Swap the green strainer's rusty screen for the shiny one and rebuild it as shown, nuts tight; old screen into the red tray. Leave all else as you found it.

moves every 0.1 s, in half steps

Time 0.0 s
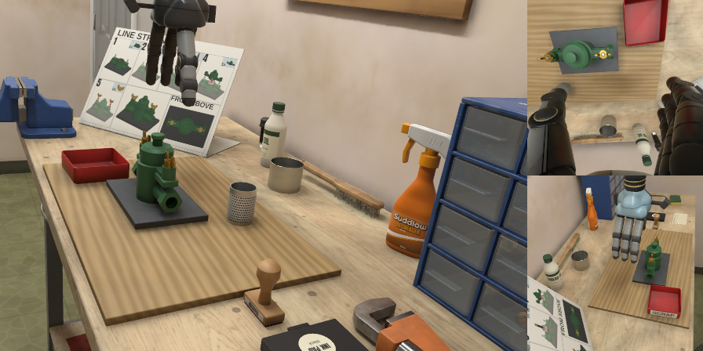C519 R462541487500600500459500591152t500408676i530590678m500590678r470590678e382417423

hold
Ri500503499r500503499
Ri500513494r500513494
Ri500520490r500520490
Ri500527483r500527483
Ri500521485r500521485
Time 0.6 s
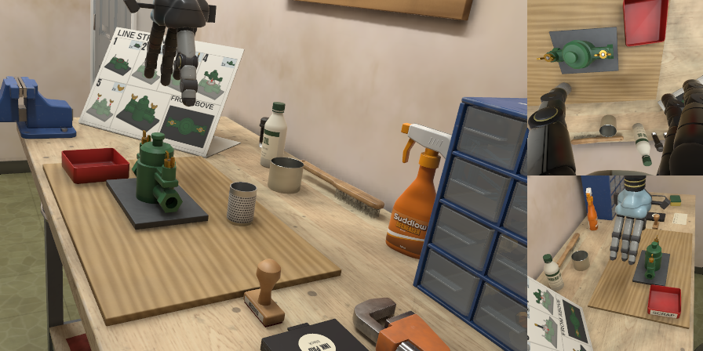C519 R462540487500600500459500591152t500407676i530615665m500590678r470615665e382417423

Ri500514489r500514489
Ri500507494r500507494
hold
hold
R497502494500510500500t500504500m500497500
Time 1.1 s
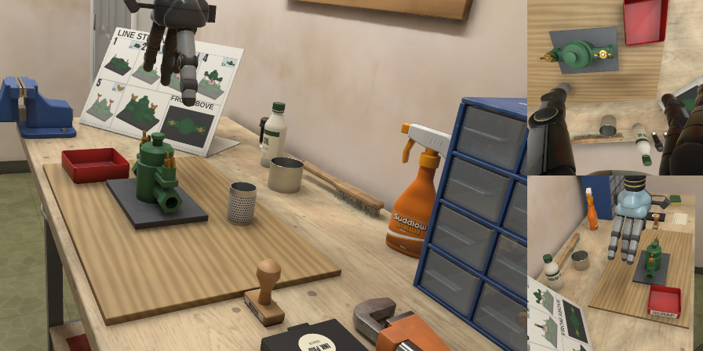C519 R462541487500600500459500591152t500408676i530625657m500590678r470625657e382417423

R492506487500524500500t500507500m500493500
R487508479500540500500t500510500m500490500
R483510476500554500500t500510499m500490499
R483512476500562500500t500509499m500490499
R485510478500564500500t500508500m500490500
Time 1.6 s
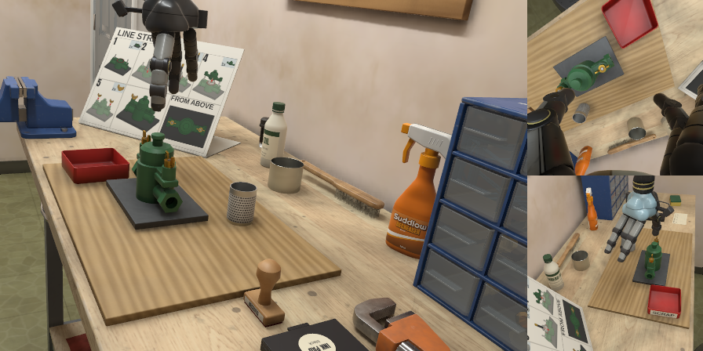C519 R459543482501600500499500600132t500421676i530625657m500576678r470625657e378415424

R487510477500564500500t500507500m500490500
R487510477500564500500t500506500m500489500
R487510479500564500500t500507500m500495500
R487510479500564502500t500507500m500495500
R485512476500564502500t500508499
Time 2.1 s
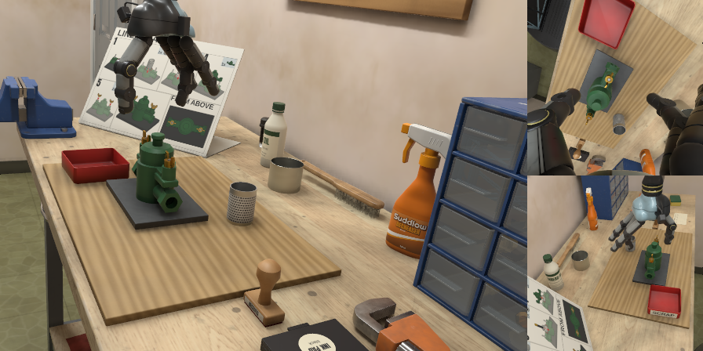C519 R455546475500600500562500579108t500431676i530625657m500563678r470625657e373414424

R485512474500564500500t500499500i500499501m500493500r500499501
R485512478498552500500t500510501i500495505m500478499r500495505
R488512481498536500500t500499500i500501500m500500501r500501500
R493510489500520500500t500503499i500501499m500506500r500501499
Rt500503499m500509500
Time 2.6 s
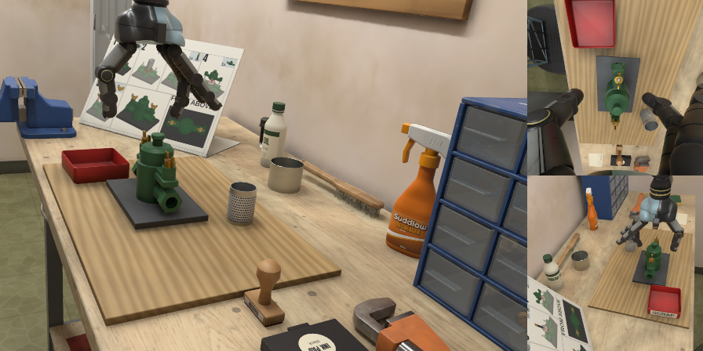C519 R452549471500600500586500551098t500435676i530624658m500556679r470624658e370413424

Rt500502499i500502498m500504499r500502498
R500500500t500501500m500502500
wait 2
Rt500501500i500502498r500502498
R496504502t500504500m500496500
R493510505t500508500m500493500
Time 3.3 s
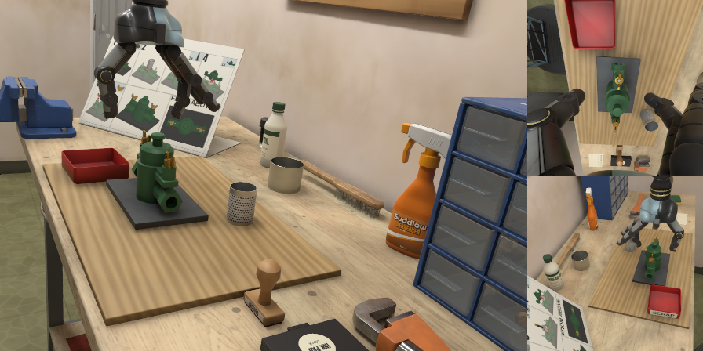C519 R452550471500600500586500551096t500439676i530622659m500559678r470622659e370413424

R493512505500502500500t500510500m500490500
R493514505t500509500m500489500
R490514503t500507500m500488500
R492516503t500506500m500488500
R494516503t500507500m500488500
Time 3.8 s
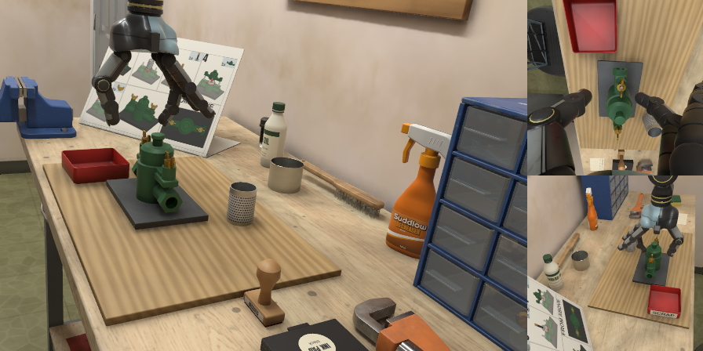C519 R450553472500600500586500551071t500449676i530622659m500543678r470622659e371413425

R496516502t500510500m500489500
R498516500t500511500m500495500
R500516500500502500500t500512500m500495500
R500518500t500502500m500495499
R500518500t500510498i500499500m500480495r500499500
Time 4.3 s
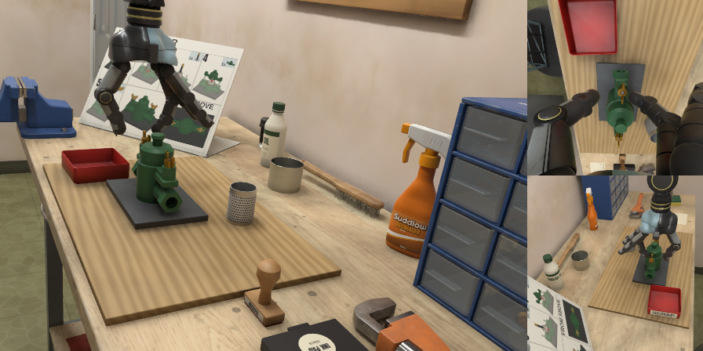C519 R449559472500600500587500550045t500462676i530622660m500531678r470622660e374414426

R500516500t500502500i500503497m500498500r500503497
R498512502m500502501
R491506509t500502501i500503497m500508502r500503497
R482506514t500502500i500503497m500509502r500503497
R476506515t500502500m500509503
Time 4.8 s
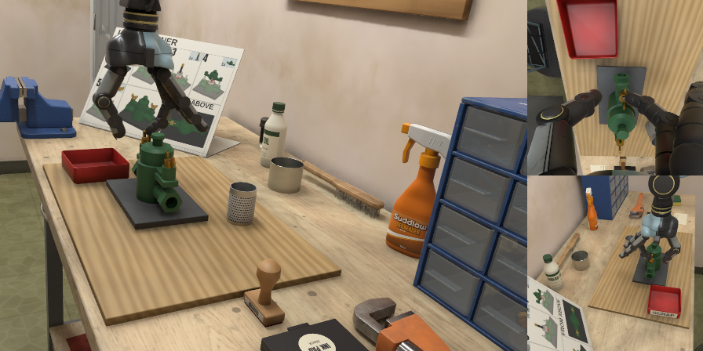C519 R447560474501600500587499550038t500466676i530619662m500527676r470619662e374414427

R471506510i500503497m500508503r500503497
R472504500m500505502
R476498489i500503497r500503497
R481498480i500504497m500497500r500504497
R487500475m500494499
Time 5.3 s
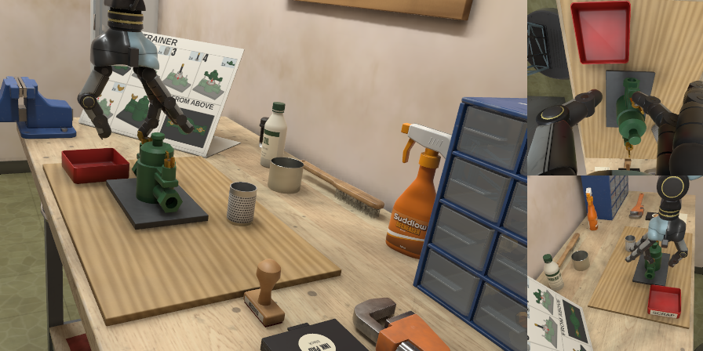C519 R441561472500600500587499550049t500467676i530618663m500539680r470618663e370413426

R496500472m500492499
R504500469i500505496m500491498r500505496
R516500464i500505496m500490498r500505496
R524500467m500493499
R526500483i500502498m500498500r500502498
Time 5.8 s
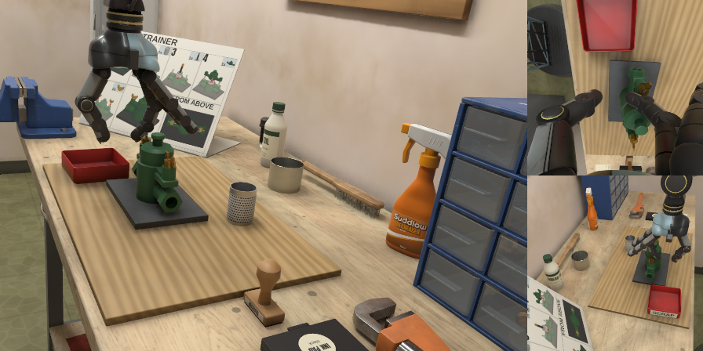C519 R443561466500600501586500551036t500467676i530623659m500526677r470623659e369413424

R528500494i500502498r500502498
R529502502m500504501
R526502511i500503497m500505501r500503497
R521502520m500507501
R515500524m500508501
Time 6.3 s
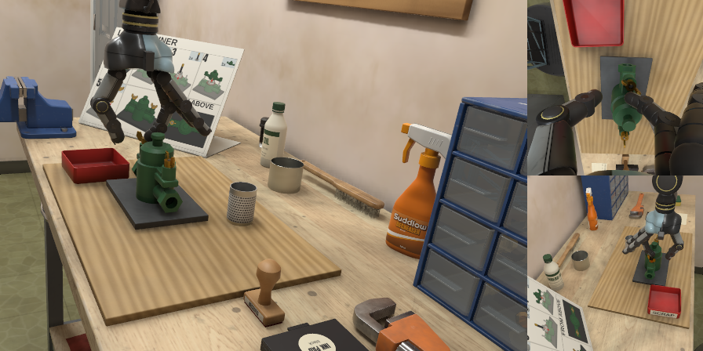C519 R449561468500600500587500550036t500467676i530622659m500526677r470622659e374414425

R506500528m500508501
R496500529m500507501
R487500528
R481498525m500503501
R476498517
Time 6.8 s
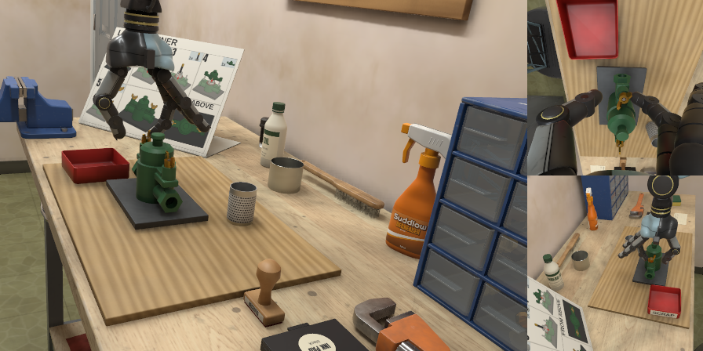C519 R447561474500600500587500550046t500467676i530622659m500536679r470622659e375415427

R473500508m500498500
R471500498m500496500
R475500491m500494499
R482498482m500493499
R487500475m500492499
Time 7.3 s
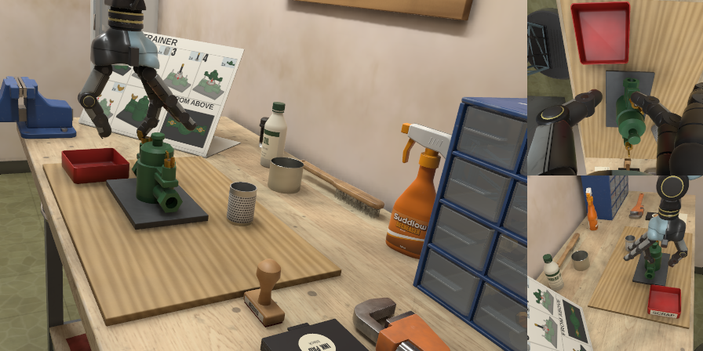C519 R441560472500600500587500550046t500467676i530622659m500536679r470622659e370413426

R496500472m500491498
R504500471m500491498
R513498472m500493498
R519498475
R524500481m500499500
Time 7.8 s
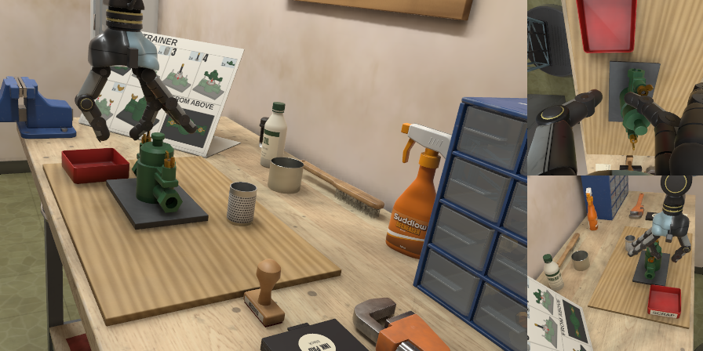C519 R443560466500600500586500551035t500467676i530622659m500525676r470622659e369413424

R529502488m500502501
R528502498m500504502
R527502509m500506502
R522502517m500508502
R517502524m500509502
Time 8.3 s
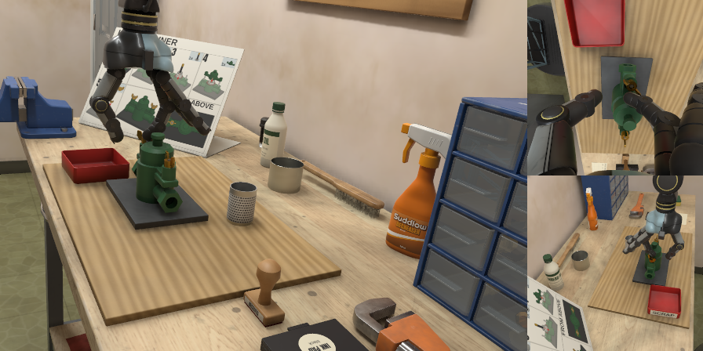C519 R449560467500600500587500550034t500467676i530622659m500525677r470622659e373414425

R508500527m500510502
R500500528m500509502
R489500528m500507501
R483500526
R478500519
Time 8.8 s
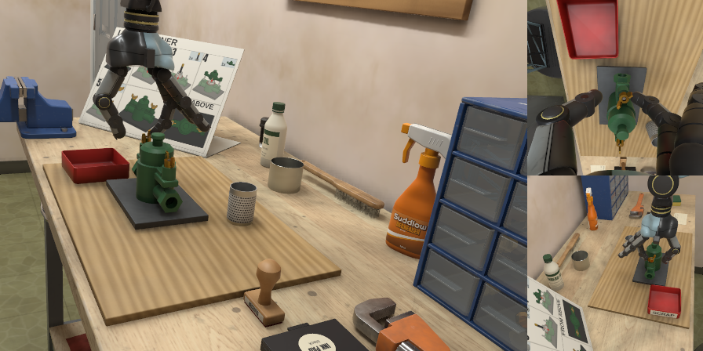C519 R448560474500600500587500550046t500467676i530622659m500536679r470622659e374415427

R473500509m500498500
R472500500m500496500
R475498491m500494499
R482498484m500493499
R487500477m500491498
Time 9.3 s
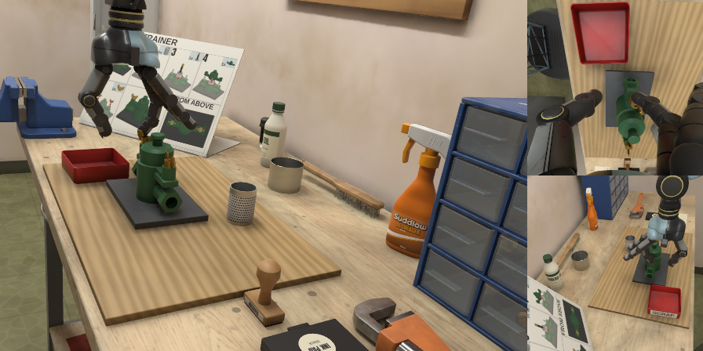C519 R441560473500600500587500550047t500467676i530622659m500537679r470622659e370413427

R494500472m500490498
R502500469m500490498
R510498470m500493499
R519500475m500495499
R526500483m500499500
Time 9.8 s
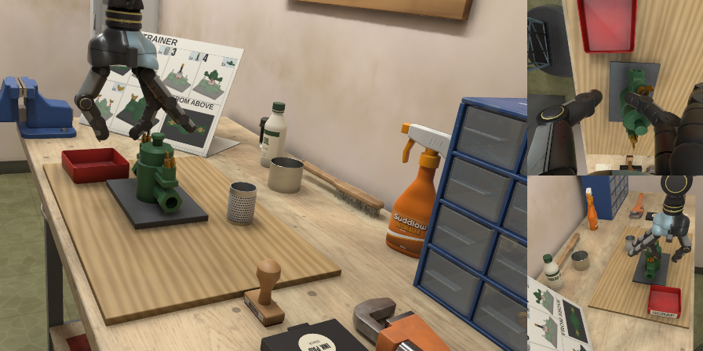C519 R443560466500600500586500551034t500467676i530622659m500524677r470622659e368413425

R529502488m500502500
R528502496m500504501
R527502507m500506502
R524502515m500508502
R519502520m500509502e522508501
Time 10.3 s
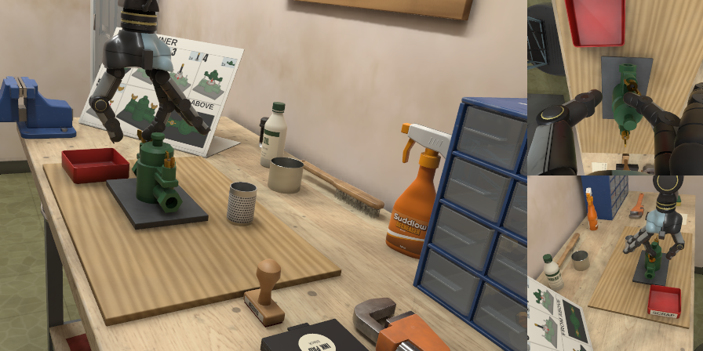C519 R449560467500600500587500550034t500467676i530622659m500524677r470622659e373414425

R512500515m500510502
Rm500510502
hold
Rm500505501
hold
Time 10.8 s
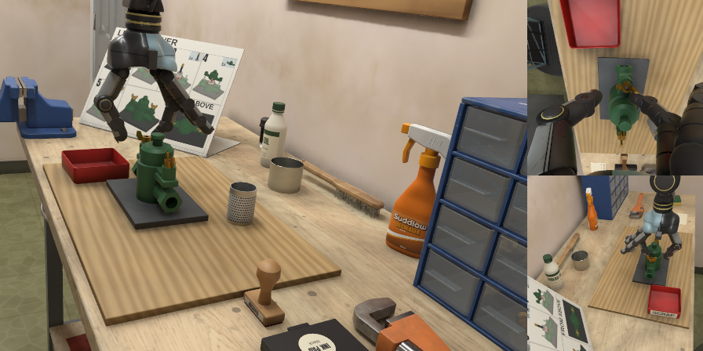C519 R450560468500600500587500550043t500467676i530622659m500534679r470622659e375415425

R500500502m500502501
R498500512
R495500523m500500501
R489500528m500499500
R483500526
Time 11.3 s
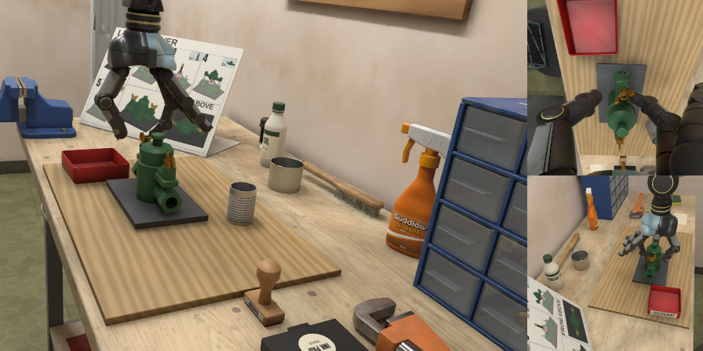C519 R448560473500600500587500550044t500467676i530622659m500534679r470622659e375415426

R478500517m500498499
R473500509m500497499
R472498502m500495498
R475498493m500494498
R480498484m500493498
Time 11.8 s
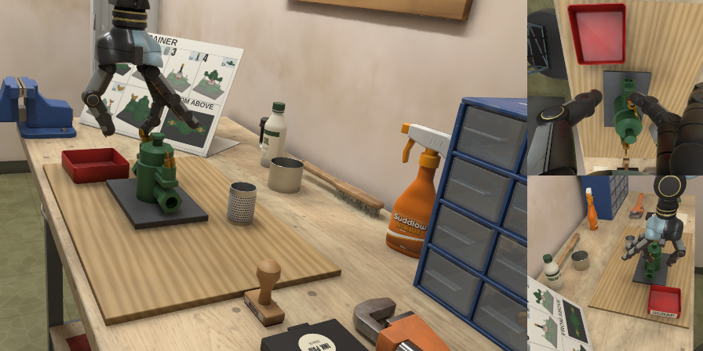C519 R442560474500600500587500550044t500467676i530622659m500534678r470622659e371414426

R485500478
R492500473m500493499
R502500471
R511500472m500495499
R517500474
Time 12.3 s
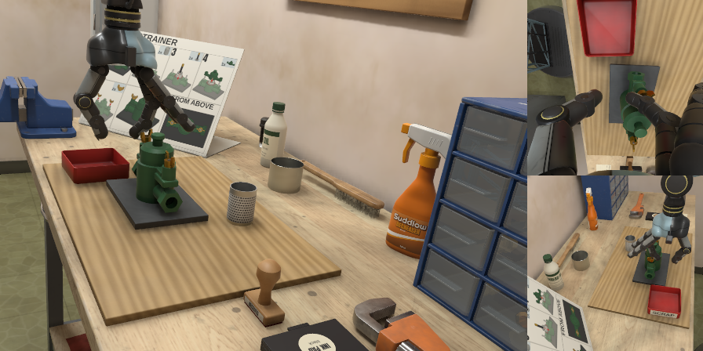C519 R442560467500600500586500550036t500467676i530622659m500526677r470622659e368413424

R524500479
R527500487m500502501
R530502498m500504501
R529502506m500506502
R524502515m500507502
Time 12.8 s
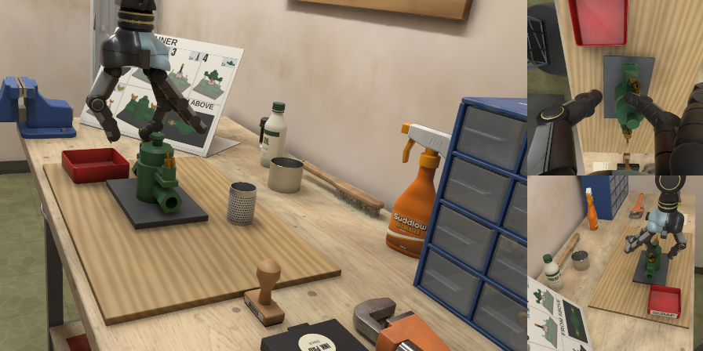C519 R448560466500600500587500550034t500467676i530622659m500524677r470622659e372414424

R517502522m500508502
R509500527m500509502
R500500528m500509502
R491500527
R485500526m500505501
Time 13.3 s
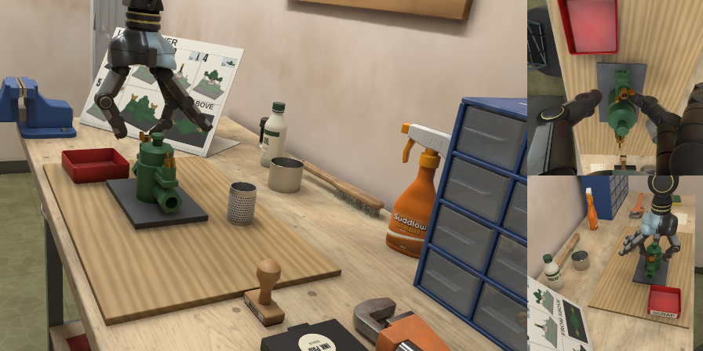C519 R449560472500600500587500550044t500467676i530622659m500534679r470622659e375415426

R478500521
R473500511m500499500
R472500502m500496499
R475500493m500494499
R480498486m500493499
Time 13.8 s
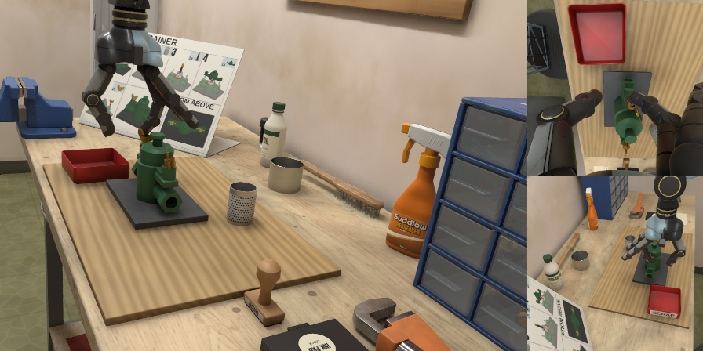C519 R442560474500600500587500550043t500467676i530622659m500533679r470622659e371414427

R485498480
R493500475
R500500472
R505500475
R510500481
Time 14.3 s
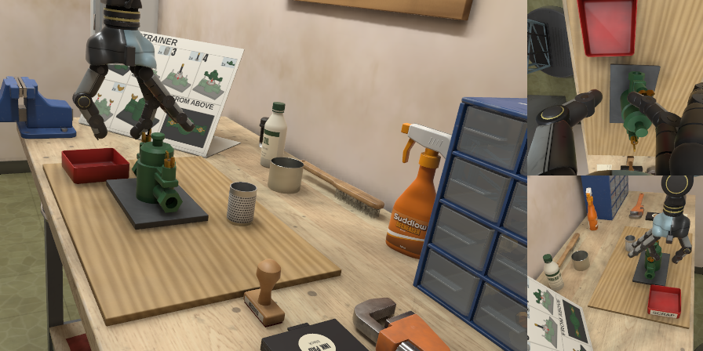C519 R441560467500600500587500550041t500467676i530622659m500531679r470622659e367412424

R510500487
R507498493
R502492498
R498484502
R498478502
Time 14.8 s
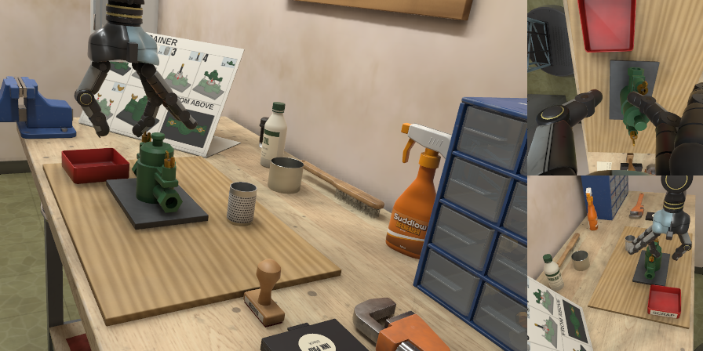C519 R442557466500600500587500550040t500467676i530622659m500531678r470622659e367412424

R500476500
R507478493
R516482484
R534486467
R552488451
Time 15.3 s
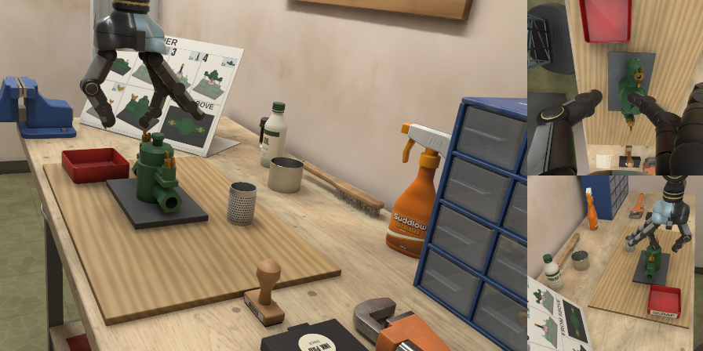C519 R448552461500600500587500550040t500467676i530622659m500531678r470622659e365412422

R567492437
R570498433
R563504440
R550510451
R532512470
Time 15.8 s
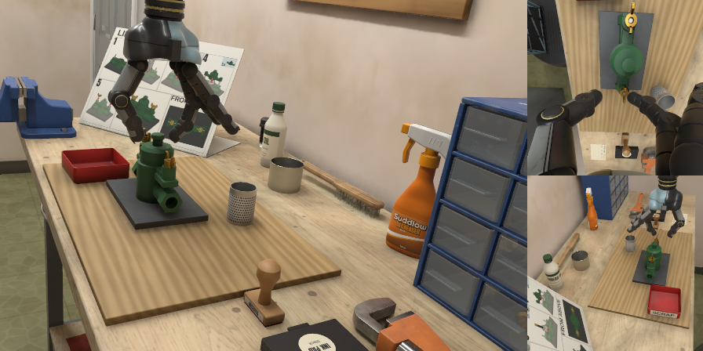C519 R464553446500600500587500550040t500467676i530622659m500531678r470622659e375414420

R518512484
R505508493
hold
R500500500
hold
hold
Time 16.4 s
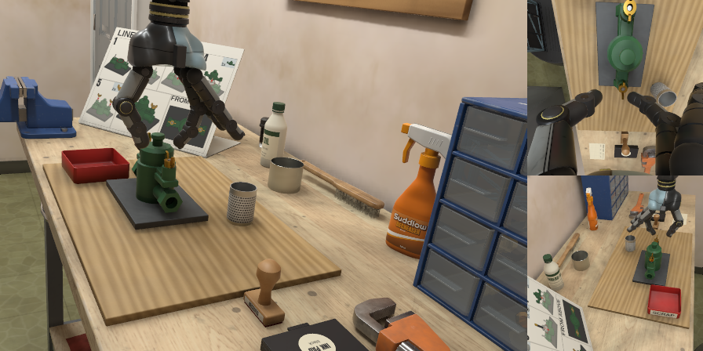C519 R465554444500600500587500550040t500467676i530622659m500531678r470622659e377415419

R500506500
R500514502
R502524502
R502528500
R500522500
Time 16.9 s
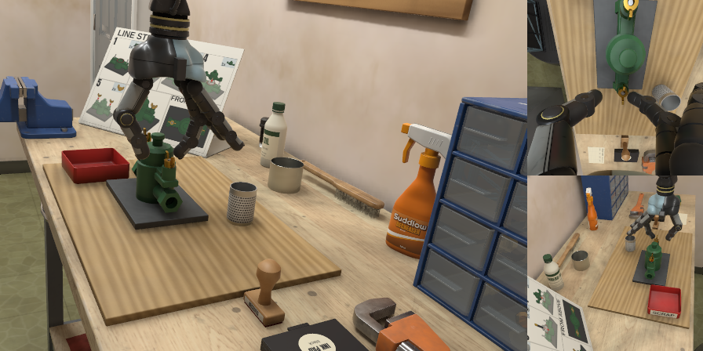C519 R466560445500600500587500550040t500467676i530622659m500531678r470622659e380416420

R498514502
R491506509
R484502516
R475500513
R472500506
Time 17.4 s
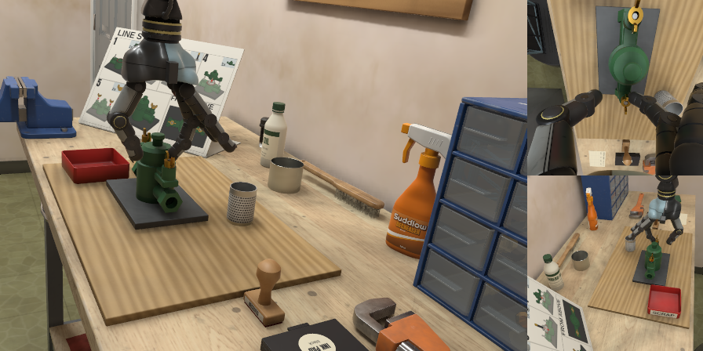C519 R462561447500600500587500550042t500467676i530622659m500533679r470622659e379416421

R475500497
R476500489m500497499
R481498480m500496499
R487498475m500495498
R494500472m500494498
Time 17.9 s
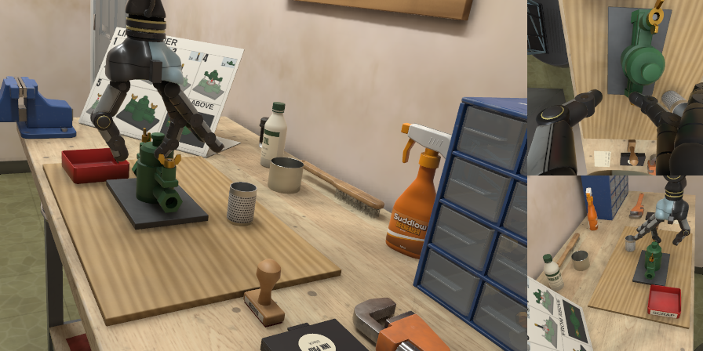C519 R457561443500600500587500550043t500467676i530622659m500533678r470622659e375414419

R504500471m500494498
R515498474m500495499
R521500475
R526502483
R527502491m500502501
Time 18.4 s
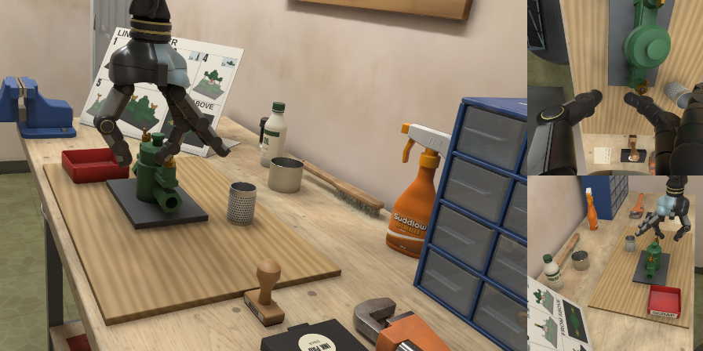C519 R461561438500600500586500550034t500467676i530622659m500524676r470622659e376415418

R528502500m500504502
R527502509m500506502
R523502519m500508502
R515500526m500509502
R506500530m500509502
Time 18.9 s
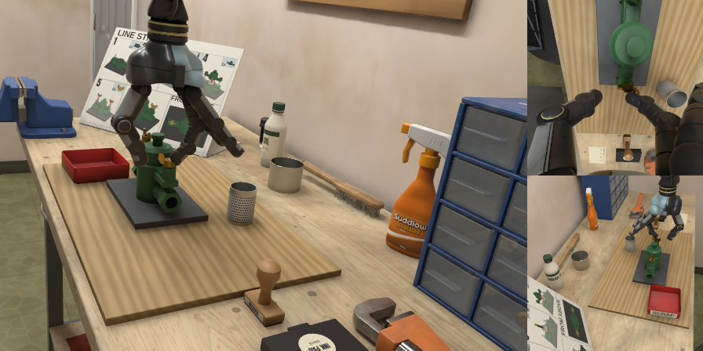C519 R466561441500600500587500550038t500467676i530622659m500529678r470622659e381416419

R498500529m500508502
R489500528
R481500525
R476500517
R473500509m500498499
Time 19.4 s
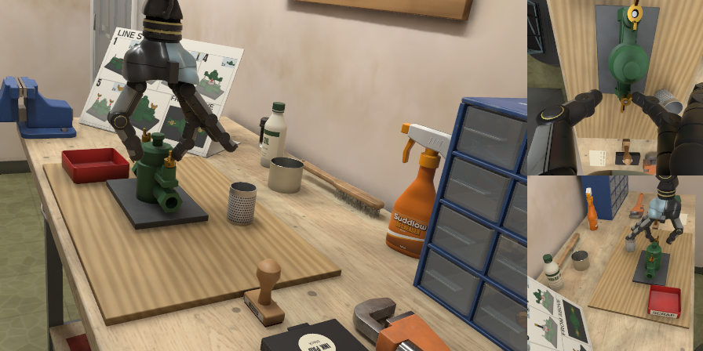C519 R462561447500600500587500550047t500467676i530622659m500537680r470622659e379416421

R474498499m500496499
R475498491m500494499
R480498482m500492499
R487500477m500491498
R494500472m500491498
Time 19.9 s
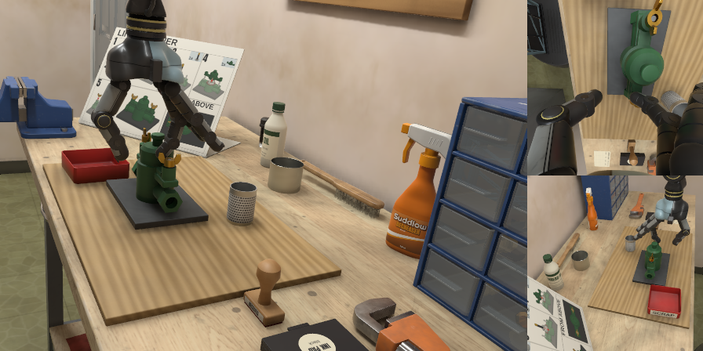C519 R457561444500600500587500550045t500467676i530622659m500535679r470622659e375414420

R502500469m500491498
R513498472
R521500475
R526500481
R529502488m500502500
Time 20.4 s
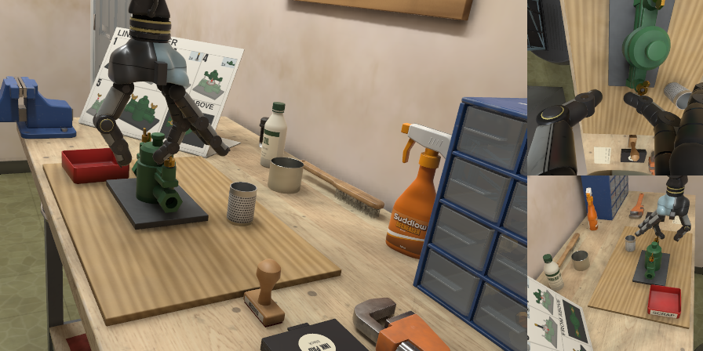C519 R461560438500600500586500550034t500467676i530622659m500524676r470622659e376415418

R528502498m500504501
R527502509m500506502
R522502517m500508502e522508499
R517502522m500509502
R509502527m500510502
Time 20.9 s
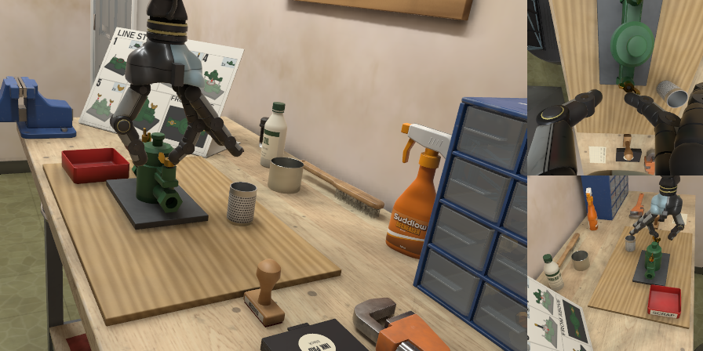C519 R466560441500600500587500550037t500467676i530622659m500527677r470622659e381416418

R500500530m500510502
R490500530m500508502
R483500524
R478498517m500501501
R475498511m500498500
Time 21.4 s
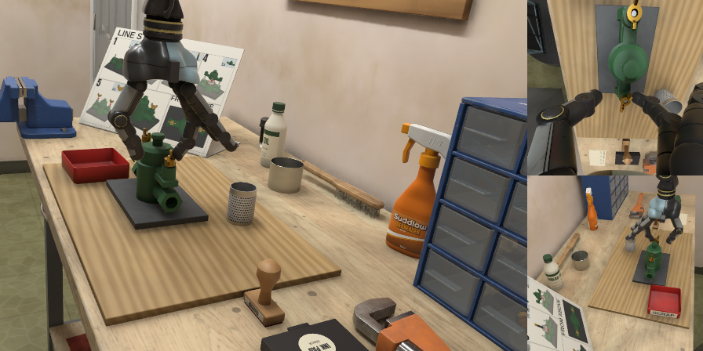C519 R462560447500600500587500550048t500467676i530622659m500538680r470622659e379416420

R474500501m500496499
R475500493m500494499
R480500482m500492499
R485498478m500491498
R492500473m500490498
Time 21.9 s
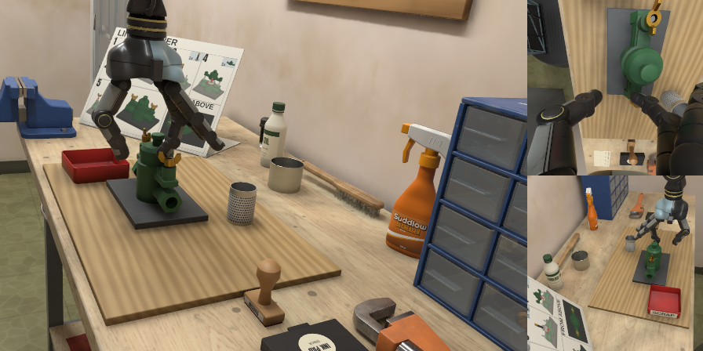C519 R457560444500600500586500550044t500467676i530622659m500534679r470622659e375414419

R502500469m500491498
R512498470m500493498
R519498475
R524500481m500499500
R528502486m500502501
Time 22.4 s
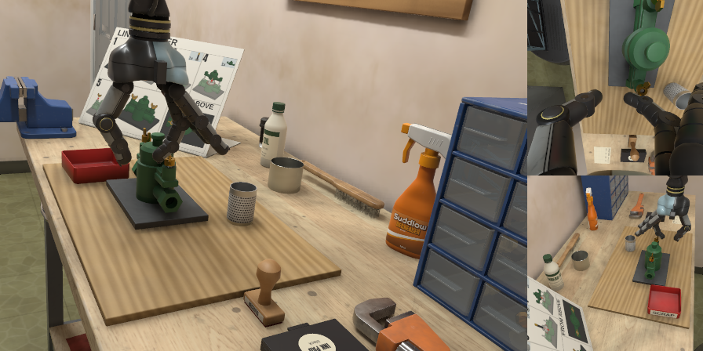C519 R461560438500600500586500550034t500467676i530622659m500524676r470622659e376414418

R530502496m500504502
R527502507m500506502
R522502515m500508502
R519502522m500509502
R511502527m500510502
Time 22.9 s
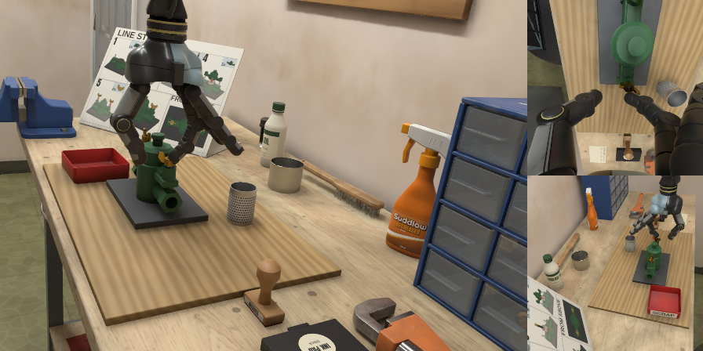C519 R466560440500600500587500550035t500467676i530623659m500525677r470623659e380416418

R502502530m500510502
R490500530m500508502
R483498524
R478498517
R475500511m500498500
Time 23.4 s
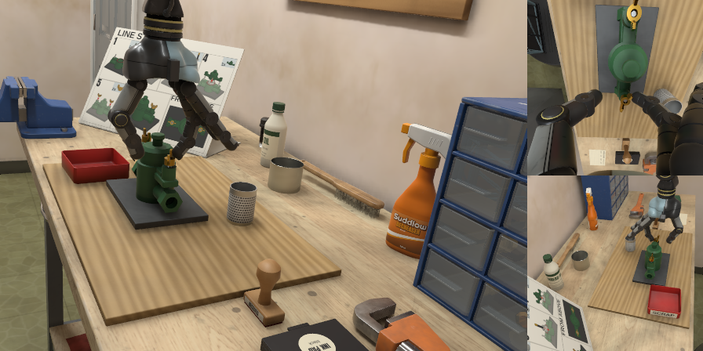C519 R462560447500600500587500550048t500467676i530623659m500538680r470623659e379416420

R474500501m500496499
R477500495m500494499
R485500494m500493498
R494500497i500503497m500492498
Rm500491498
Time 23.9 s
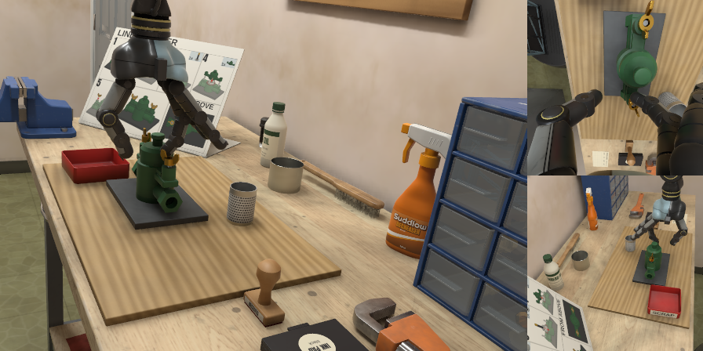C519 R458560447500600500587500550045t500467676i530623659m500535679r470623659e376415420

Rm500491498r500503497
Rm500492498
Rm500493499
Rm500494499
hold
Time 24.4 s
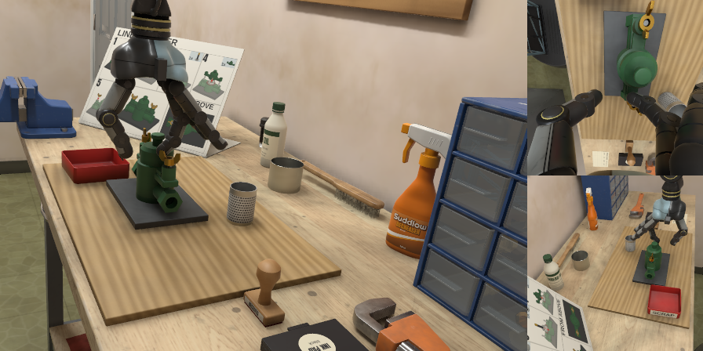C519 R458560446500600500587500550039t500467676i530622659m500529678r470622659e376415420

hold
R495498491
R490498481m500497499
R492500473
R500500472m500498500
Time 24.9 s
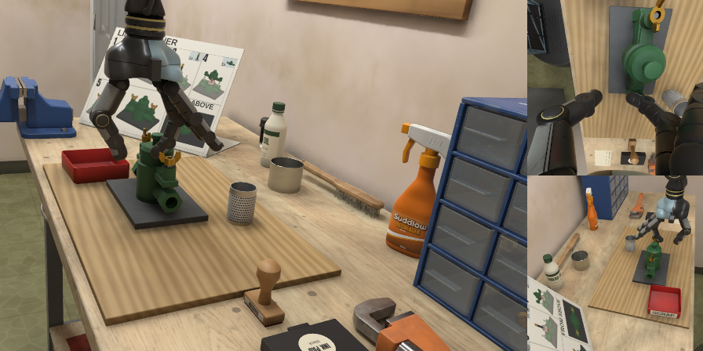C519 R457560442500600500587500550038t500467676i530622659m500528677r470622659e374414419

R511500472
R515498474m500500501
R522500479m500501500
R527502487
R530502498m500504501
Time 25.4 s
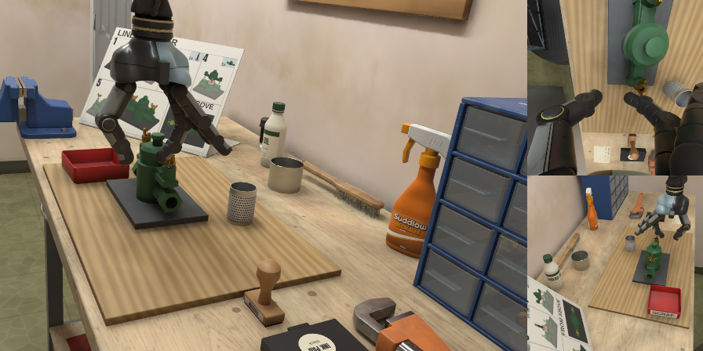C519 R461560438500600500586500550034t500467676i530622659m500525677r470622659e376415418

R529502506m500506501
R522502515m500508502
R517502522m500509502
R509500527m500509502
R502500530
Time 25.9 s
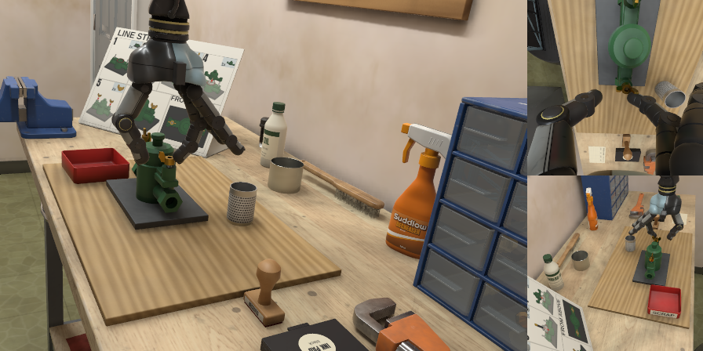C519 R466560442500600500587500550041t500467676i530622659m500531678r470622659e381416419

R492500529m500505501
R483500526
R478498519m500501500
R475498511m500498500
R472500504m500496499
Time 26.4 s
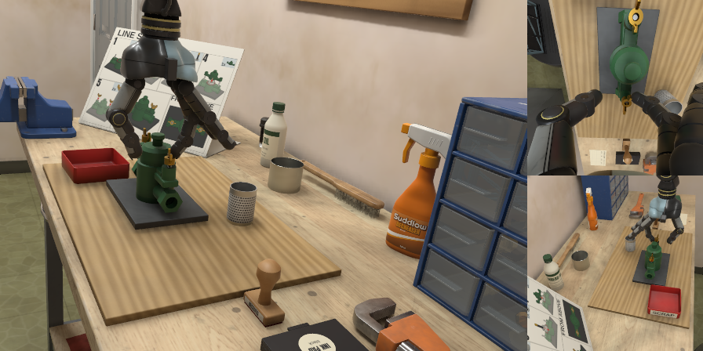C519 R461560447500600500587500550047t500467676i530622659m500537679r470622659e378415420

R473500495m500495499
R478500487m500493499
R485500478
R493500475m500498500
R498500472
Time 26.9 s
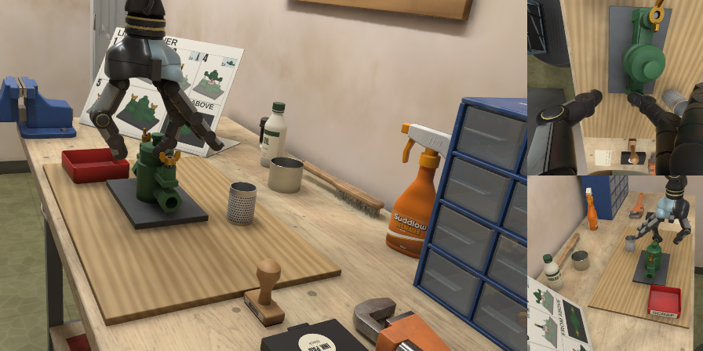C519 R457560442500600500587500550040t500467676i530622659m500531678r470622659e374414419

R505500475
R510500481
R510498487
R507498493
R503498496
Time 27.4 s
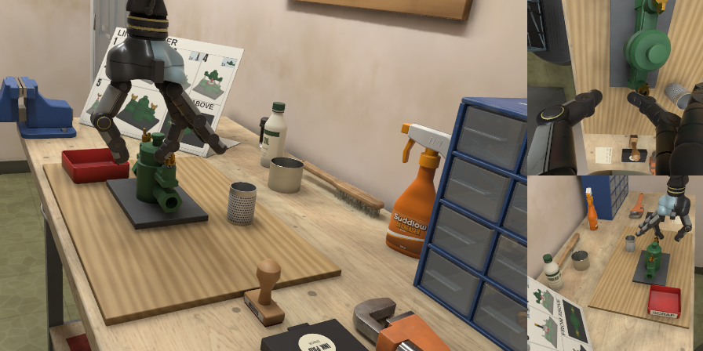C519 R459560438500600500587500550040t500467676i530622659m500530678r470622659e375414418

hold
hold
hold
R500494502t500503500i500502498m500496500r500502498
R498486502t500505500m500494500
R498478502t500505500m500494500
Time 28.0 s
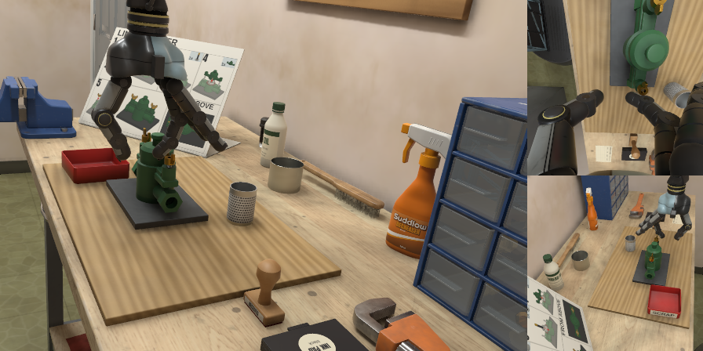C519 R459558438500600500587500550033t500470676i530621660m500526678r470621660e374414418

R500474500t500505500i500503497m500495500r500503497
R500476500t500505500
R504480501t500503499i500503497m500495498r500503497
R517482508502500498500t500507498i500501499m500487496r500501499
R532488514501500496500t500499500i500504496m500499500r500504496
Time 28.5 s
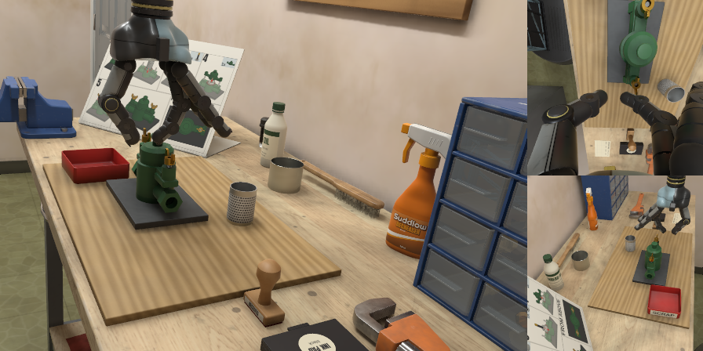C519 R461552440501600501587498550016t500477675i530620661m500516676r470620661e370413418

R542498517503500494500t500503499i500503497m500497499r500503497
R547506518505500493500t500499501i500505496m500506502r500505496
R534510512503500496500r500503497
R519508508r500505496
R506506503i500504496r500505496
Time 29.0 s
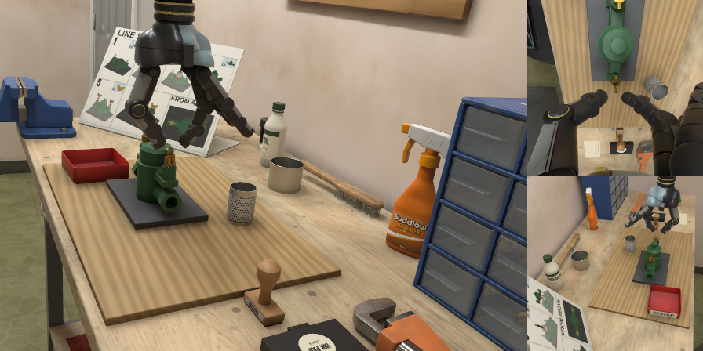C519 R470553443505600503586494550022t500476676i530622659m500521678r470621661e377415419

Rm500501500
Ri500503497r500503497
Ri500504496
R500500500t500501500i500503497m500499500
R500506500500498498500t500504500m500495500
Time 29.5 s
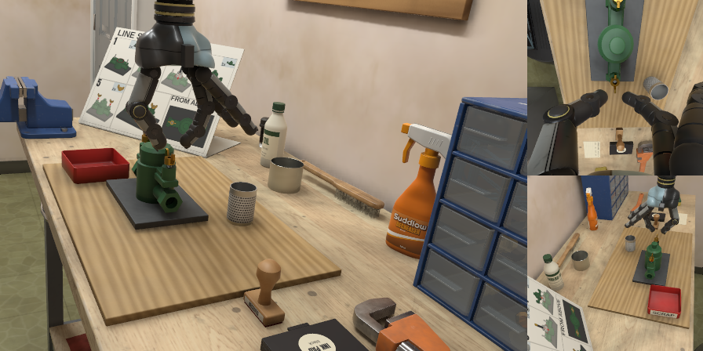C519 R470554443505600503586494550022t500476676i530621660m500521678r470625657e377415419

R500514500500496498500t500504500
R500524500502496500500t500504500m500495500
R502530500t500504500m500495500
R502524500500498500500t500504500m500495500
R500514500t500504500m500495500
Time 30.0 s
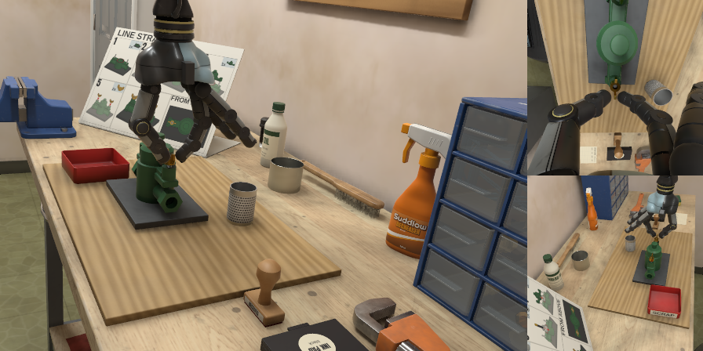C519 R471560443505600503585494553008t500482676i530621661m500513678r470625657e381416419

R498506500t500504500m500495500
Rt500504500m500495500
Rt500504500m500495500
Rt500501500m500498499
Rt500503499i500503498m500493497r500497502
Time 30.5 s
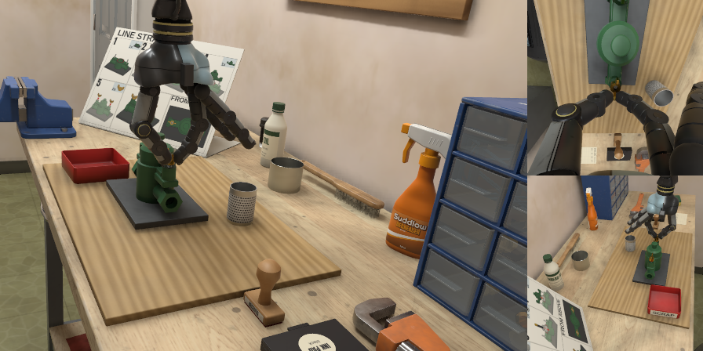C519 R470560443506600503585493553001t500485676i530621661m500510679r470625657e381416419

Rt500507497i500499501m500488494r500493506
Rt500509496i500494505m500486493r500493506
R500500500i500492506r500492506
Ri500491507m500486494r500492506
Rt500509497i500493505r500492506
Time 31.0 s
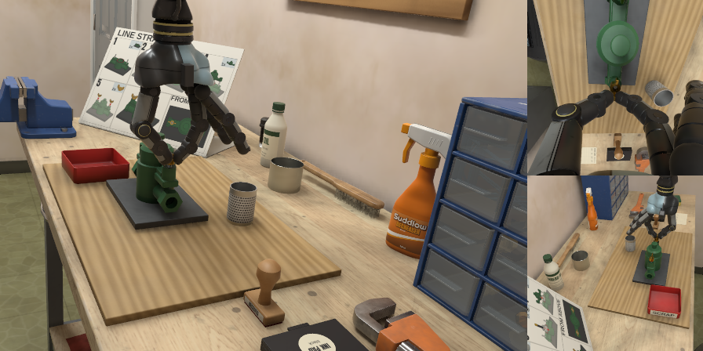C519 R470560443506600503585493552000t500486675i530613667m500508678r470613666e381416419

R500498500i500492505r500492505
R500490500i500495503r500492505
R500482498i500495503r500492505
R503480490i500494503m500485493r500492505
R509482477500498500500r500492504
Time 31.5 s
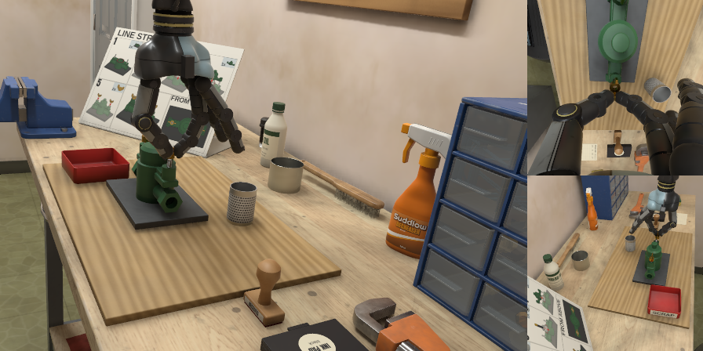C519 R471557442506600503585493553000t500487676i530603673m500509678r470601674e379416418

R516494454502496500500
R522508435502492502500t500508496i500495502
R526530422502490502500i500495502r500497501
R527550424502492500500
R522566435502494500500i500497501e554524465
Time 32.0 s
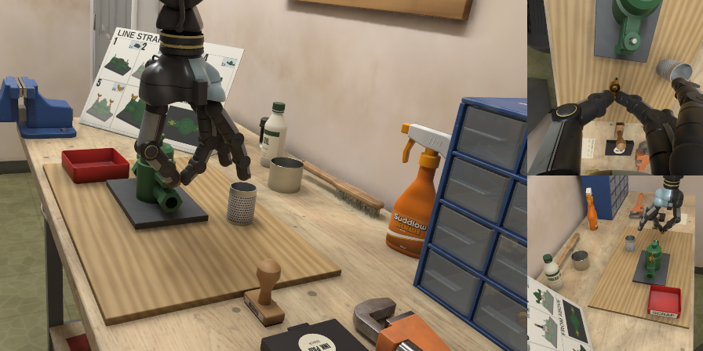C519 R477564424505600506581493558000t500487675i530596675m500509678r470595676e386418412

R516576450e558528466
R510578468500498498500e556528479
R504570485500498498500
R501554496
R500542498
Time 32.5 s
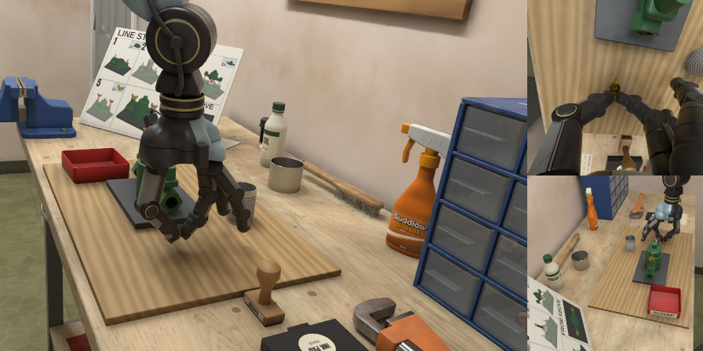C519 R479581418504600507580493560000t500487675i530595676m500508678r470595676e400426407

R500528500
R498518502m500489495
Rt500505498m500492497r500501500
R498510500t500502500i500505498m500497500r500505498
R498510500i500509496r500509495
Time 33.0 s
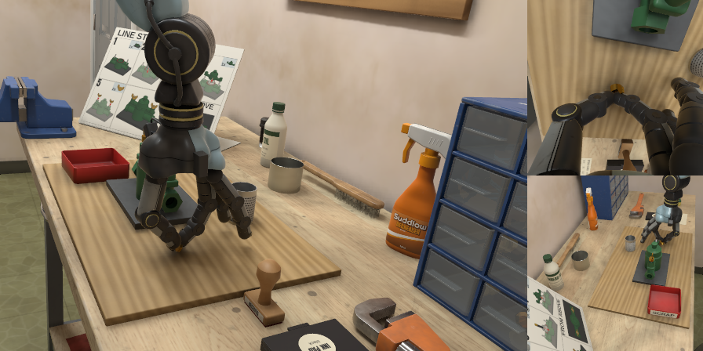C519 R480584418505600506580492560000t500488675i530596676m500504675r470596676e402427406

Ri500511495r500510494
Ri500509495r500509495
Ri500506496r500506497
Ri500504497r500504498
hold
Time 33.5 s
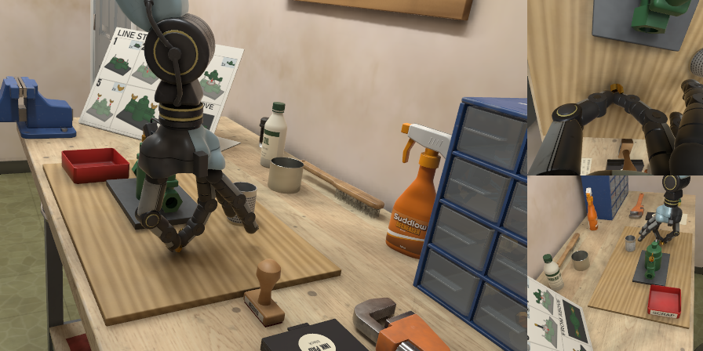C519 R480584418505600507580492560000t500487675i530609669m500504675r470609669e402427406

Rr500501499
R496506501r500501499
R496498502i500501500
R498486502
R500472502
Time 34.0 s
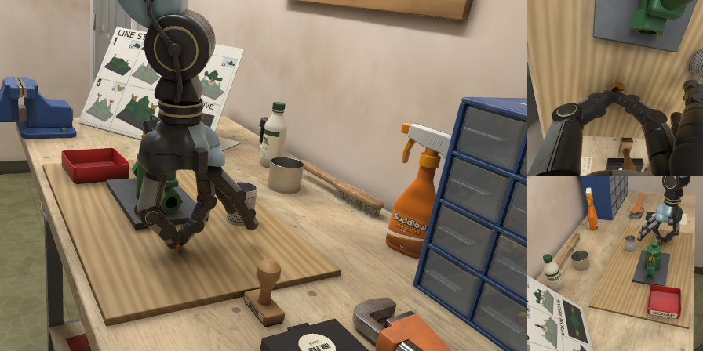C519 R479583418505600506580492560000t500487676i530611668m500505677r470610668e401426407

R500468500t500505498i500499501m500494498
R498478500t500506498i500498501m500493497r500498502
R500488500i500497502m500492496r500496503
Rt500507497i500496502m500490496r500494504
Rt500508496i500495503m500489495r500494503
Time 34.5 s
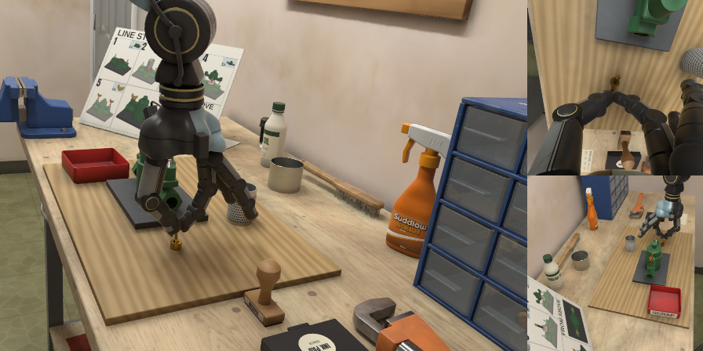C519 R479578418505600506580492560000t500487676i530607670m500505677r470605671e398424407

Rt500509496i500494503m500488494r500495503
Rt500509496i500493503m500487494r500495503
R498494502t500507497i500498501m500491495r500499500
R497482506t500498499i500511494m500503499r500511493
R491466521t500490500i500520488m500515501r500516490
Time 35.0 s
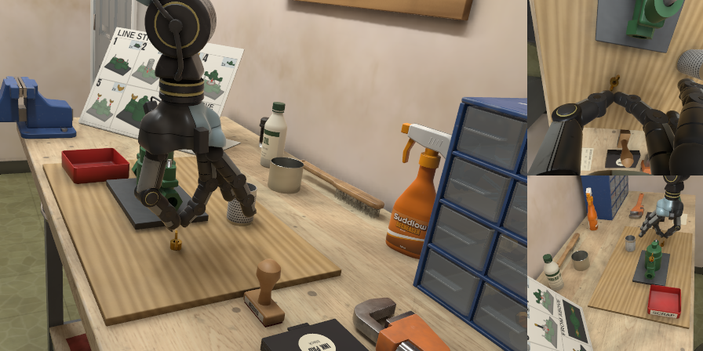C519 R479576419505600506580492560000t500486675i530608670m500507676r470607670e396423407

R481450543500502500500t500488501i500518488m500517502r500516489
R472440562498504500500t500490501i500512490r500514489
R463438575498504500500i500507494
R460442584498506500500t500498500m500502500
R461446588500506502500
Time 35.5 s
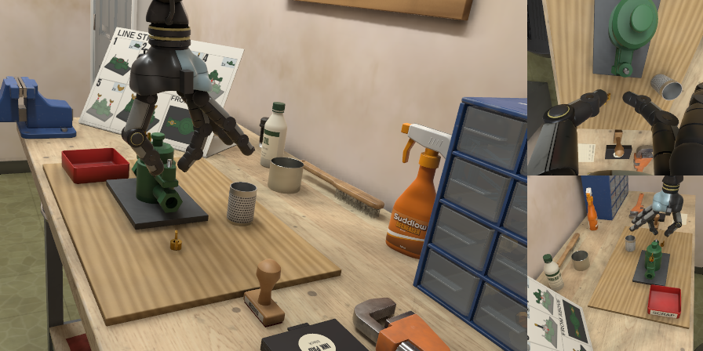C519 R470560438506600505582492556024t500475676i530624658m500523678r470624657e381416415

R459452590500506502500i500502498m500499500
R457456590498506502500
R455464592498506500500
R458470594500506500500
R462486583500506502500
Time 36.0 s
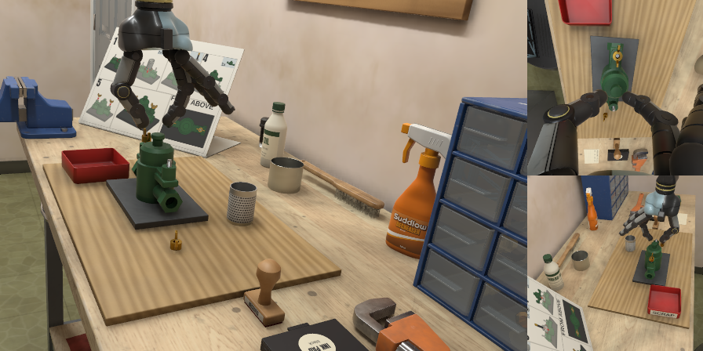C519 R458550463506600503585493551023t500475676i530625657m500522678r470624657e369413422

R470502568500504502500
R480516545
R489520522
R497516506
hold
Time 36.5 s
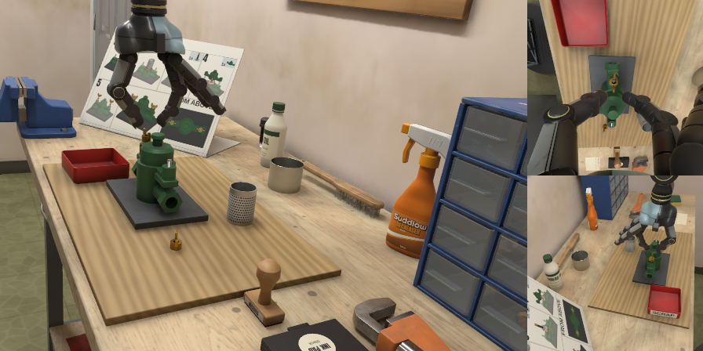C519 R454553471505600503586494550023t500475676i530625657m500522678r470624657e370413425

hold
hold
R500506498t500502500m500497500
R498514498t500505500m500494500
R498524500t500505500
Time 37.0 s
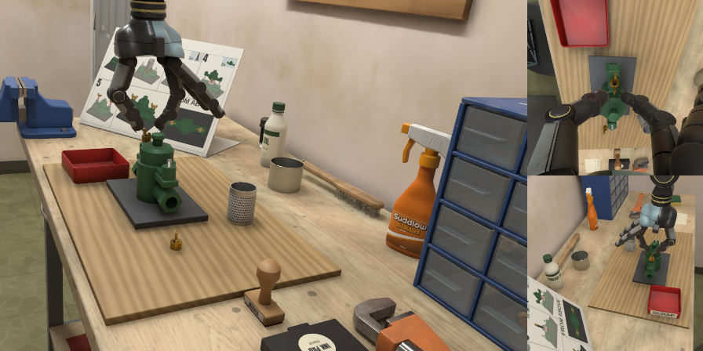C519 R454555471505600503586494550017t500478676i530625657m500518678r470624657e371413425

R500530500t500505500m500494500
R500524500t500505500m500494500
R500514500t500505500m500494500
R500506500t500505500m500494500
Rt500505500m500494500
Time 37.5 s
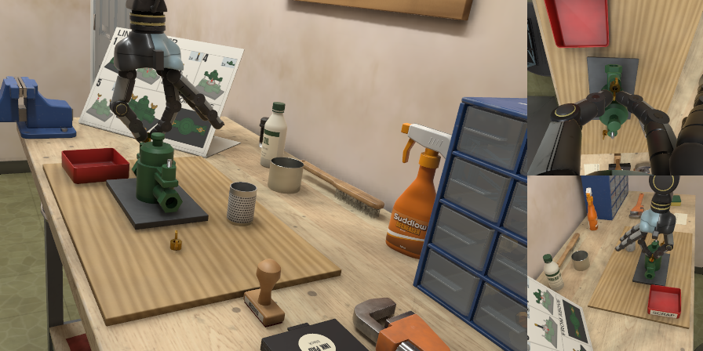C519 R454560471505600503586494550002t500485676i530625657m500510679r470624657e375414426

Rt500505500
R498500500t500502499i500499501m500495498r500500501
Rt500505497i500495504m500489494r500495505
Rt500508496i500493506m500484492r500493506
Rt500509496i500493506r500491508
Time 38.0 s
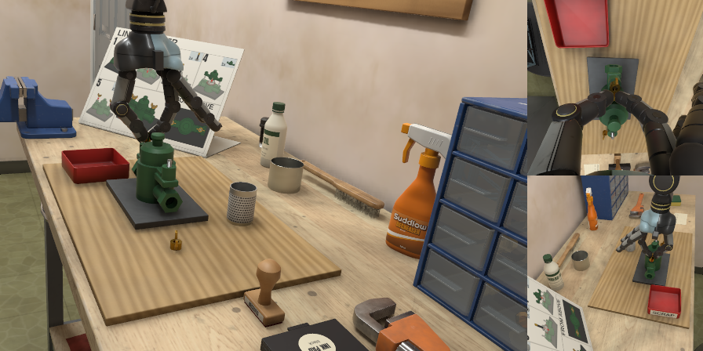C519 R454560471505600503586494550000t500486676i530620661m500508678r470618663e375414426

Rt500510496i500492506m500485493r500491507
Ri500492506r500493505
Ri500492506r500494504
R500498498i500492505r500495503
R500488500i500492505r500495503
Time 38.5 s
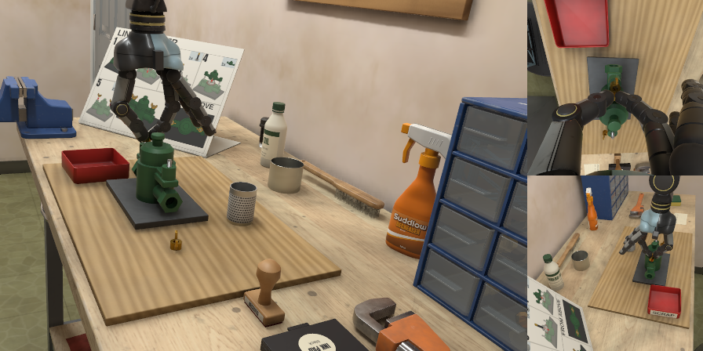C519 R454560471505600503586494550000t500486676i530607670m500508678r470608670e375414426

R500480502i500494504r500495503
R502478514i500494504r500495503
R506486530
R511508551500496500500i500499500r500497502
R513532567502492500500
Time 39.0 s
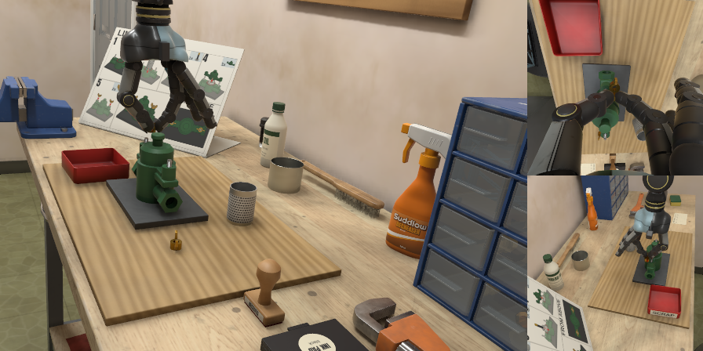C519 R455558479505600504585493552000t500486675i530601674m500508678r470602674e375415428

R513554573502492498500
R513568571502492498500i500497501
R512576565502494500500r500501499
R509578555502496500500i500496502
R507572537502496498500i500496502r500500499
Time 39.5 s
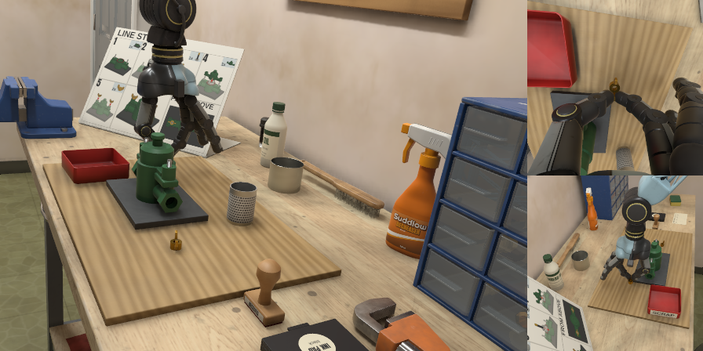C519 R458577496505600505582493557000t500486675i530598675m500508678r470602673e393424440

R503560522r500498501
R501542510i500497501r500496502
R500526502
R498512498
hold
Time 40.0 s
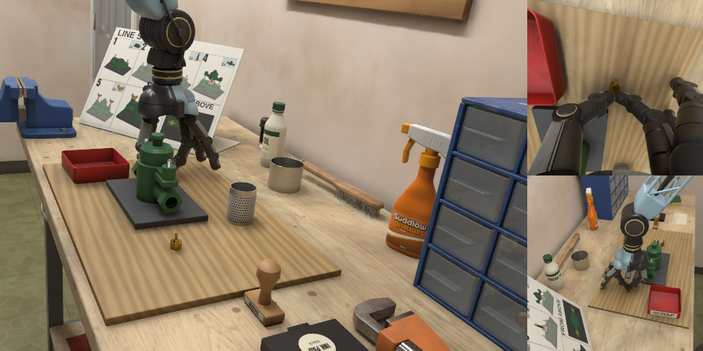C519 R459586498506600505581492558000t500486675i530594676m500508678r470598675e399429445

R500500500502500500500r500498501
hold
hold
Rt500507497m500488495
R500500500500502500500t500502499m500496498
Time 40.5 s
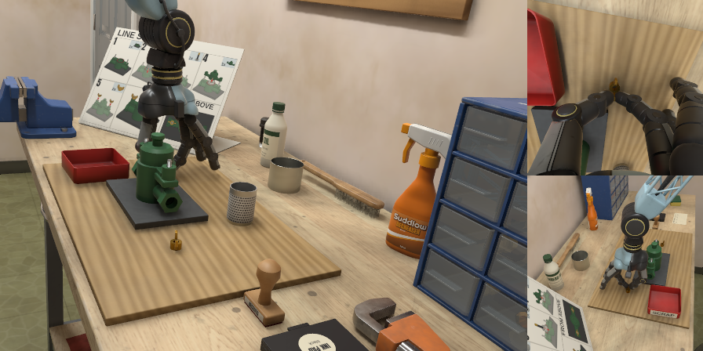C519 R459586498506600506581492557000t500486676i530594676m500508678r470597676e399429444

Rt500499500m500501500r500501500
R500500500500500500500
R500500500500498500500t500499500
R500498500t500499500m500501500
R500488500t500497500m500503500
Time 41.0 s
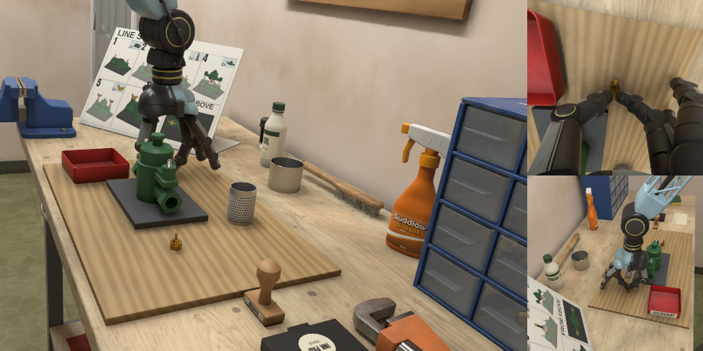C519 R459585499506600506581492558003t500484676i530594676m500511679r470598676e399429444

R500474498t500493499i500510495m500509499r500508495
R501450490t500490500i500517491m500511499r500517489e474480473
R501428480t500488500i500517490m500512500r500518488e461470463
R501416462500502500500t500488500i500516489m500511500r500515489e448464456
R501416445498504500500t500488500i500514490m500511500r500511491e442464453
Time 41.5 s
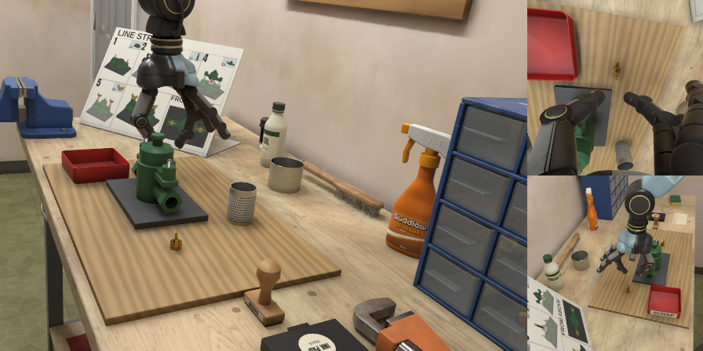C519 R459568492507600506582491557032t500470676i530615664m500526678r470618663e390422436

R503424429498506502500t500491500i500510492m500509500r500508494
R504434417498506502500t500495500i500506495r500505496
R505446409498508502500t500499500
R503456409498508502500
R504468419496506502500i500505496
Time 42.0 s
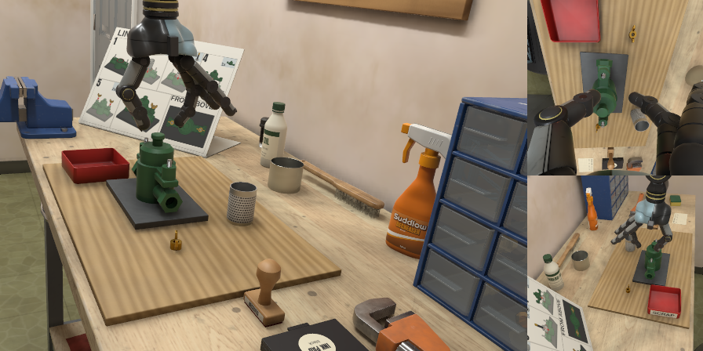C519 R460553469506600505585492552046t500464676i530621660m500533678r470624657e375414425

R504478433496504502500
R502490453i500503497
R500498472498502500500
R500500486
hold
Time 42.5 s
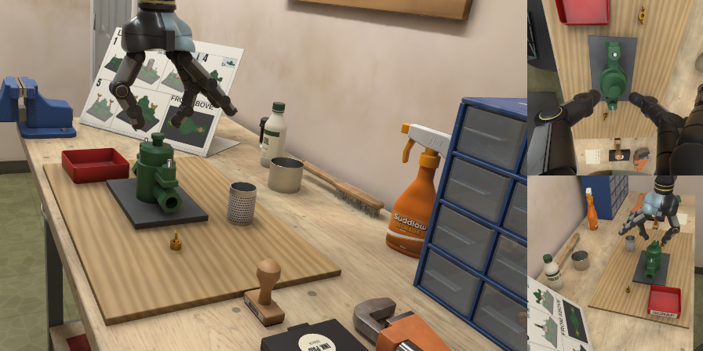C519 R460551460506600503586493550045t500464676i530625657m500533678r470624657e370413422

R500500500500500500500
hold
R500502500t500501500m500498500
R500506500t500505500m500495500
R502514500
R502522500t500505500m500495500
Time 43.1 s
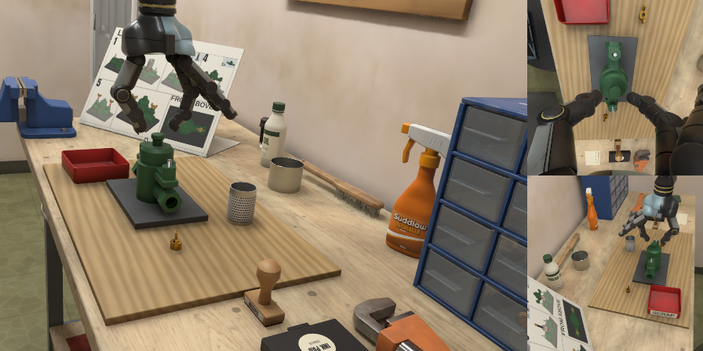C519 R460553460506600503586494550037t500468676i530625657m500529678r470624657e372413422

R500528500t500505500m500495500
R500524500t500504500m500495500
R500514500t500504500m500495500
R500506500t500504500m500495500
Rt500504500m500495500
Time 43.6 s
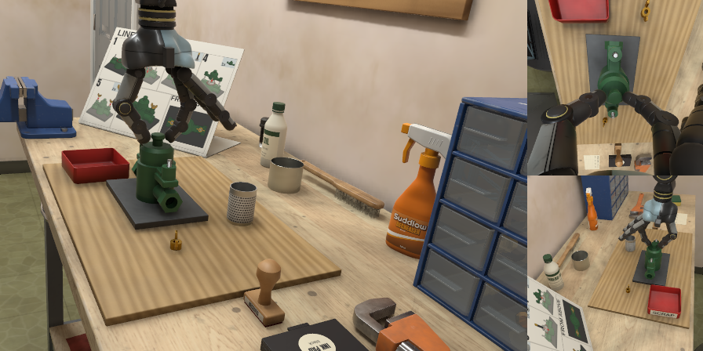C519 R460557460506600503586493550024t500474676i530625657m500521678r470624657e375414422

Rt500504500m500495500
Rt500504500m500499500
Rt500499500m500499499
Rt500508497i500497503m500485494r500497502
Rt500517493i500493506m500472487r500493506
Rt500524490i500493506m500463481r500492506
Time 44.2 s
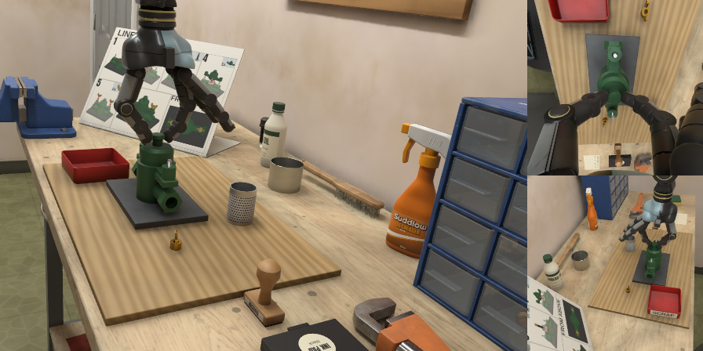C519 R461557460506600503586493550017t500478675i530620661m500518677r470620661e375414422

Ri500492506m500465482r500492506
Ri500492506r500492506
Ri500492506m500465482r500492505
Ri500492505r500492505
R500498500i500492505r500492505
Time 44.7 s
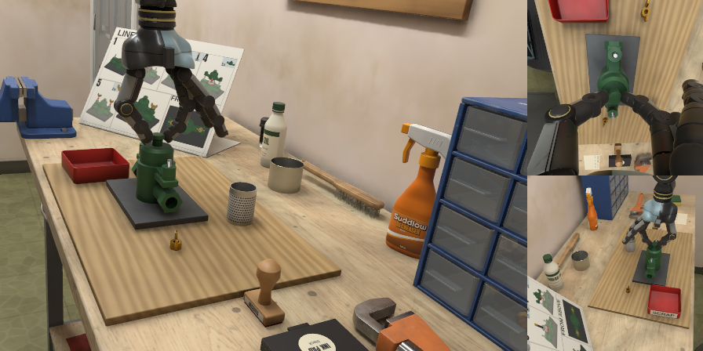C519 R460557460506600503586493550017t500478675i530608669m500518677r470607669e375414422

R500490500i500492505r500492505
R500480500i500492505r500492505
R500460500i500494503r500492504
R500446498
R499444490
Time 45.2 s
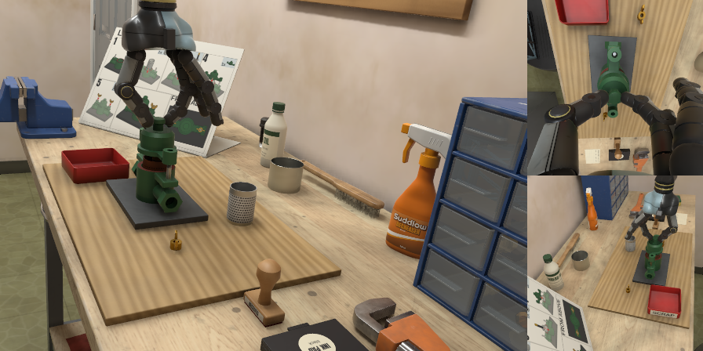C519 R460549460506600503586493550017t500478675i530599675m500518677r470596676e370413422

R497456476i500497501r500498501
R496474452
R493492432i500496501
R491510416
R490526406
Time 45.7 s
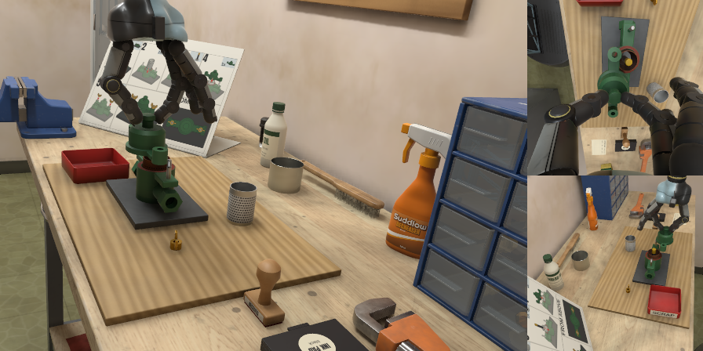C519 R459546443506600504586493550017t500478675i530594676m500518677r470595676e363411418

R490540405
R490548408
R489556417
R490562423
R492566437
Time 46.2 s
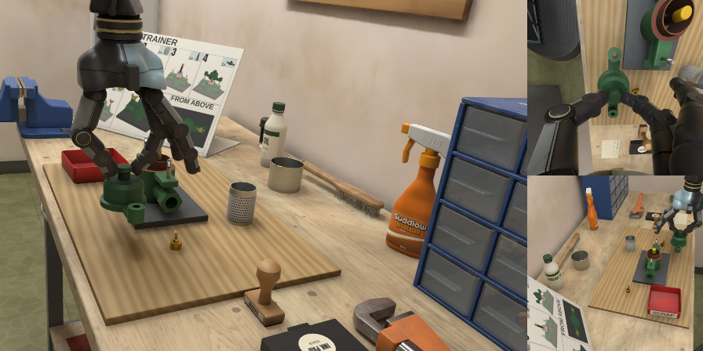C519 R456562420505600504586493550017t500478675i530594676m500518677r470595676e368412414

R494566450
R496558468
R498546482
R499530494
R498518500
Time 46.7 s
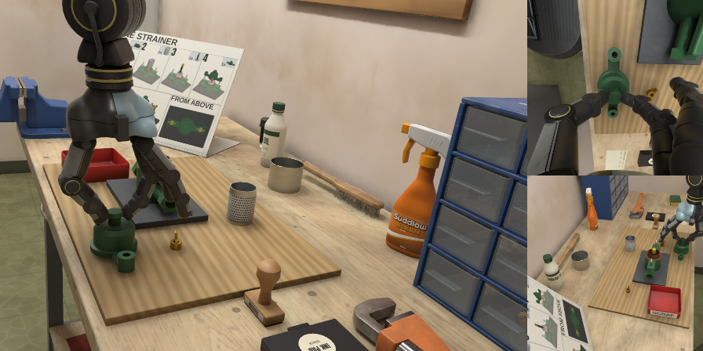C519 R456575414505600503586494550017t500478675i530594676m500518677r470595676e379416411

R498508500
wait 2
R500502500t500517493m500473488
Rt500506498m500490497
Rt500499500m500500501
Rm500501500
Rt500499500
R500498500m500500499
R500488500t500497500i500504498m500503499r500504498
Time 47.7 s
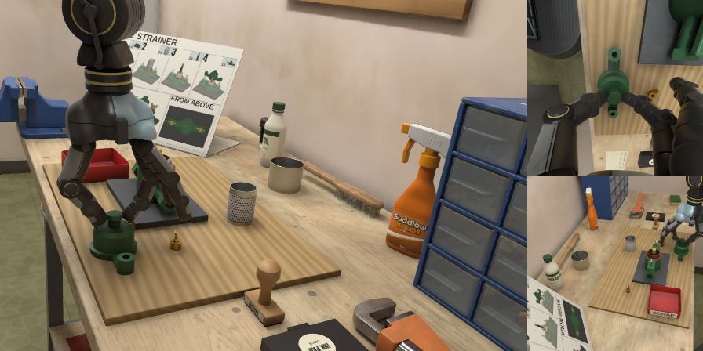C519 R456576414506600503586494550022t500476675i530594676m500521678r470595676e380416411

R500474502t500493500i500513494m500507500r500512494
R500452514i500516491r500519489
R504436530t500496500i500520488r500518489
R505436556498500502500t500499500i500517488r500515489
R510446579i500513491r500511491
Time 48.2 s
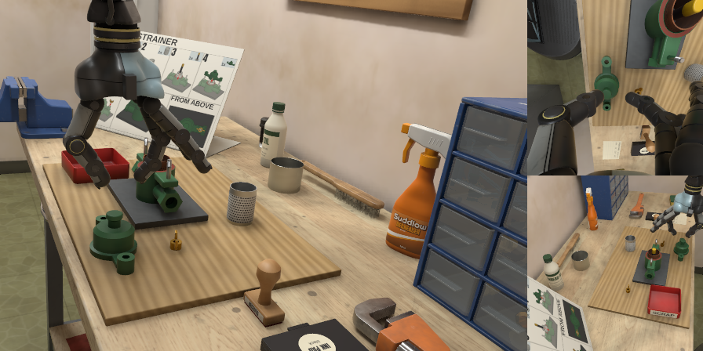C519 R456562423505600503586494550034t500470675i530619662m500527678r470618662e370413414

R512462597499500504500i500507494r500508494
R511474605499500506500
R512486607497500506500
R513494603i500501499r500501499
R509498590501500504500i500501499
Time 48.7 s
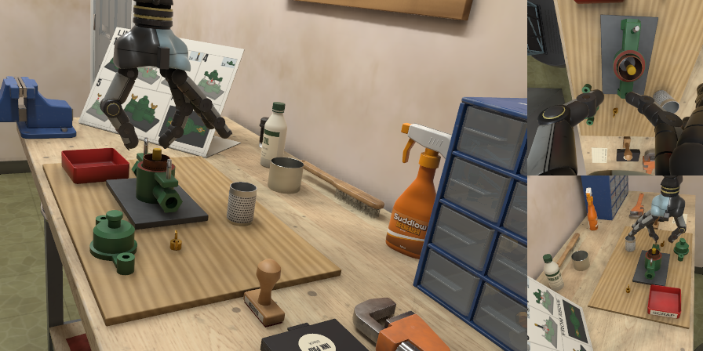C519 R459556451501600500587499550034t500470675i530624657m500527678r470624657e373414421

R507502572
R506504548500500502500
R502504528
R502502512
hold
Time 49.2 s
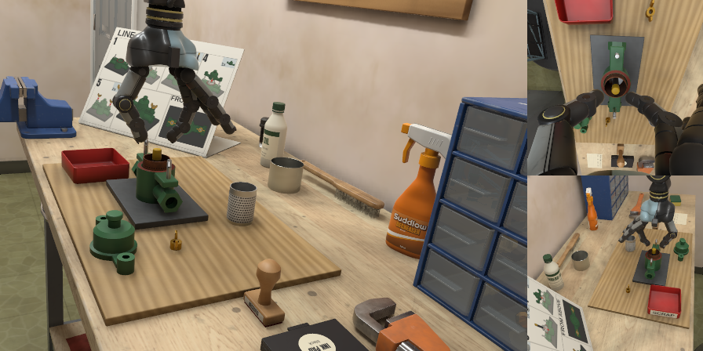C519 R460557460500600500587500550034t500470675i530624657m500527678r470625657e378416425

hold
R500500500
Rm500499500
R500506500t500504500m500496500
R500514500
R500524500m500496500
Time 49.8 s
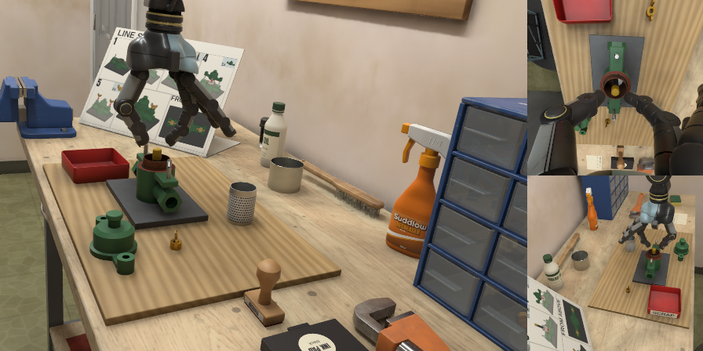C519 R460559460500600500587500550028t500473675i530624657m500524678r470625657e379416425

R500528500t500504500m500496500
R500522498m500496500
R500514498t500504500m500496500
Rt500504500m500496500
Rm500496500
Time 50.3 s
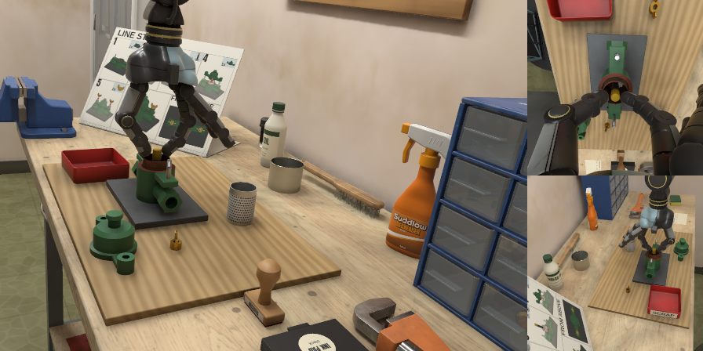C519 R460564460500600500587500550017t500478675i530624657m500518678r470625657e382417425

R500500500t500504500m500496500
Rm500496500
Rt500504500m500495500
Rt500501500m500496499
Rt500506498i500497503m500488495r500495504
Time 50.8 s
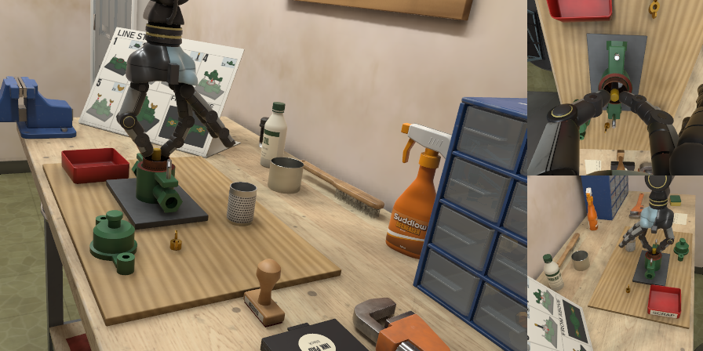C519 R460563460500600500587500550012t500480676i530624657m500516678r470624657e382417425

Rt500511495i500494505m500481491r500493506
Rt500513494i500493506m500479490r500492506
Rt500514495i500492506m500479491r500492506
Rt500513495i500492506r500492506
R500492500i500492505r500492505
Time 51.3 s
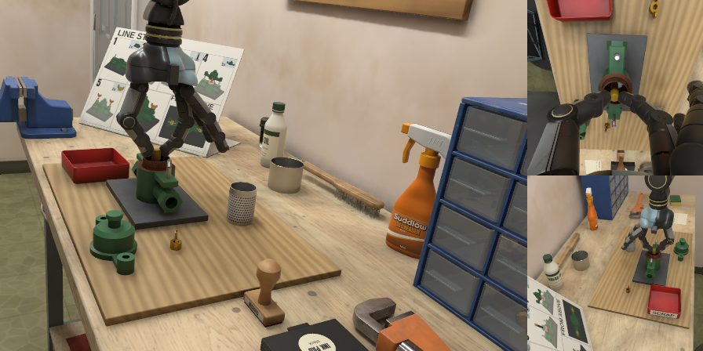C519 R460564460500600500587500550010t500481675i530613665m500514678r470612666e382417425

R500480500i500492505r500492505
R498462500i500492505r500492505
R500448500i500492505r500492505
R500438500i500492504r500492505
R502436500i500492504r500491504
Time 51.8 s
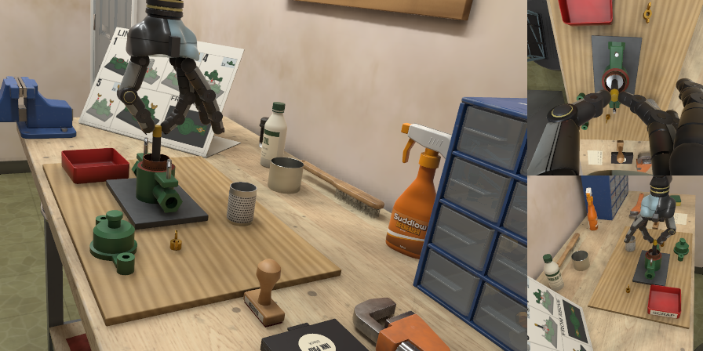C519 R460551460500600500587500550010t500481675i530601673m500514678r470600674e375415424

R509440495i500493504
R521448487
R537462473
R550478463
R565502453e549514486
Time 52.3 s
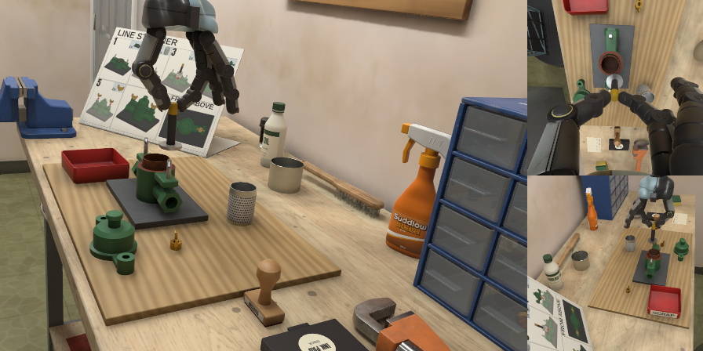C519 R469541454500600500587500550010t500481675i530596676m500514678r470595676e373414422

R576520446
R578536444498500502500
R574546448
R568558451
R561566454
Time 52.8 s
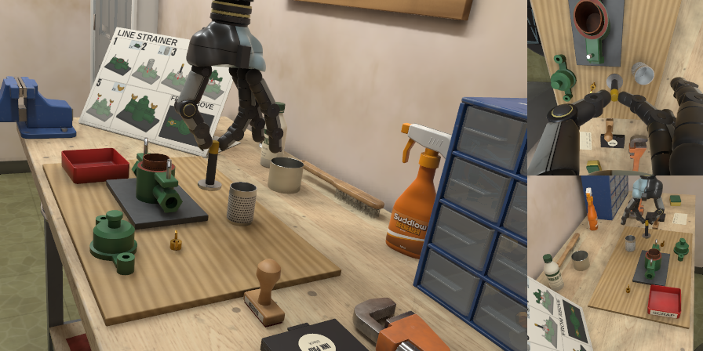C519 R488551441498600499587502550010t500481675i530596676m500514678r470595676e393422419

R548570464
R535568475
R522560485
R509548493
R502534498
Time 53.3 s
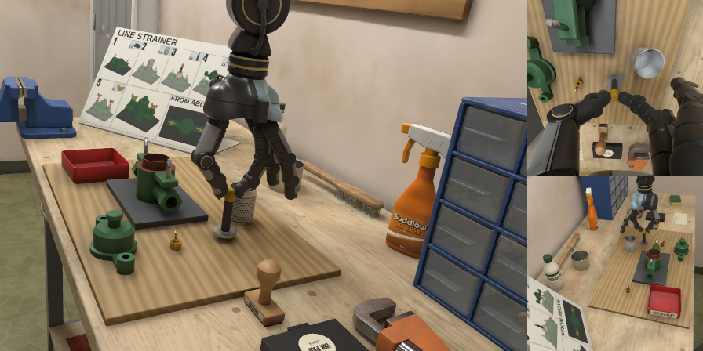C519 R496569434498600499587502550010t500481675i530595676m500514678r470595676e407430417

R500518500
R498508502500500500500
hold
hold
R500504500
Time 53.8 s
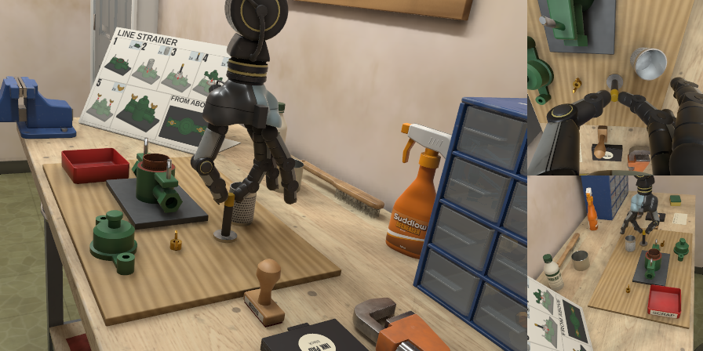C519 R496570434498600499587502550009t500481675i530595676m500514678r470595676e408430417

R500500500
hold
hold
hold
R500500500
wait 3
Rt500512495i500499500m500480491
R500502500t500506498m500490496
R500504500t500499500i500501500m500499500
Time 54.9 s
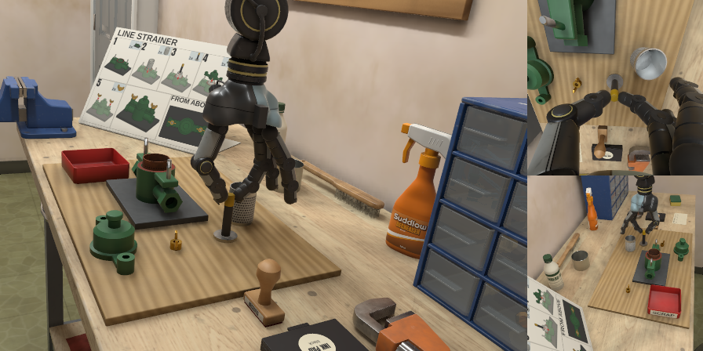C519 R496570434498600499587502550010t500481675i530594676m500514678r470595676e408430417

Ri500501500m500501500
R500504502
Rt500499500m500501500
R500498500i500502499m500502500r500502499
R500488500t500494500i500505497m500506500r500505498
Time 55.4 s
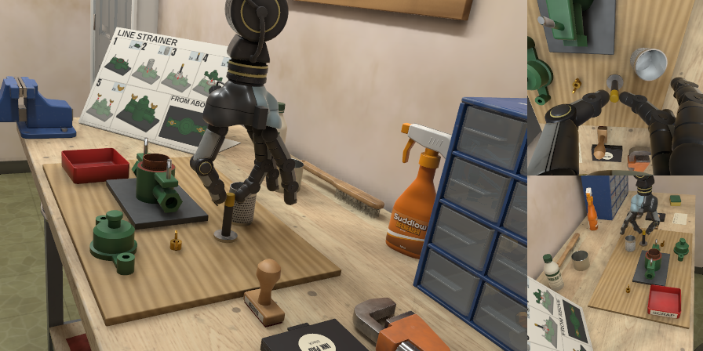C519 R496571434498600499587502550016t500478675i530597676m500517678r470596675e408431417

R498476500t500490500i500516491m500510500r500515492
R489462507t500488500i500517490m500512500r500517491
R474452517t500488500i500516489m500512500r500516490
R452456534502500498500t500488500i500514490m500512500r500514490
R432468549501500496500t500488500i500510492m500512500r500511491
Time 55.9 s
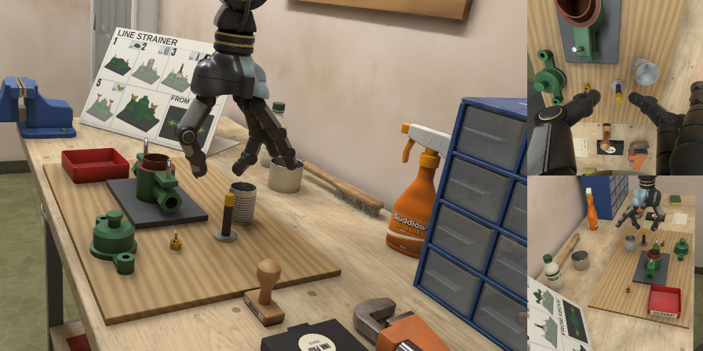C519 R489560440500600500587500550049t500462676i530621660m500535678r470618662e399425418

R422480556501500496500t500488500i500506495m500511500r500508494
R417490559503500496500t500492500i500502498
R419500557503500496500t500496500i500505496
R422504554503500496500t500499500m500502500
R434508549i500502498
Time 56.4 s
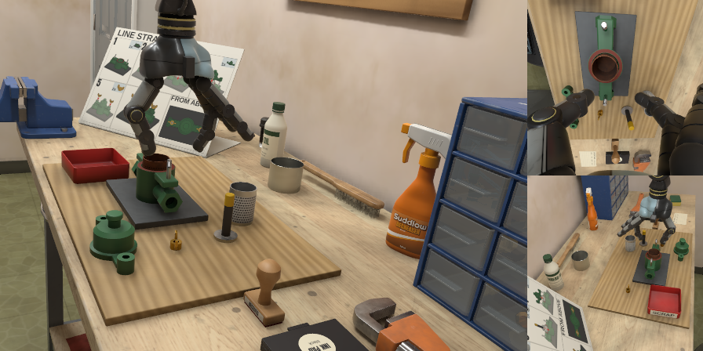C519 R467559455505600503586494550066t500454676i530625657m500543678r470624657e382417422

R446510537502500500500
R465508525502500500500
R480506515
Rr500500499
R498502502
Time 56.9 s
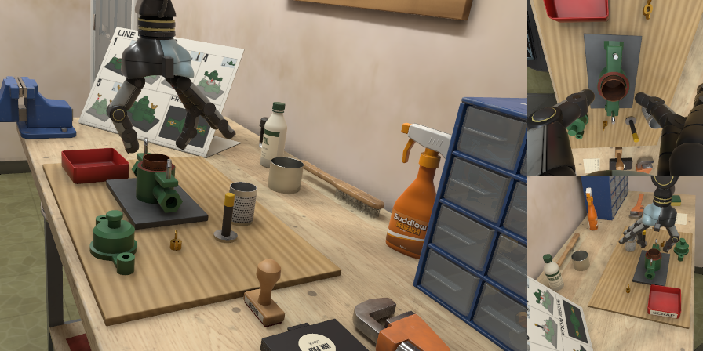C519 R461561460506600503587493550067t500454676i530624657m500544678r470623658e377415424

Rr500501499
hold
Rt500502500m500498500
R500506500t500505500m500495500
R498514500
R498524500t500505500m500495500
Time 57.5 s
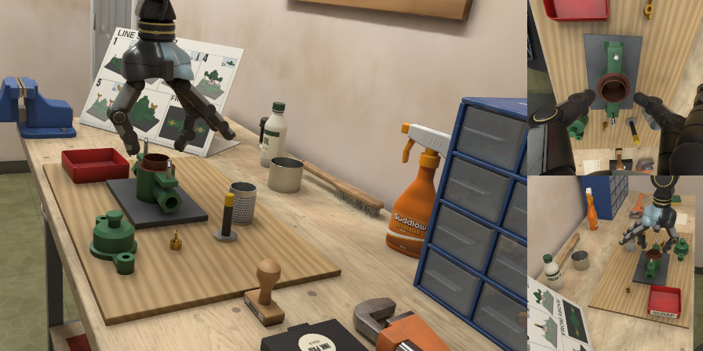C519 R460563460505600503586494550060t500457676i530624657m500540678r470625657e378416424

R500528498t500505500m500495500
R500524498t500505500m500495500
R500516500t500505500m500495500
Rt500505500m500495500
Rt500505500m500495500
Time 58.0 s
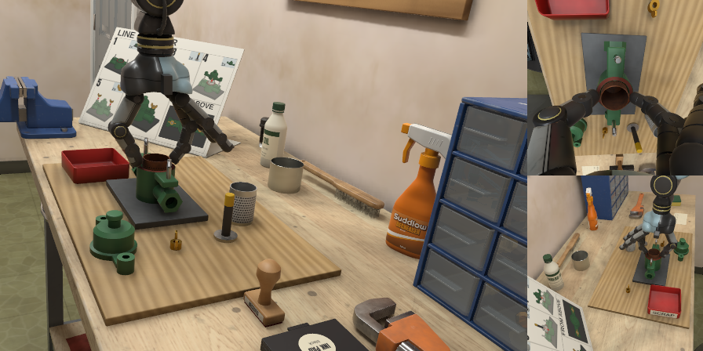C519 R460568460505600503586494550047t500463676i530624657m500533678r470625657e382417425

Rt500505500m500495500
Rt500502500m500496499
Rt500506499i500496504m500489497r500495504
Rt500510497i500493506m500483494r500493506
Rt500511497i500493506m500482495r500493506
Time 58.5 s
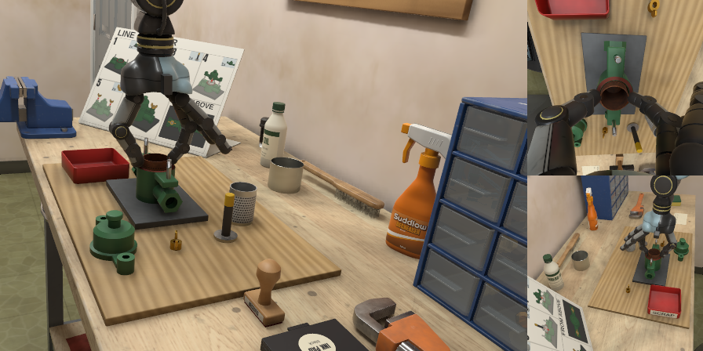C519 R460568460505600503586494550042t500465676i530620662m500530678r470620661e382417425

Rt500513497i500492506m500482495r500492506
Ri500492506r500492506
Ri500492506r500492506
Ri500492505r500492505
R500492500i500493504r500492505
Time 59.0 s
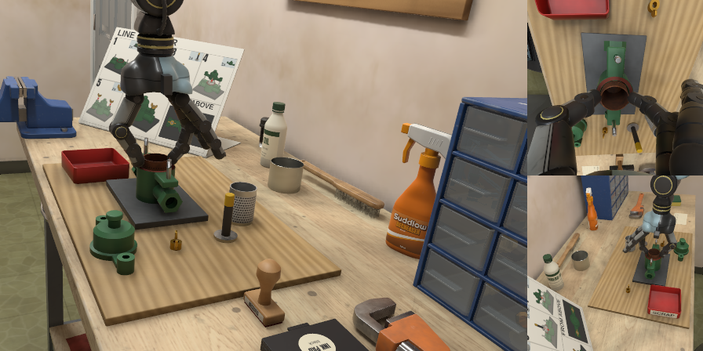C519 R460568460505600503586494550042t500466676i530607670m500531678r470608670e382417425

R500480500r500492505
R500462500i500494503r500492505
R500448500i500494503r500494503
R498438502i500494503r500497501
R495436505500498500500i500495502r500498500
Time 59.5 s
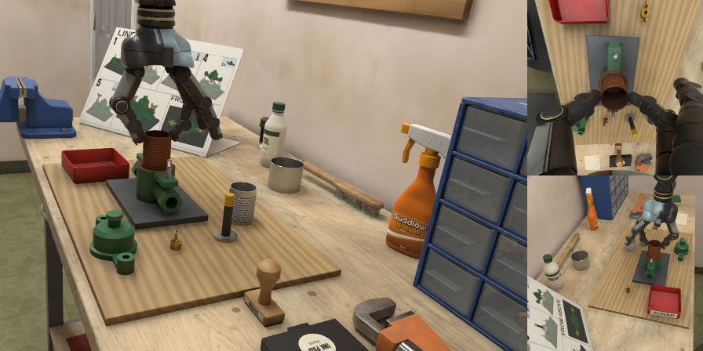C519 R460555461506600504586493550041t500466676i530599675m500531678r470598675e374414423

R480440515i500496502r500497501
R465446529
R447460545
R432474555498500502500
R423492560
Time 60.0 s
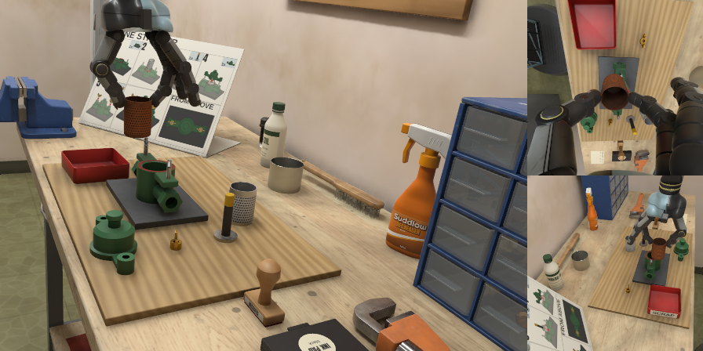C519 R447544471506600503586494550041t500466676i530596676m500531678r470596676e360411423

R421508562
R423524562
R427536560501500504500
R438546548
R452552538500500502500
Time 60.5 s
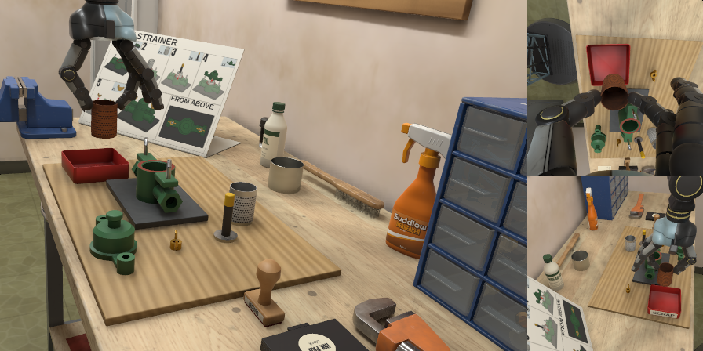C519 R429552485504600502586495550041t500466676i530596676m500531678r470596676e357410426

R469552524
R482546514
R493532507
R496520501
R498508498500500500500
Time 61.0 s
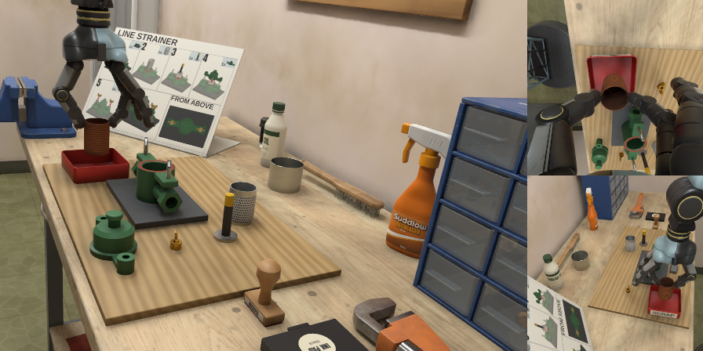C519 R424563489504600502586495550041t500466676i530596676m500531678r470596676e363412430

R500502500
hold
hold
R496510501
R494524503
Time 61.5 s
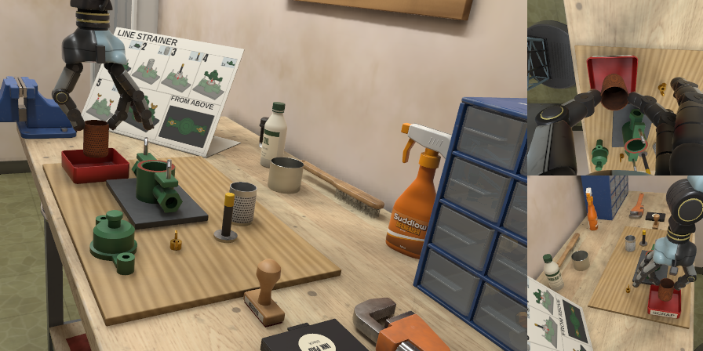C519 R423564489504600502586496550041t500466676i530596676m500531678r470596676e364412430

R497538504
R499542504
R498534502
R498522498
R500510498
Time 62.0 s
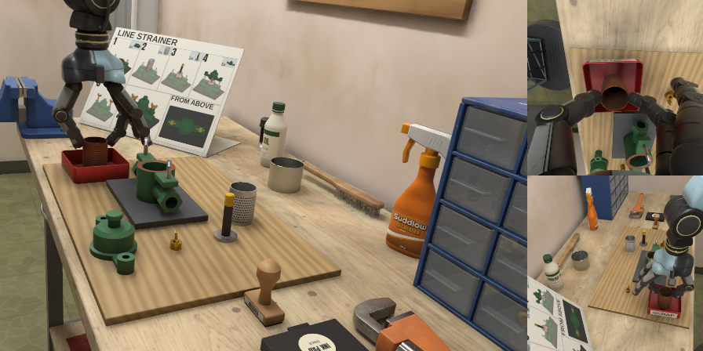C519 R423573490504600502586496550041t500466676i530596676m500531678r470596676e371414434

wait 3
Rt500506498m500491498
Rt500499500m500499500
Rm500501500
hold
Rt500499500m500501500
R500498500m500501500
R500488500t500495500i500502499m500505500r500502499
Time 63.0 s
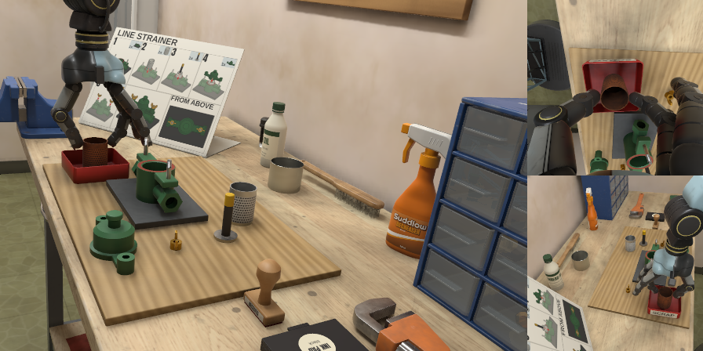C519 R423573490504600502586496550047t500463676i530596676m500533678r470596676e371414434

R502474498t500491500i500515492m500509500r500515492
R515458492t500490500i500520488m500510500r500517491
R534450484t500493500i500520487r500516490
R561456470t500497500i500514490r500514490
R584468459i500509492r500511491
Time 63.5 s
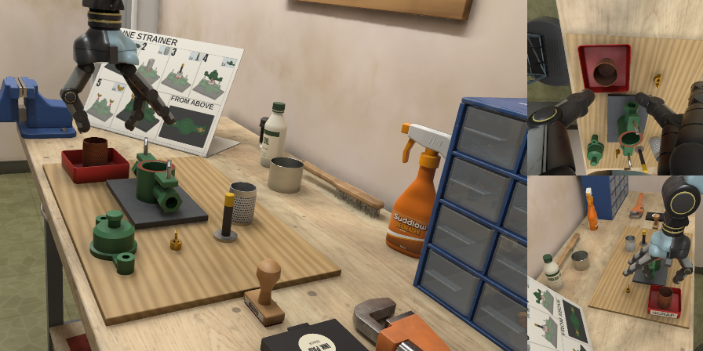C519 R433562485504600502586495550066t500454676i530620661m500544678r470619662e366412430

R597482453500500500500i500505495r500508493
R601492451
R600500449i500503498r500505496
R601504451500500498500e559518484
R601506451
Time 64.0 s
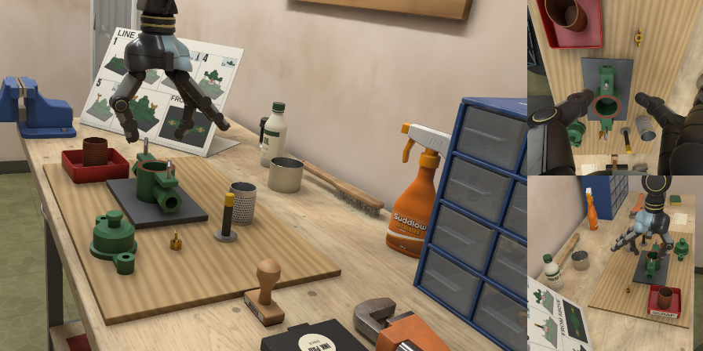C519 R460561472504600503586495550066t500454676i530625656m500544678r470624658e379416427

R598508449502500498500
R599512451
R599514451
R599516451
R595516452499502496500
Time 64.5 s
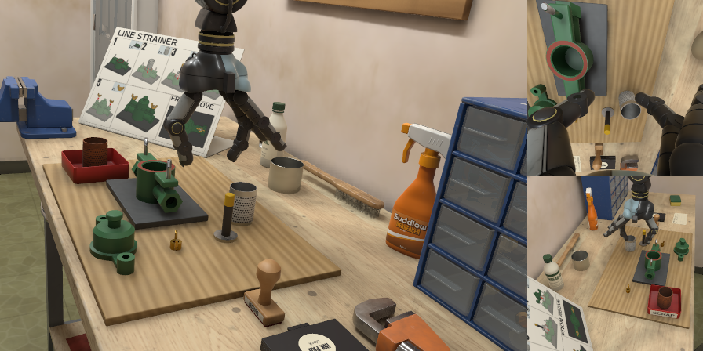C519 R487564459504600503586495550066t500454676i530625657m500544678r470625657e397424423

R582516459
R564514468
R544512478
R525508487
R511502495
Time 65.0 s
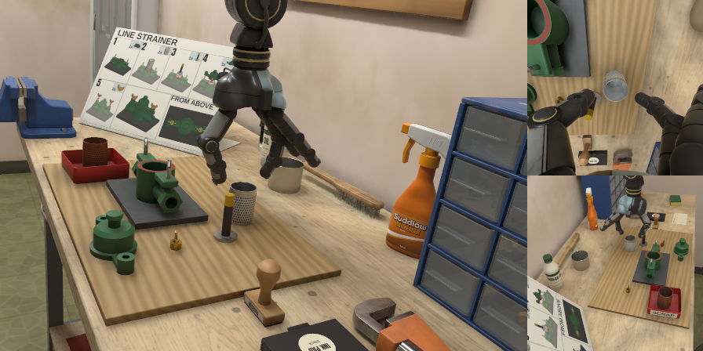C519 R500567452505600503586494550066t500454676i530625657m500544678r470625657e407430421

hold
hold
hold
R500506502t500504500m500497500
R501514504t500505500m500495500
R501524504t500505500m500495500
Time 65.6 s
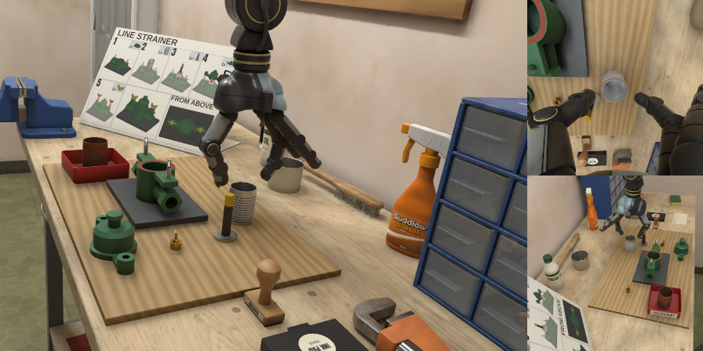C519 R501569452506600503586494550062t500457676i530625657m500542678r470625657e408431421

R500526502t500505500m500495500
R502522500t500505500m500495500
R500516500t500505500m500495500
Rt500505500m500495500
Rt500505500m500495500
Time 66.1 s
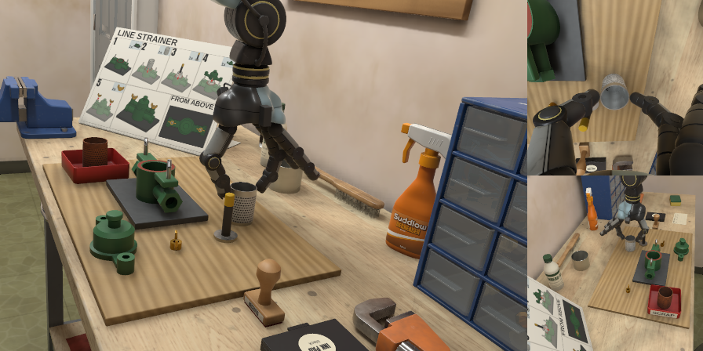C519 R501574453505600503586494550048t500463676i530625657m500534678r470625657e411433422

Rt500505500m500495500
Rt500502499m500497499r500499501
Rt500506498i500497502m500490497r500497503
Rt500510497i500493506m500484495r500493506
Rt500512497i500493506m500482495r500492507
Rt500512497i500492506m500482495r500492506
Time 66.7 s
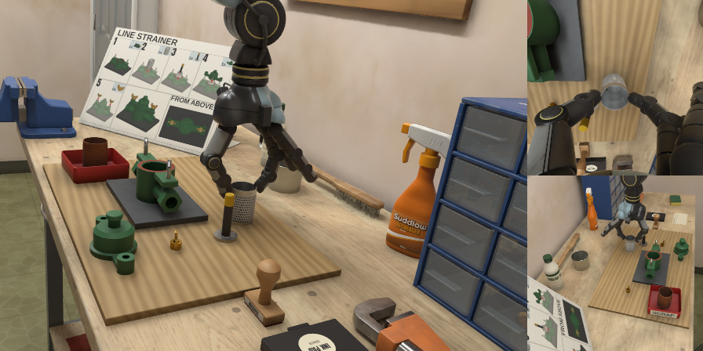C519 R501574453506600503586494550043t500465676i530620661m500532678r470621661e411433422

Ri500492506r500492506
Ri500492506r500492506
R500498500i500492505r500492505
R500490500i500492505r500493504
R498478500
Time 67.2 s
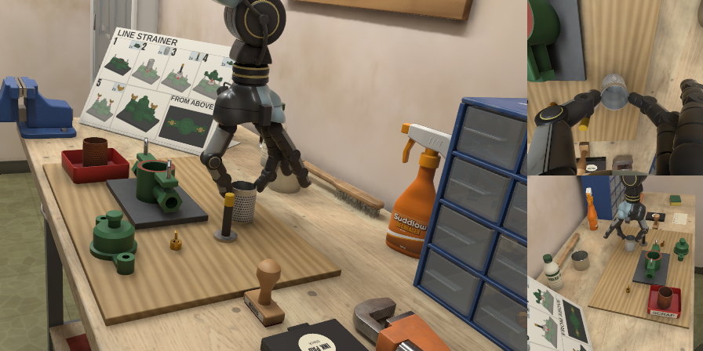C519 R501573453506600503586494550042t500466676i530608670m500531677r470608670e411433421

R484462504i500493504r500494503
R469448506r500493504
R445440511
R425442514i500497501r500495502
R409450518
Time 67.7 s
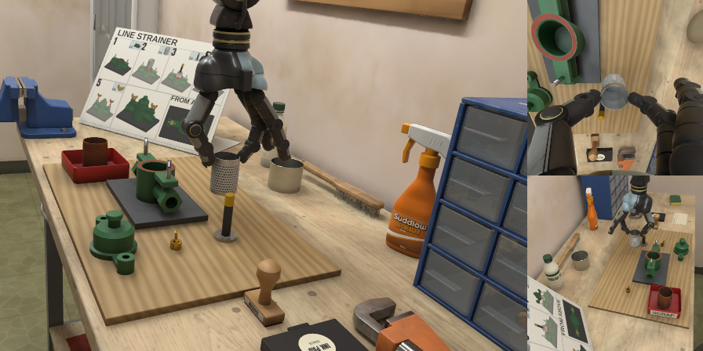C519 R489560455506600503586493550042t500466676i530599675m500531677r470598675e396424421

R404456518500498502500i500497501r500498501
R406466518i500496501r500498501
R413476517
R429488515
R445496511
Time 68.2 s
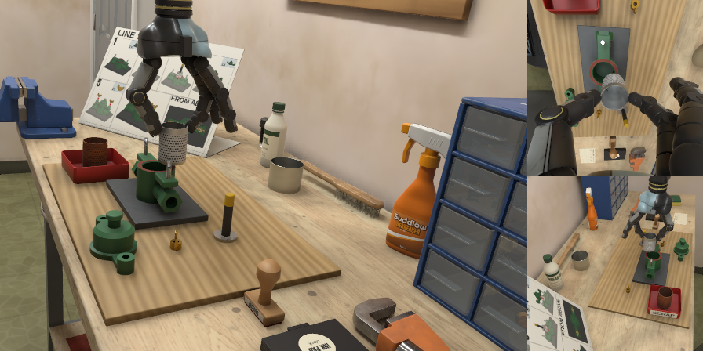C519 R466552459506600503586493551042t500466676i530594676m500531677r470595676e375414421

R465502507
R480506505
R492506501
R498502500
hold
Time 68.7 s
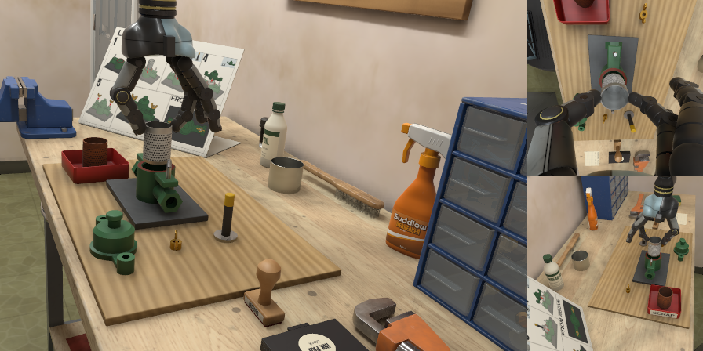C519 R460553460505600503586494550042t500466676i530594676m500531677r470595676e372413421

hold
hold
R500506500500500502500
R500512500499500504500
R502514500
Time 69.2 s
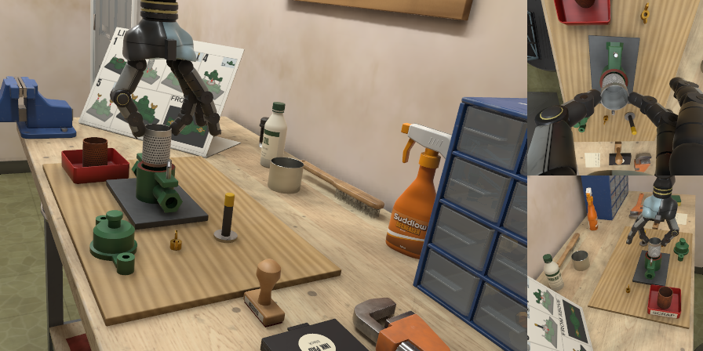C519 R460554460503600503586496551042t500466676i530594676m500531677r470595676e374414422

R500512500
R498512500
R500516500
R500528500
R500540498
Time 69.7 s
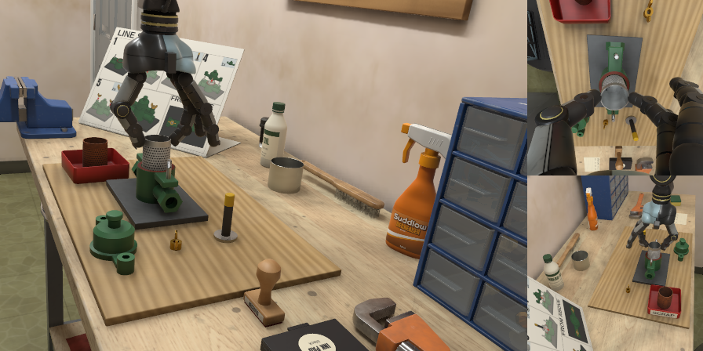C519 R460559460503600503586496551042t500466676i530594676m500531677r470595676e378415422

R500542500
R500538500
R500526500
R498516498
hold
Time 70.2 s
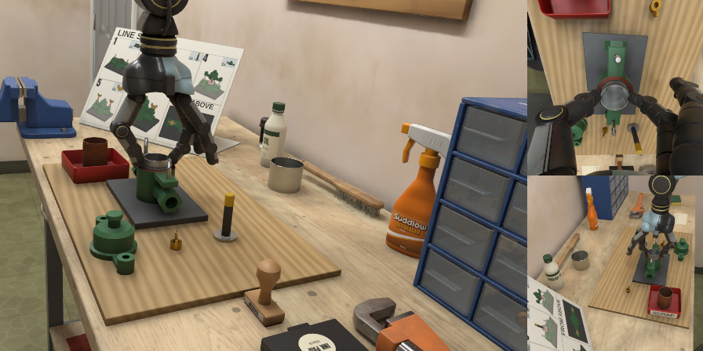C519 R460568460503600503586496551042t500466676i530594676m500531677r470595676e383418424

R500502500
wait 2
Rt500509498m500487497
R500500500500502500500t500503499m500496499
Rt500499500m500501500
hold
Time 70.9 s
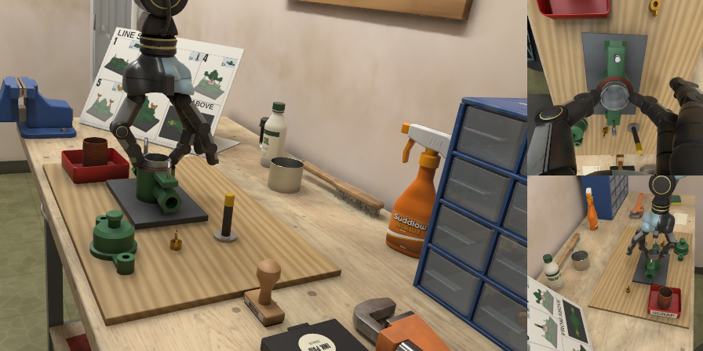C519 R460568460504600503587496550045t500465676i530594676m500533678r470595676e383418424

R500500500500498500500t500499500
R500498500t500499500m500501500
R500488500t500497500i500502499m500503500r500502499
R502476500t500494500i500511495m500506500r500511494
R509464493t500495500i500520489r500518490
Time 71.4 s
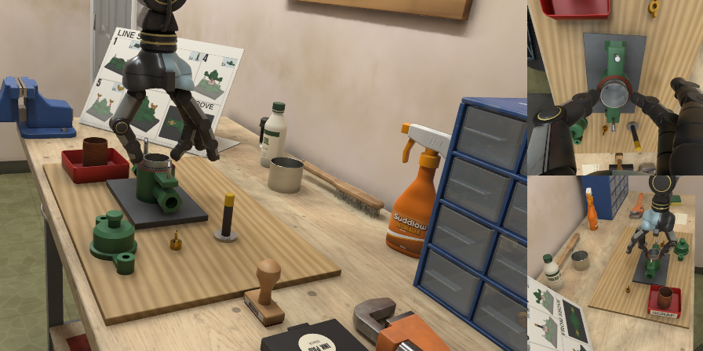C519 R461565460504600503586495551051t500462676i530597675m500536678r470598675e382417423

R522458483r500519488
R546464466498500502500i500515490r500517488
R568478451i500511492r500512491
R579496442498500502500i500509493r500508494
R583506439498500502500i500506495r500504497e562526478
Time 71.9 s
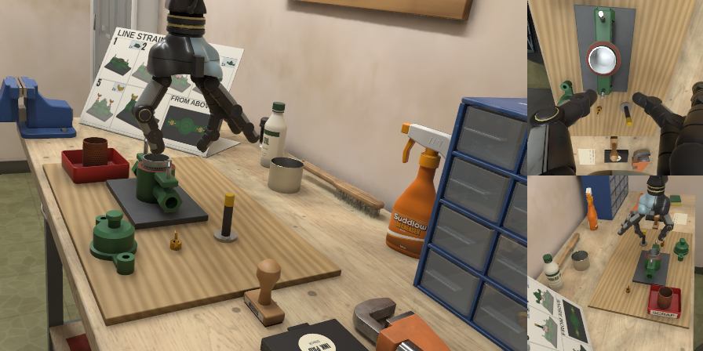C519 R474558450502600502586497551057t500459676i530621660m500539678r470623658e386418420

R581514439498500502500
R577520442498502502500
R565520453r500501499
R552516463498500500500
R535512473
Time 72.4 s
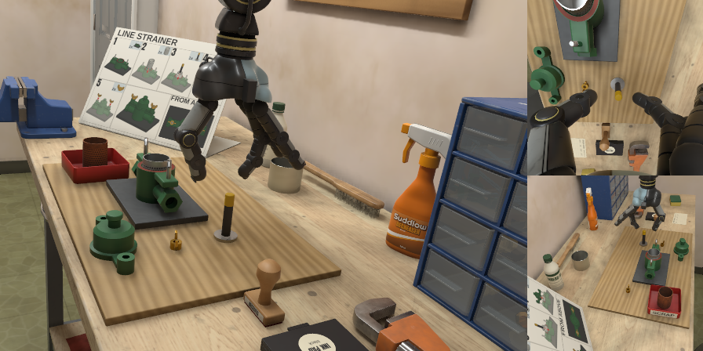C519 R493562436500600501586500550057t500458676i530624657m500539678r470623658e401426415

R520510485
R507506493
hold
R500500500
hold
Rt500501500m500499500
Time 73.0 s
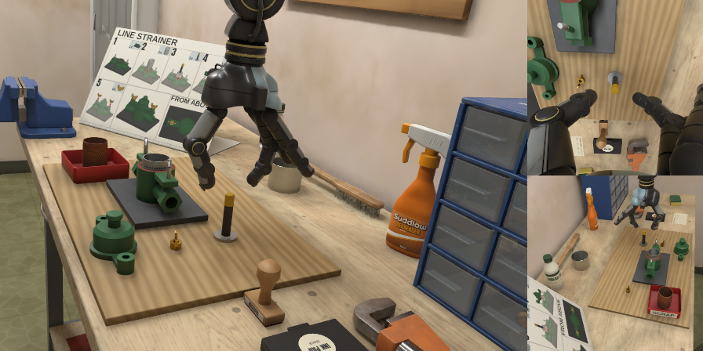C519 R496564434500600500586500550057t500458676i530624657m500539678r470623658e404428414

R500506500t500505500m500496500
R500514500
R500524500t500505500m500496500
R500530500t500505500m500496500
R500524500t500505500m500496500
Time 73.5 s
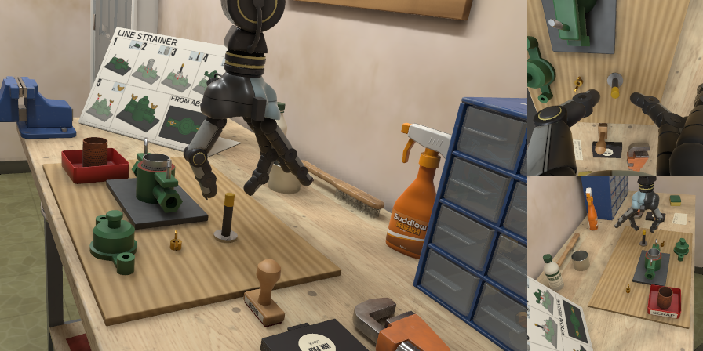C519 R496569434500600500586500550047t500464676i530624657m500534678r470623658e406429415

R500514500t500505500m500496500
R498506500t500505500m500496500
Rt500505500m500496500
Rt500505500m500496500
Rt500505500m500496500
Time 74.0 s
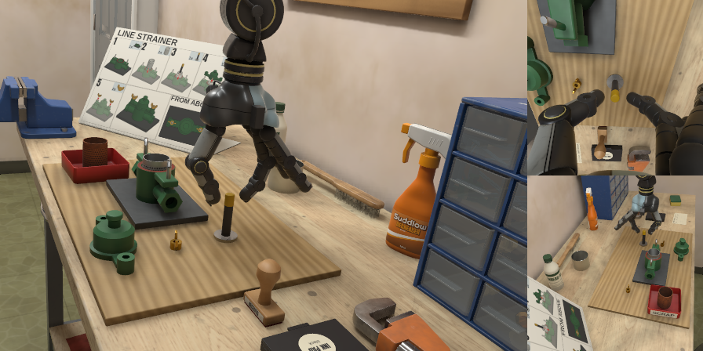C519 R496571434500600500586500550034t500471676i530624657m500528678r470623658e407430415

Rt500505500m500496500
Rt500504500m500496500
Rt500504500m500496500
Rt500504500m500496500
Rt500504500m500496500
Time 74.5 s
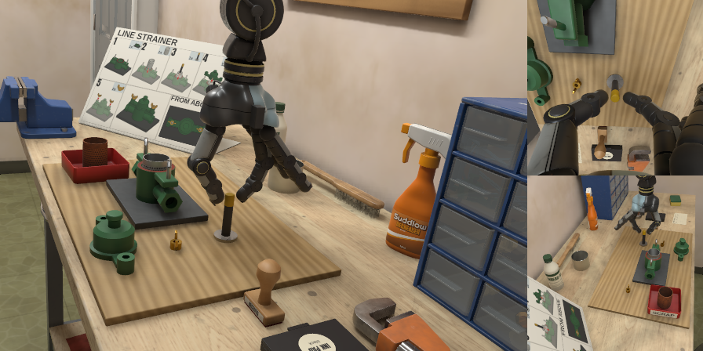C519 R496571434500600500586500550022t500477676i530624657m500523678r470623658e407430415

Rt500504500m500496500
Rt500504500m500496500
Rt500504500m500496500
Rt500504500m500496500
Rt500501500m500500501
Rt500505498i500498502m500492497r500499500
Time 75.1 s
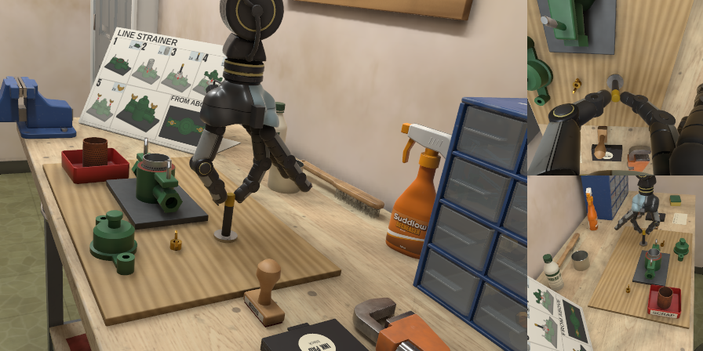C519 R496570434500600500586500550013t500482676i530624657m500518678r470623658e407430415

Rt500510496i500493506m500484493r500496503
Rt500513494m500479490r500493506
Ri500492506m500480491r500494505
Rt500513494i500492506m500479491r500495504
Rt500513495i500492506r500495503
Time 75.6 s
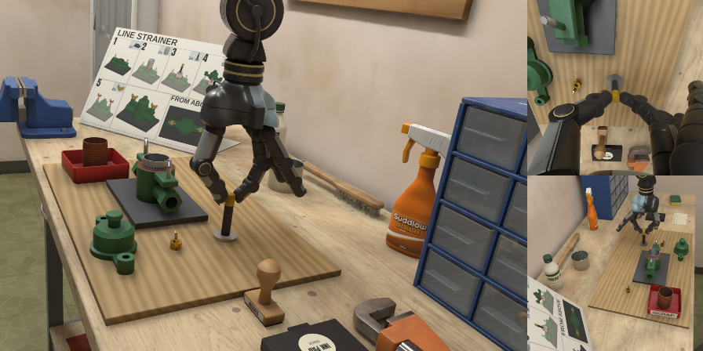C519 R496571434500600500586500550010t500484675i530615665m500516677r470613667e407430415

R500498498i500492505r500496503
R500490500i500492505r500497502
R498478500i500492505r500495503
R495458505i500492504r500498501
R489440509r500498501
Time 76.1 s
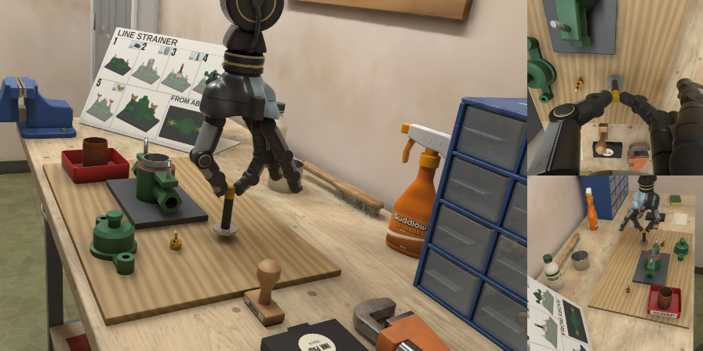C519 R495566434500600500586500550010t500484675i530602673m500516677r470606671e404428415

R472426520i500496502r500497502
R456420532i500495502r500496502
R441426544500500500500
R432436551
R424452554500500500500r500497501
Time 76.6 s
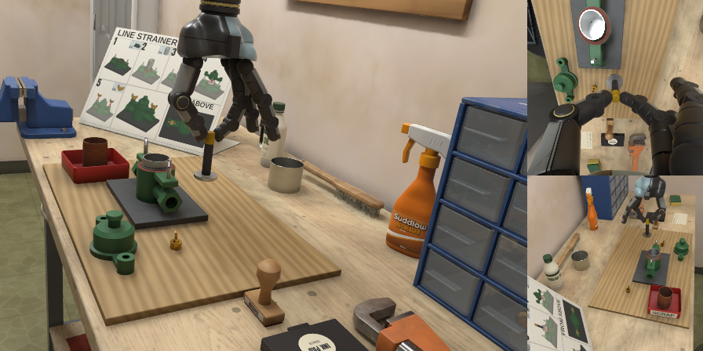C519 R483547444501600500586499550009t500484675i530595676m500516677r470602673e386418418

R421462558
R422476556r500496502
R428490553502500500500r500496502
R443506542
R457516530
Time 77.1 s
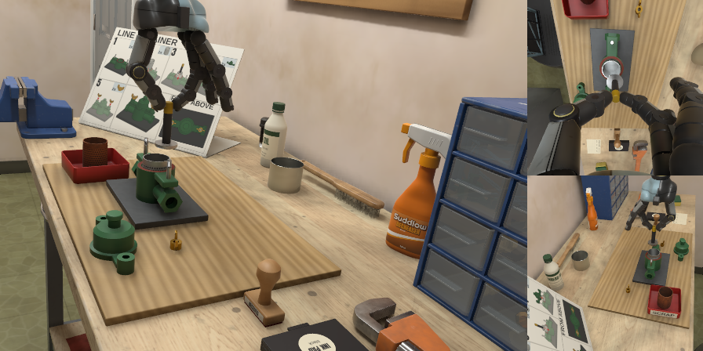C519 R463542458503600501586497550009t500484675i530595676m500516677r470597676e370413421

R478520517
R491516507
R496508502
hold
hold
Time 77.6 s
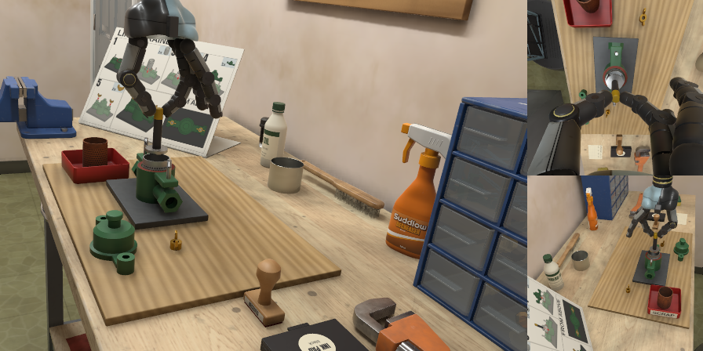C519 R460545460502600501586498550009t500484675i530595676m500516677r470596676e370413421

hold
R502506500
R500514500
R500514500
R500512500
R500510500
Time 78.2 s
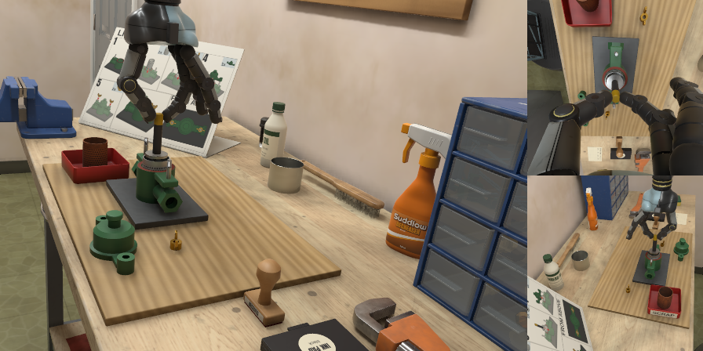C519 R460548460502600501586498550009t500484675i530595676m500516677r470596676e371413421

R500514500
R498522498
R498532498
R500540500
R500542500500500498500
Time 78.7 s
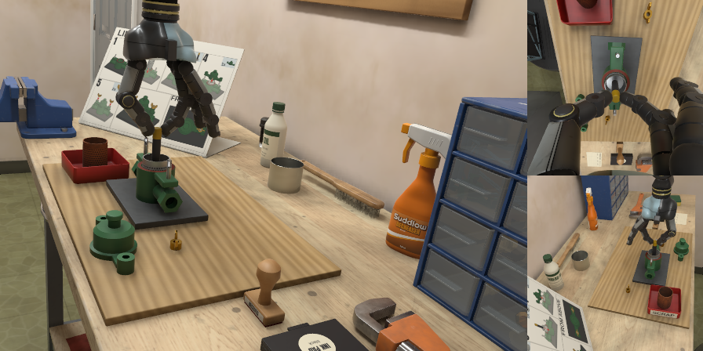C519 R460556460502600501586498550009t500484675i530595676m500516677r470596676e376415422

R500542500
R500536500
R500526500
R500514500
hold
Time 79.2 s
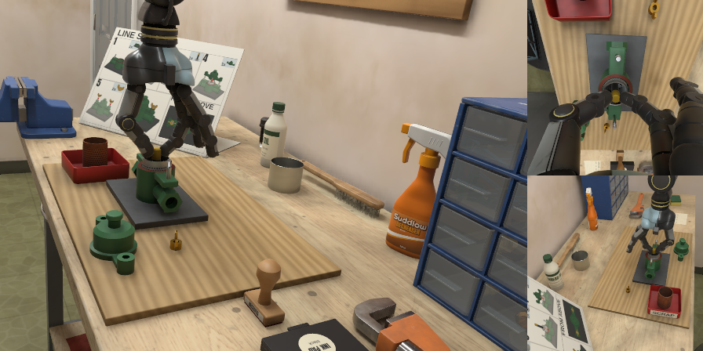C519 R460564460502600501586497550009t500484675i530595676m500516677r470596676e381417423

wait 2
R500502500t500506498m500489496r500499500
Rt500501500m500499500r500501500
Rt500499500m500501500r500501500
Rt500499500
Rt500498500m500500499r500499500
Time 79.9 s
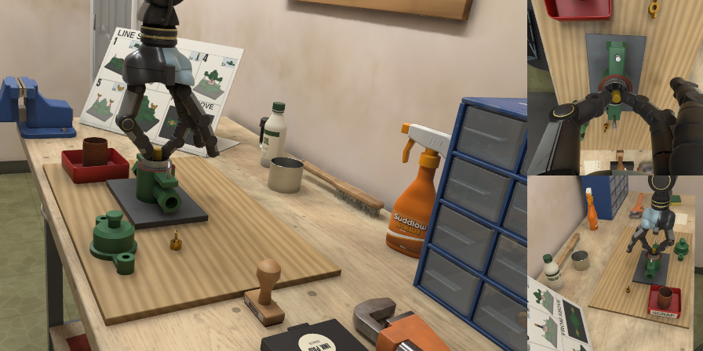C519 R460564460503600501586497550013t500483675i530595676m500519678r470597676e381417423

R500498500t500498500
R500490500t500493500i500502499m500504499r500502499
R500480498t500487500i500515492m500509500r500515491
R499470494t500485501i500517491m500512501r500518489
R498466484t500487501i500516490m500512501r500518488
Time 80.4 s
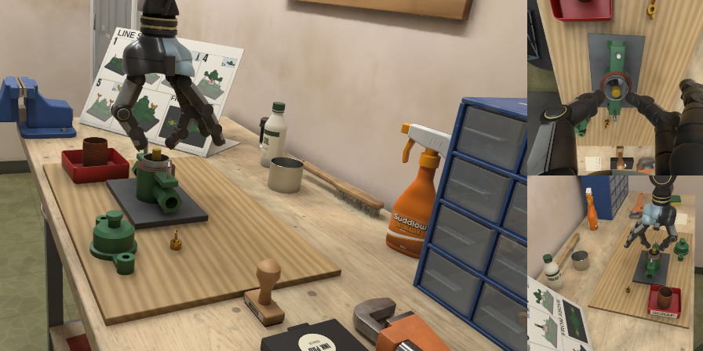C519 R460559459503600501586497550035t500470675i530609669m500529678r470610668e378415423

R495476464i500515489m500507501r500515489
R494490440502500500500i500513491m500503500
R494506420r500507495
R490514408502500498500i500505496r500504497
R490522406
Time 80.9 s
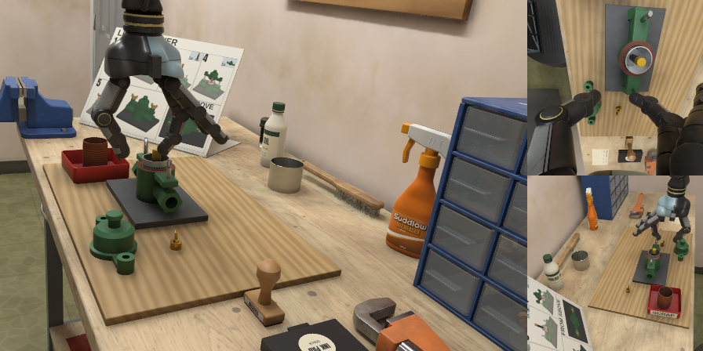C519 R458559440504600503586495551045t500465676i530624658m500533678r470624657e372413418

R490526405500500498500
R492530408r500502498
R491530416500500498500
R491526431
R495522446
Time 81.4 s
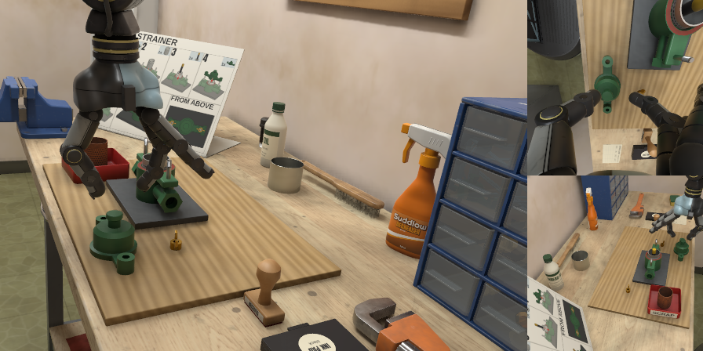C519 R456567418505600504586494551045t500465676i530624657m500533678r470622659e373413412

R497516464
R497510478e504502485
Re501500490
R500500498
hold
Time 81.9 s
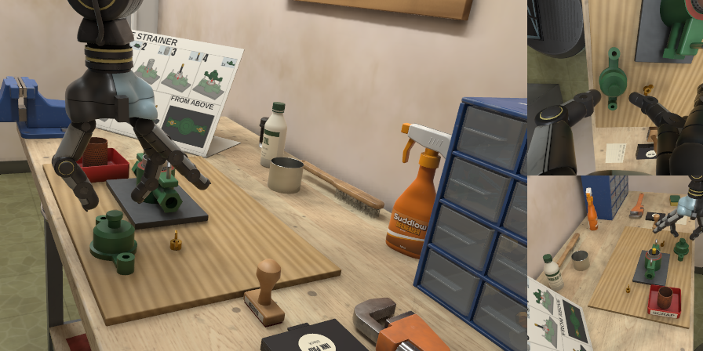C519 R456569414505600503586494551045t500465676i530624657m500533678r470622659e374414409

hold
R500508500t500502500m500499500r500502498
R500516500t500505500m500495500
R500524500t500505500
R500528500t500505500m500495500r500503497
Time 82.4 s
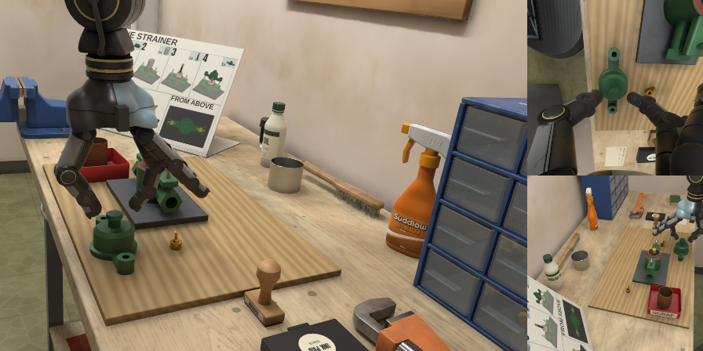C519 R456573414505600503586494551037t500469676i530624657m500529678r470621660e377415409

R500524500t500505500m500495500
R500516500t500505500m500496500
Rt500505500m500496500
Rt500505500m500496500
R500500500t500505500m500496500
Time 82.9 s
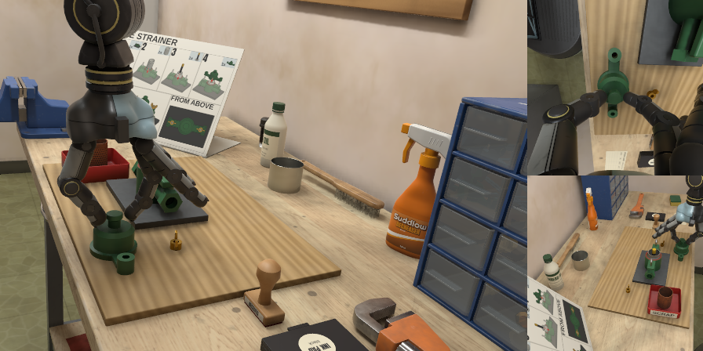C519 R456576414505600503586494551024t500475676i530624657m500523678r470621660e380416408

Rt500505500m500496500
Rt500499500m500496500
Rt500499500m500496500
Rt500506498m500494498r500503497
Rt500516494i500494505m500481492r500500499
Rt500524490i500493506m500469485r500496503
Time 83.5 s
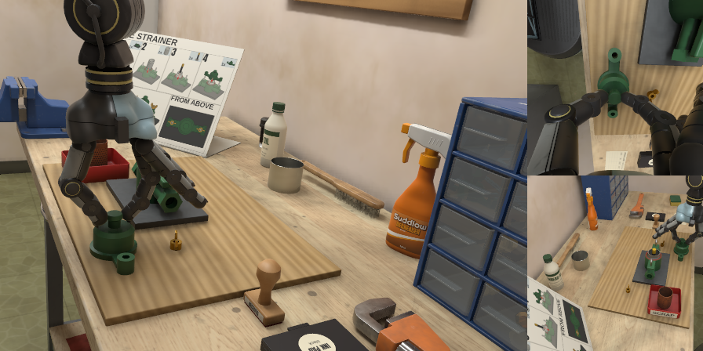C519 R456576414505600503586494551018t500478676i530622660m500519677r470618663e380416408

Rt500525489i500492506m500466483r500494505
Rt500525489i500492506m500466482r500495504
Ri500492506r500496503
R500498500i500492505r500496502
R500490500i500492505r500497502
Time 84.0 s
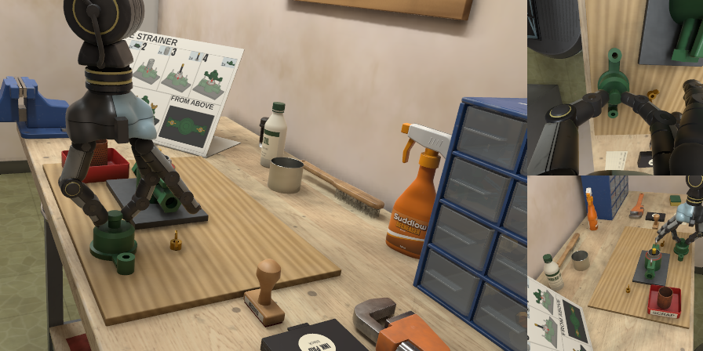C519 R456576414505600503586494551016t500479675i530609669m500518677r470609670e380416408

R500478502i500492505r500498501
R501456508i500492505r500495503
R502436516i500492505
R504422534
R507420556r500496502
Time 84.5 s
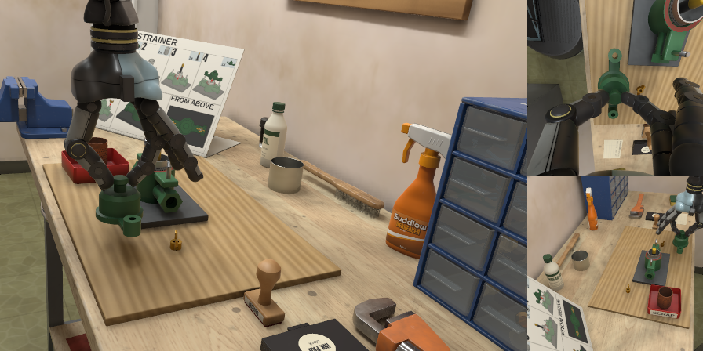C519 R456561420506600503586494550016t500479675i530598675m500518677r470604672e370413411

R508428576
R509436586
R510448594i500500499r500497501
R512458597
R512470595i500499500r500497501
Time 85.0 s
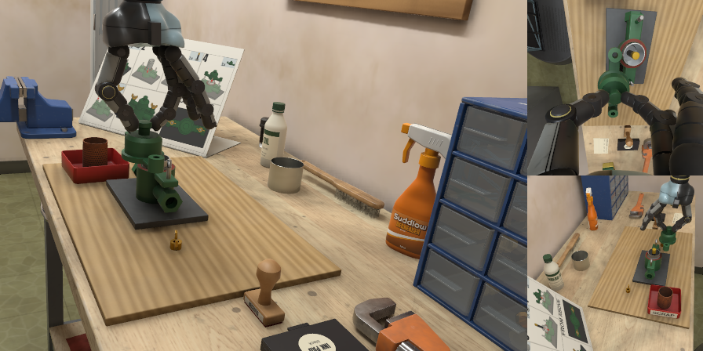C519 R458547442506600502586494551016t500479675i530597675m500518677r470599674e364411417

R509478588i500497501r500496502
R505488574500502500500
R505496558
R505502536
R502504518
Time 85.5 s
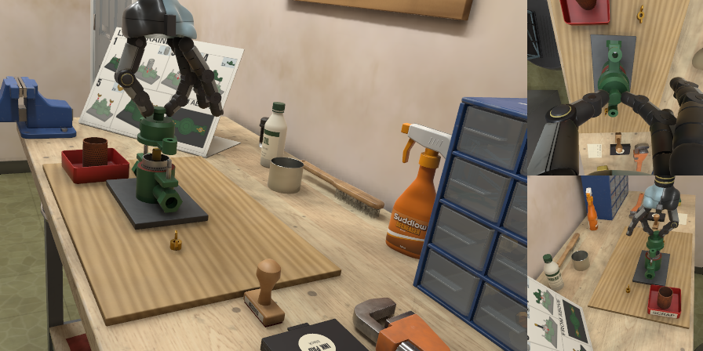C519 R460545460505600502587494550016t500479675i530595676m500518677r470595676e368412420

R501502508
hold
hold
hold
R498506500
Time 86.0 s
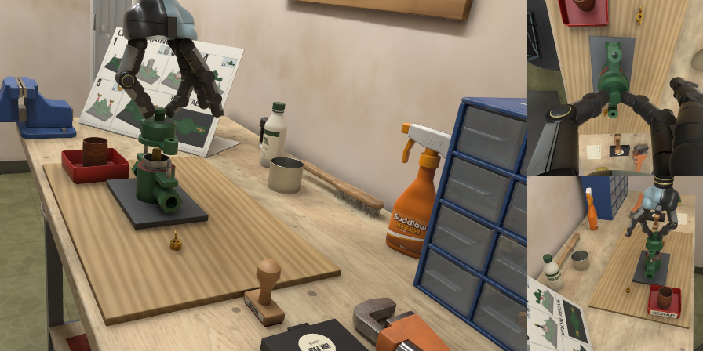C519 R460546461506600502587494550016t500479675i530595676m500518677r470595676e369412420

R498512500500500498500
R500512500
R500510498
R500512498
R500516500
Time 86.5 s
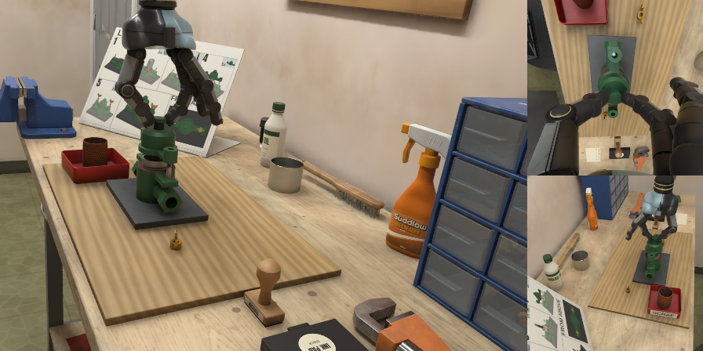C519 R460550461506600502587493550016t500479675i530594676m500518677r470595676e370413421

R498526500
R498534500
R500530500
R500516500
hold
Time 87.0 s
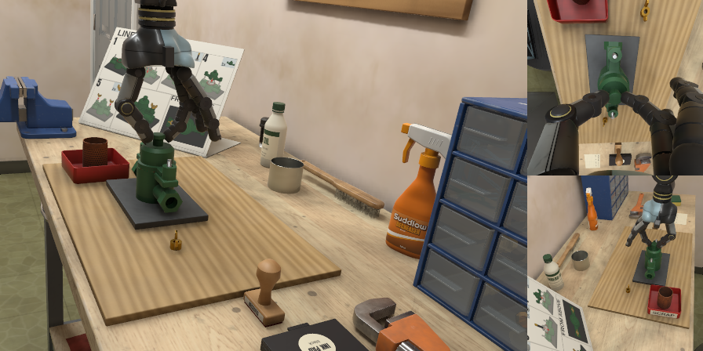C519 R460557461506600502587493550016t500479675i530594676m500519677r470595676e375414421

hold
R500502500t500518493m500473488
Rt500506498m500490497
Rt500499500m500500501
Rm500501500
hold
R500500498t500499500m500500499
R500490498t500497499m500502499
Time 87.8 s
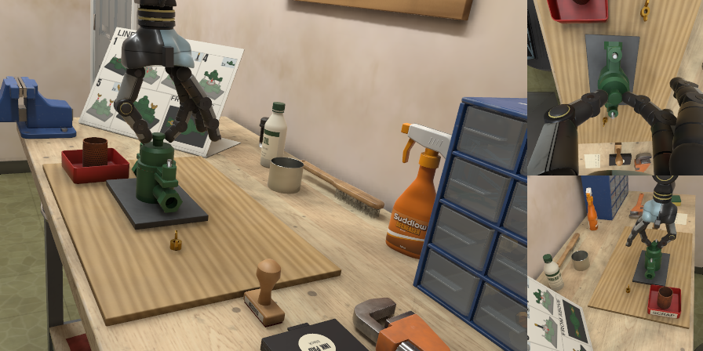C519 R460557461506600502586493550022t500476676i530594676m500521678r470595676e375414421

R498478500t500494500i500510495m500506500r500510495
R499468508i500517491m500506500r500517491
R501466520i500517490r500522486
R499482540498498500500i500516489r500518487
R498504561i500513490
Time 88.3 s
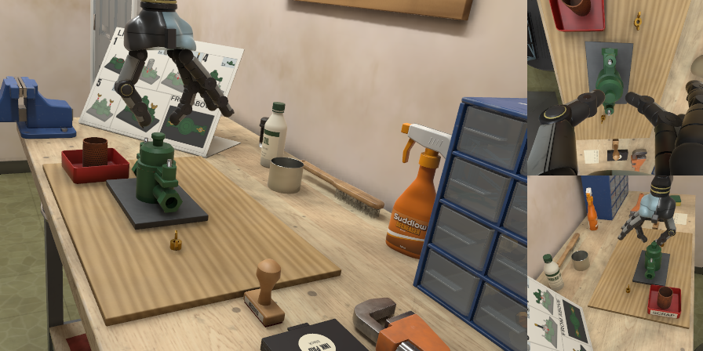C519 R460551467507600502586494550033t500471676i530615664m500527678r470619662e372413422

R497528575500496502500i500510493r500507494
R498544581502496502500i500506495
R496556581502496500500i500503498r500503498
R496560579502496500500
R495564571502496500500i500504496e557530533
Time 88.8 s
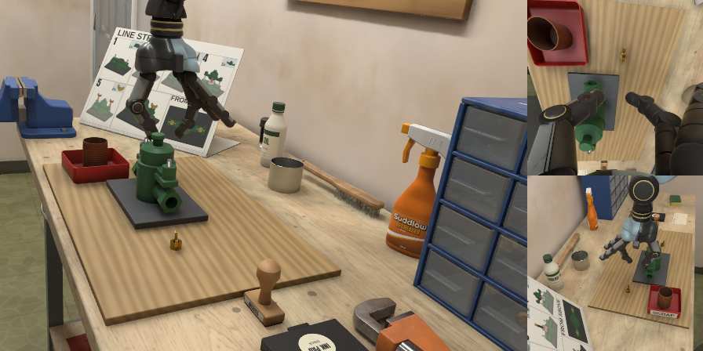C519 R459563486505600502585494553033t500471676i530622659m500527678r470625657e385419431

R498566563i500502498
R498560547i500502498r500502498
R496550533502498500500i500503497
R498534518
R501522506
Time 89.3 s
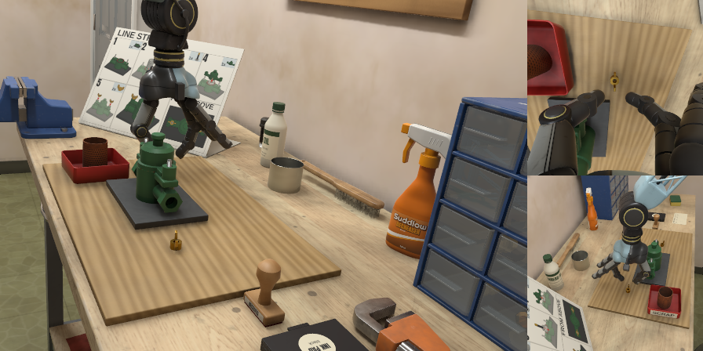C519 R458578498505600503584494554033t500471676i530622659m500527678r470623659e397426439

R500510502502500498500
hold
R500498498
hold
hold
hold
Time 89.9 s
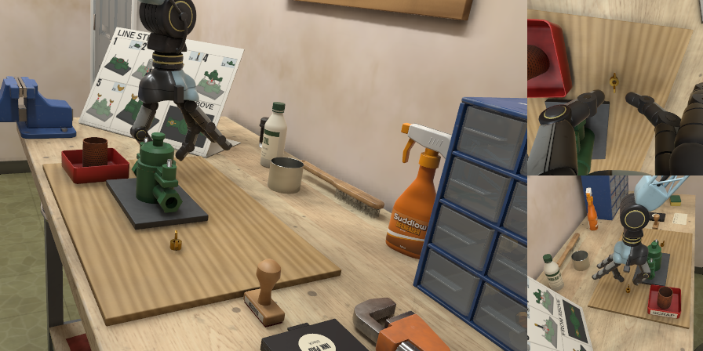C519 R458579498506600504584493554033t500471676i530622659m500527678r470623659e397427440

R500506500500498500500t500503500i500502498m500497500r500502498
R500514500500496500500t500504500m500496500
R500524500500494500500t500504500m500496500
R500528500t500504500m500496500
R500524498500498500500t500504500m500496500
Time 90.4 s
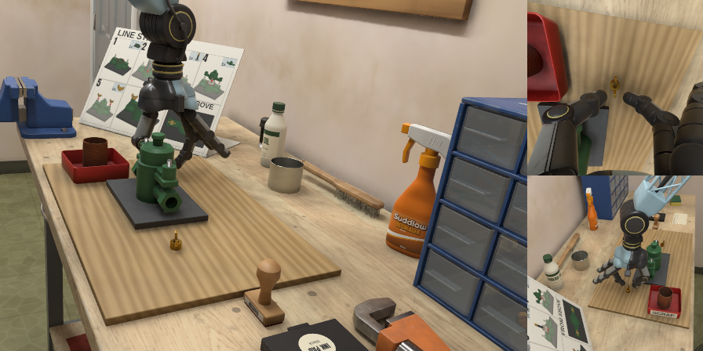C519 R458584498505600504582493557024t500476676i530621660m500522678r470622659e400428441

R500516500t500504500m500496500
R500506500t500504500m500496500
R500502500t500504500m500496500
Rt500504500m500496500
Rt500504500m500496500
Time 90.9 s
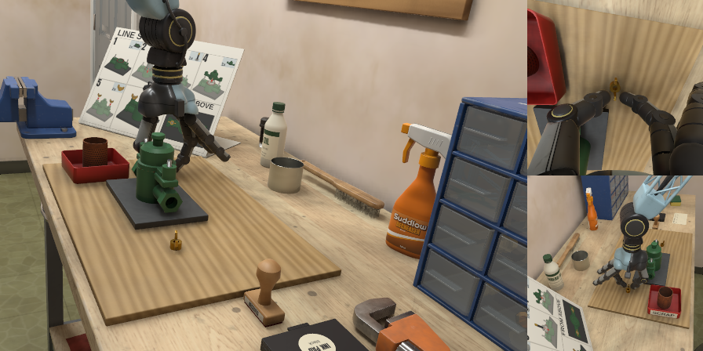C519 R459585498505600504582493557012t500481675i530621660m500517678r470622659e401429442

Rt500504500m500496500
Rt500504500m500496500
Rt500504500m500496500
Rt500504500m500496500
Rt500504500m500496500
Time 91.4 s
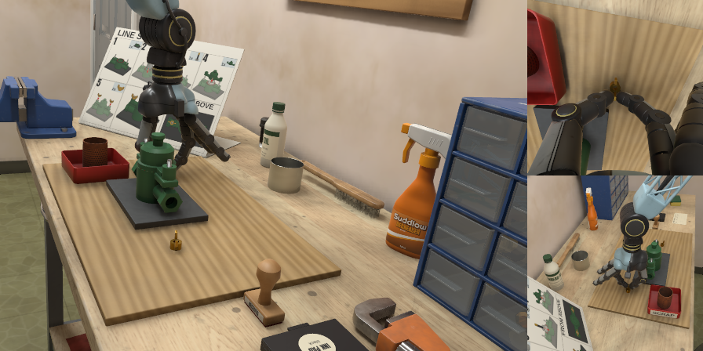C519 R459585498506600504582493557002t500486676i530621660m500511678r470622659e401429442

Rt500499500m500499500
Rt500502499i500502498m500495498r500501499
Rt500506497i500499501m500489495r500498502
Rt500509496i500495504m500486493r500494505
Ri500492506m500488494r500492507
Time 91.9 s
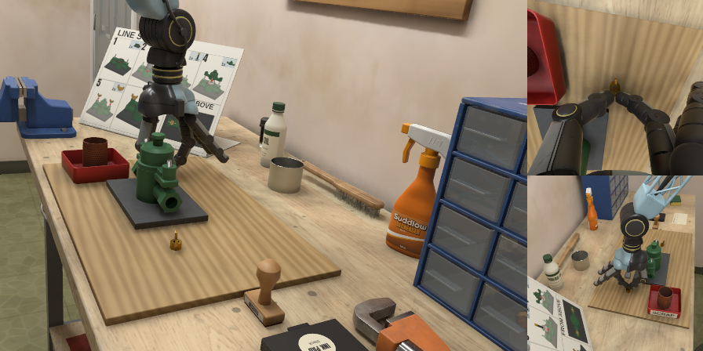C519 R459585498506600504582493557000t500487675i530617663m500509677r470618663e401429442

R500498498t500509497i500492506m500488495r500492506
R498488498i500492506r500493505
R497476494500504500500i500492505r500494504
R496458482500514500500i500495503m500487494r500494504
R492446471500524500500
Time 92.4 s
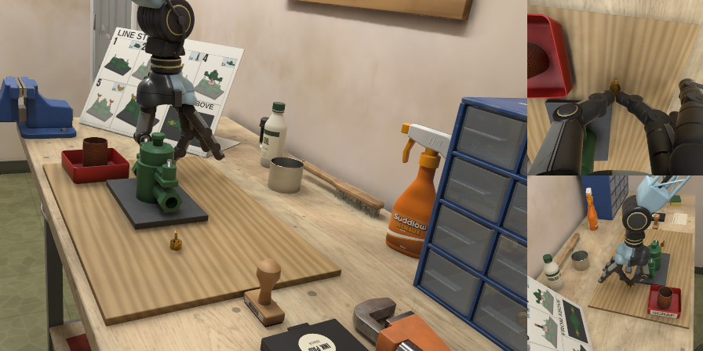C519 R458579496506600504585493551000t500488675i530606671m500510677r470607671e397427440

R490446467500532500500i500496502r500496502
R490454471500536500500
R492462473500536502500i500495503r500498501
R492466473500536502500i500495502r500496502
R493468475500536500500
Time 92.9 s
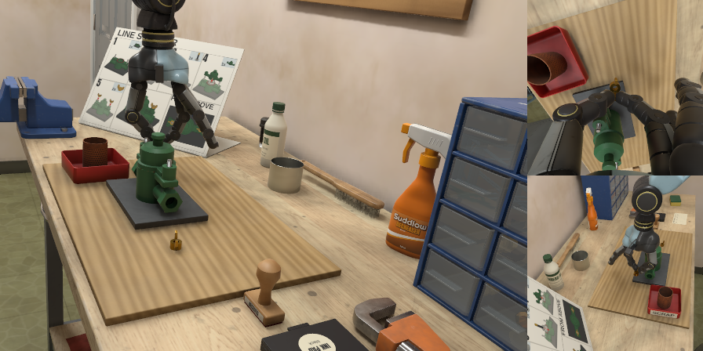C519 R455567488507600502598493520000t500488675i530599674m500510677r470602673e385420435

R493470477500536500500
R493470477500536500500i500496502r500497501
R493470475500536502500
R493470475500536502500r500497501
R493470475498534500500r500496501
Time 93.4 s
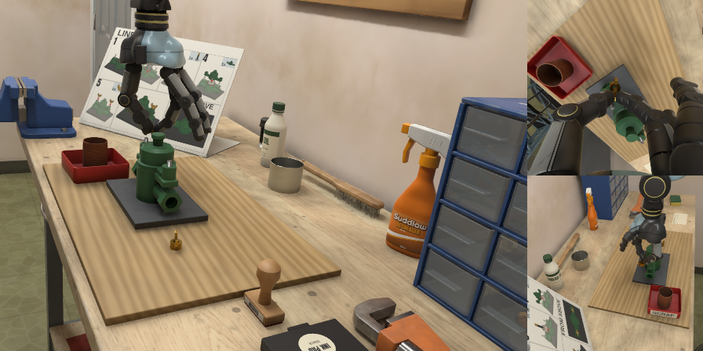C519 R454560482507600501599493489000t500488675i530595676m500510677r470598675e376416432

R492470473498534500500
R492470471500536500500
R492468469500536500500
R490466469500532500500
R491474475500524502500
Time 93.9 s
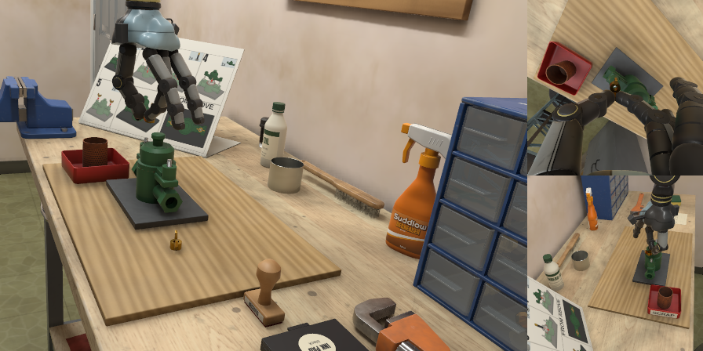C519 R451550473507600499589493456000t500488675i530595677m500510677r470594676e366413429

R496484482500514502500
R499494490498506500500
hold
hold
hold
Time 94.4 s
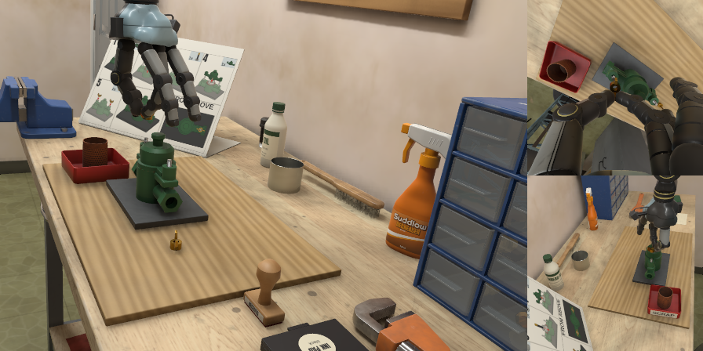C519 R451549471507600498587493452000t500488675i530595677m500510677r470594676e364412428

R500510502
R498520502502502498500
R500530502501502496500
R498534500
R498528500
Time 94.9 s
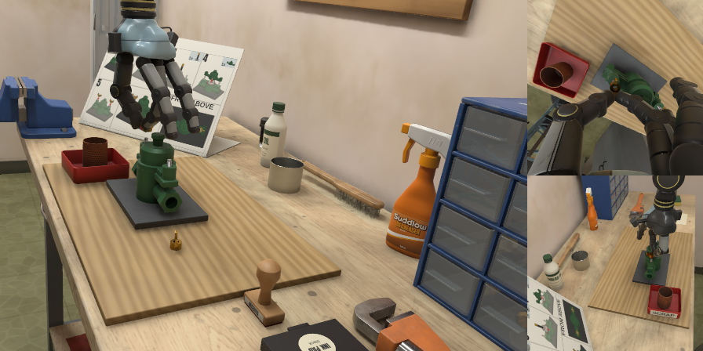C519 R450556471508600498587492451000t500488675i530595677m500510677r470594676e367413429

R500518500
R500510500
R500510500
R500510500
R500508500
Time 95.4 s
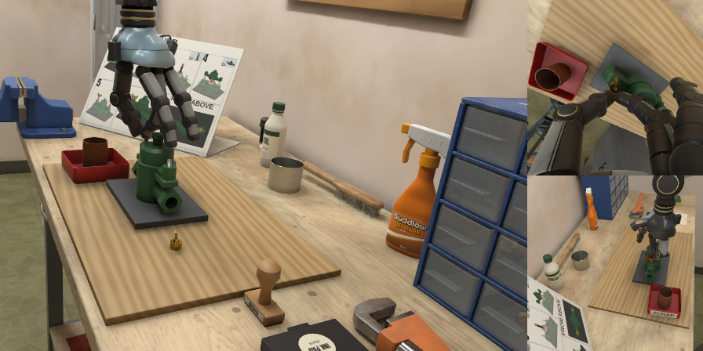C519 R450559471508600498587492451000t500488675i530595677m500510677r470594676e369413430

R500506500
hold
hold
R500500500
hold
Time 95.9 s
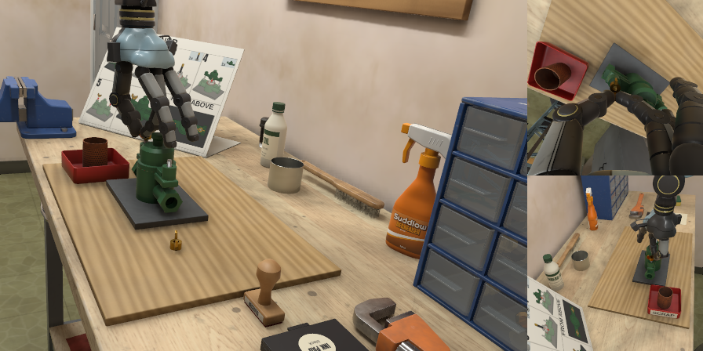C519 R450559471508600498587492451000t500488675i530595677m500510677r470594676e369413430

hold
hold
R500500500
hold
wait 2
R500502502t500506497m500491496
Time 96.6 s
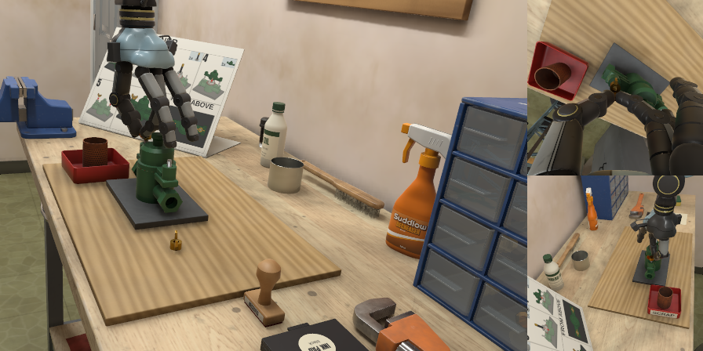C519 R450559471508600498587492451000t500488675i530595677m500510677r470594676e369413430

R500506502t500502499m500497499
Rt500499500m500501500
hold
Rt500499500
R502496500t500499500m500500499
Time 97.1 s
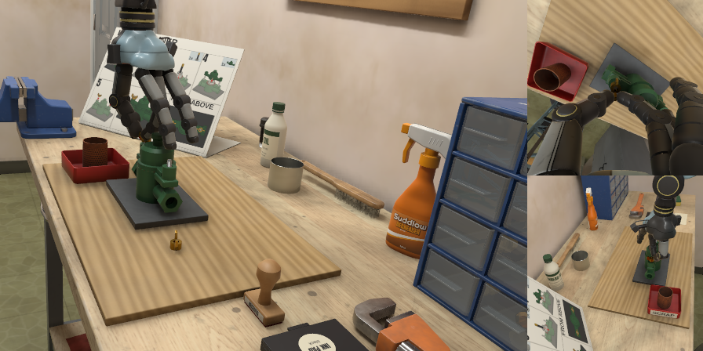C519 R450560471508600498587492451002t500486676i530595677m500512678r470594676e370414430

R502486500t500496500i500504498m500503500r500504498
R502474498t500491500i500514493m500508500r500513494
R504462487500498500500t500490500i500518489m500509500r500520489
R513456472500494500500t500493500i500520487m500507500r500516490
R527470446500484500500i500515489r500515490
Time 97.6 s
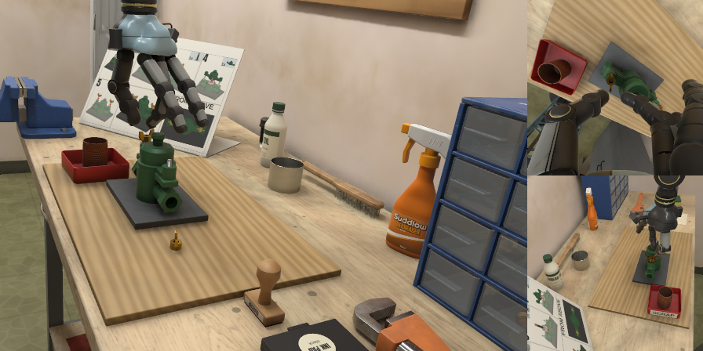C519 R452552469509600499588492453020t500477676i530612666m500520678r470612667e365412427

R539492424498476500500i500511492r500511492
R545512414498470502500i500506495r500508494
R545524412498464502500r500503497
R543534414498462500500i500502498r500503497
R542540416498464500500
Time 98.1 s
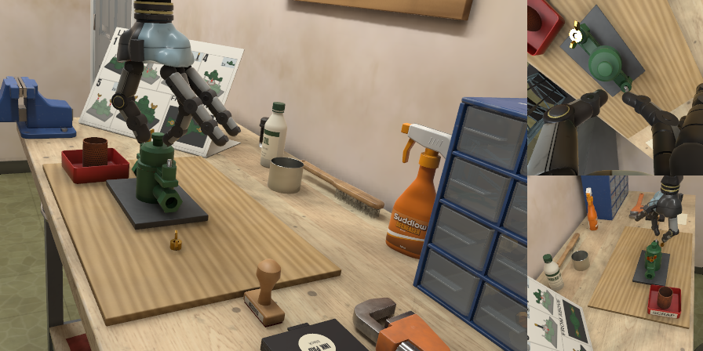C519 R462554449508600500597493477023t500476676i530624658m500522678r470622659e372413423

R542544418498464500500r500504496
R542550418500464500500
R542556418500468500500
R540558420498474500500r500503497
R532556435498480500500
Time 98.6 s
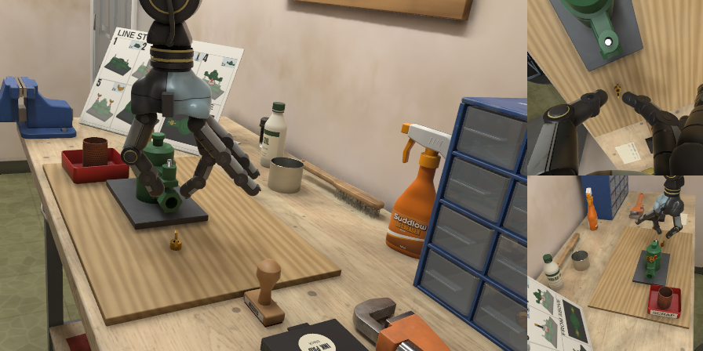C519 R475569424506600502599494512023t500476676i530625657m500522678r470621660e389419416

R522552453498488498500
R513538472500494498500
R507524489r500503497
R501512496
R500504500498500498500
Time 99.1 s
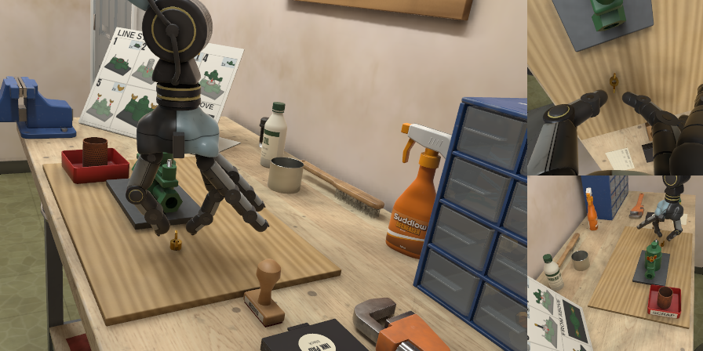C519 R478579417506600502598494518023t500476676i530625657m500522678r470620661e397424413

Rr500503497
hold
Rt500501500m500499500r500506495
R500506500500498500500t500504500m500496500
R500514500
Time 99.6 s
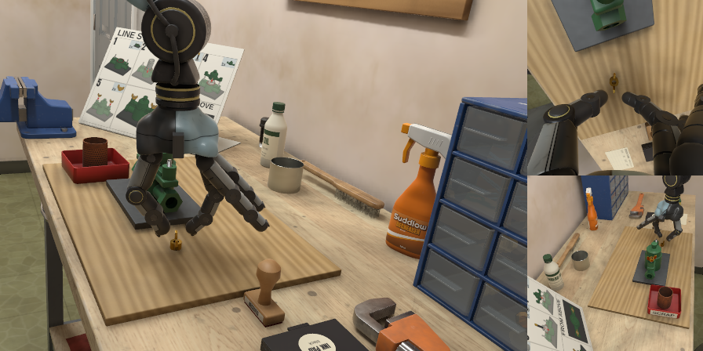C519 R478579417507600501598493519020t500477676i530625657m500521678r470622660e397424413

R500524500500496500500t500504500m500496500
R500528500t500504500m500496500
R500524502t500504500m500496500r500501499
R500514502t500504500m500496500
R498506500t500504500m500496500
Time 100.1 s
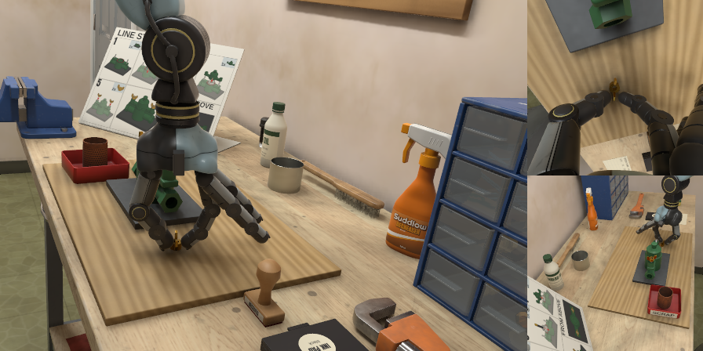C519 R479585418506600501598493521009t500483676i530625657m500515678r470624658e401426413

Rt500504500m500496500
Rt500504500m500496500
R500500500t500504500m500496500
Rt500500499m500499500
Rt500503498i500498502m500494497r500500499
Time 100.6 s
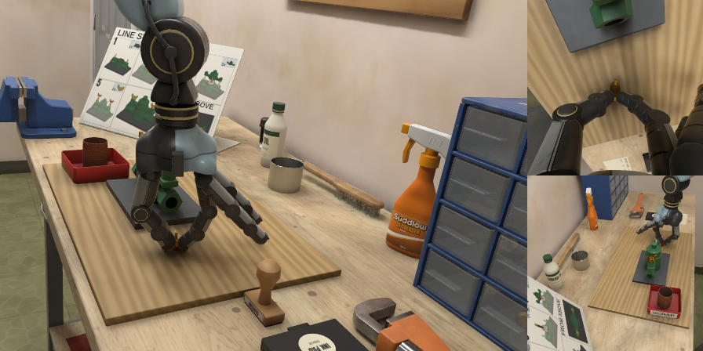C519 R478585417507600501598493521001t500486676i530625657m500511678r470623658e402426413

Rt500506497i500493506m500489495r500496503
Rt500509497i500493506m500486494r500493506
Ri500492506r500493505
Ri500492506r500495504
R500498500i500492506r500495503
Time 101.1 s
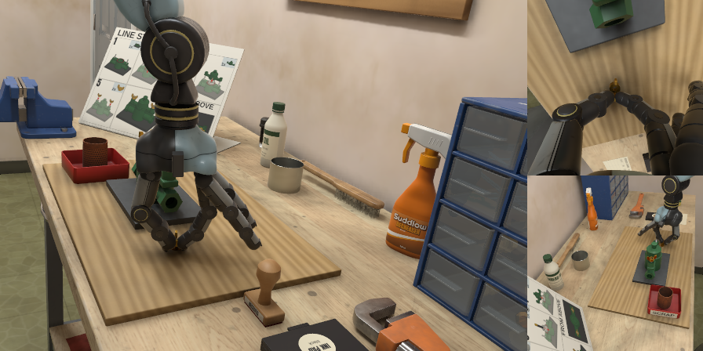C519 R478585417507600501598493521000t500487675i530615665m500509677r470612667e402426413

R500490500i500492505r500494504
R499476504500502500500i500492505
R492456515500508500500i500492505r500494504
R487442528500516500500i500492505
R483438538502526500500
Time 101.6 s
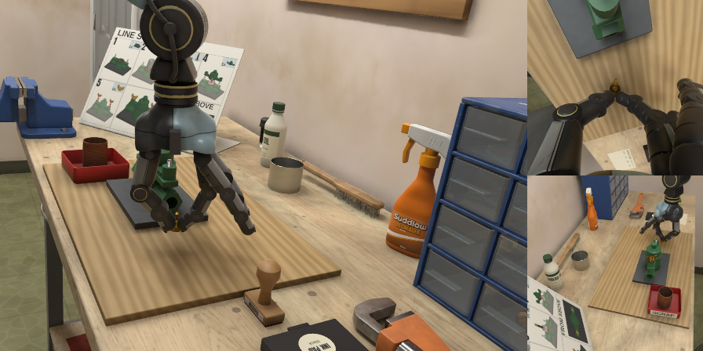C519 R477577421507600501599493515000t500487675i530603673m500510678r470604672e395422415

R483440542502532500500r500499500
R483446540500534500500
R483452538500534500500
R484456536502534502500r500497501
R484456536502534502500r500496502
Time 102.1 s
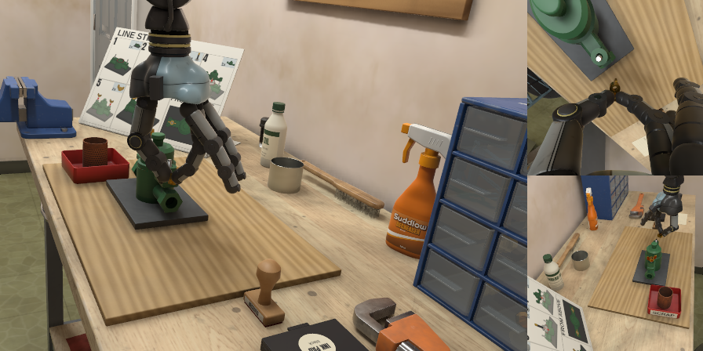C519 R472562431508600500598492483000t500487675i530599675m500510678r470602673e381417421

R484456536502534500500r500495502
R483456538500534500500r500495502
R483456538500530500500
R485460538500526500500
R487470528500518500500
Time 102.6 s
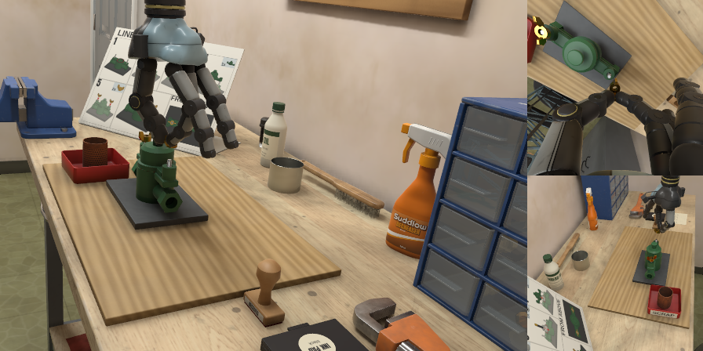C519 R468552440508600499590492456000t500487675i530599675m500510678r470596676e371413424

R492484517502508500500
R499494508
R500498502500500502500
hold
hold
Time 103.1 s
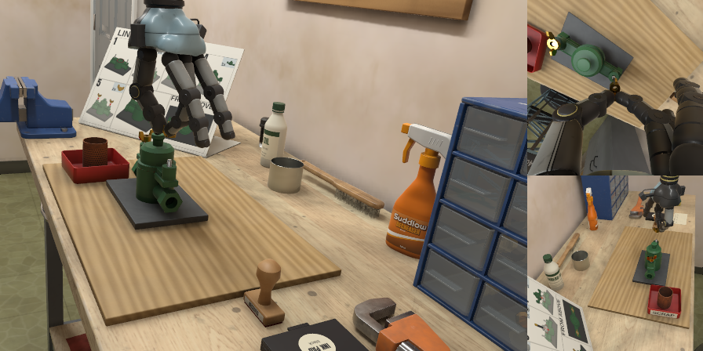C519 R467549444508600498587493451000t500487675i530599675m500510678r470596676e369413424

hold
R500510500502498498500
R502524500
R502534500502498498500
R502538500502496498500
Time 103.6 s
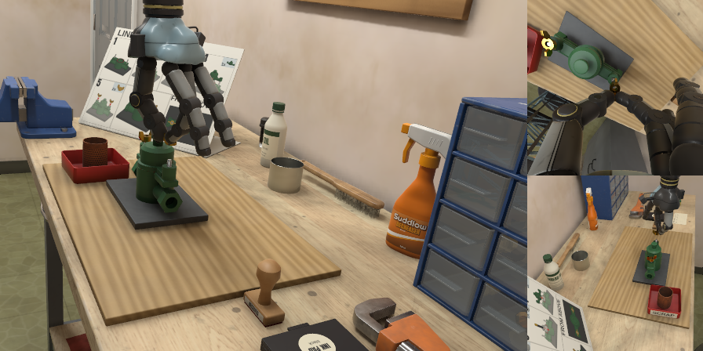C519 R467552444509600499587492452000t500487675i530599675m500510678r470596676e372414425

R500532500
R500520500500500500500
R500512500
R498510500
R498510500
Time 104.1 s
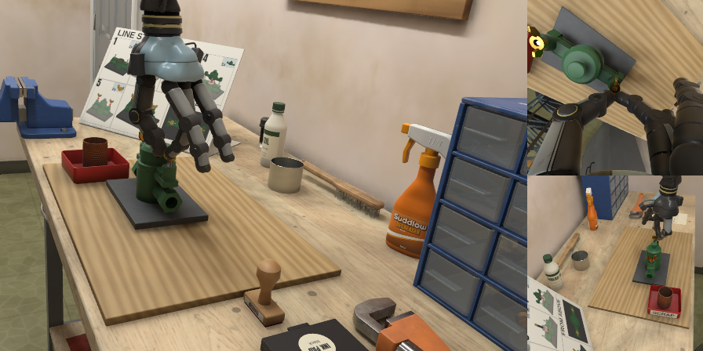C519 R467559444509600500588492453000t500487675i530599675m500510677r470596676e375415425

R500510500
R500510500
hold
hold
hold
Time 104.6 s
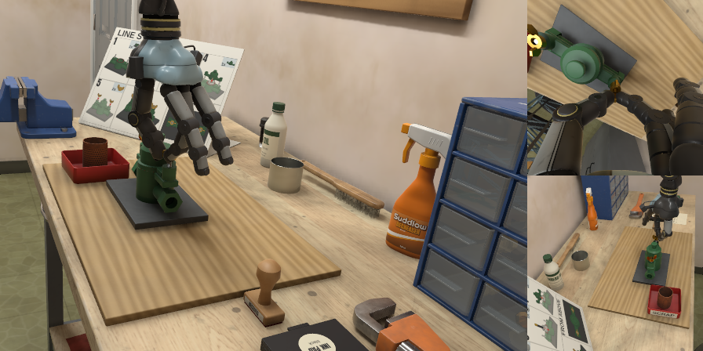C519 R467560444509600500588492453000t500488675i530599675m500510677r470596676e376415426

R500494502498500500500
R500484502496500502500
R500476502487498506500
R502472502477498511500
R502476504477498509500
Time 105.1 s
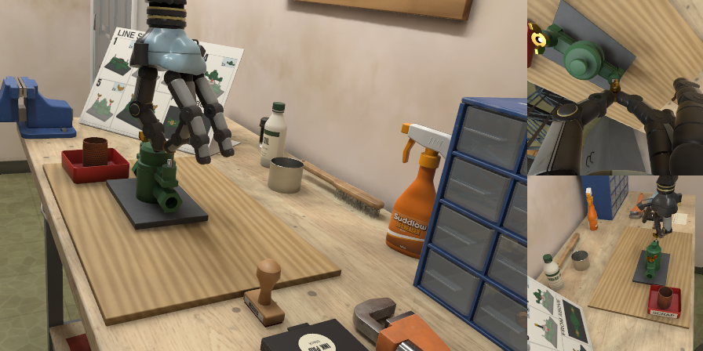C519 R467556444506600493588491454000t500487675i530599675m500510678r470596676e375415428

R502480502485498506500
R500486498492500503500
hold
hold
hold
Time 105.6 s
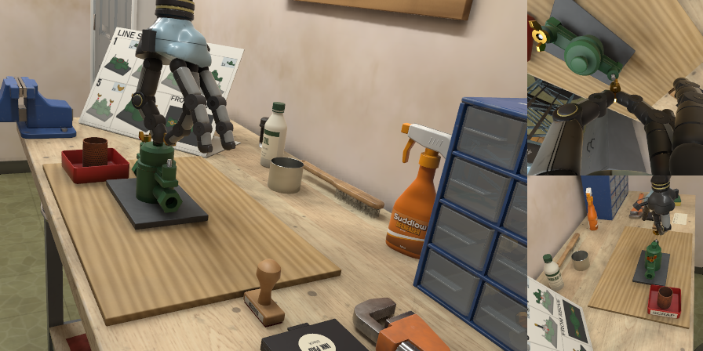C519 R467552444502599484589491455000t500487675i530599675m500510678r470596676e376415430

hold
R500512498506500499500
R498524498512502497500
R498526498512502497500
R500522498
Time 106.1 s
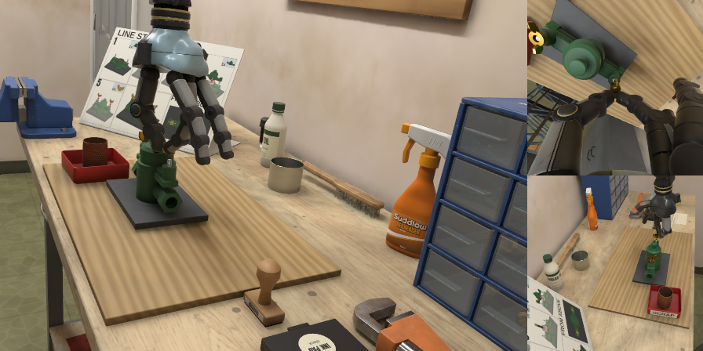C519 R467557444504599490588492454000t500487675i530599675m500510678r470596676e377416429

R500514500
hold
hold
R500502500
R500508500
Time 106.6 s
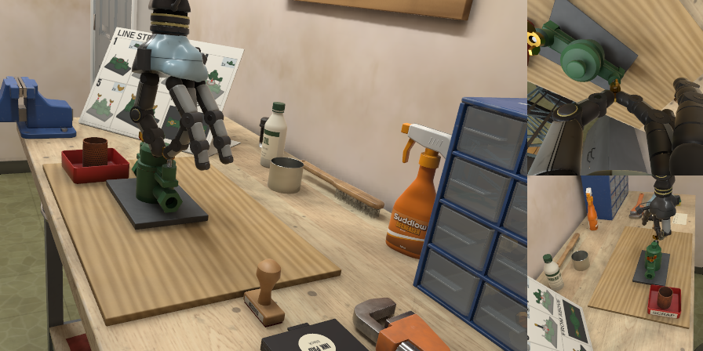C519 R467559444504599490588492454000t500487675i530599675m500510678r470596676e378416429

R500510500
R500510500
R500508500
R500508500
hold
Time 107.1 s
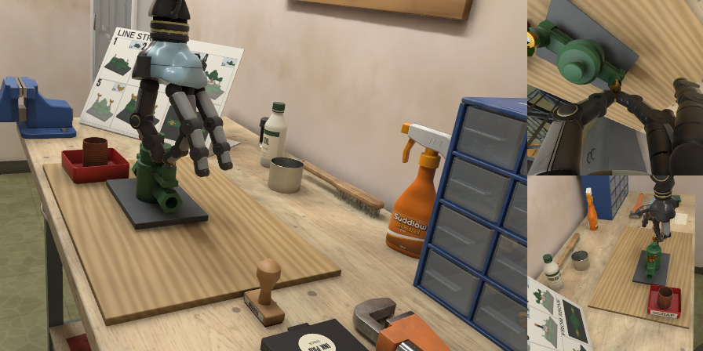C519 R467561444504599490588492454000t500488675i530599675m500510678r470596676e379417429

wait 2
R500502500500502500500t500504498m500493497
Rt500499500m500499500
Rm500501500
Rt500499500
Rt500499500m500501500
R500498500t500499500m500501500
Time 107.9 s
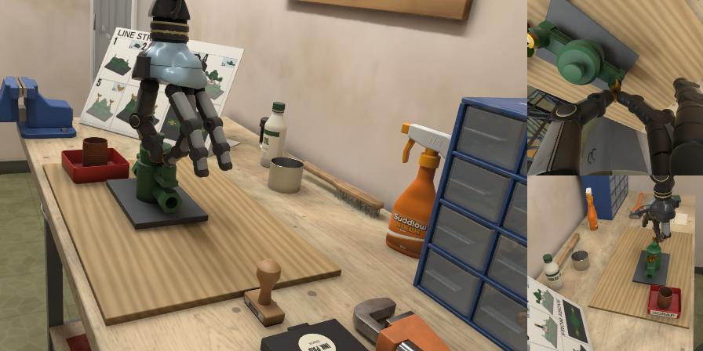C519 R467561444504599490588492453003t500486676i530599675m500512678r470596676e379417430

R500490500500498500500t500495500i500502499m500505500r500502499
R498480500500496500500t500490500i500513492m500510500r500514492
R492472503502488500500t500488500i500519488m500511500r500520488
R487472506502480502500t500488500i500518487m500512500r500520488
R483480506502472504500t500489500i500511491m500510500r500515489
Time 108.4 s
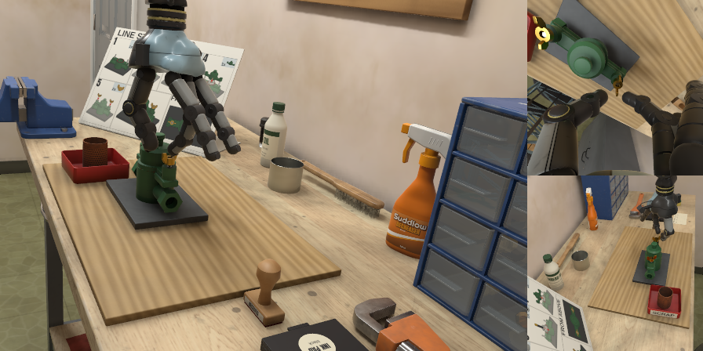C519 R466556444505600491591492459022t500476676i530614666m500522678r470611667e375415428

R485488508504468503500t500493500i500507494m500507500r500509493
R487494506504468503500i500505496r500504496
R485496506505468505500r500503497
R485498506505468505500i500501499r500505496
R487500506504468503500
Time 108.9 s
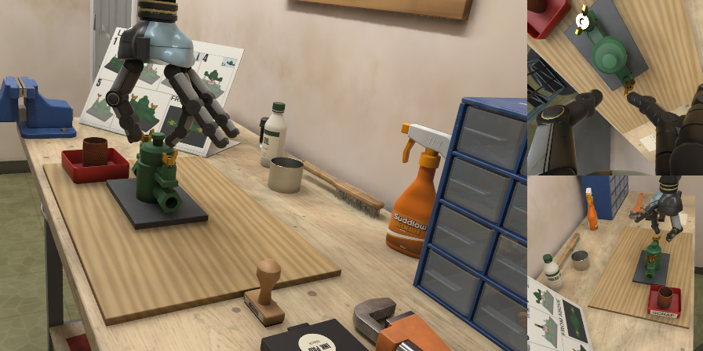C519 R461554446503600496600497490039t500468676i530624658m500530678r470620661e372414425

R487502506504468503500
R485506506504470503500i500501499
R485516506504474503500
R487524506502480502500
R492524503500490502500
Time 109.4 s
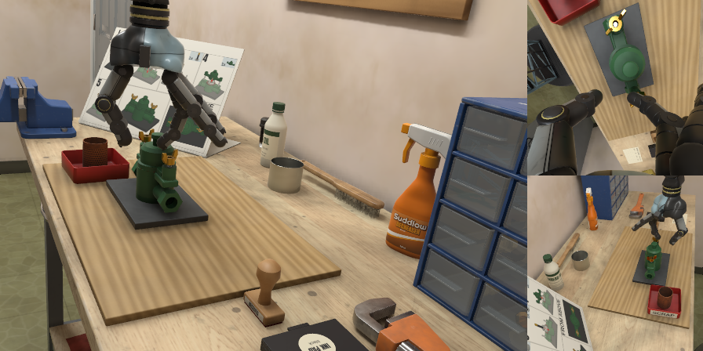C519 R457557448501600500599499517040t500467676i530624657m500530678r470623659e372414424

R498518502
R509510507500498500500
R517504510500494500500
R523500507500494500500
R524500501500494500500
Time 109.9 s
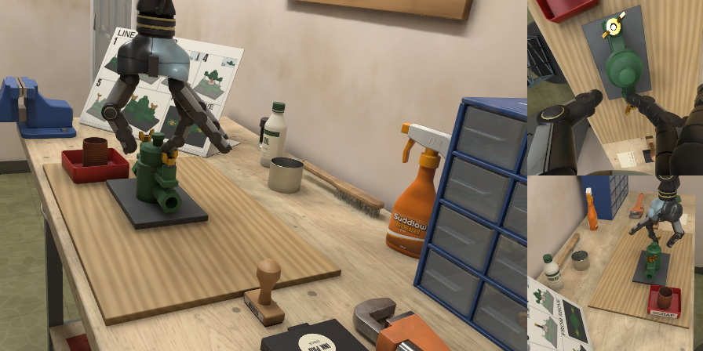C519 R460560450500600500598500521037t500467676i530624657m500528677r470623659e376415425

R525500491502494500500m500503501
R524500483502494500500e517506488
R519500475500494500500m500504501e512504486
R512500470500494500500m500504501
R504500469500494500500
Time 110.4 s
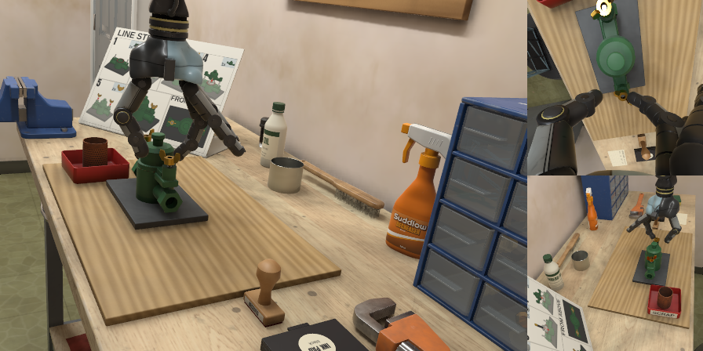C519 R465560445500600500596500527041t500467676i530624657m500532679r470623659e380416423

R496500470500494500500m500501500
R489500473500494500500
R481502478500494500500m500497499
R476500487498494500500m500496499
R475500493498496500500m500494499
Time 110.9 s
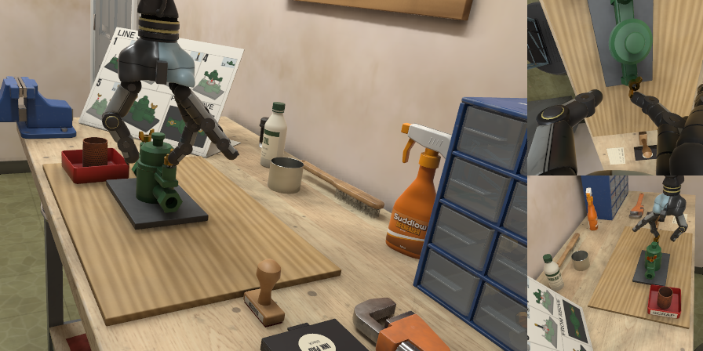C519 R462560439500600500594500533045t500467676i530624657m500536679r470623659e377415421

R476500503500494500500m500493498
R477500511500494500500m500492498
R480500519500494500500m500492498
R483500526500494500500m500494499
R492500529500492500500
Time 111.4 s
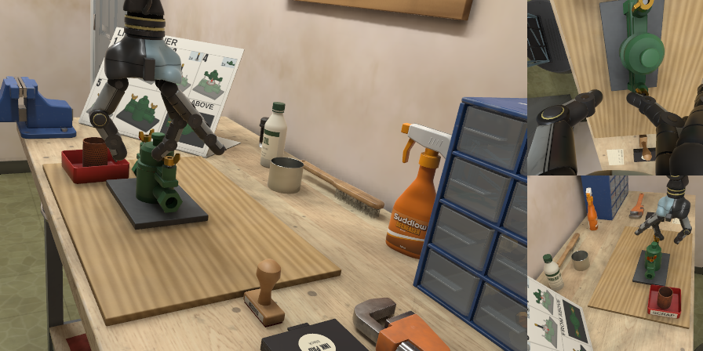C519 R457560441500600500593500537038t500467676i530624657m500529677r470623659e373414421

R502500530500492500500
R511502527500492502500m500502501
R517502522500494502500m500504501
R522502513500494500500m500506502
R527502507500492500500m500507502
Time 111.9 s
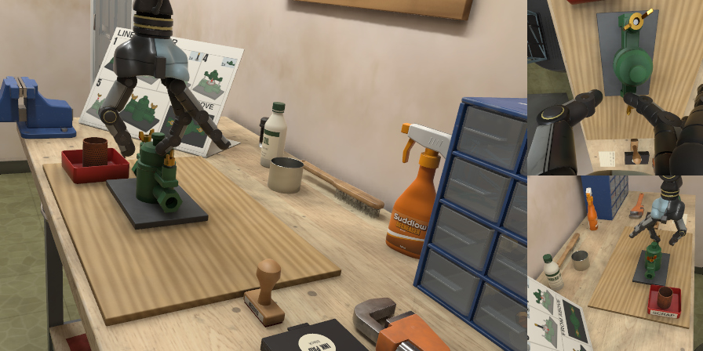C519 R459560447500600500590500543033t500467676i530624657m500524676r470623659e376415422

R528502496500492500500m500508502
R529502488500494500500m500509502
R524500481500494500500m500509502
R517500474500494500500
R508500471500494500500m500504501
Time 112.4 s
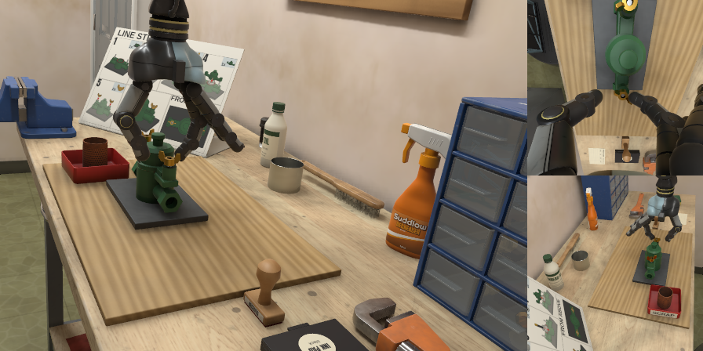C519 R465560445500600500587500549042t500467676i530624657m500533679r470623659e380416422

R502500469500494500500m500501500
R494500472500496500500m500498500
R487500477500496500500m500496499
R478500485500494500500m500494499
R475500491500494500500m500492498
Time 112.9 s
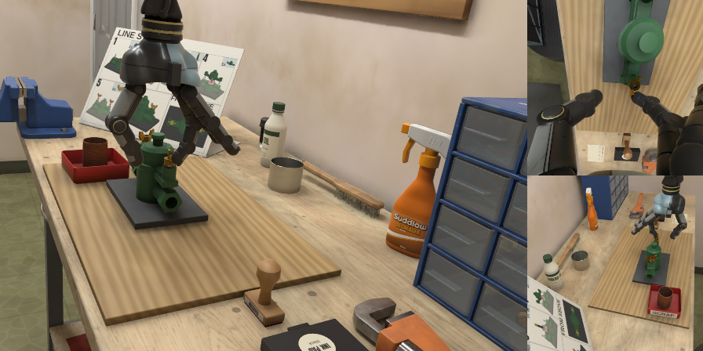C519 R464560438500600500584500554047t500467676i530624657m500537679r470623659e378415419

R476500499500494500500m500491498
R475500507500494500500m500490498
R476500517500492502500m500491498
R481500525500492502500m500493499
R489502528500492500500
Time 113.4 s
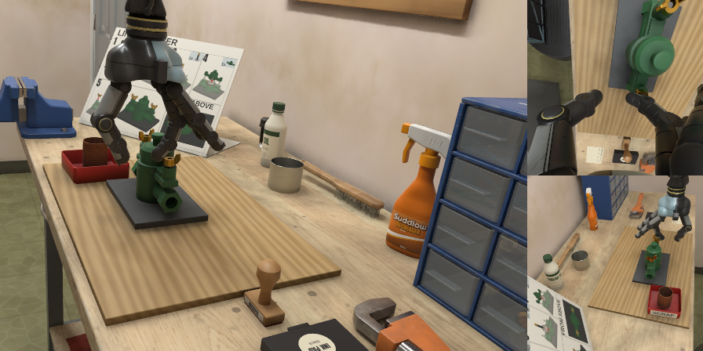C519 R458560440500600501581500559035t500467676i530624657m500526677r470623659e374414419

R498502529500494500500m500500501
R506500528498494500500m500503501
R515502524498492502500m500505501
R520502518500492502500m500507501
R525502509500494500500m500509502
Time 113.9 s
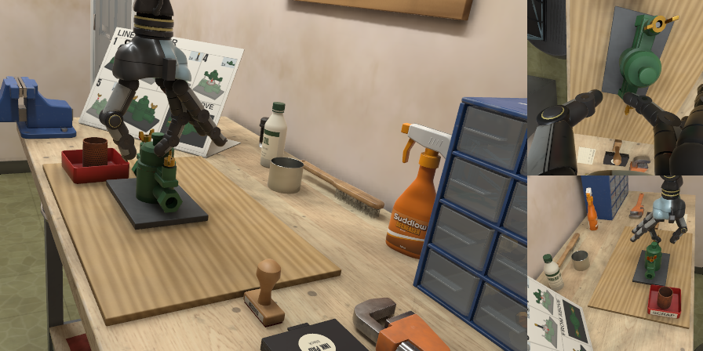C519 R460560446500600500577500564033t500467676i530624657m500524676r470623659e377415421

R528502500500494500500m500510502
R529502492500492500500m500509502
R528502482500494500500m500508501
R521500477500494500500m500506501
R513498474500494500500m500503501
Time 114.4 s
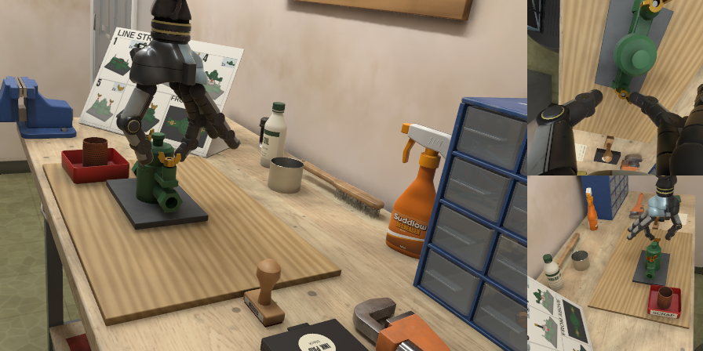C519 R466560444500600500573500568043t500467676i530624657m500534678r470623659e382417420

R507500473500494500500m500499500
R502500482m500496500
Rm500495499
R500500498m500493499
Rm500493499
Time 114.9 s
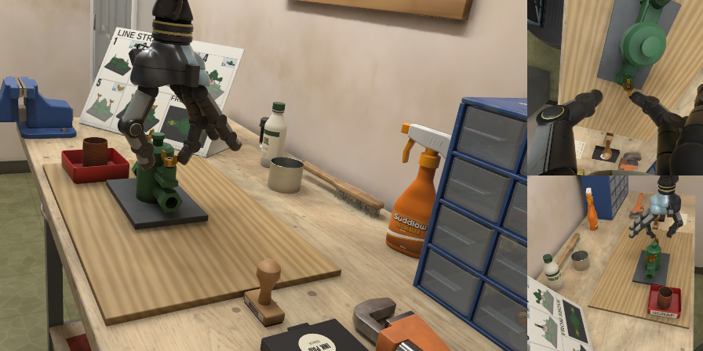C519 R468560440500600500571500571046t500467676i530624657m500536679r470623659e382417419

Rm500492498
Rm500492498
hold
Rm500493498
R498498496
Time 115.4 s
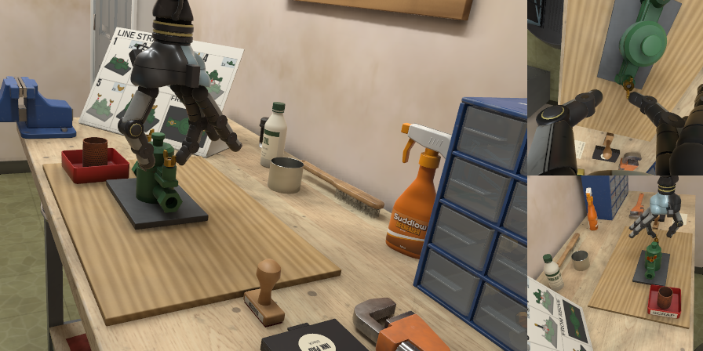C519 R468560439500600500571500571041t500467676i530624657m500532678r470623659e382417419

R493498489500498500500m500494499
R486500482500494500500m500494499
R480500482500492500500
R476500489500494500500
R474500499500494500500
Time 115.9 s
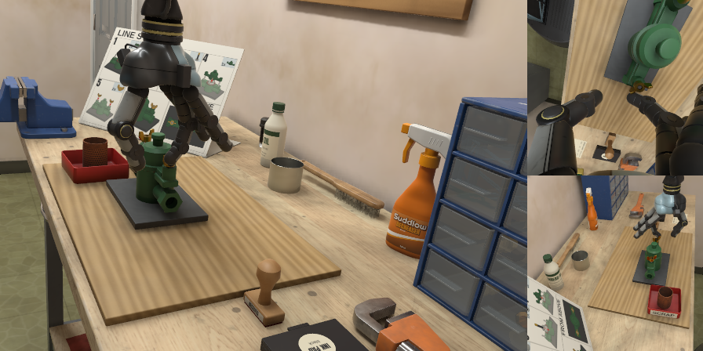C519 R464560436500600500568500574038t500467676i530624657m500529678r470623659e379416418

R475500507500494500500
R478500515500494500500m500498500
R480500521500492500500
R487500526500492500500m500502500
R495502527500492500500m500504501
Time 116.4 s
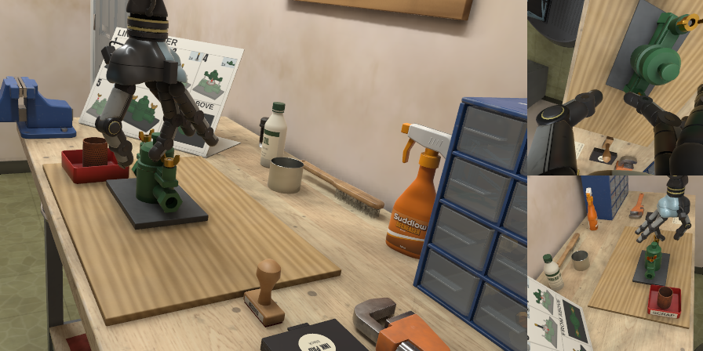C519 R459560440501600500563500577033t500467676i530624657m500524677r470623659e375414418

R505502526500492502500m500506501
R515502522500494502500m500507502
R522502517500494500500m500508502
R528502511500494500500m500509502
R529502502500494500500m500509502
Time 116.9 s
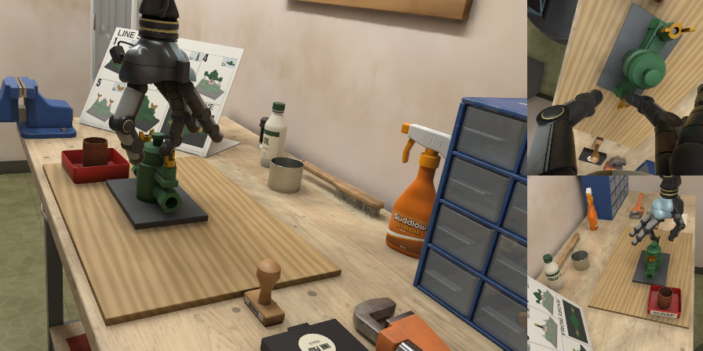C519 R463560445500600500558500581037t500467676i530624657m500528678r470623659e379416420

R531500494500494500500
R526500485500494500500m500505501
R523500477500494500500
R515500474500494500500m500500499
R507500473500494500500m500498499
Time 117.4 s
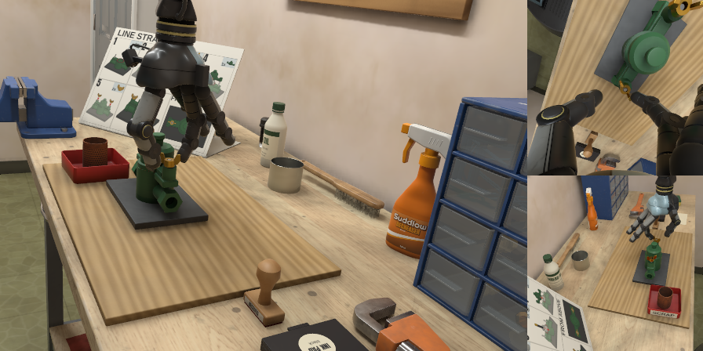C519 R469560441500600500553500585046t500467676i530624657m500537679r470623659e383417418

R499500474500494498500m500495499
R491500475500494498500m500494499
R483500480500494500500m500493499
R478500487500494500500m500491499
R475500495500494500500m500490498
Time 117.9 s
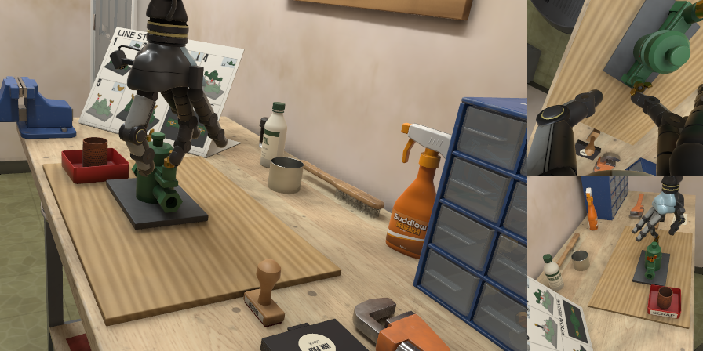C519 R467561435501600501548499588046t500467676i530624657m500537679r470623659e380416416

R470500504498494502500m500489498
R466500514498492502500m500489498
R476500519500492500500m500497500
R485502522500492500500m500502500
R493502527500492502500m500504501
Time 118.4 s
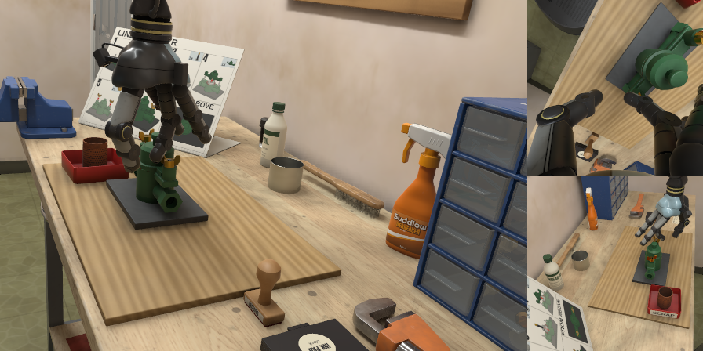C519 R461560437501600500544500590034t500467676i530624657m500524677r470623659e376415417

R502502528500492502500m500506501
R511502525500492500500m500507502
R519502522500494500500m500509502
R524502515500494500500m500509502
R529502506500494500500m500509502
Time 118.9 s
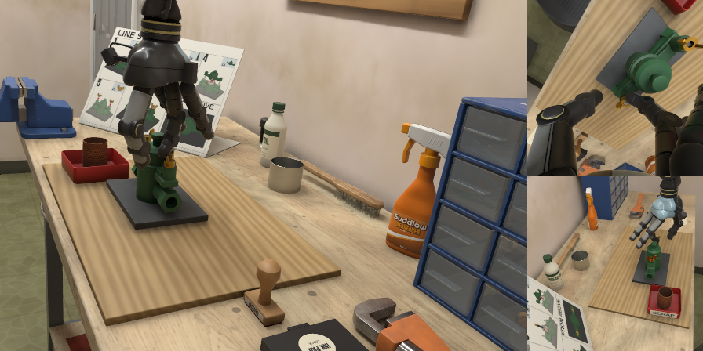C519 R464561444500600500537500593038t500467676i530624657m500529678r470623659e380416418

R528500498500494500500
R518500498
hold
hold
R503502506r500502498
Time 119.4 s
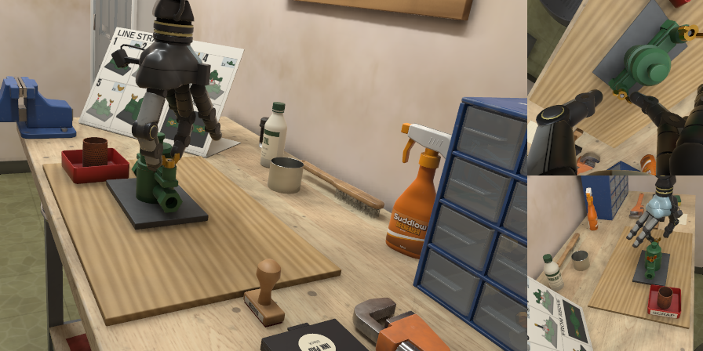C519 R467561444500600500535500594044t500467676i530624657m500535679r470623659e383417418

R503504512t500504500m500498499
R506504513t500507500
R504504514t500510500r500502498
Rt500511500
R501500504500502500500t500512500
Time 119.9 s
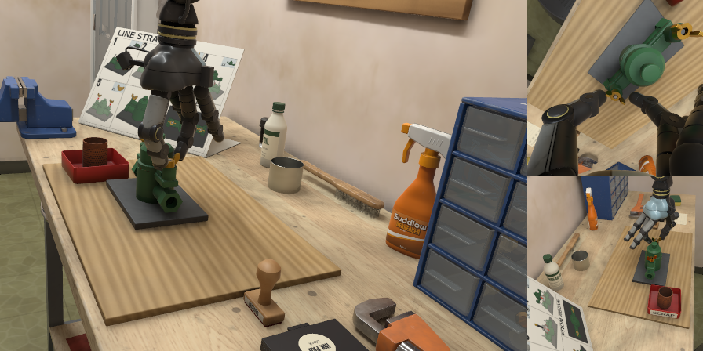C519 R469562446500600500535500594036t500475676i530624657m500534678r470622659e385418419

R500500502500504500500t500504498i500498501m500491498r500502498
R501500504500508500500t500511494i500493506m500478493r500499501
R501500504500520500500t500518491i500493506m500467488r500495504
R500498502500534500500t500520490i500492506m500472488r500492506
R500498502500548500500t500521491i500492506m500478491r500492506
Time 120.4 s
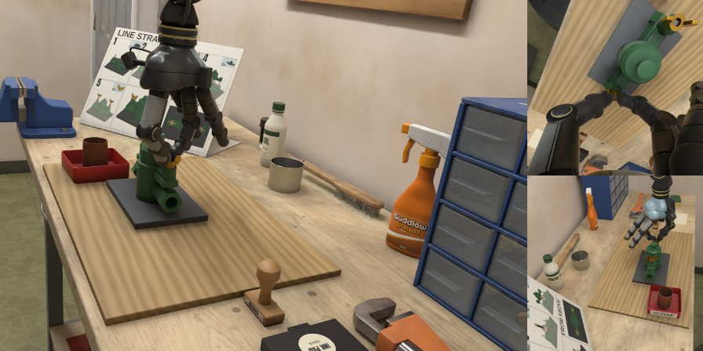C519 R469562446500600500549500587006t500484673i530617663m500513672r470616664e385418420

R500498500500558500500t500515495i500492506m500487496r500492506
R500498500500564500500t500511497i500492505m500493499r500492505
R500500502500568500500t500513496i500492505m500489497r500493505
R500502502500566500500t500515493i500492505m500485494
R500502502498562500500t500518492i500492505m500481492r500496502
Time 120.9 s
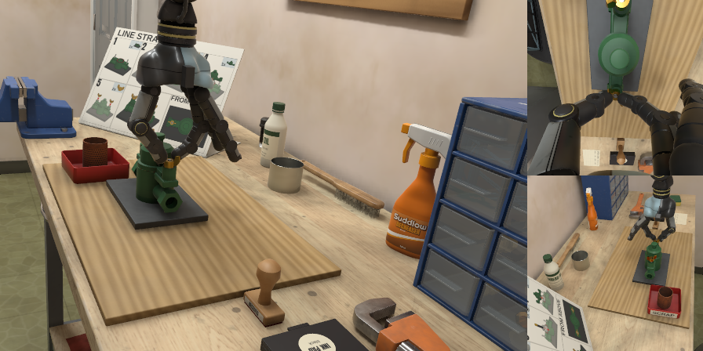C519 R468562446500600501589500546006t500484674i530605671m500514674r470607671e383418423

R502502502498554500500t500520490i500492504m500478490r500501499
R502502502500542500500i500495502r500502499
R502502500500526500500i500497501r500498501
Ri500497501r500497501
Rr500499500
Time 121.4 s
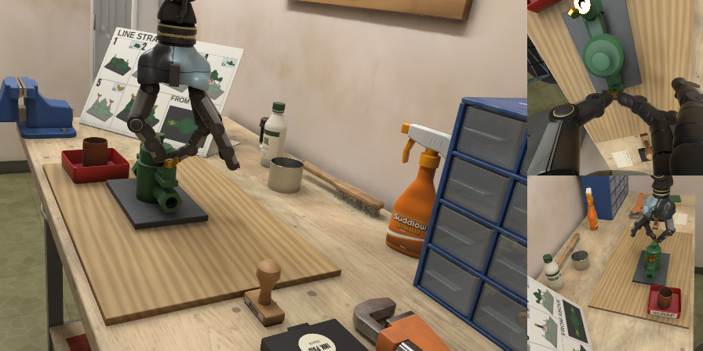C519 R468562447500600500598500518006t500484674i530596675m500514674r470603673e383418425

Rr500498501
R500500500500500500500r500495502
hold
hold
Rr500496502
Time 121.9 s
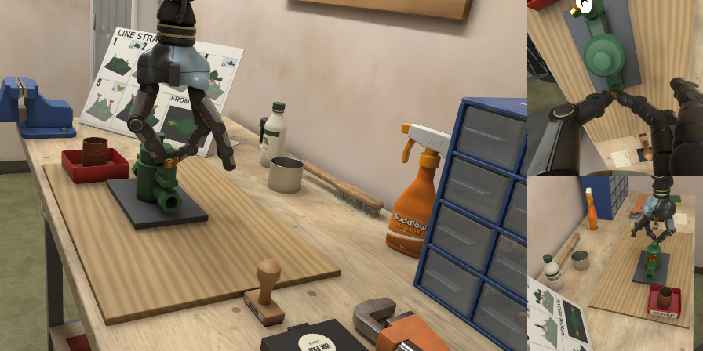C519 R468562446500600500598499520006t500485674i530595676m500514674r470598675e383417425

R500500500500500500500
hold
hold
hold
Rt500518491m500479491
R502500500500508502500t500509496m500490496
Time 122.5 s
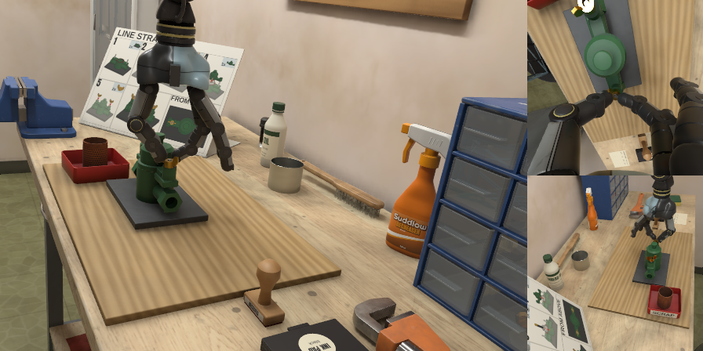C519 R468561446501600500598499521006t500485674i530595676m500514674r470595676e382417425

R502502500500512502500t500499500m500499500
Rm500501500
hold
Rt500500499
R500498502t500499500m500500499
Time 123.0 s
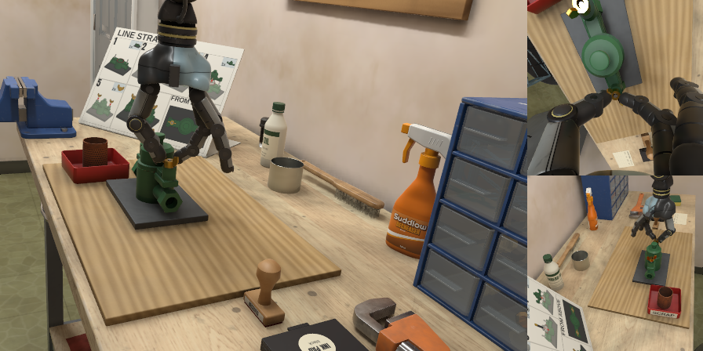C519 R469562446500600500599500517011t500482674i530595676m500517674r470595676e383418425

R500490502t500494500i500504498m500505500r500504498
R498480502t500486500i500515492m500514502r500516491
R491468511t500484500i500520489m500518503r500522487
R480460521t500489501i500519488m500511503r500519488
R463462539t500496501i500514489m500503502r500514490
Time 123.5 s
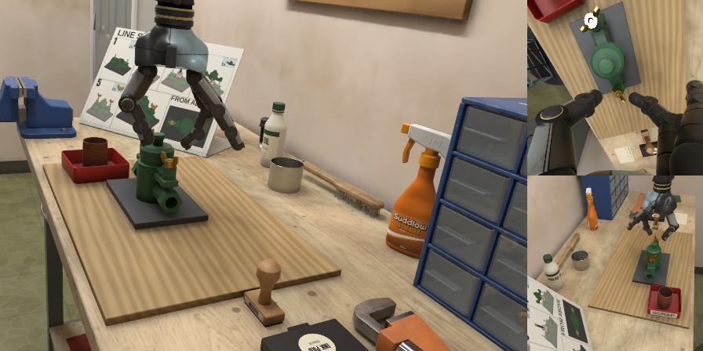C519 R466554450500600500599500516043t500467675i530616664m500533677r470617663e378416425

R445470555500498500500i500510492m500498501r500508493
R438478566r500505495
R436486569r500503497
R436494569i500501499m500499500
R440500564500498502500r500505496
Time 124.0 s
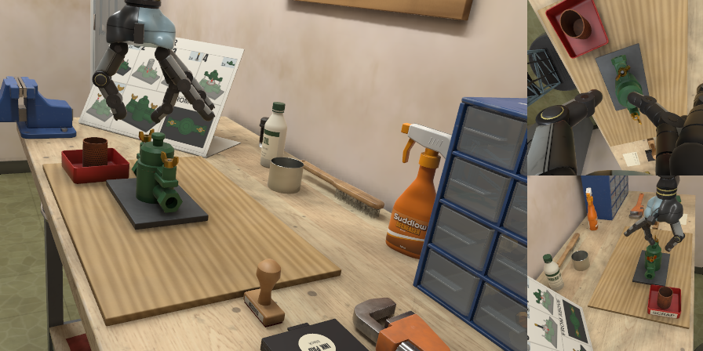C519 R449550468501600500598499517041t500467676i530624657m500531678r470621660e365412426

R448506553r500505496
R461508539
R477510525r500501499
R488512514r500501499
R495508507
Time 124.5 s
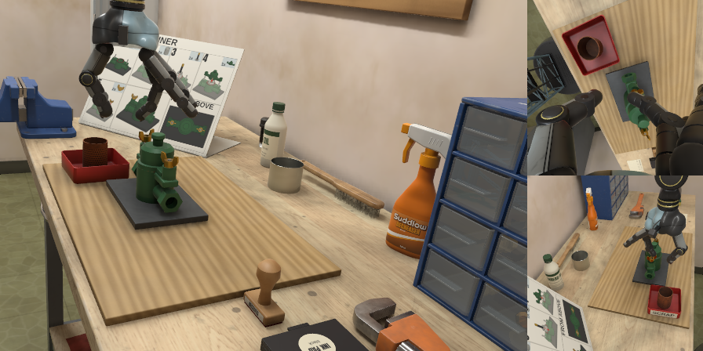C519 R441553476500600500598500518040t500467676i530624657m500531678r470623658e363412428

R498502502500500500500r500502498
hold
hold
R500506498
R498514498
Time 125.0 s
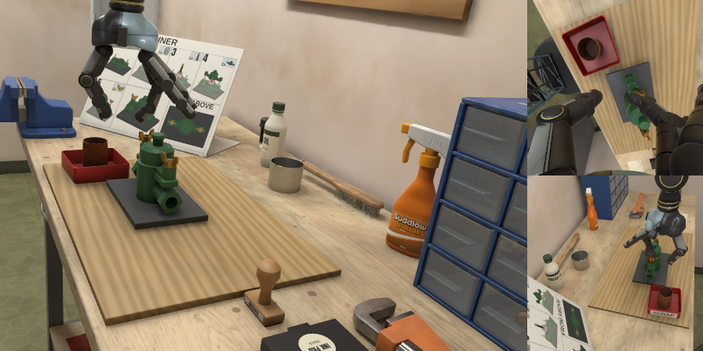C519 R441553476500600500598500518040t500467676i530624657m500531678r470623659e364412428

R498524500
R500528502
R500524500
R502516500
R509506505500498500500r500503497
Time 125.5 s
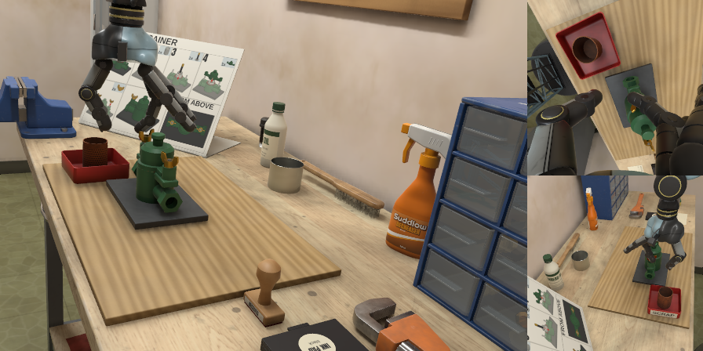C519 R441559476500600500598500518040t500467676i530624657m500531678r470623659e367413430

R517502510500494500500
R523502507500494500500
R526500499500494500500
R525500489500494500500
R524500481500494500500m500503501
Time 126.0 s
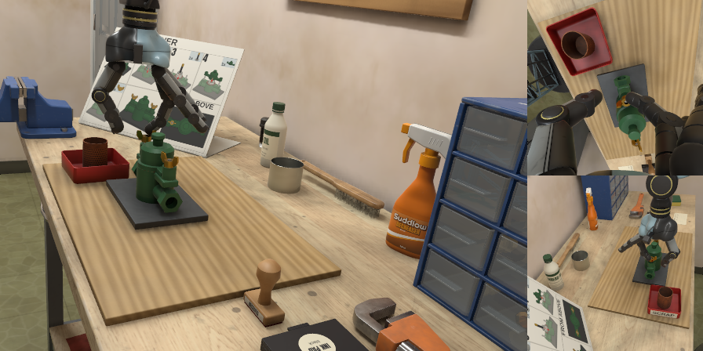C519 R447559476500600500597500524037t500467676i530624657m500528677r470622659e372414431

R517500476500494500500m500504501
R510500470500494500500m500505501
R504500467500494500500m500505501
R496500468500494500500
R487500473500494500500m500499500
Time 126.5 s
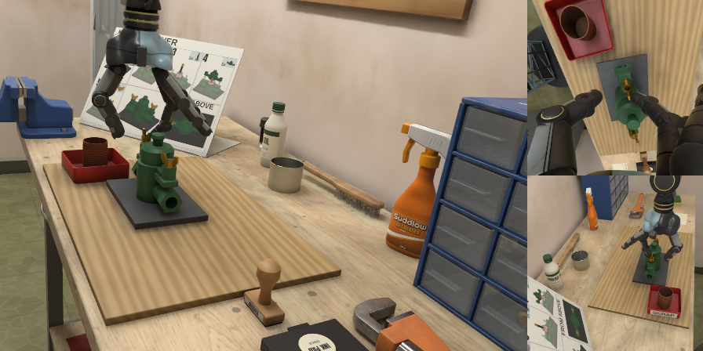C519 R448559469500600500595500530045t500467676i530624657m500535679r470622659e372414429

R479500480500494500500m500497499
R474500489500494500500m500495499
R473500497500494500500m500494499
R474500505500494500500m500492499
R478500515500494500500m500491498
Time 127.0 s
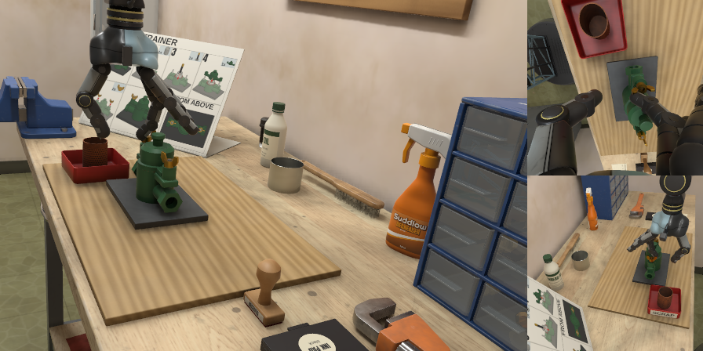C519 R442559467500600500593500536043t500467676i530624657m500534679r470622659e367413427

R483500522500492500500m500492498
R489500528500492500500m500494498
R498502529500492500500m500497500
R506502528500492500500m500500501
R515502524500494502500m500503501
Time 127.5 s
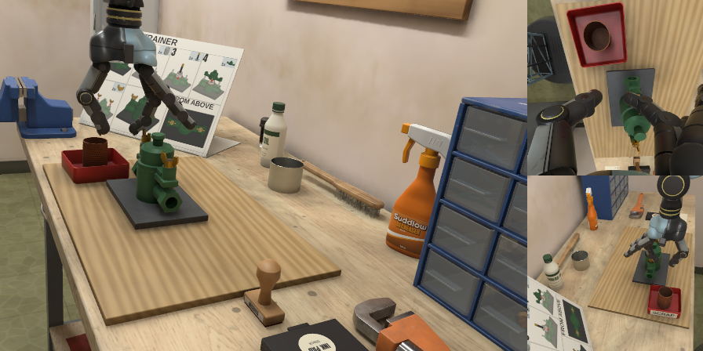C519 R441559473501600500591499541034t500467676i530624657m500524676r470622659e367413429

R521502520500494502500m500505501
R525502509500492500500m500507502
R528502500500492500500m500509502
R529502490500494500500m500510502
R526502483500494500500m500510502
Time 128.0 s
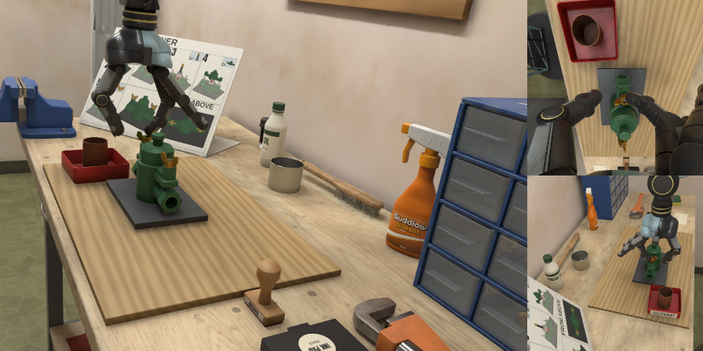C519 R447560475500600500588500547037t500467676i530624657m500527677r470622659e372414430

R519500475500494500500m500508502
R514498470500494500500
R506500469500494500500
R496500470500494500500m500499500
R487500475500494500500m500496499
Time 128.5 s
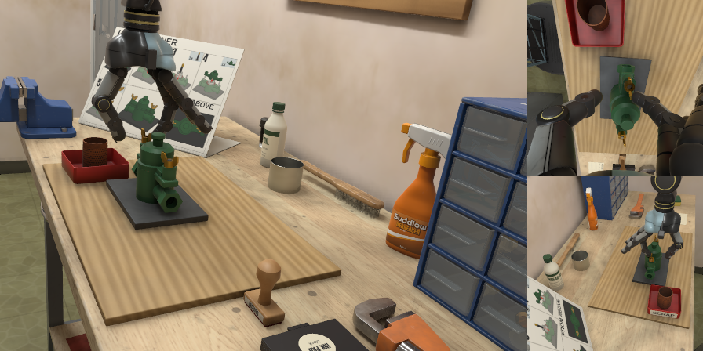C519 R449560467500600500585500553048t500467676i530624657m500538680r470622659e372414428

R481500480500494500500m500494499
R476500489500494500500m500493498
R473500497498494500500m500492498
R473500508498494500500m500490498
R476500517500494500500m500491498
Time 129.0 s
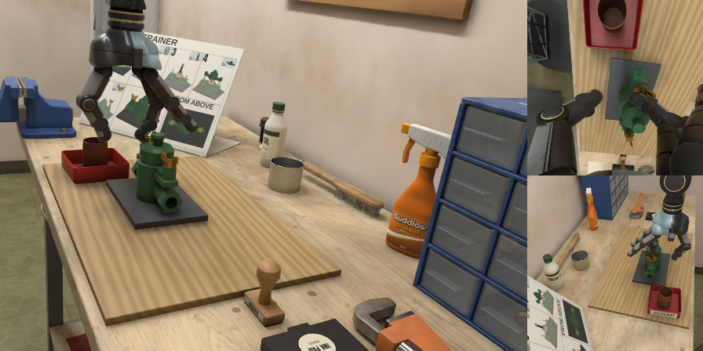C519 R443560466500600500582500557041t500467676i530624657m500531678r470622659e368413426

R483500522500492500500m500493499
R489500528500492500500
R500500530500492500500
R508502527500492500500m500502501
R515502522500492502500m500504501
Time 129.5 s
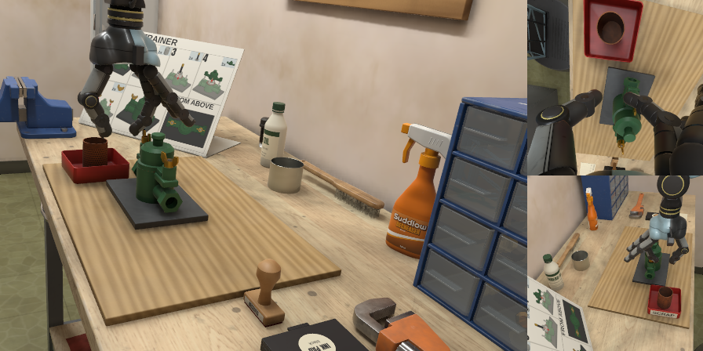C519 R442560471501600500578500562033t500467676i530624657m500524677r470622659e368413428

R522502515500494502500m500506501
R527502507500494500500m500507502
R528502498500494500500m500509502
R529502490500494500500m500510502
R528502482500494500500m500509502
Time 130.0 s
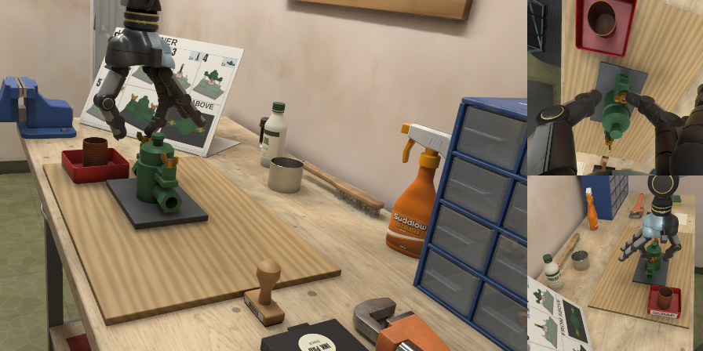C519 R448560472500600500574500568039t500467676i530624657m500529678r470622659e373415429

R523500475500494500500m500508502
R515500472500494500500m500504501
R504500471500494498500
R496500472500494498500m500497499
R487500475500494500500m500495499
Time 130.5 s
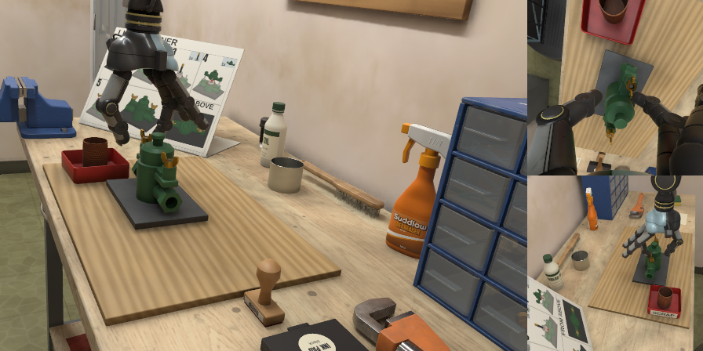C519 R450560465500600500569500572048t500467676i530624657m500538679r470622659e373414427

R481500480500494500500m500493498
R476500489500494500500m500492498
R474498499500494500500m500491498
R473500509498492500500m500490498
R474500517498492500500m500492499
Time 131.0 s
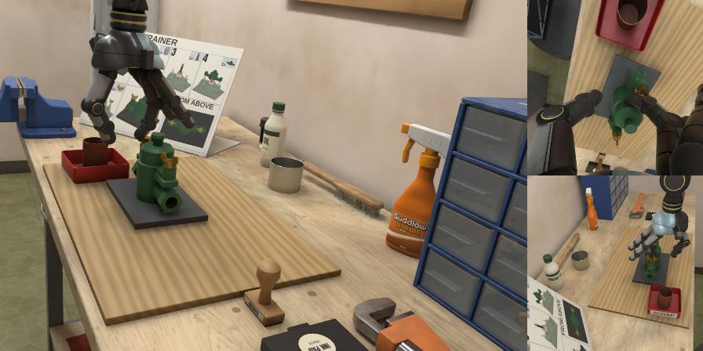C519 R444560464501600500565500576039t500467676i530624657m500529677r470622659e369413425

R481500523500492502500
R489500526500492502500
R500502528500494500500m500501501
R508502527500494500500m500503501
R515502522500492500500m500505501
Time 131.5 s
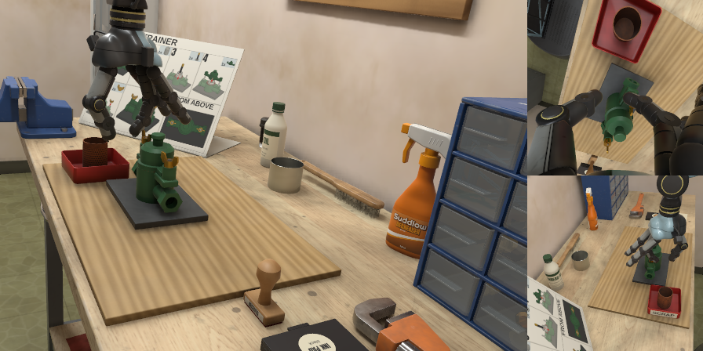C519 R443560471500600500560500580033t500467676i530624657m500523677r470622659e369413427

R522502517500492500500m500507502
R527502509500494500500m500509502
R530502500500494500500m500510502
R531500490500494500500m500510502
R526500485500494500500m500509502
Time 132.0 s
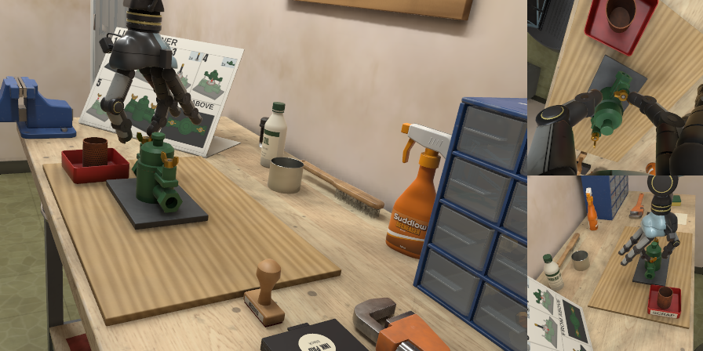C519 R450560471500600500555500584043t500467676i530624657m500533679r470622659e374415428

R517500488
R507500495m500501500
R502500498500500500500m500498499
Rm500496499
Rm500495499
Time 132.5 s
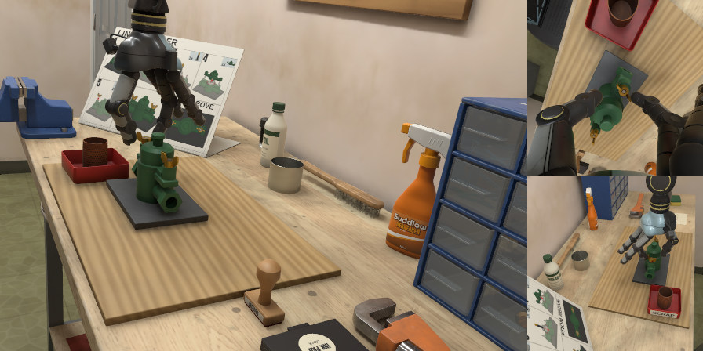C519 R452560470500600500554500584046t500467676i530624657m500536679r470622659e376415428

Rm500494499
Rm500493499
hold
R504500487500498500500m500492498
R507500477500494500500m500492498
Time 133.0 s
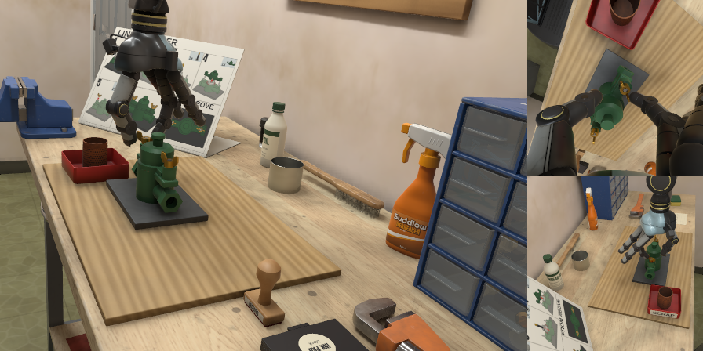C519 R452560468500600500553500585043t500467676i530624657m500533678r470623659e376415427

R502500471500494500500m500492498
R494498472500494500500
R487498477500494500500
R480500482500494500500m500493498
R475500491500494500500
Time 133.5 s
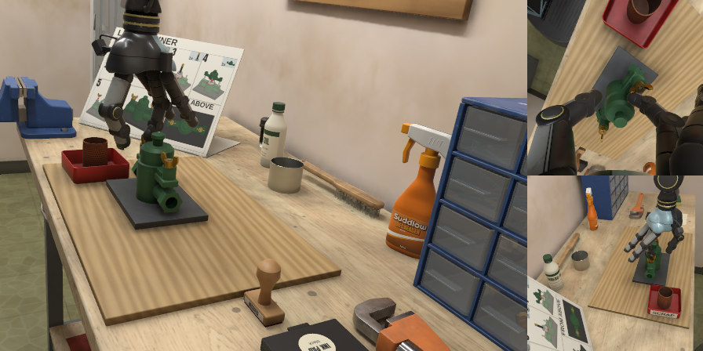C519 R450560463500600500548500588039t500467676i530624657m500529677r470623659e373414425

R472500500500494500500
R475500507500492500500m500497500
R477500513500492500500
R482500520500494500500m500501501
R489502526498494500500m500503501
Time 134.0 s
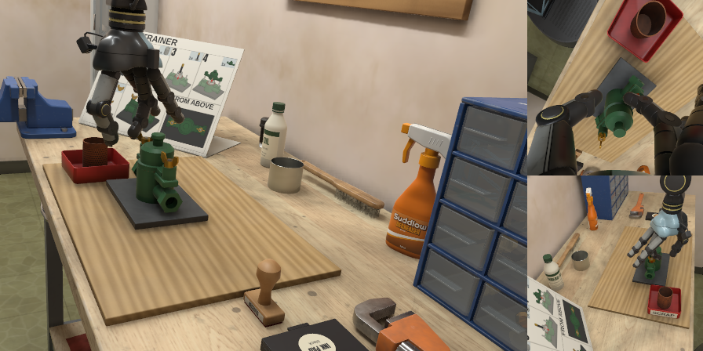C519 R444560466501600500542499591033t500467676i530624657m500524676r470623659e369413425

R499502526498492502500m500505502
R509502525500492502500m500507502
R519502522500494500500m500508502
R524502515500494500500m500509502
R529502508500492500500m500509502
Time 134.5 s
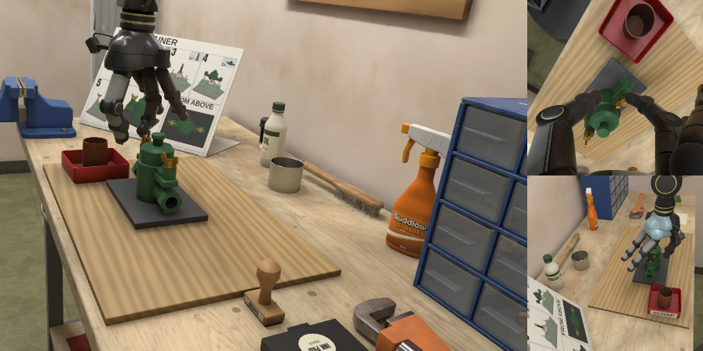C519 R448560471500600500536500593038t500467676i530624657m500528678r470623659e373414427

R530500500500494500500m500508502
R518500498m500506501
hold
Rm500501500
hold
R502500500t500501500m500497499r500502498
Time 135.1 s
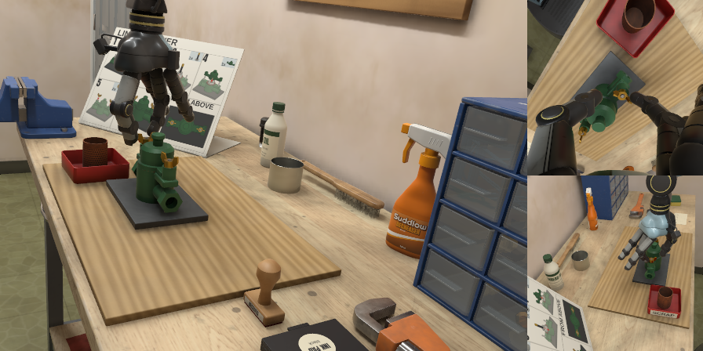C519 R451560471500600500534500594045t500467676i530624657m500535679r470623659e376415427

R505502505t500505500m500493499
R505504511t500508500m500498499
R506504513t500511500
R504504514t500512500
Rt500508500m500499500
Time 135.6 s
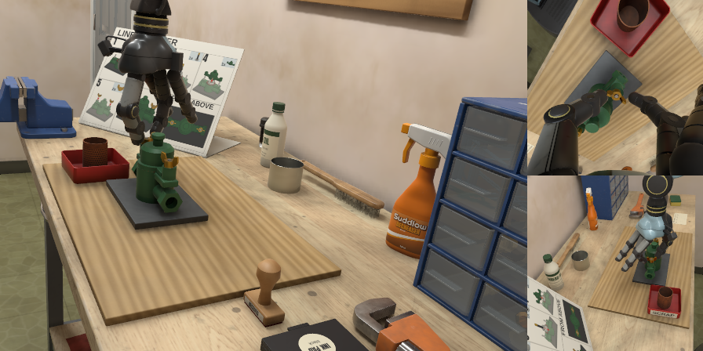C519 R452561474500600500535500594033t500477676i530624657m500533678r470622660e378416428

R501502504t500504498i500498502m500489498r500502498
R501502504502504500500t500511495i500493506m500476493r500498501
R501500504500508500500t500519490i500493506m500467486r500495504
R500500502500520500500t500520490i500492506m500472487r500493505
R500498502500534500500t500520492i500492506m500478491r500495504
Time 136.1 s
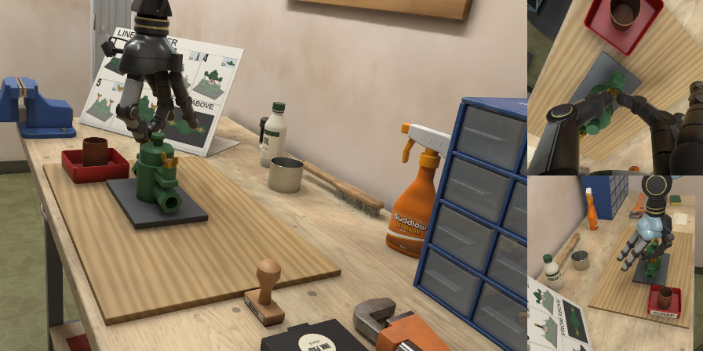C519 R452562474500600500545500589005t500484673i530616664m500513672r470611668e378416429

R500498500500548500500i500492506r500497502
R500500500500558500500i500492505r500499501
R498500500500564500500t500519492i500492505m500476489
R498502500498568500500i500492505r500498501
R500502502498566500500t500519491i500492505m500475487
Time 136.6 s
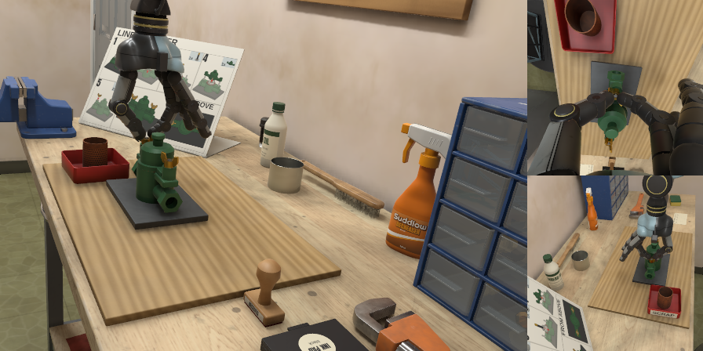C519 R452561474501600500585499552004t500486674i530604672m500513674r470608670e376416431

R500502502498562502500
R500502502500554502500i500496502r500496502
R500502502500544500500
R500502502498526500500r500495503
Ri500498501r500495503
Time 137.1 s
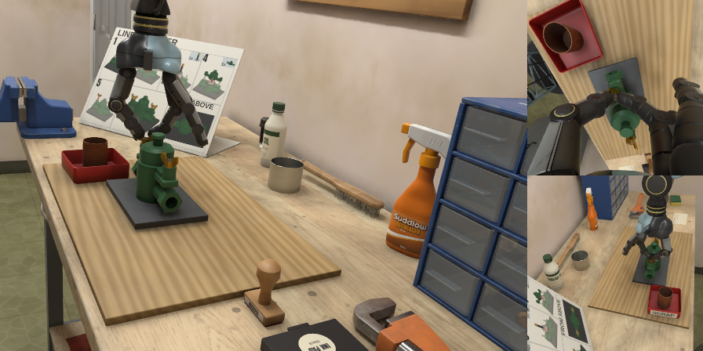C519 R452561474500600500598500520004t500486674i530598675m500513674r470603673e375416433

hold
hold
R500500500500500500500
hold
hold
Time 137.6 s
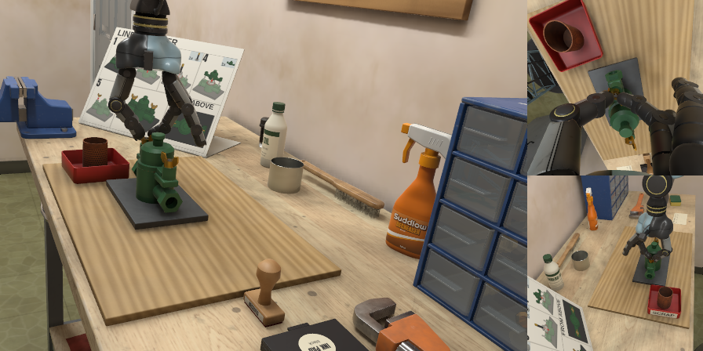C519 R452561474501600500598499521004t500486674i530597676m500513674r470600675e375416433

hold
R500500500500500500500
hold
hold
hold
R500502502500508502500t500513494m500481491
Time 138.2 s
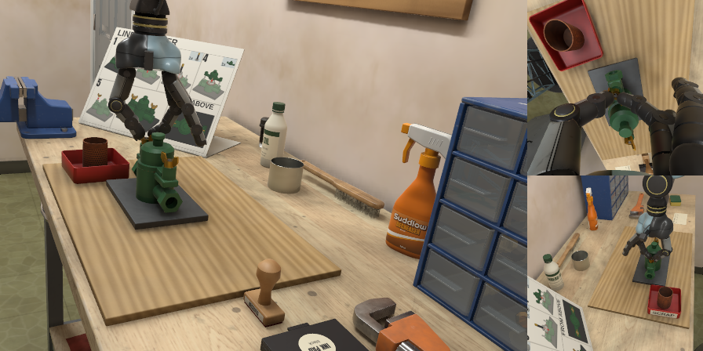C519 R452561474501600500597499522004t500486674i530597676m500513674r470600675e375416433

R500502502500512502500t500504499m500494498
Rt500499500m500501500
hold
Rt500500499
R502500500t500500499m500501500
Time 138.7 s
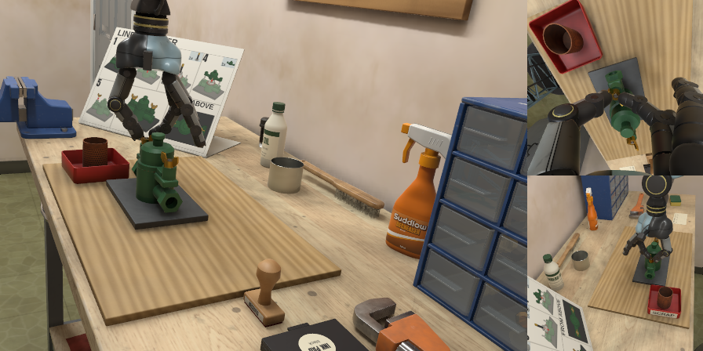C519 R452561474500600501598500518009t500483675i530597676m500515675r470600675e375416433

R502490500t500498499m500503500
R502478500t500490500i500510494m500510502r500509494
R503456494t500484501i500516490m500517503r500514491
R508440485t500483501i500520487m500517502r500515490
R515428474t500485501i500516489m500515501r500515489
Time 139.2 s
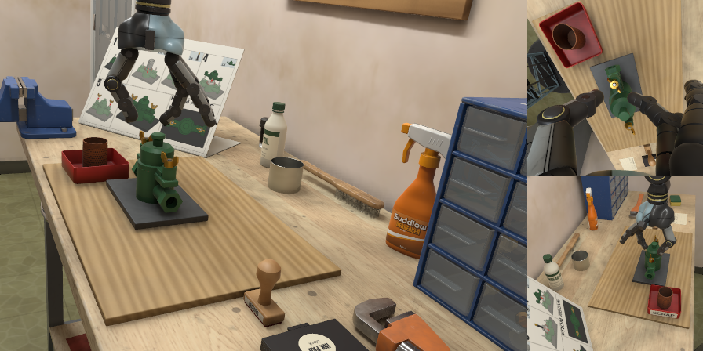C519 R453553473500600501598499518038t500469675i530612667m500531677r470612667e370414430

R518426469t500488501i500512491m500512501r500512491
R518436469t500488501m500512501r500508493
R517450474t500488500i500504497m500512500
R512470482t500488500m500512500r500502498
R509484489t500488500m500511500
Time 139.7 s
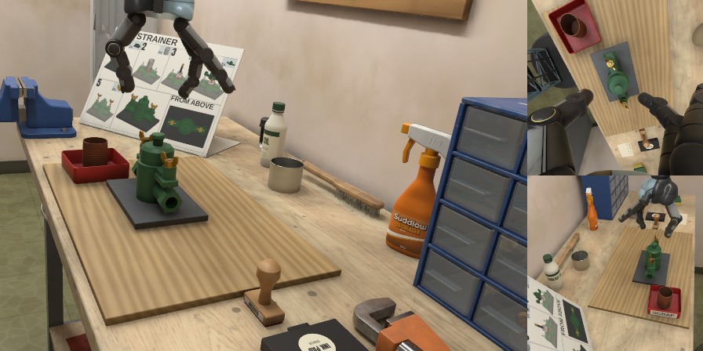C519 R457537465500600501598500518078t500450676i530623658m500551678r470624657e364412426

Rt500490500i500501499m500508500
Rt500494500i500502498m500503500
R500500498
hold
Ri500503497
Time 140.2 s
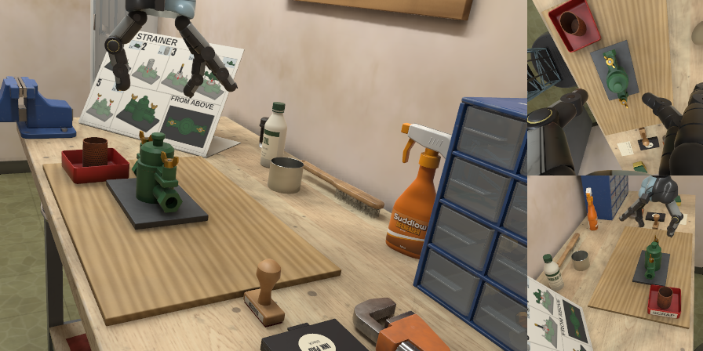C519 R458536465500600500598500518090t500443676i530622659m500556678r470625657e364412426

hold
hold
hold
hold
hold
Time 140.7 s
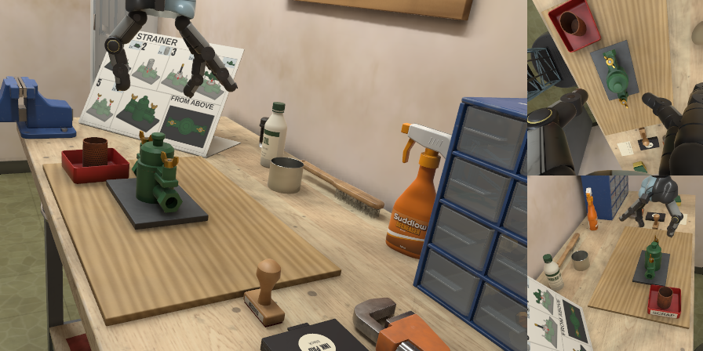C519 R458536465500600500598500518090t500443676i530622659m500556678r470625657e364412426

hold
hold
hold
hold
hold
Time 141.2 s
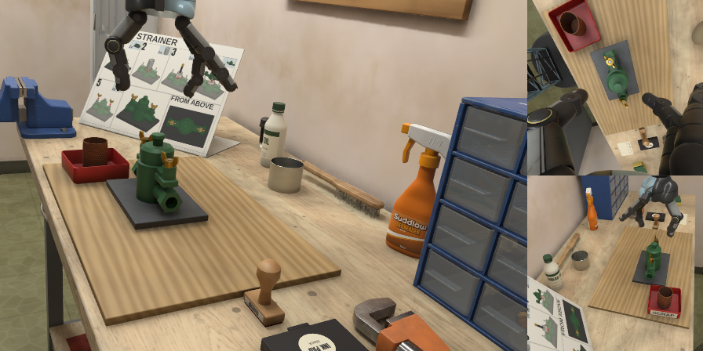C519 R458536465500600500598500518090t500443676i530622659m500556678r470625657e364412426

done
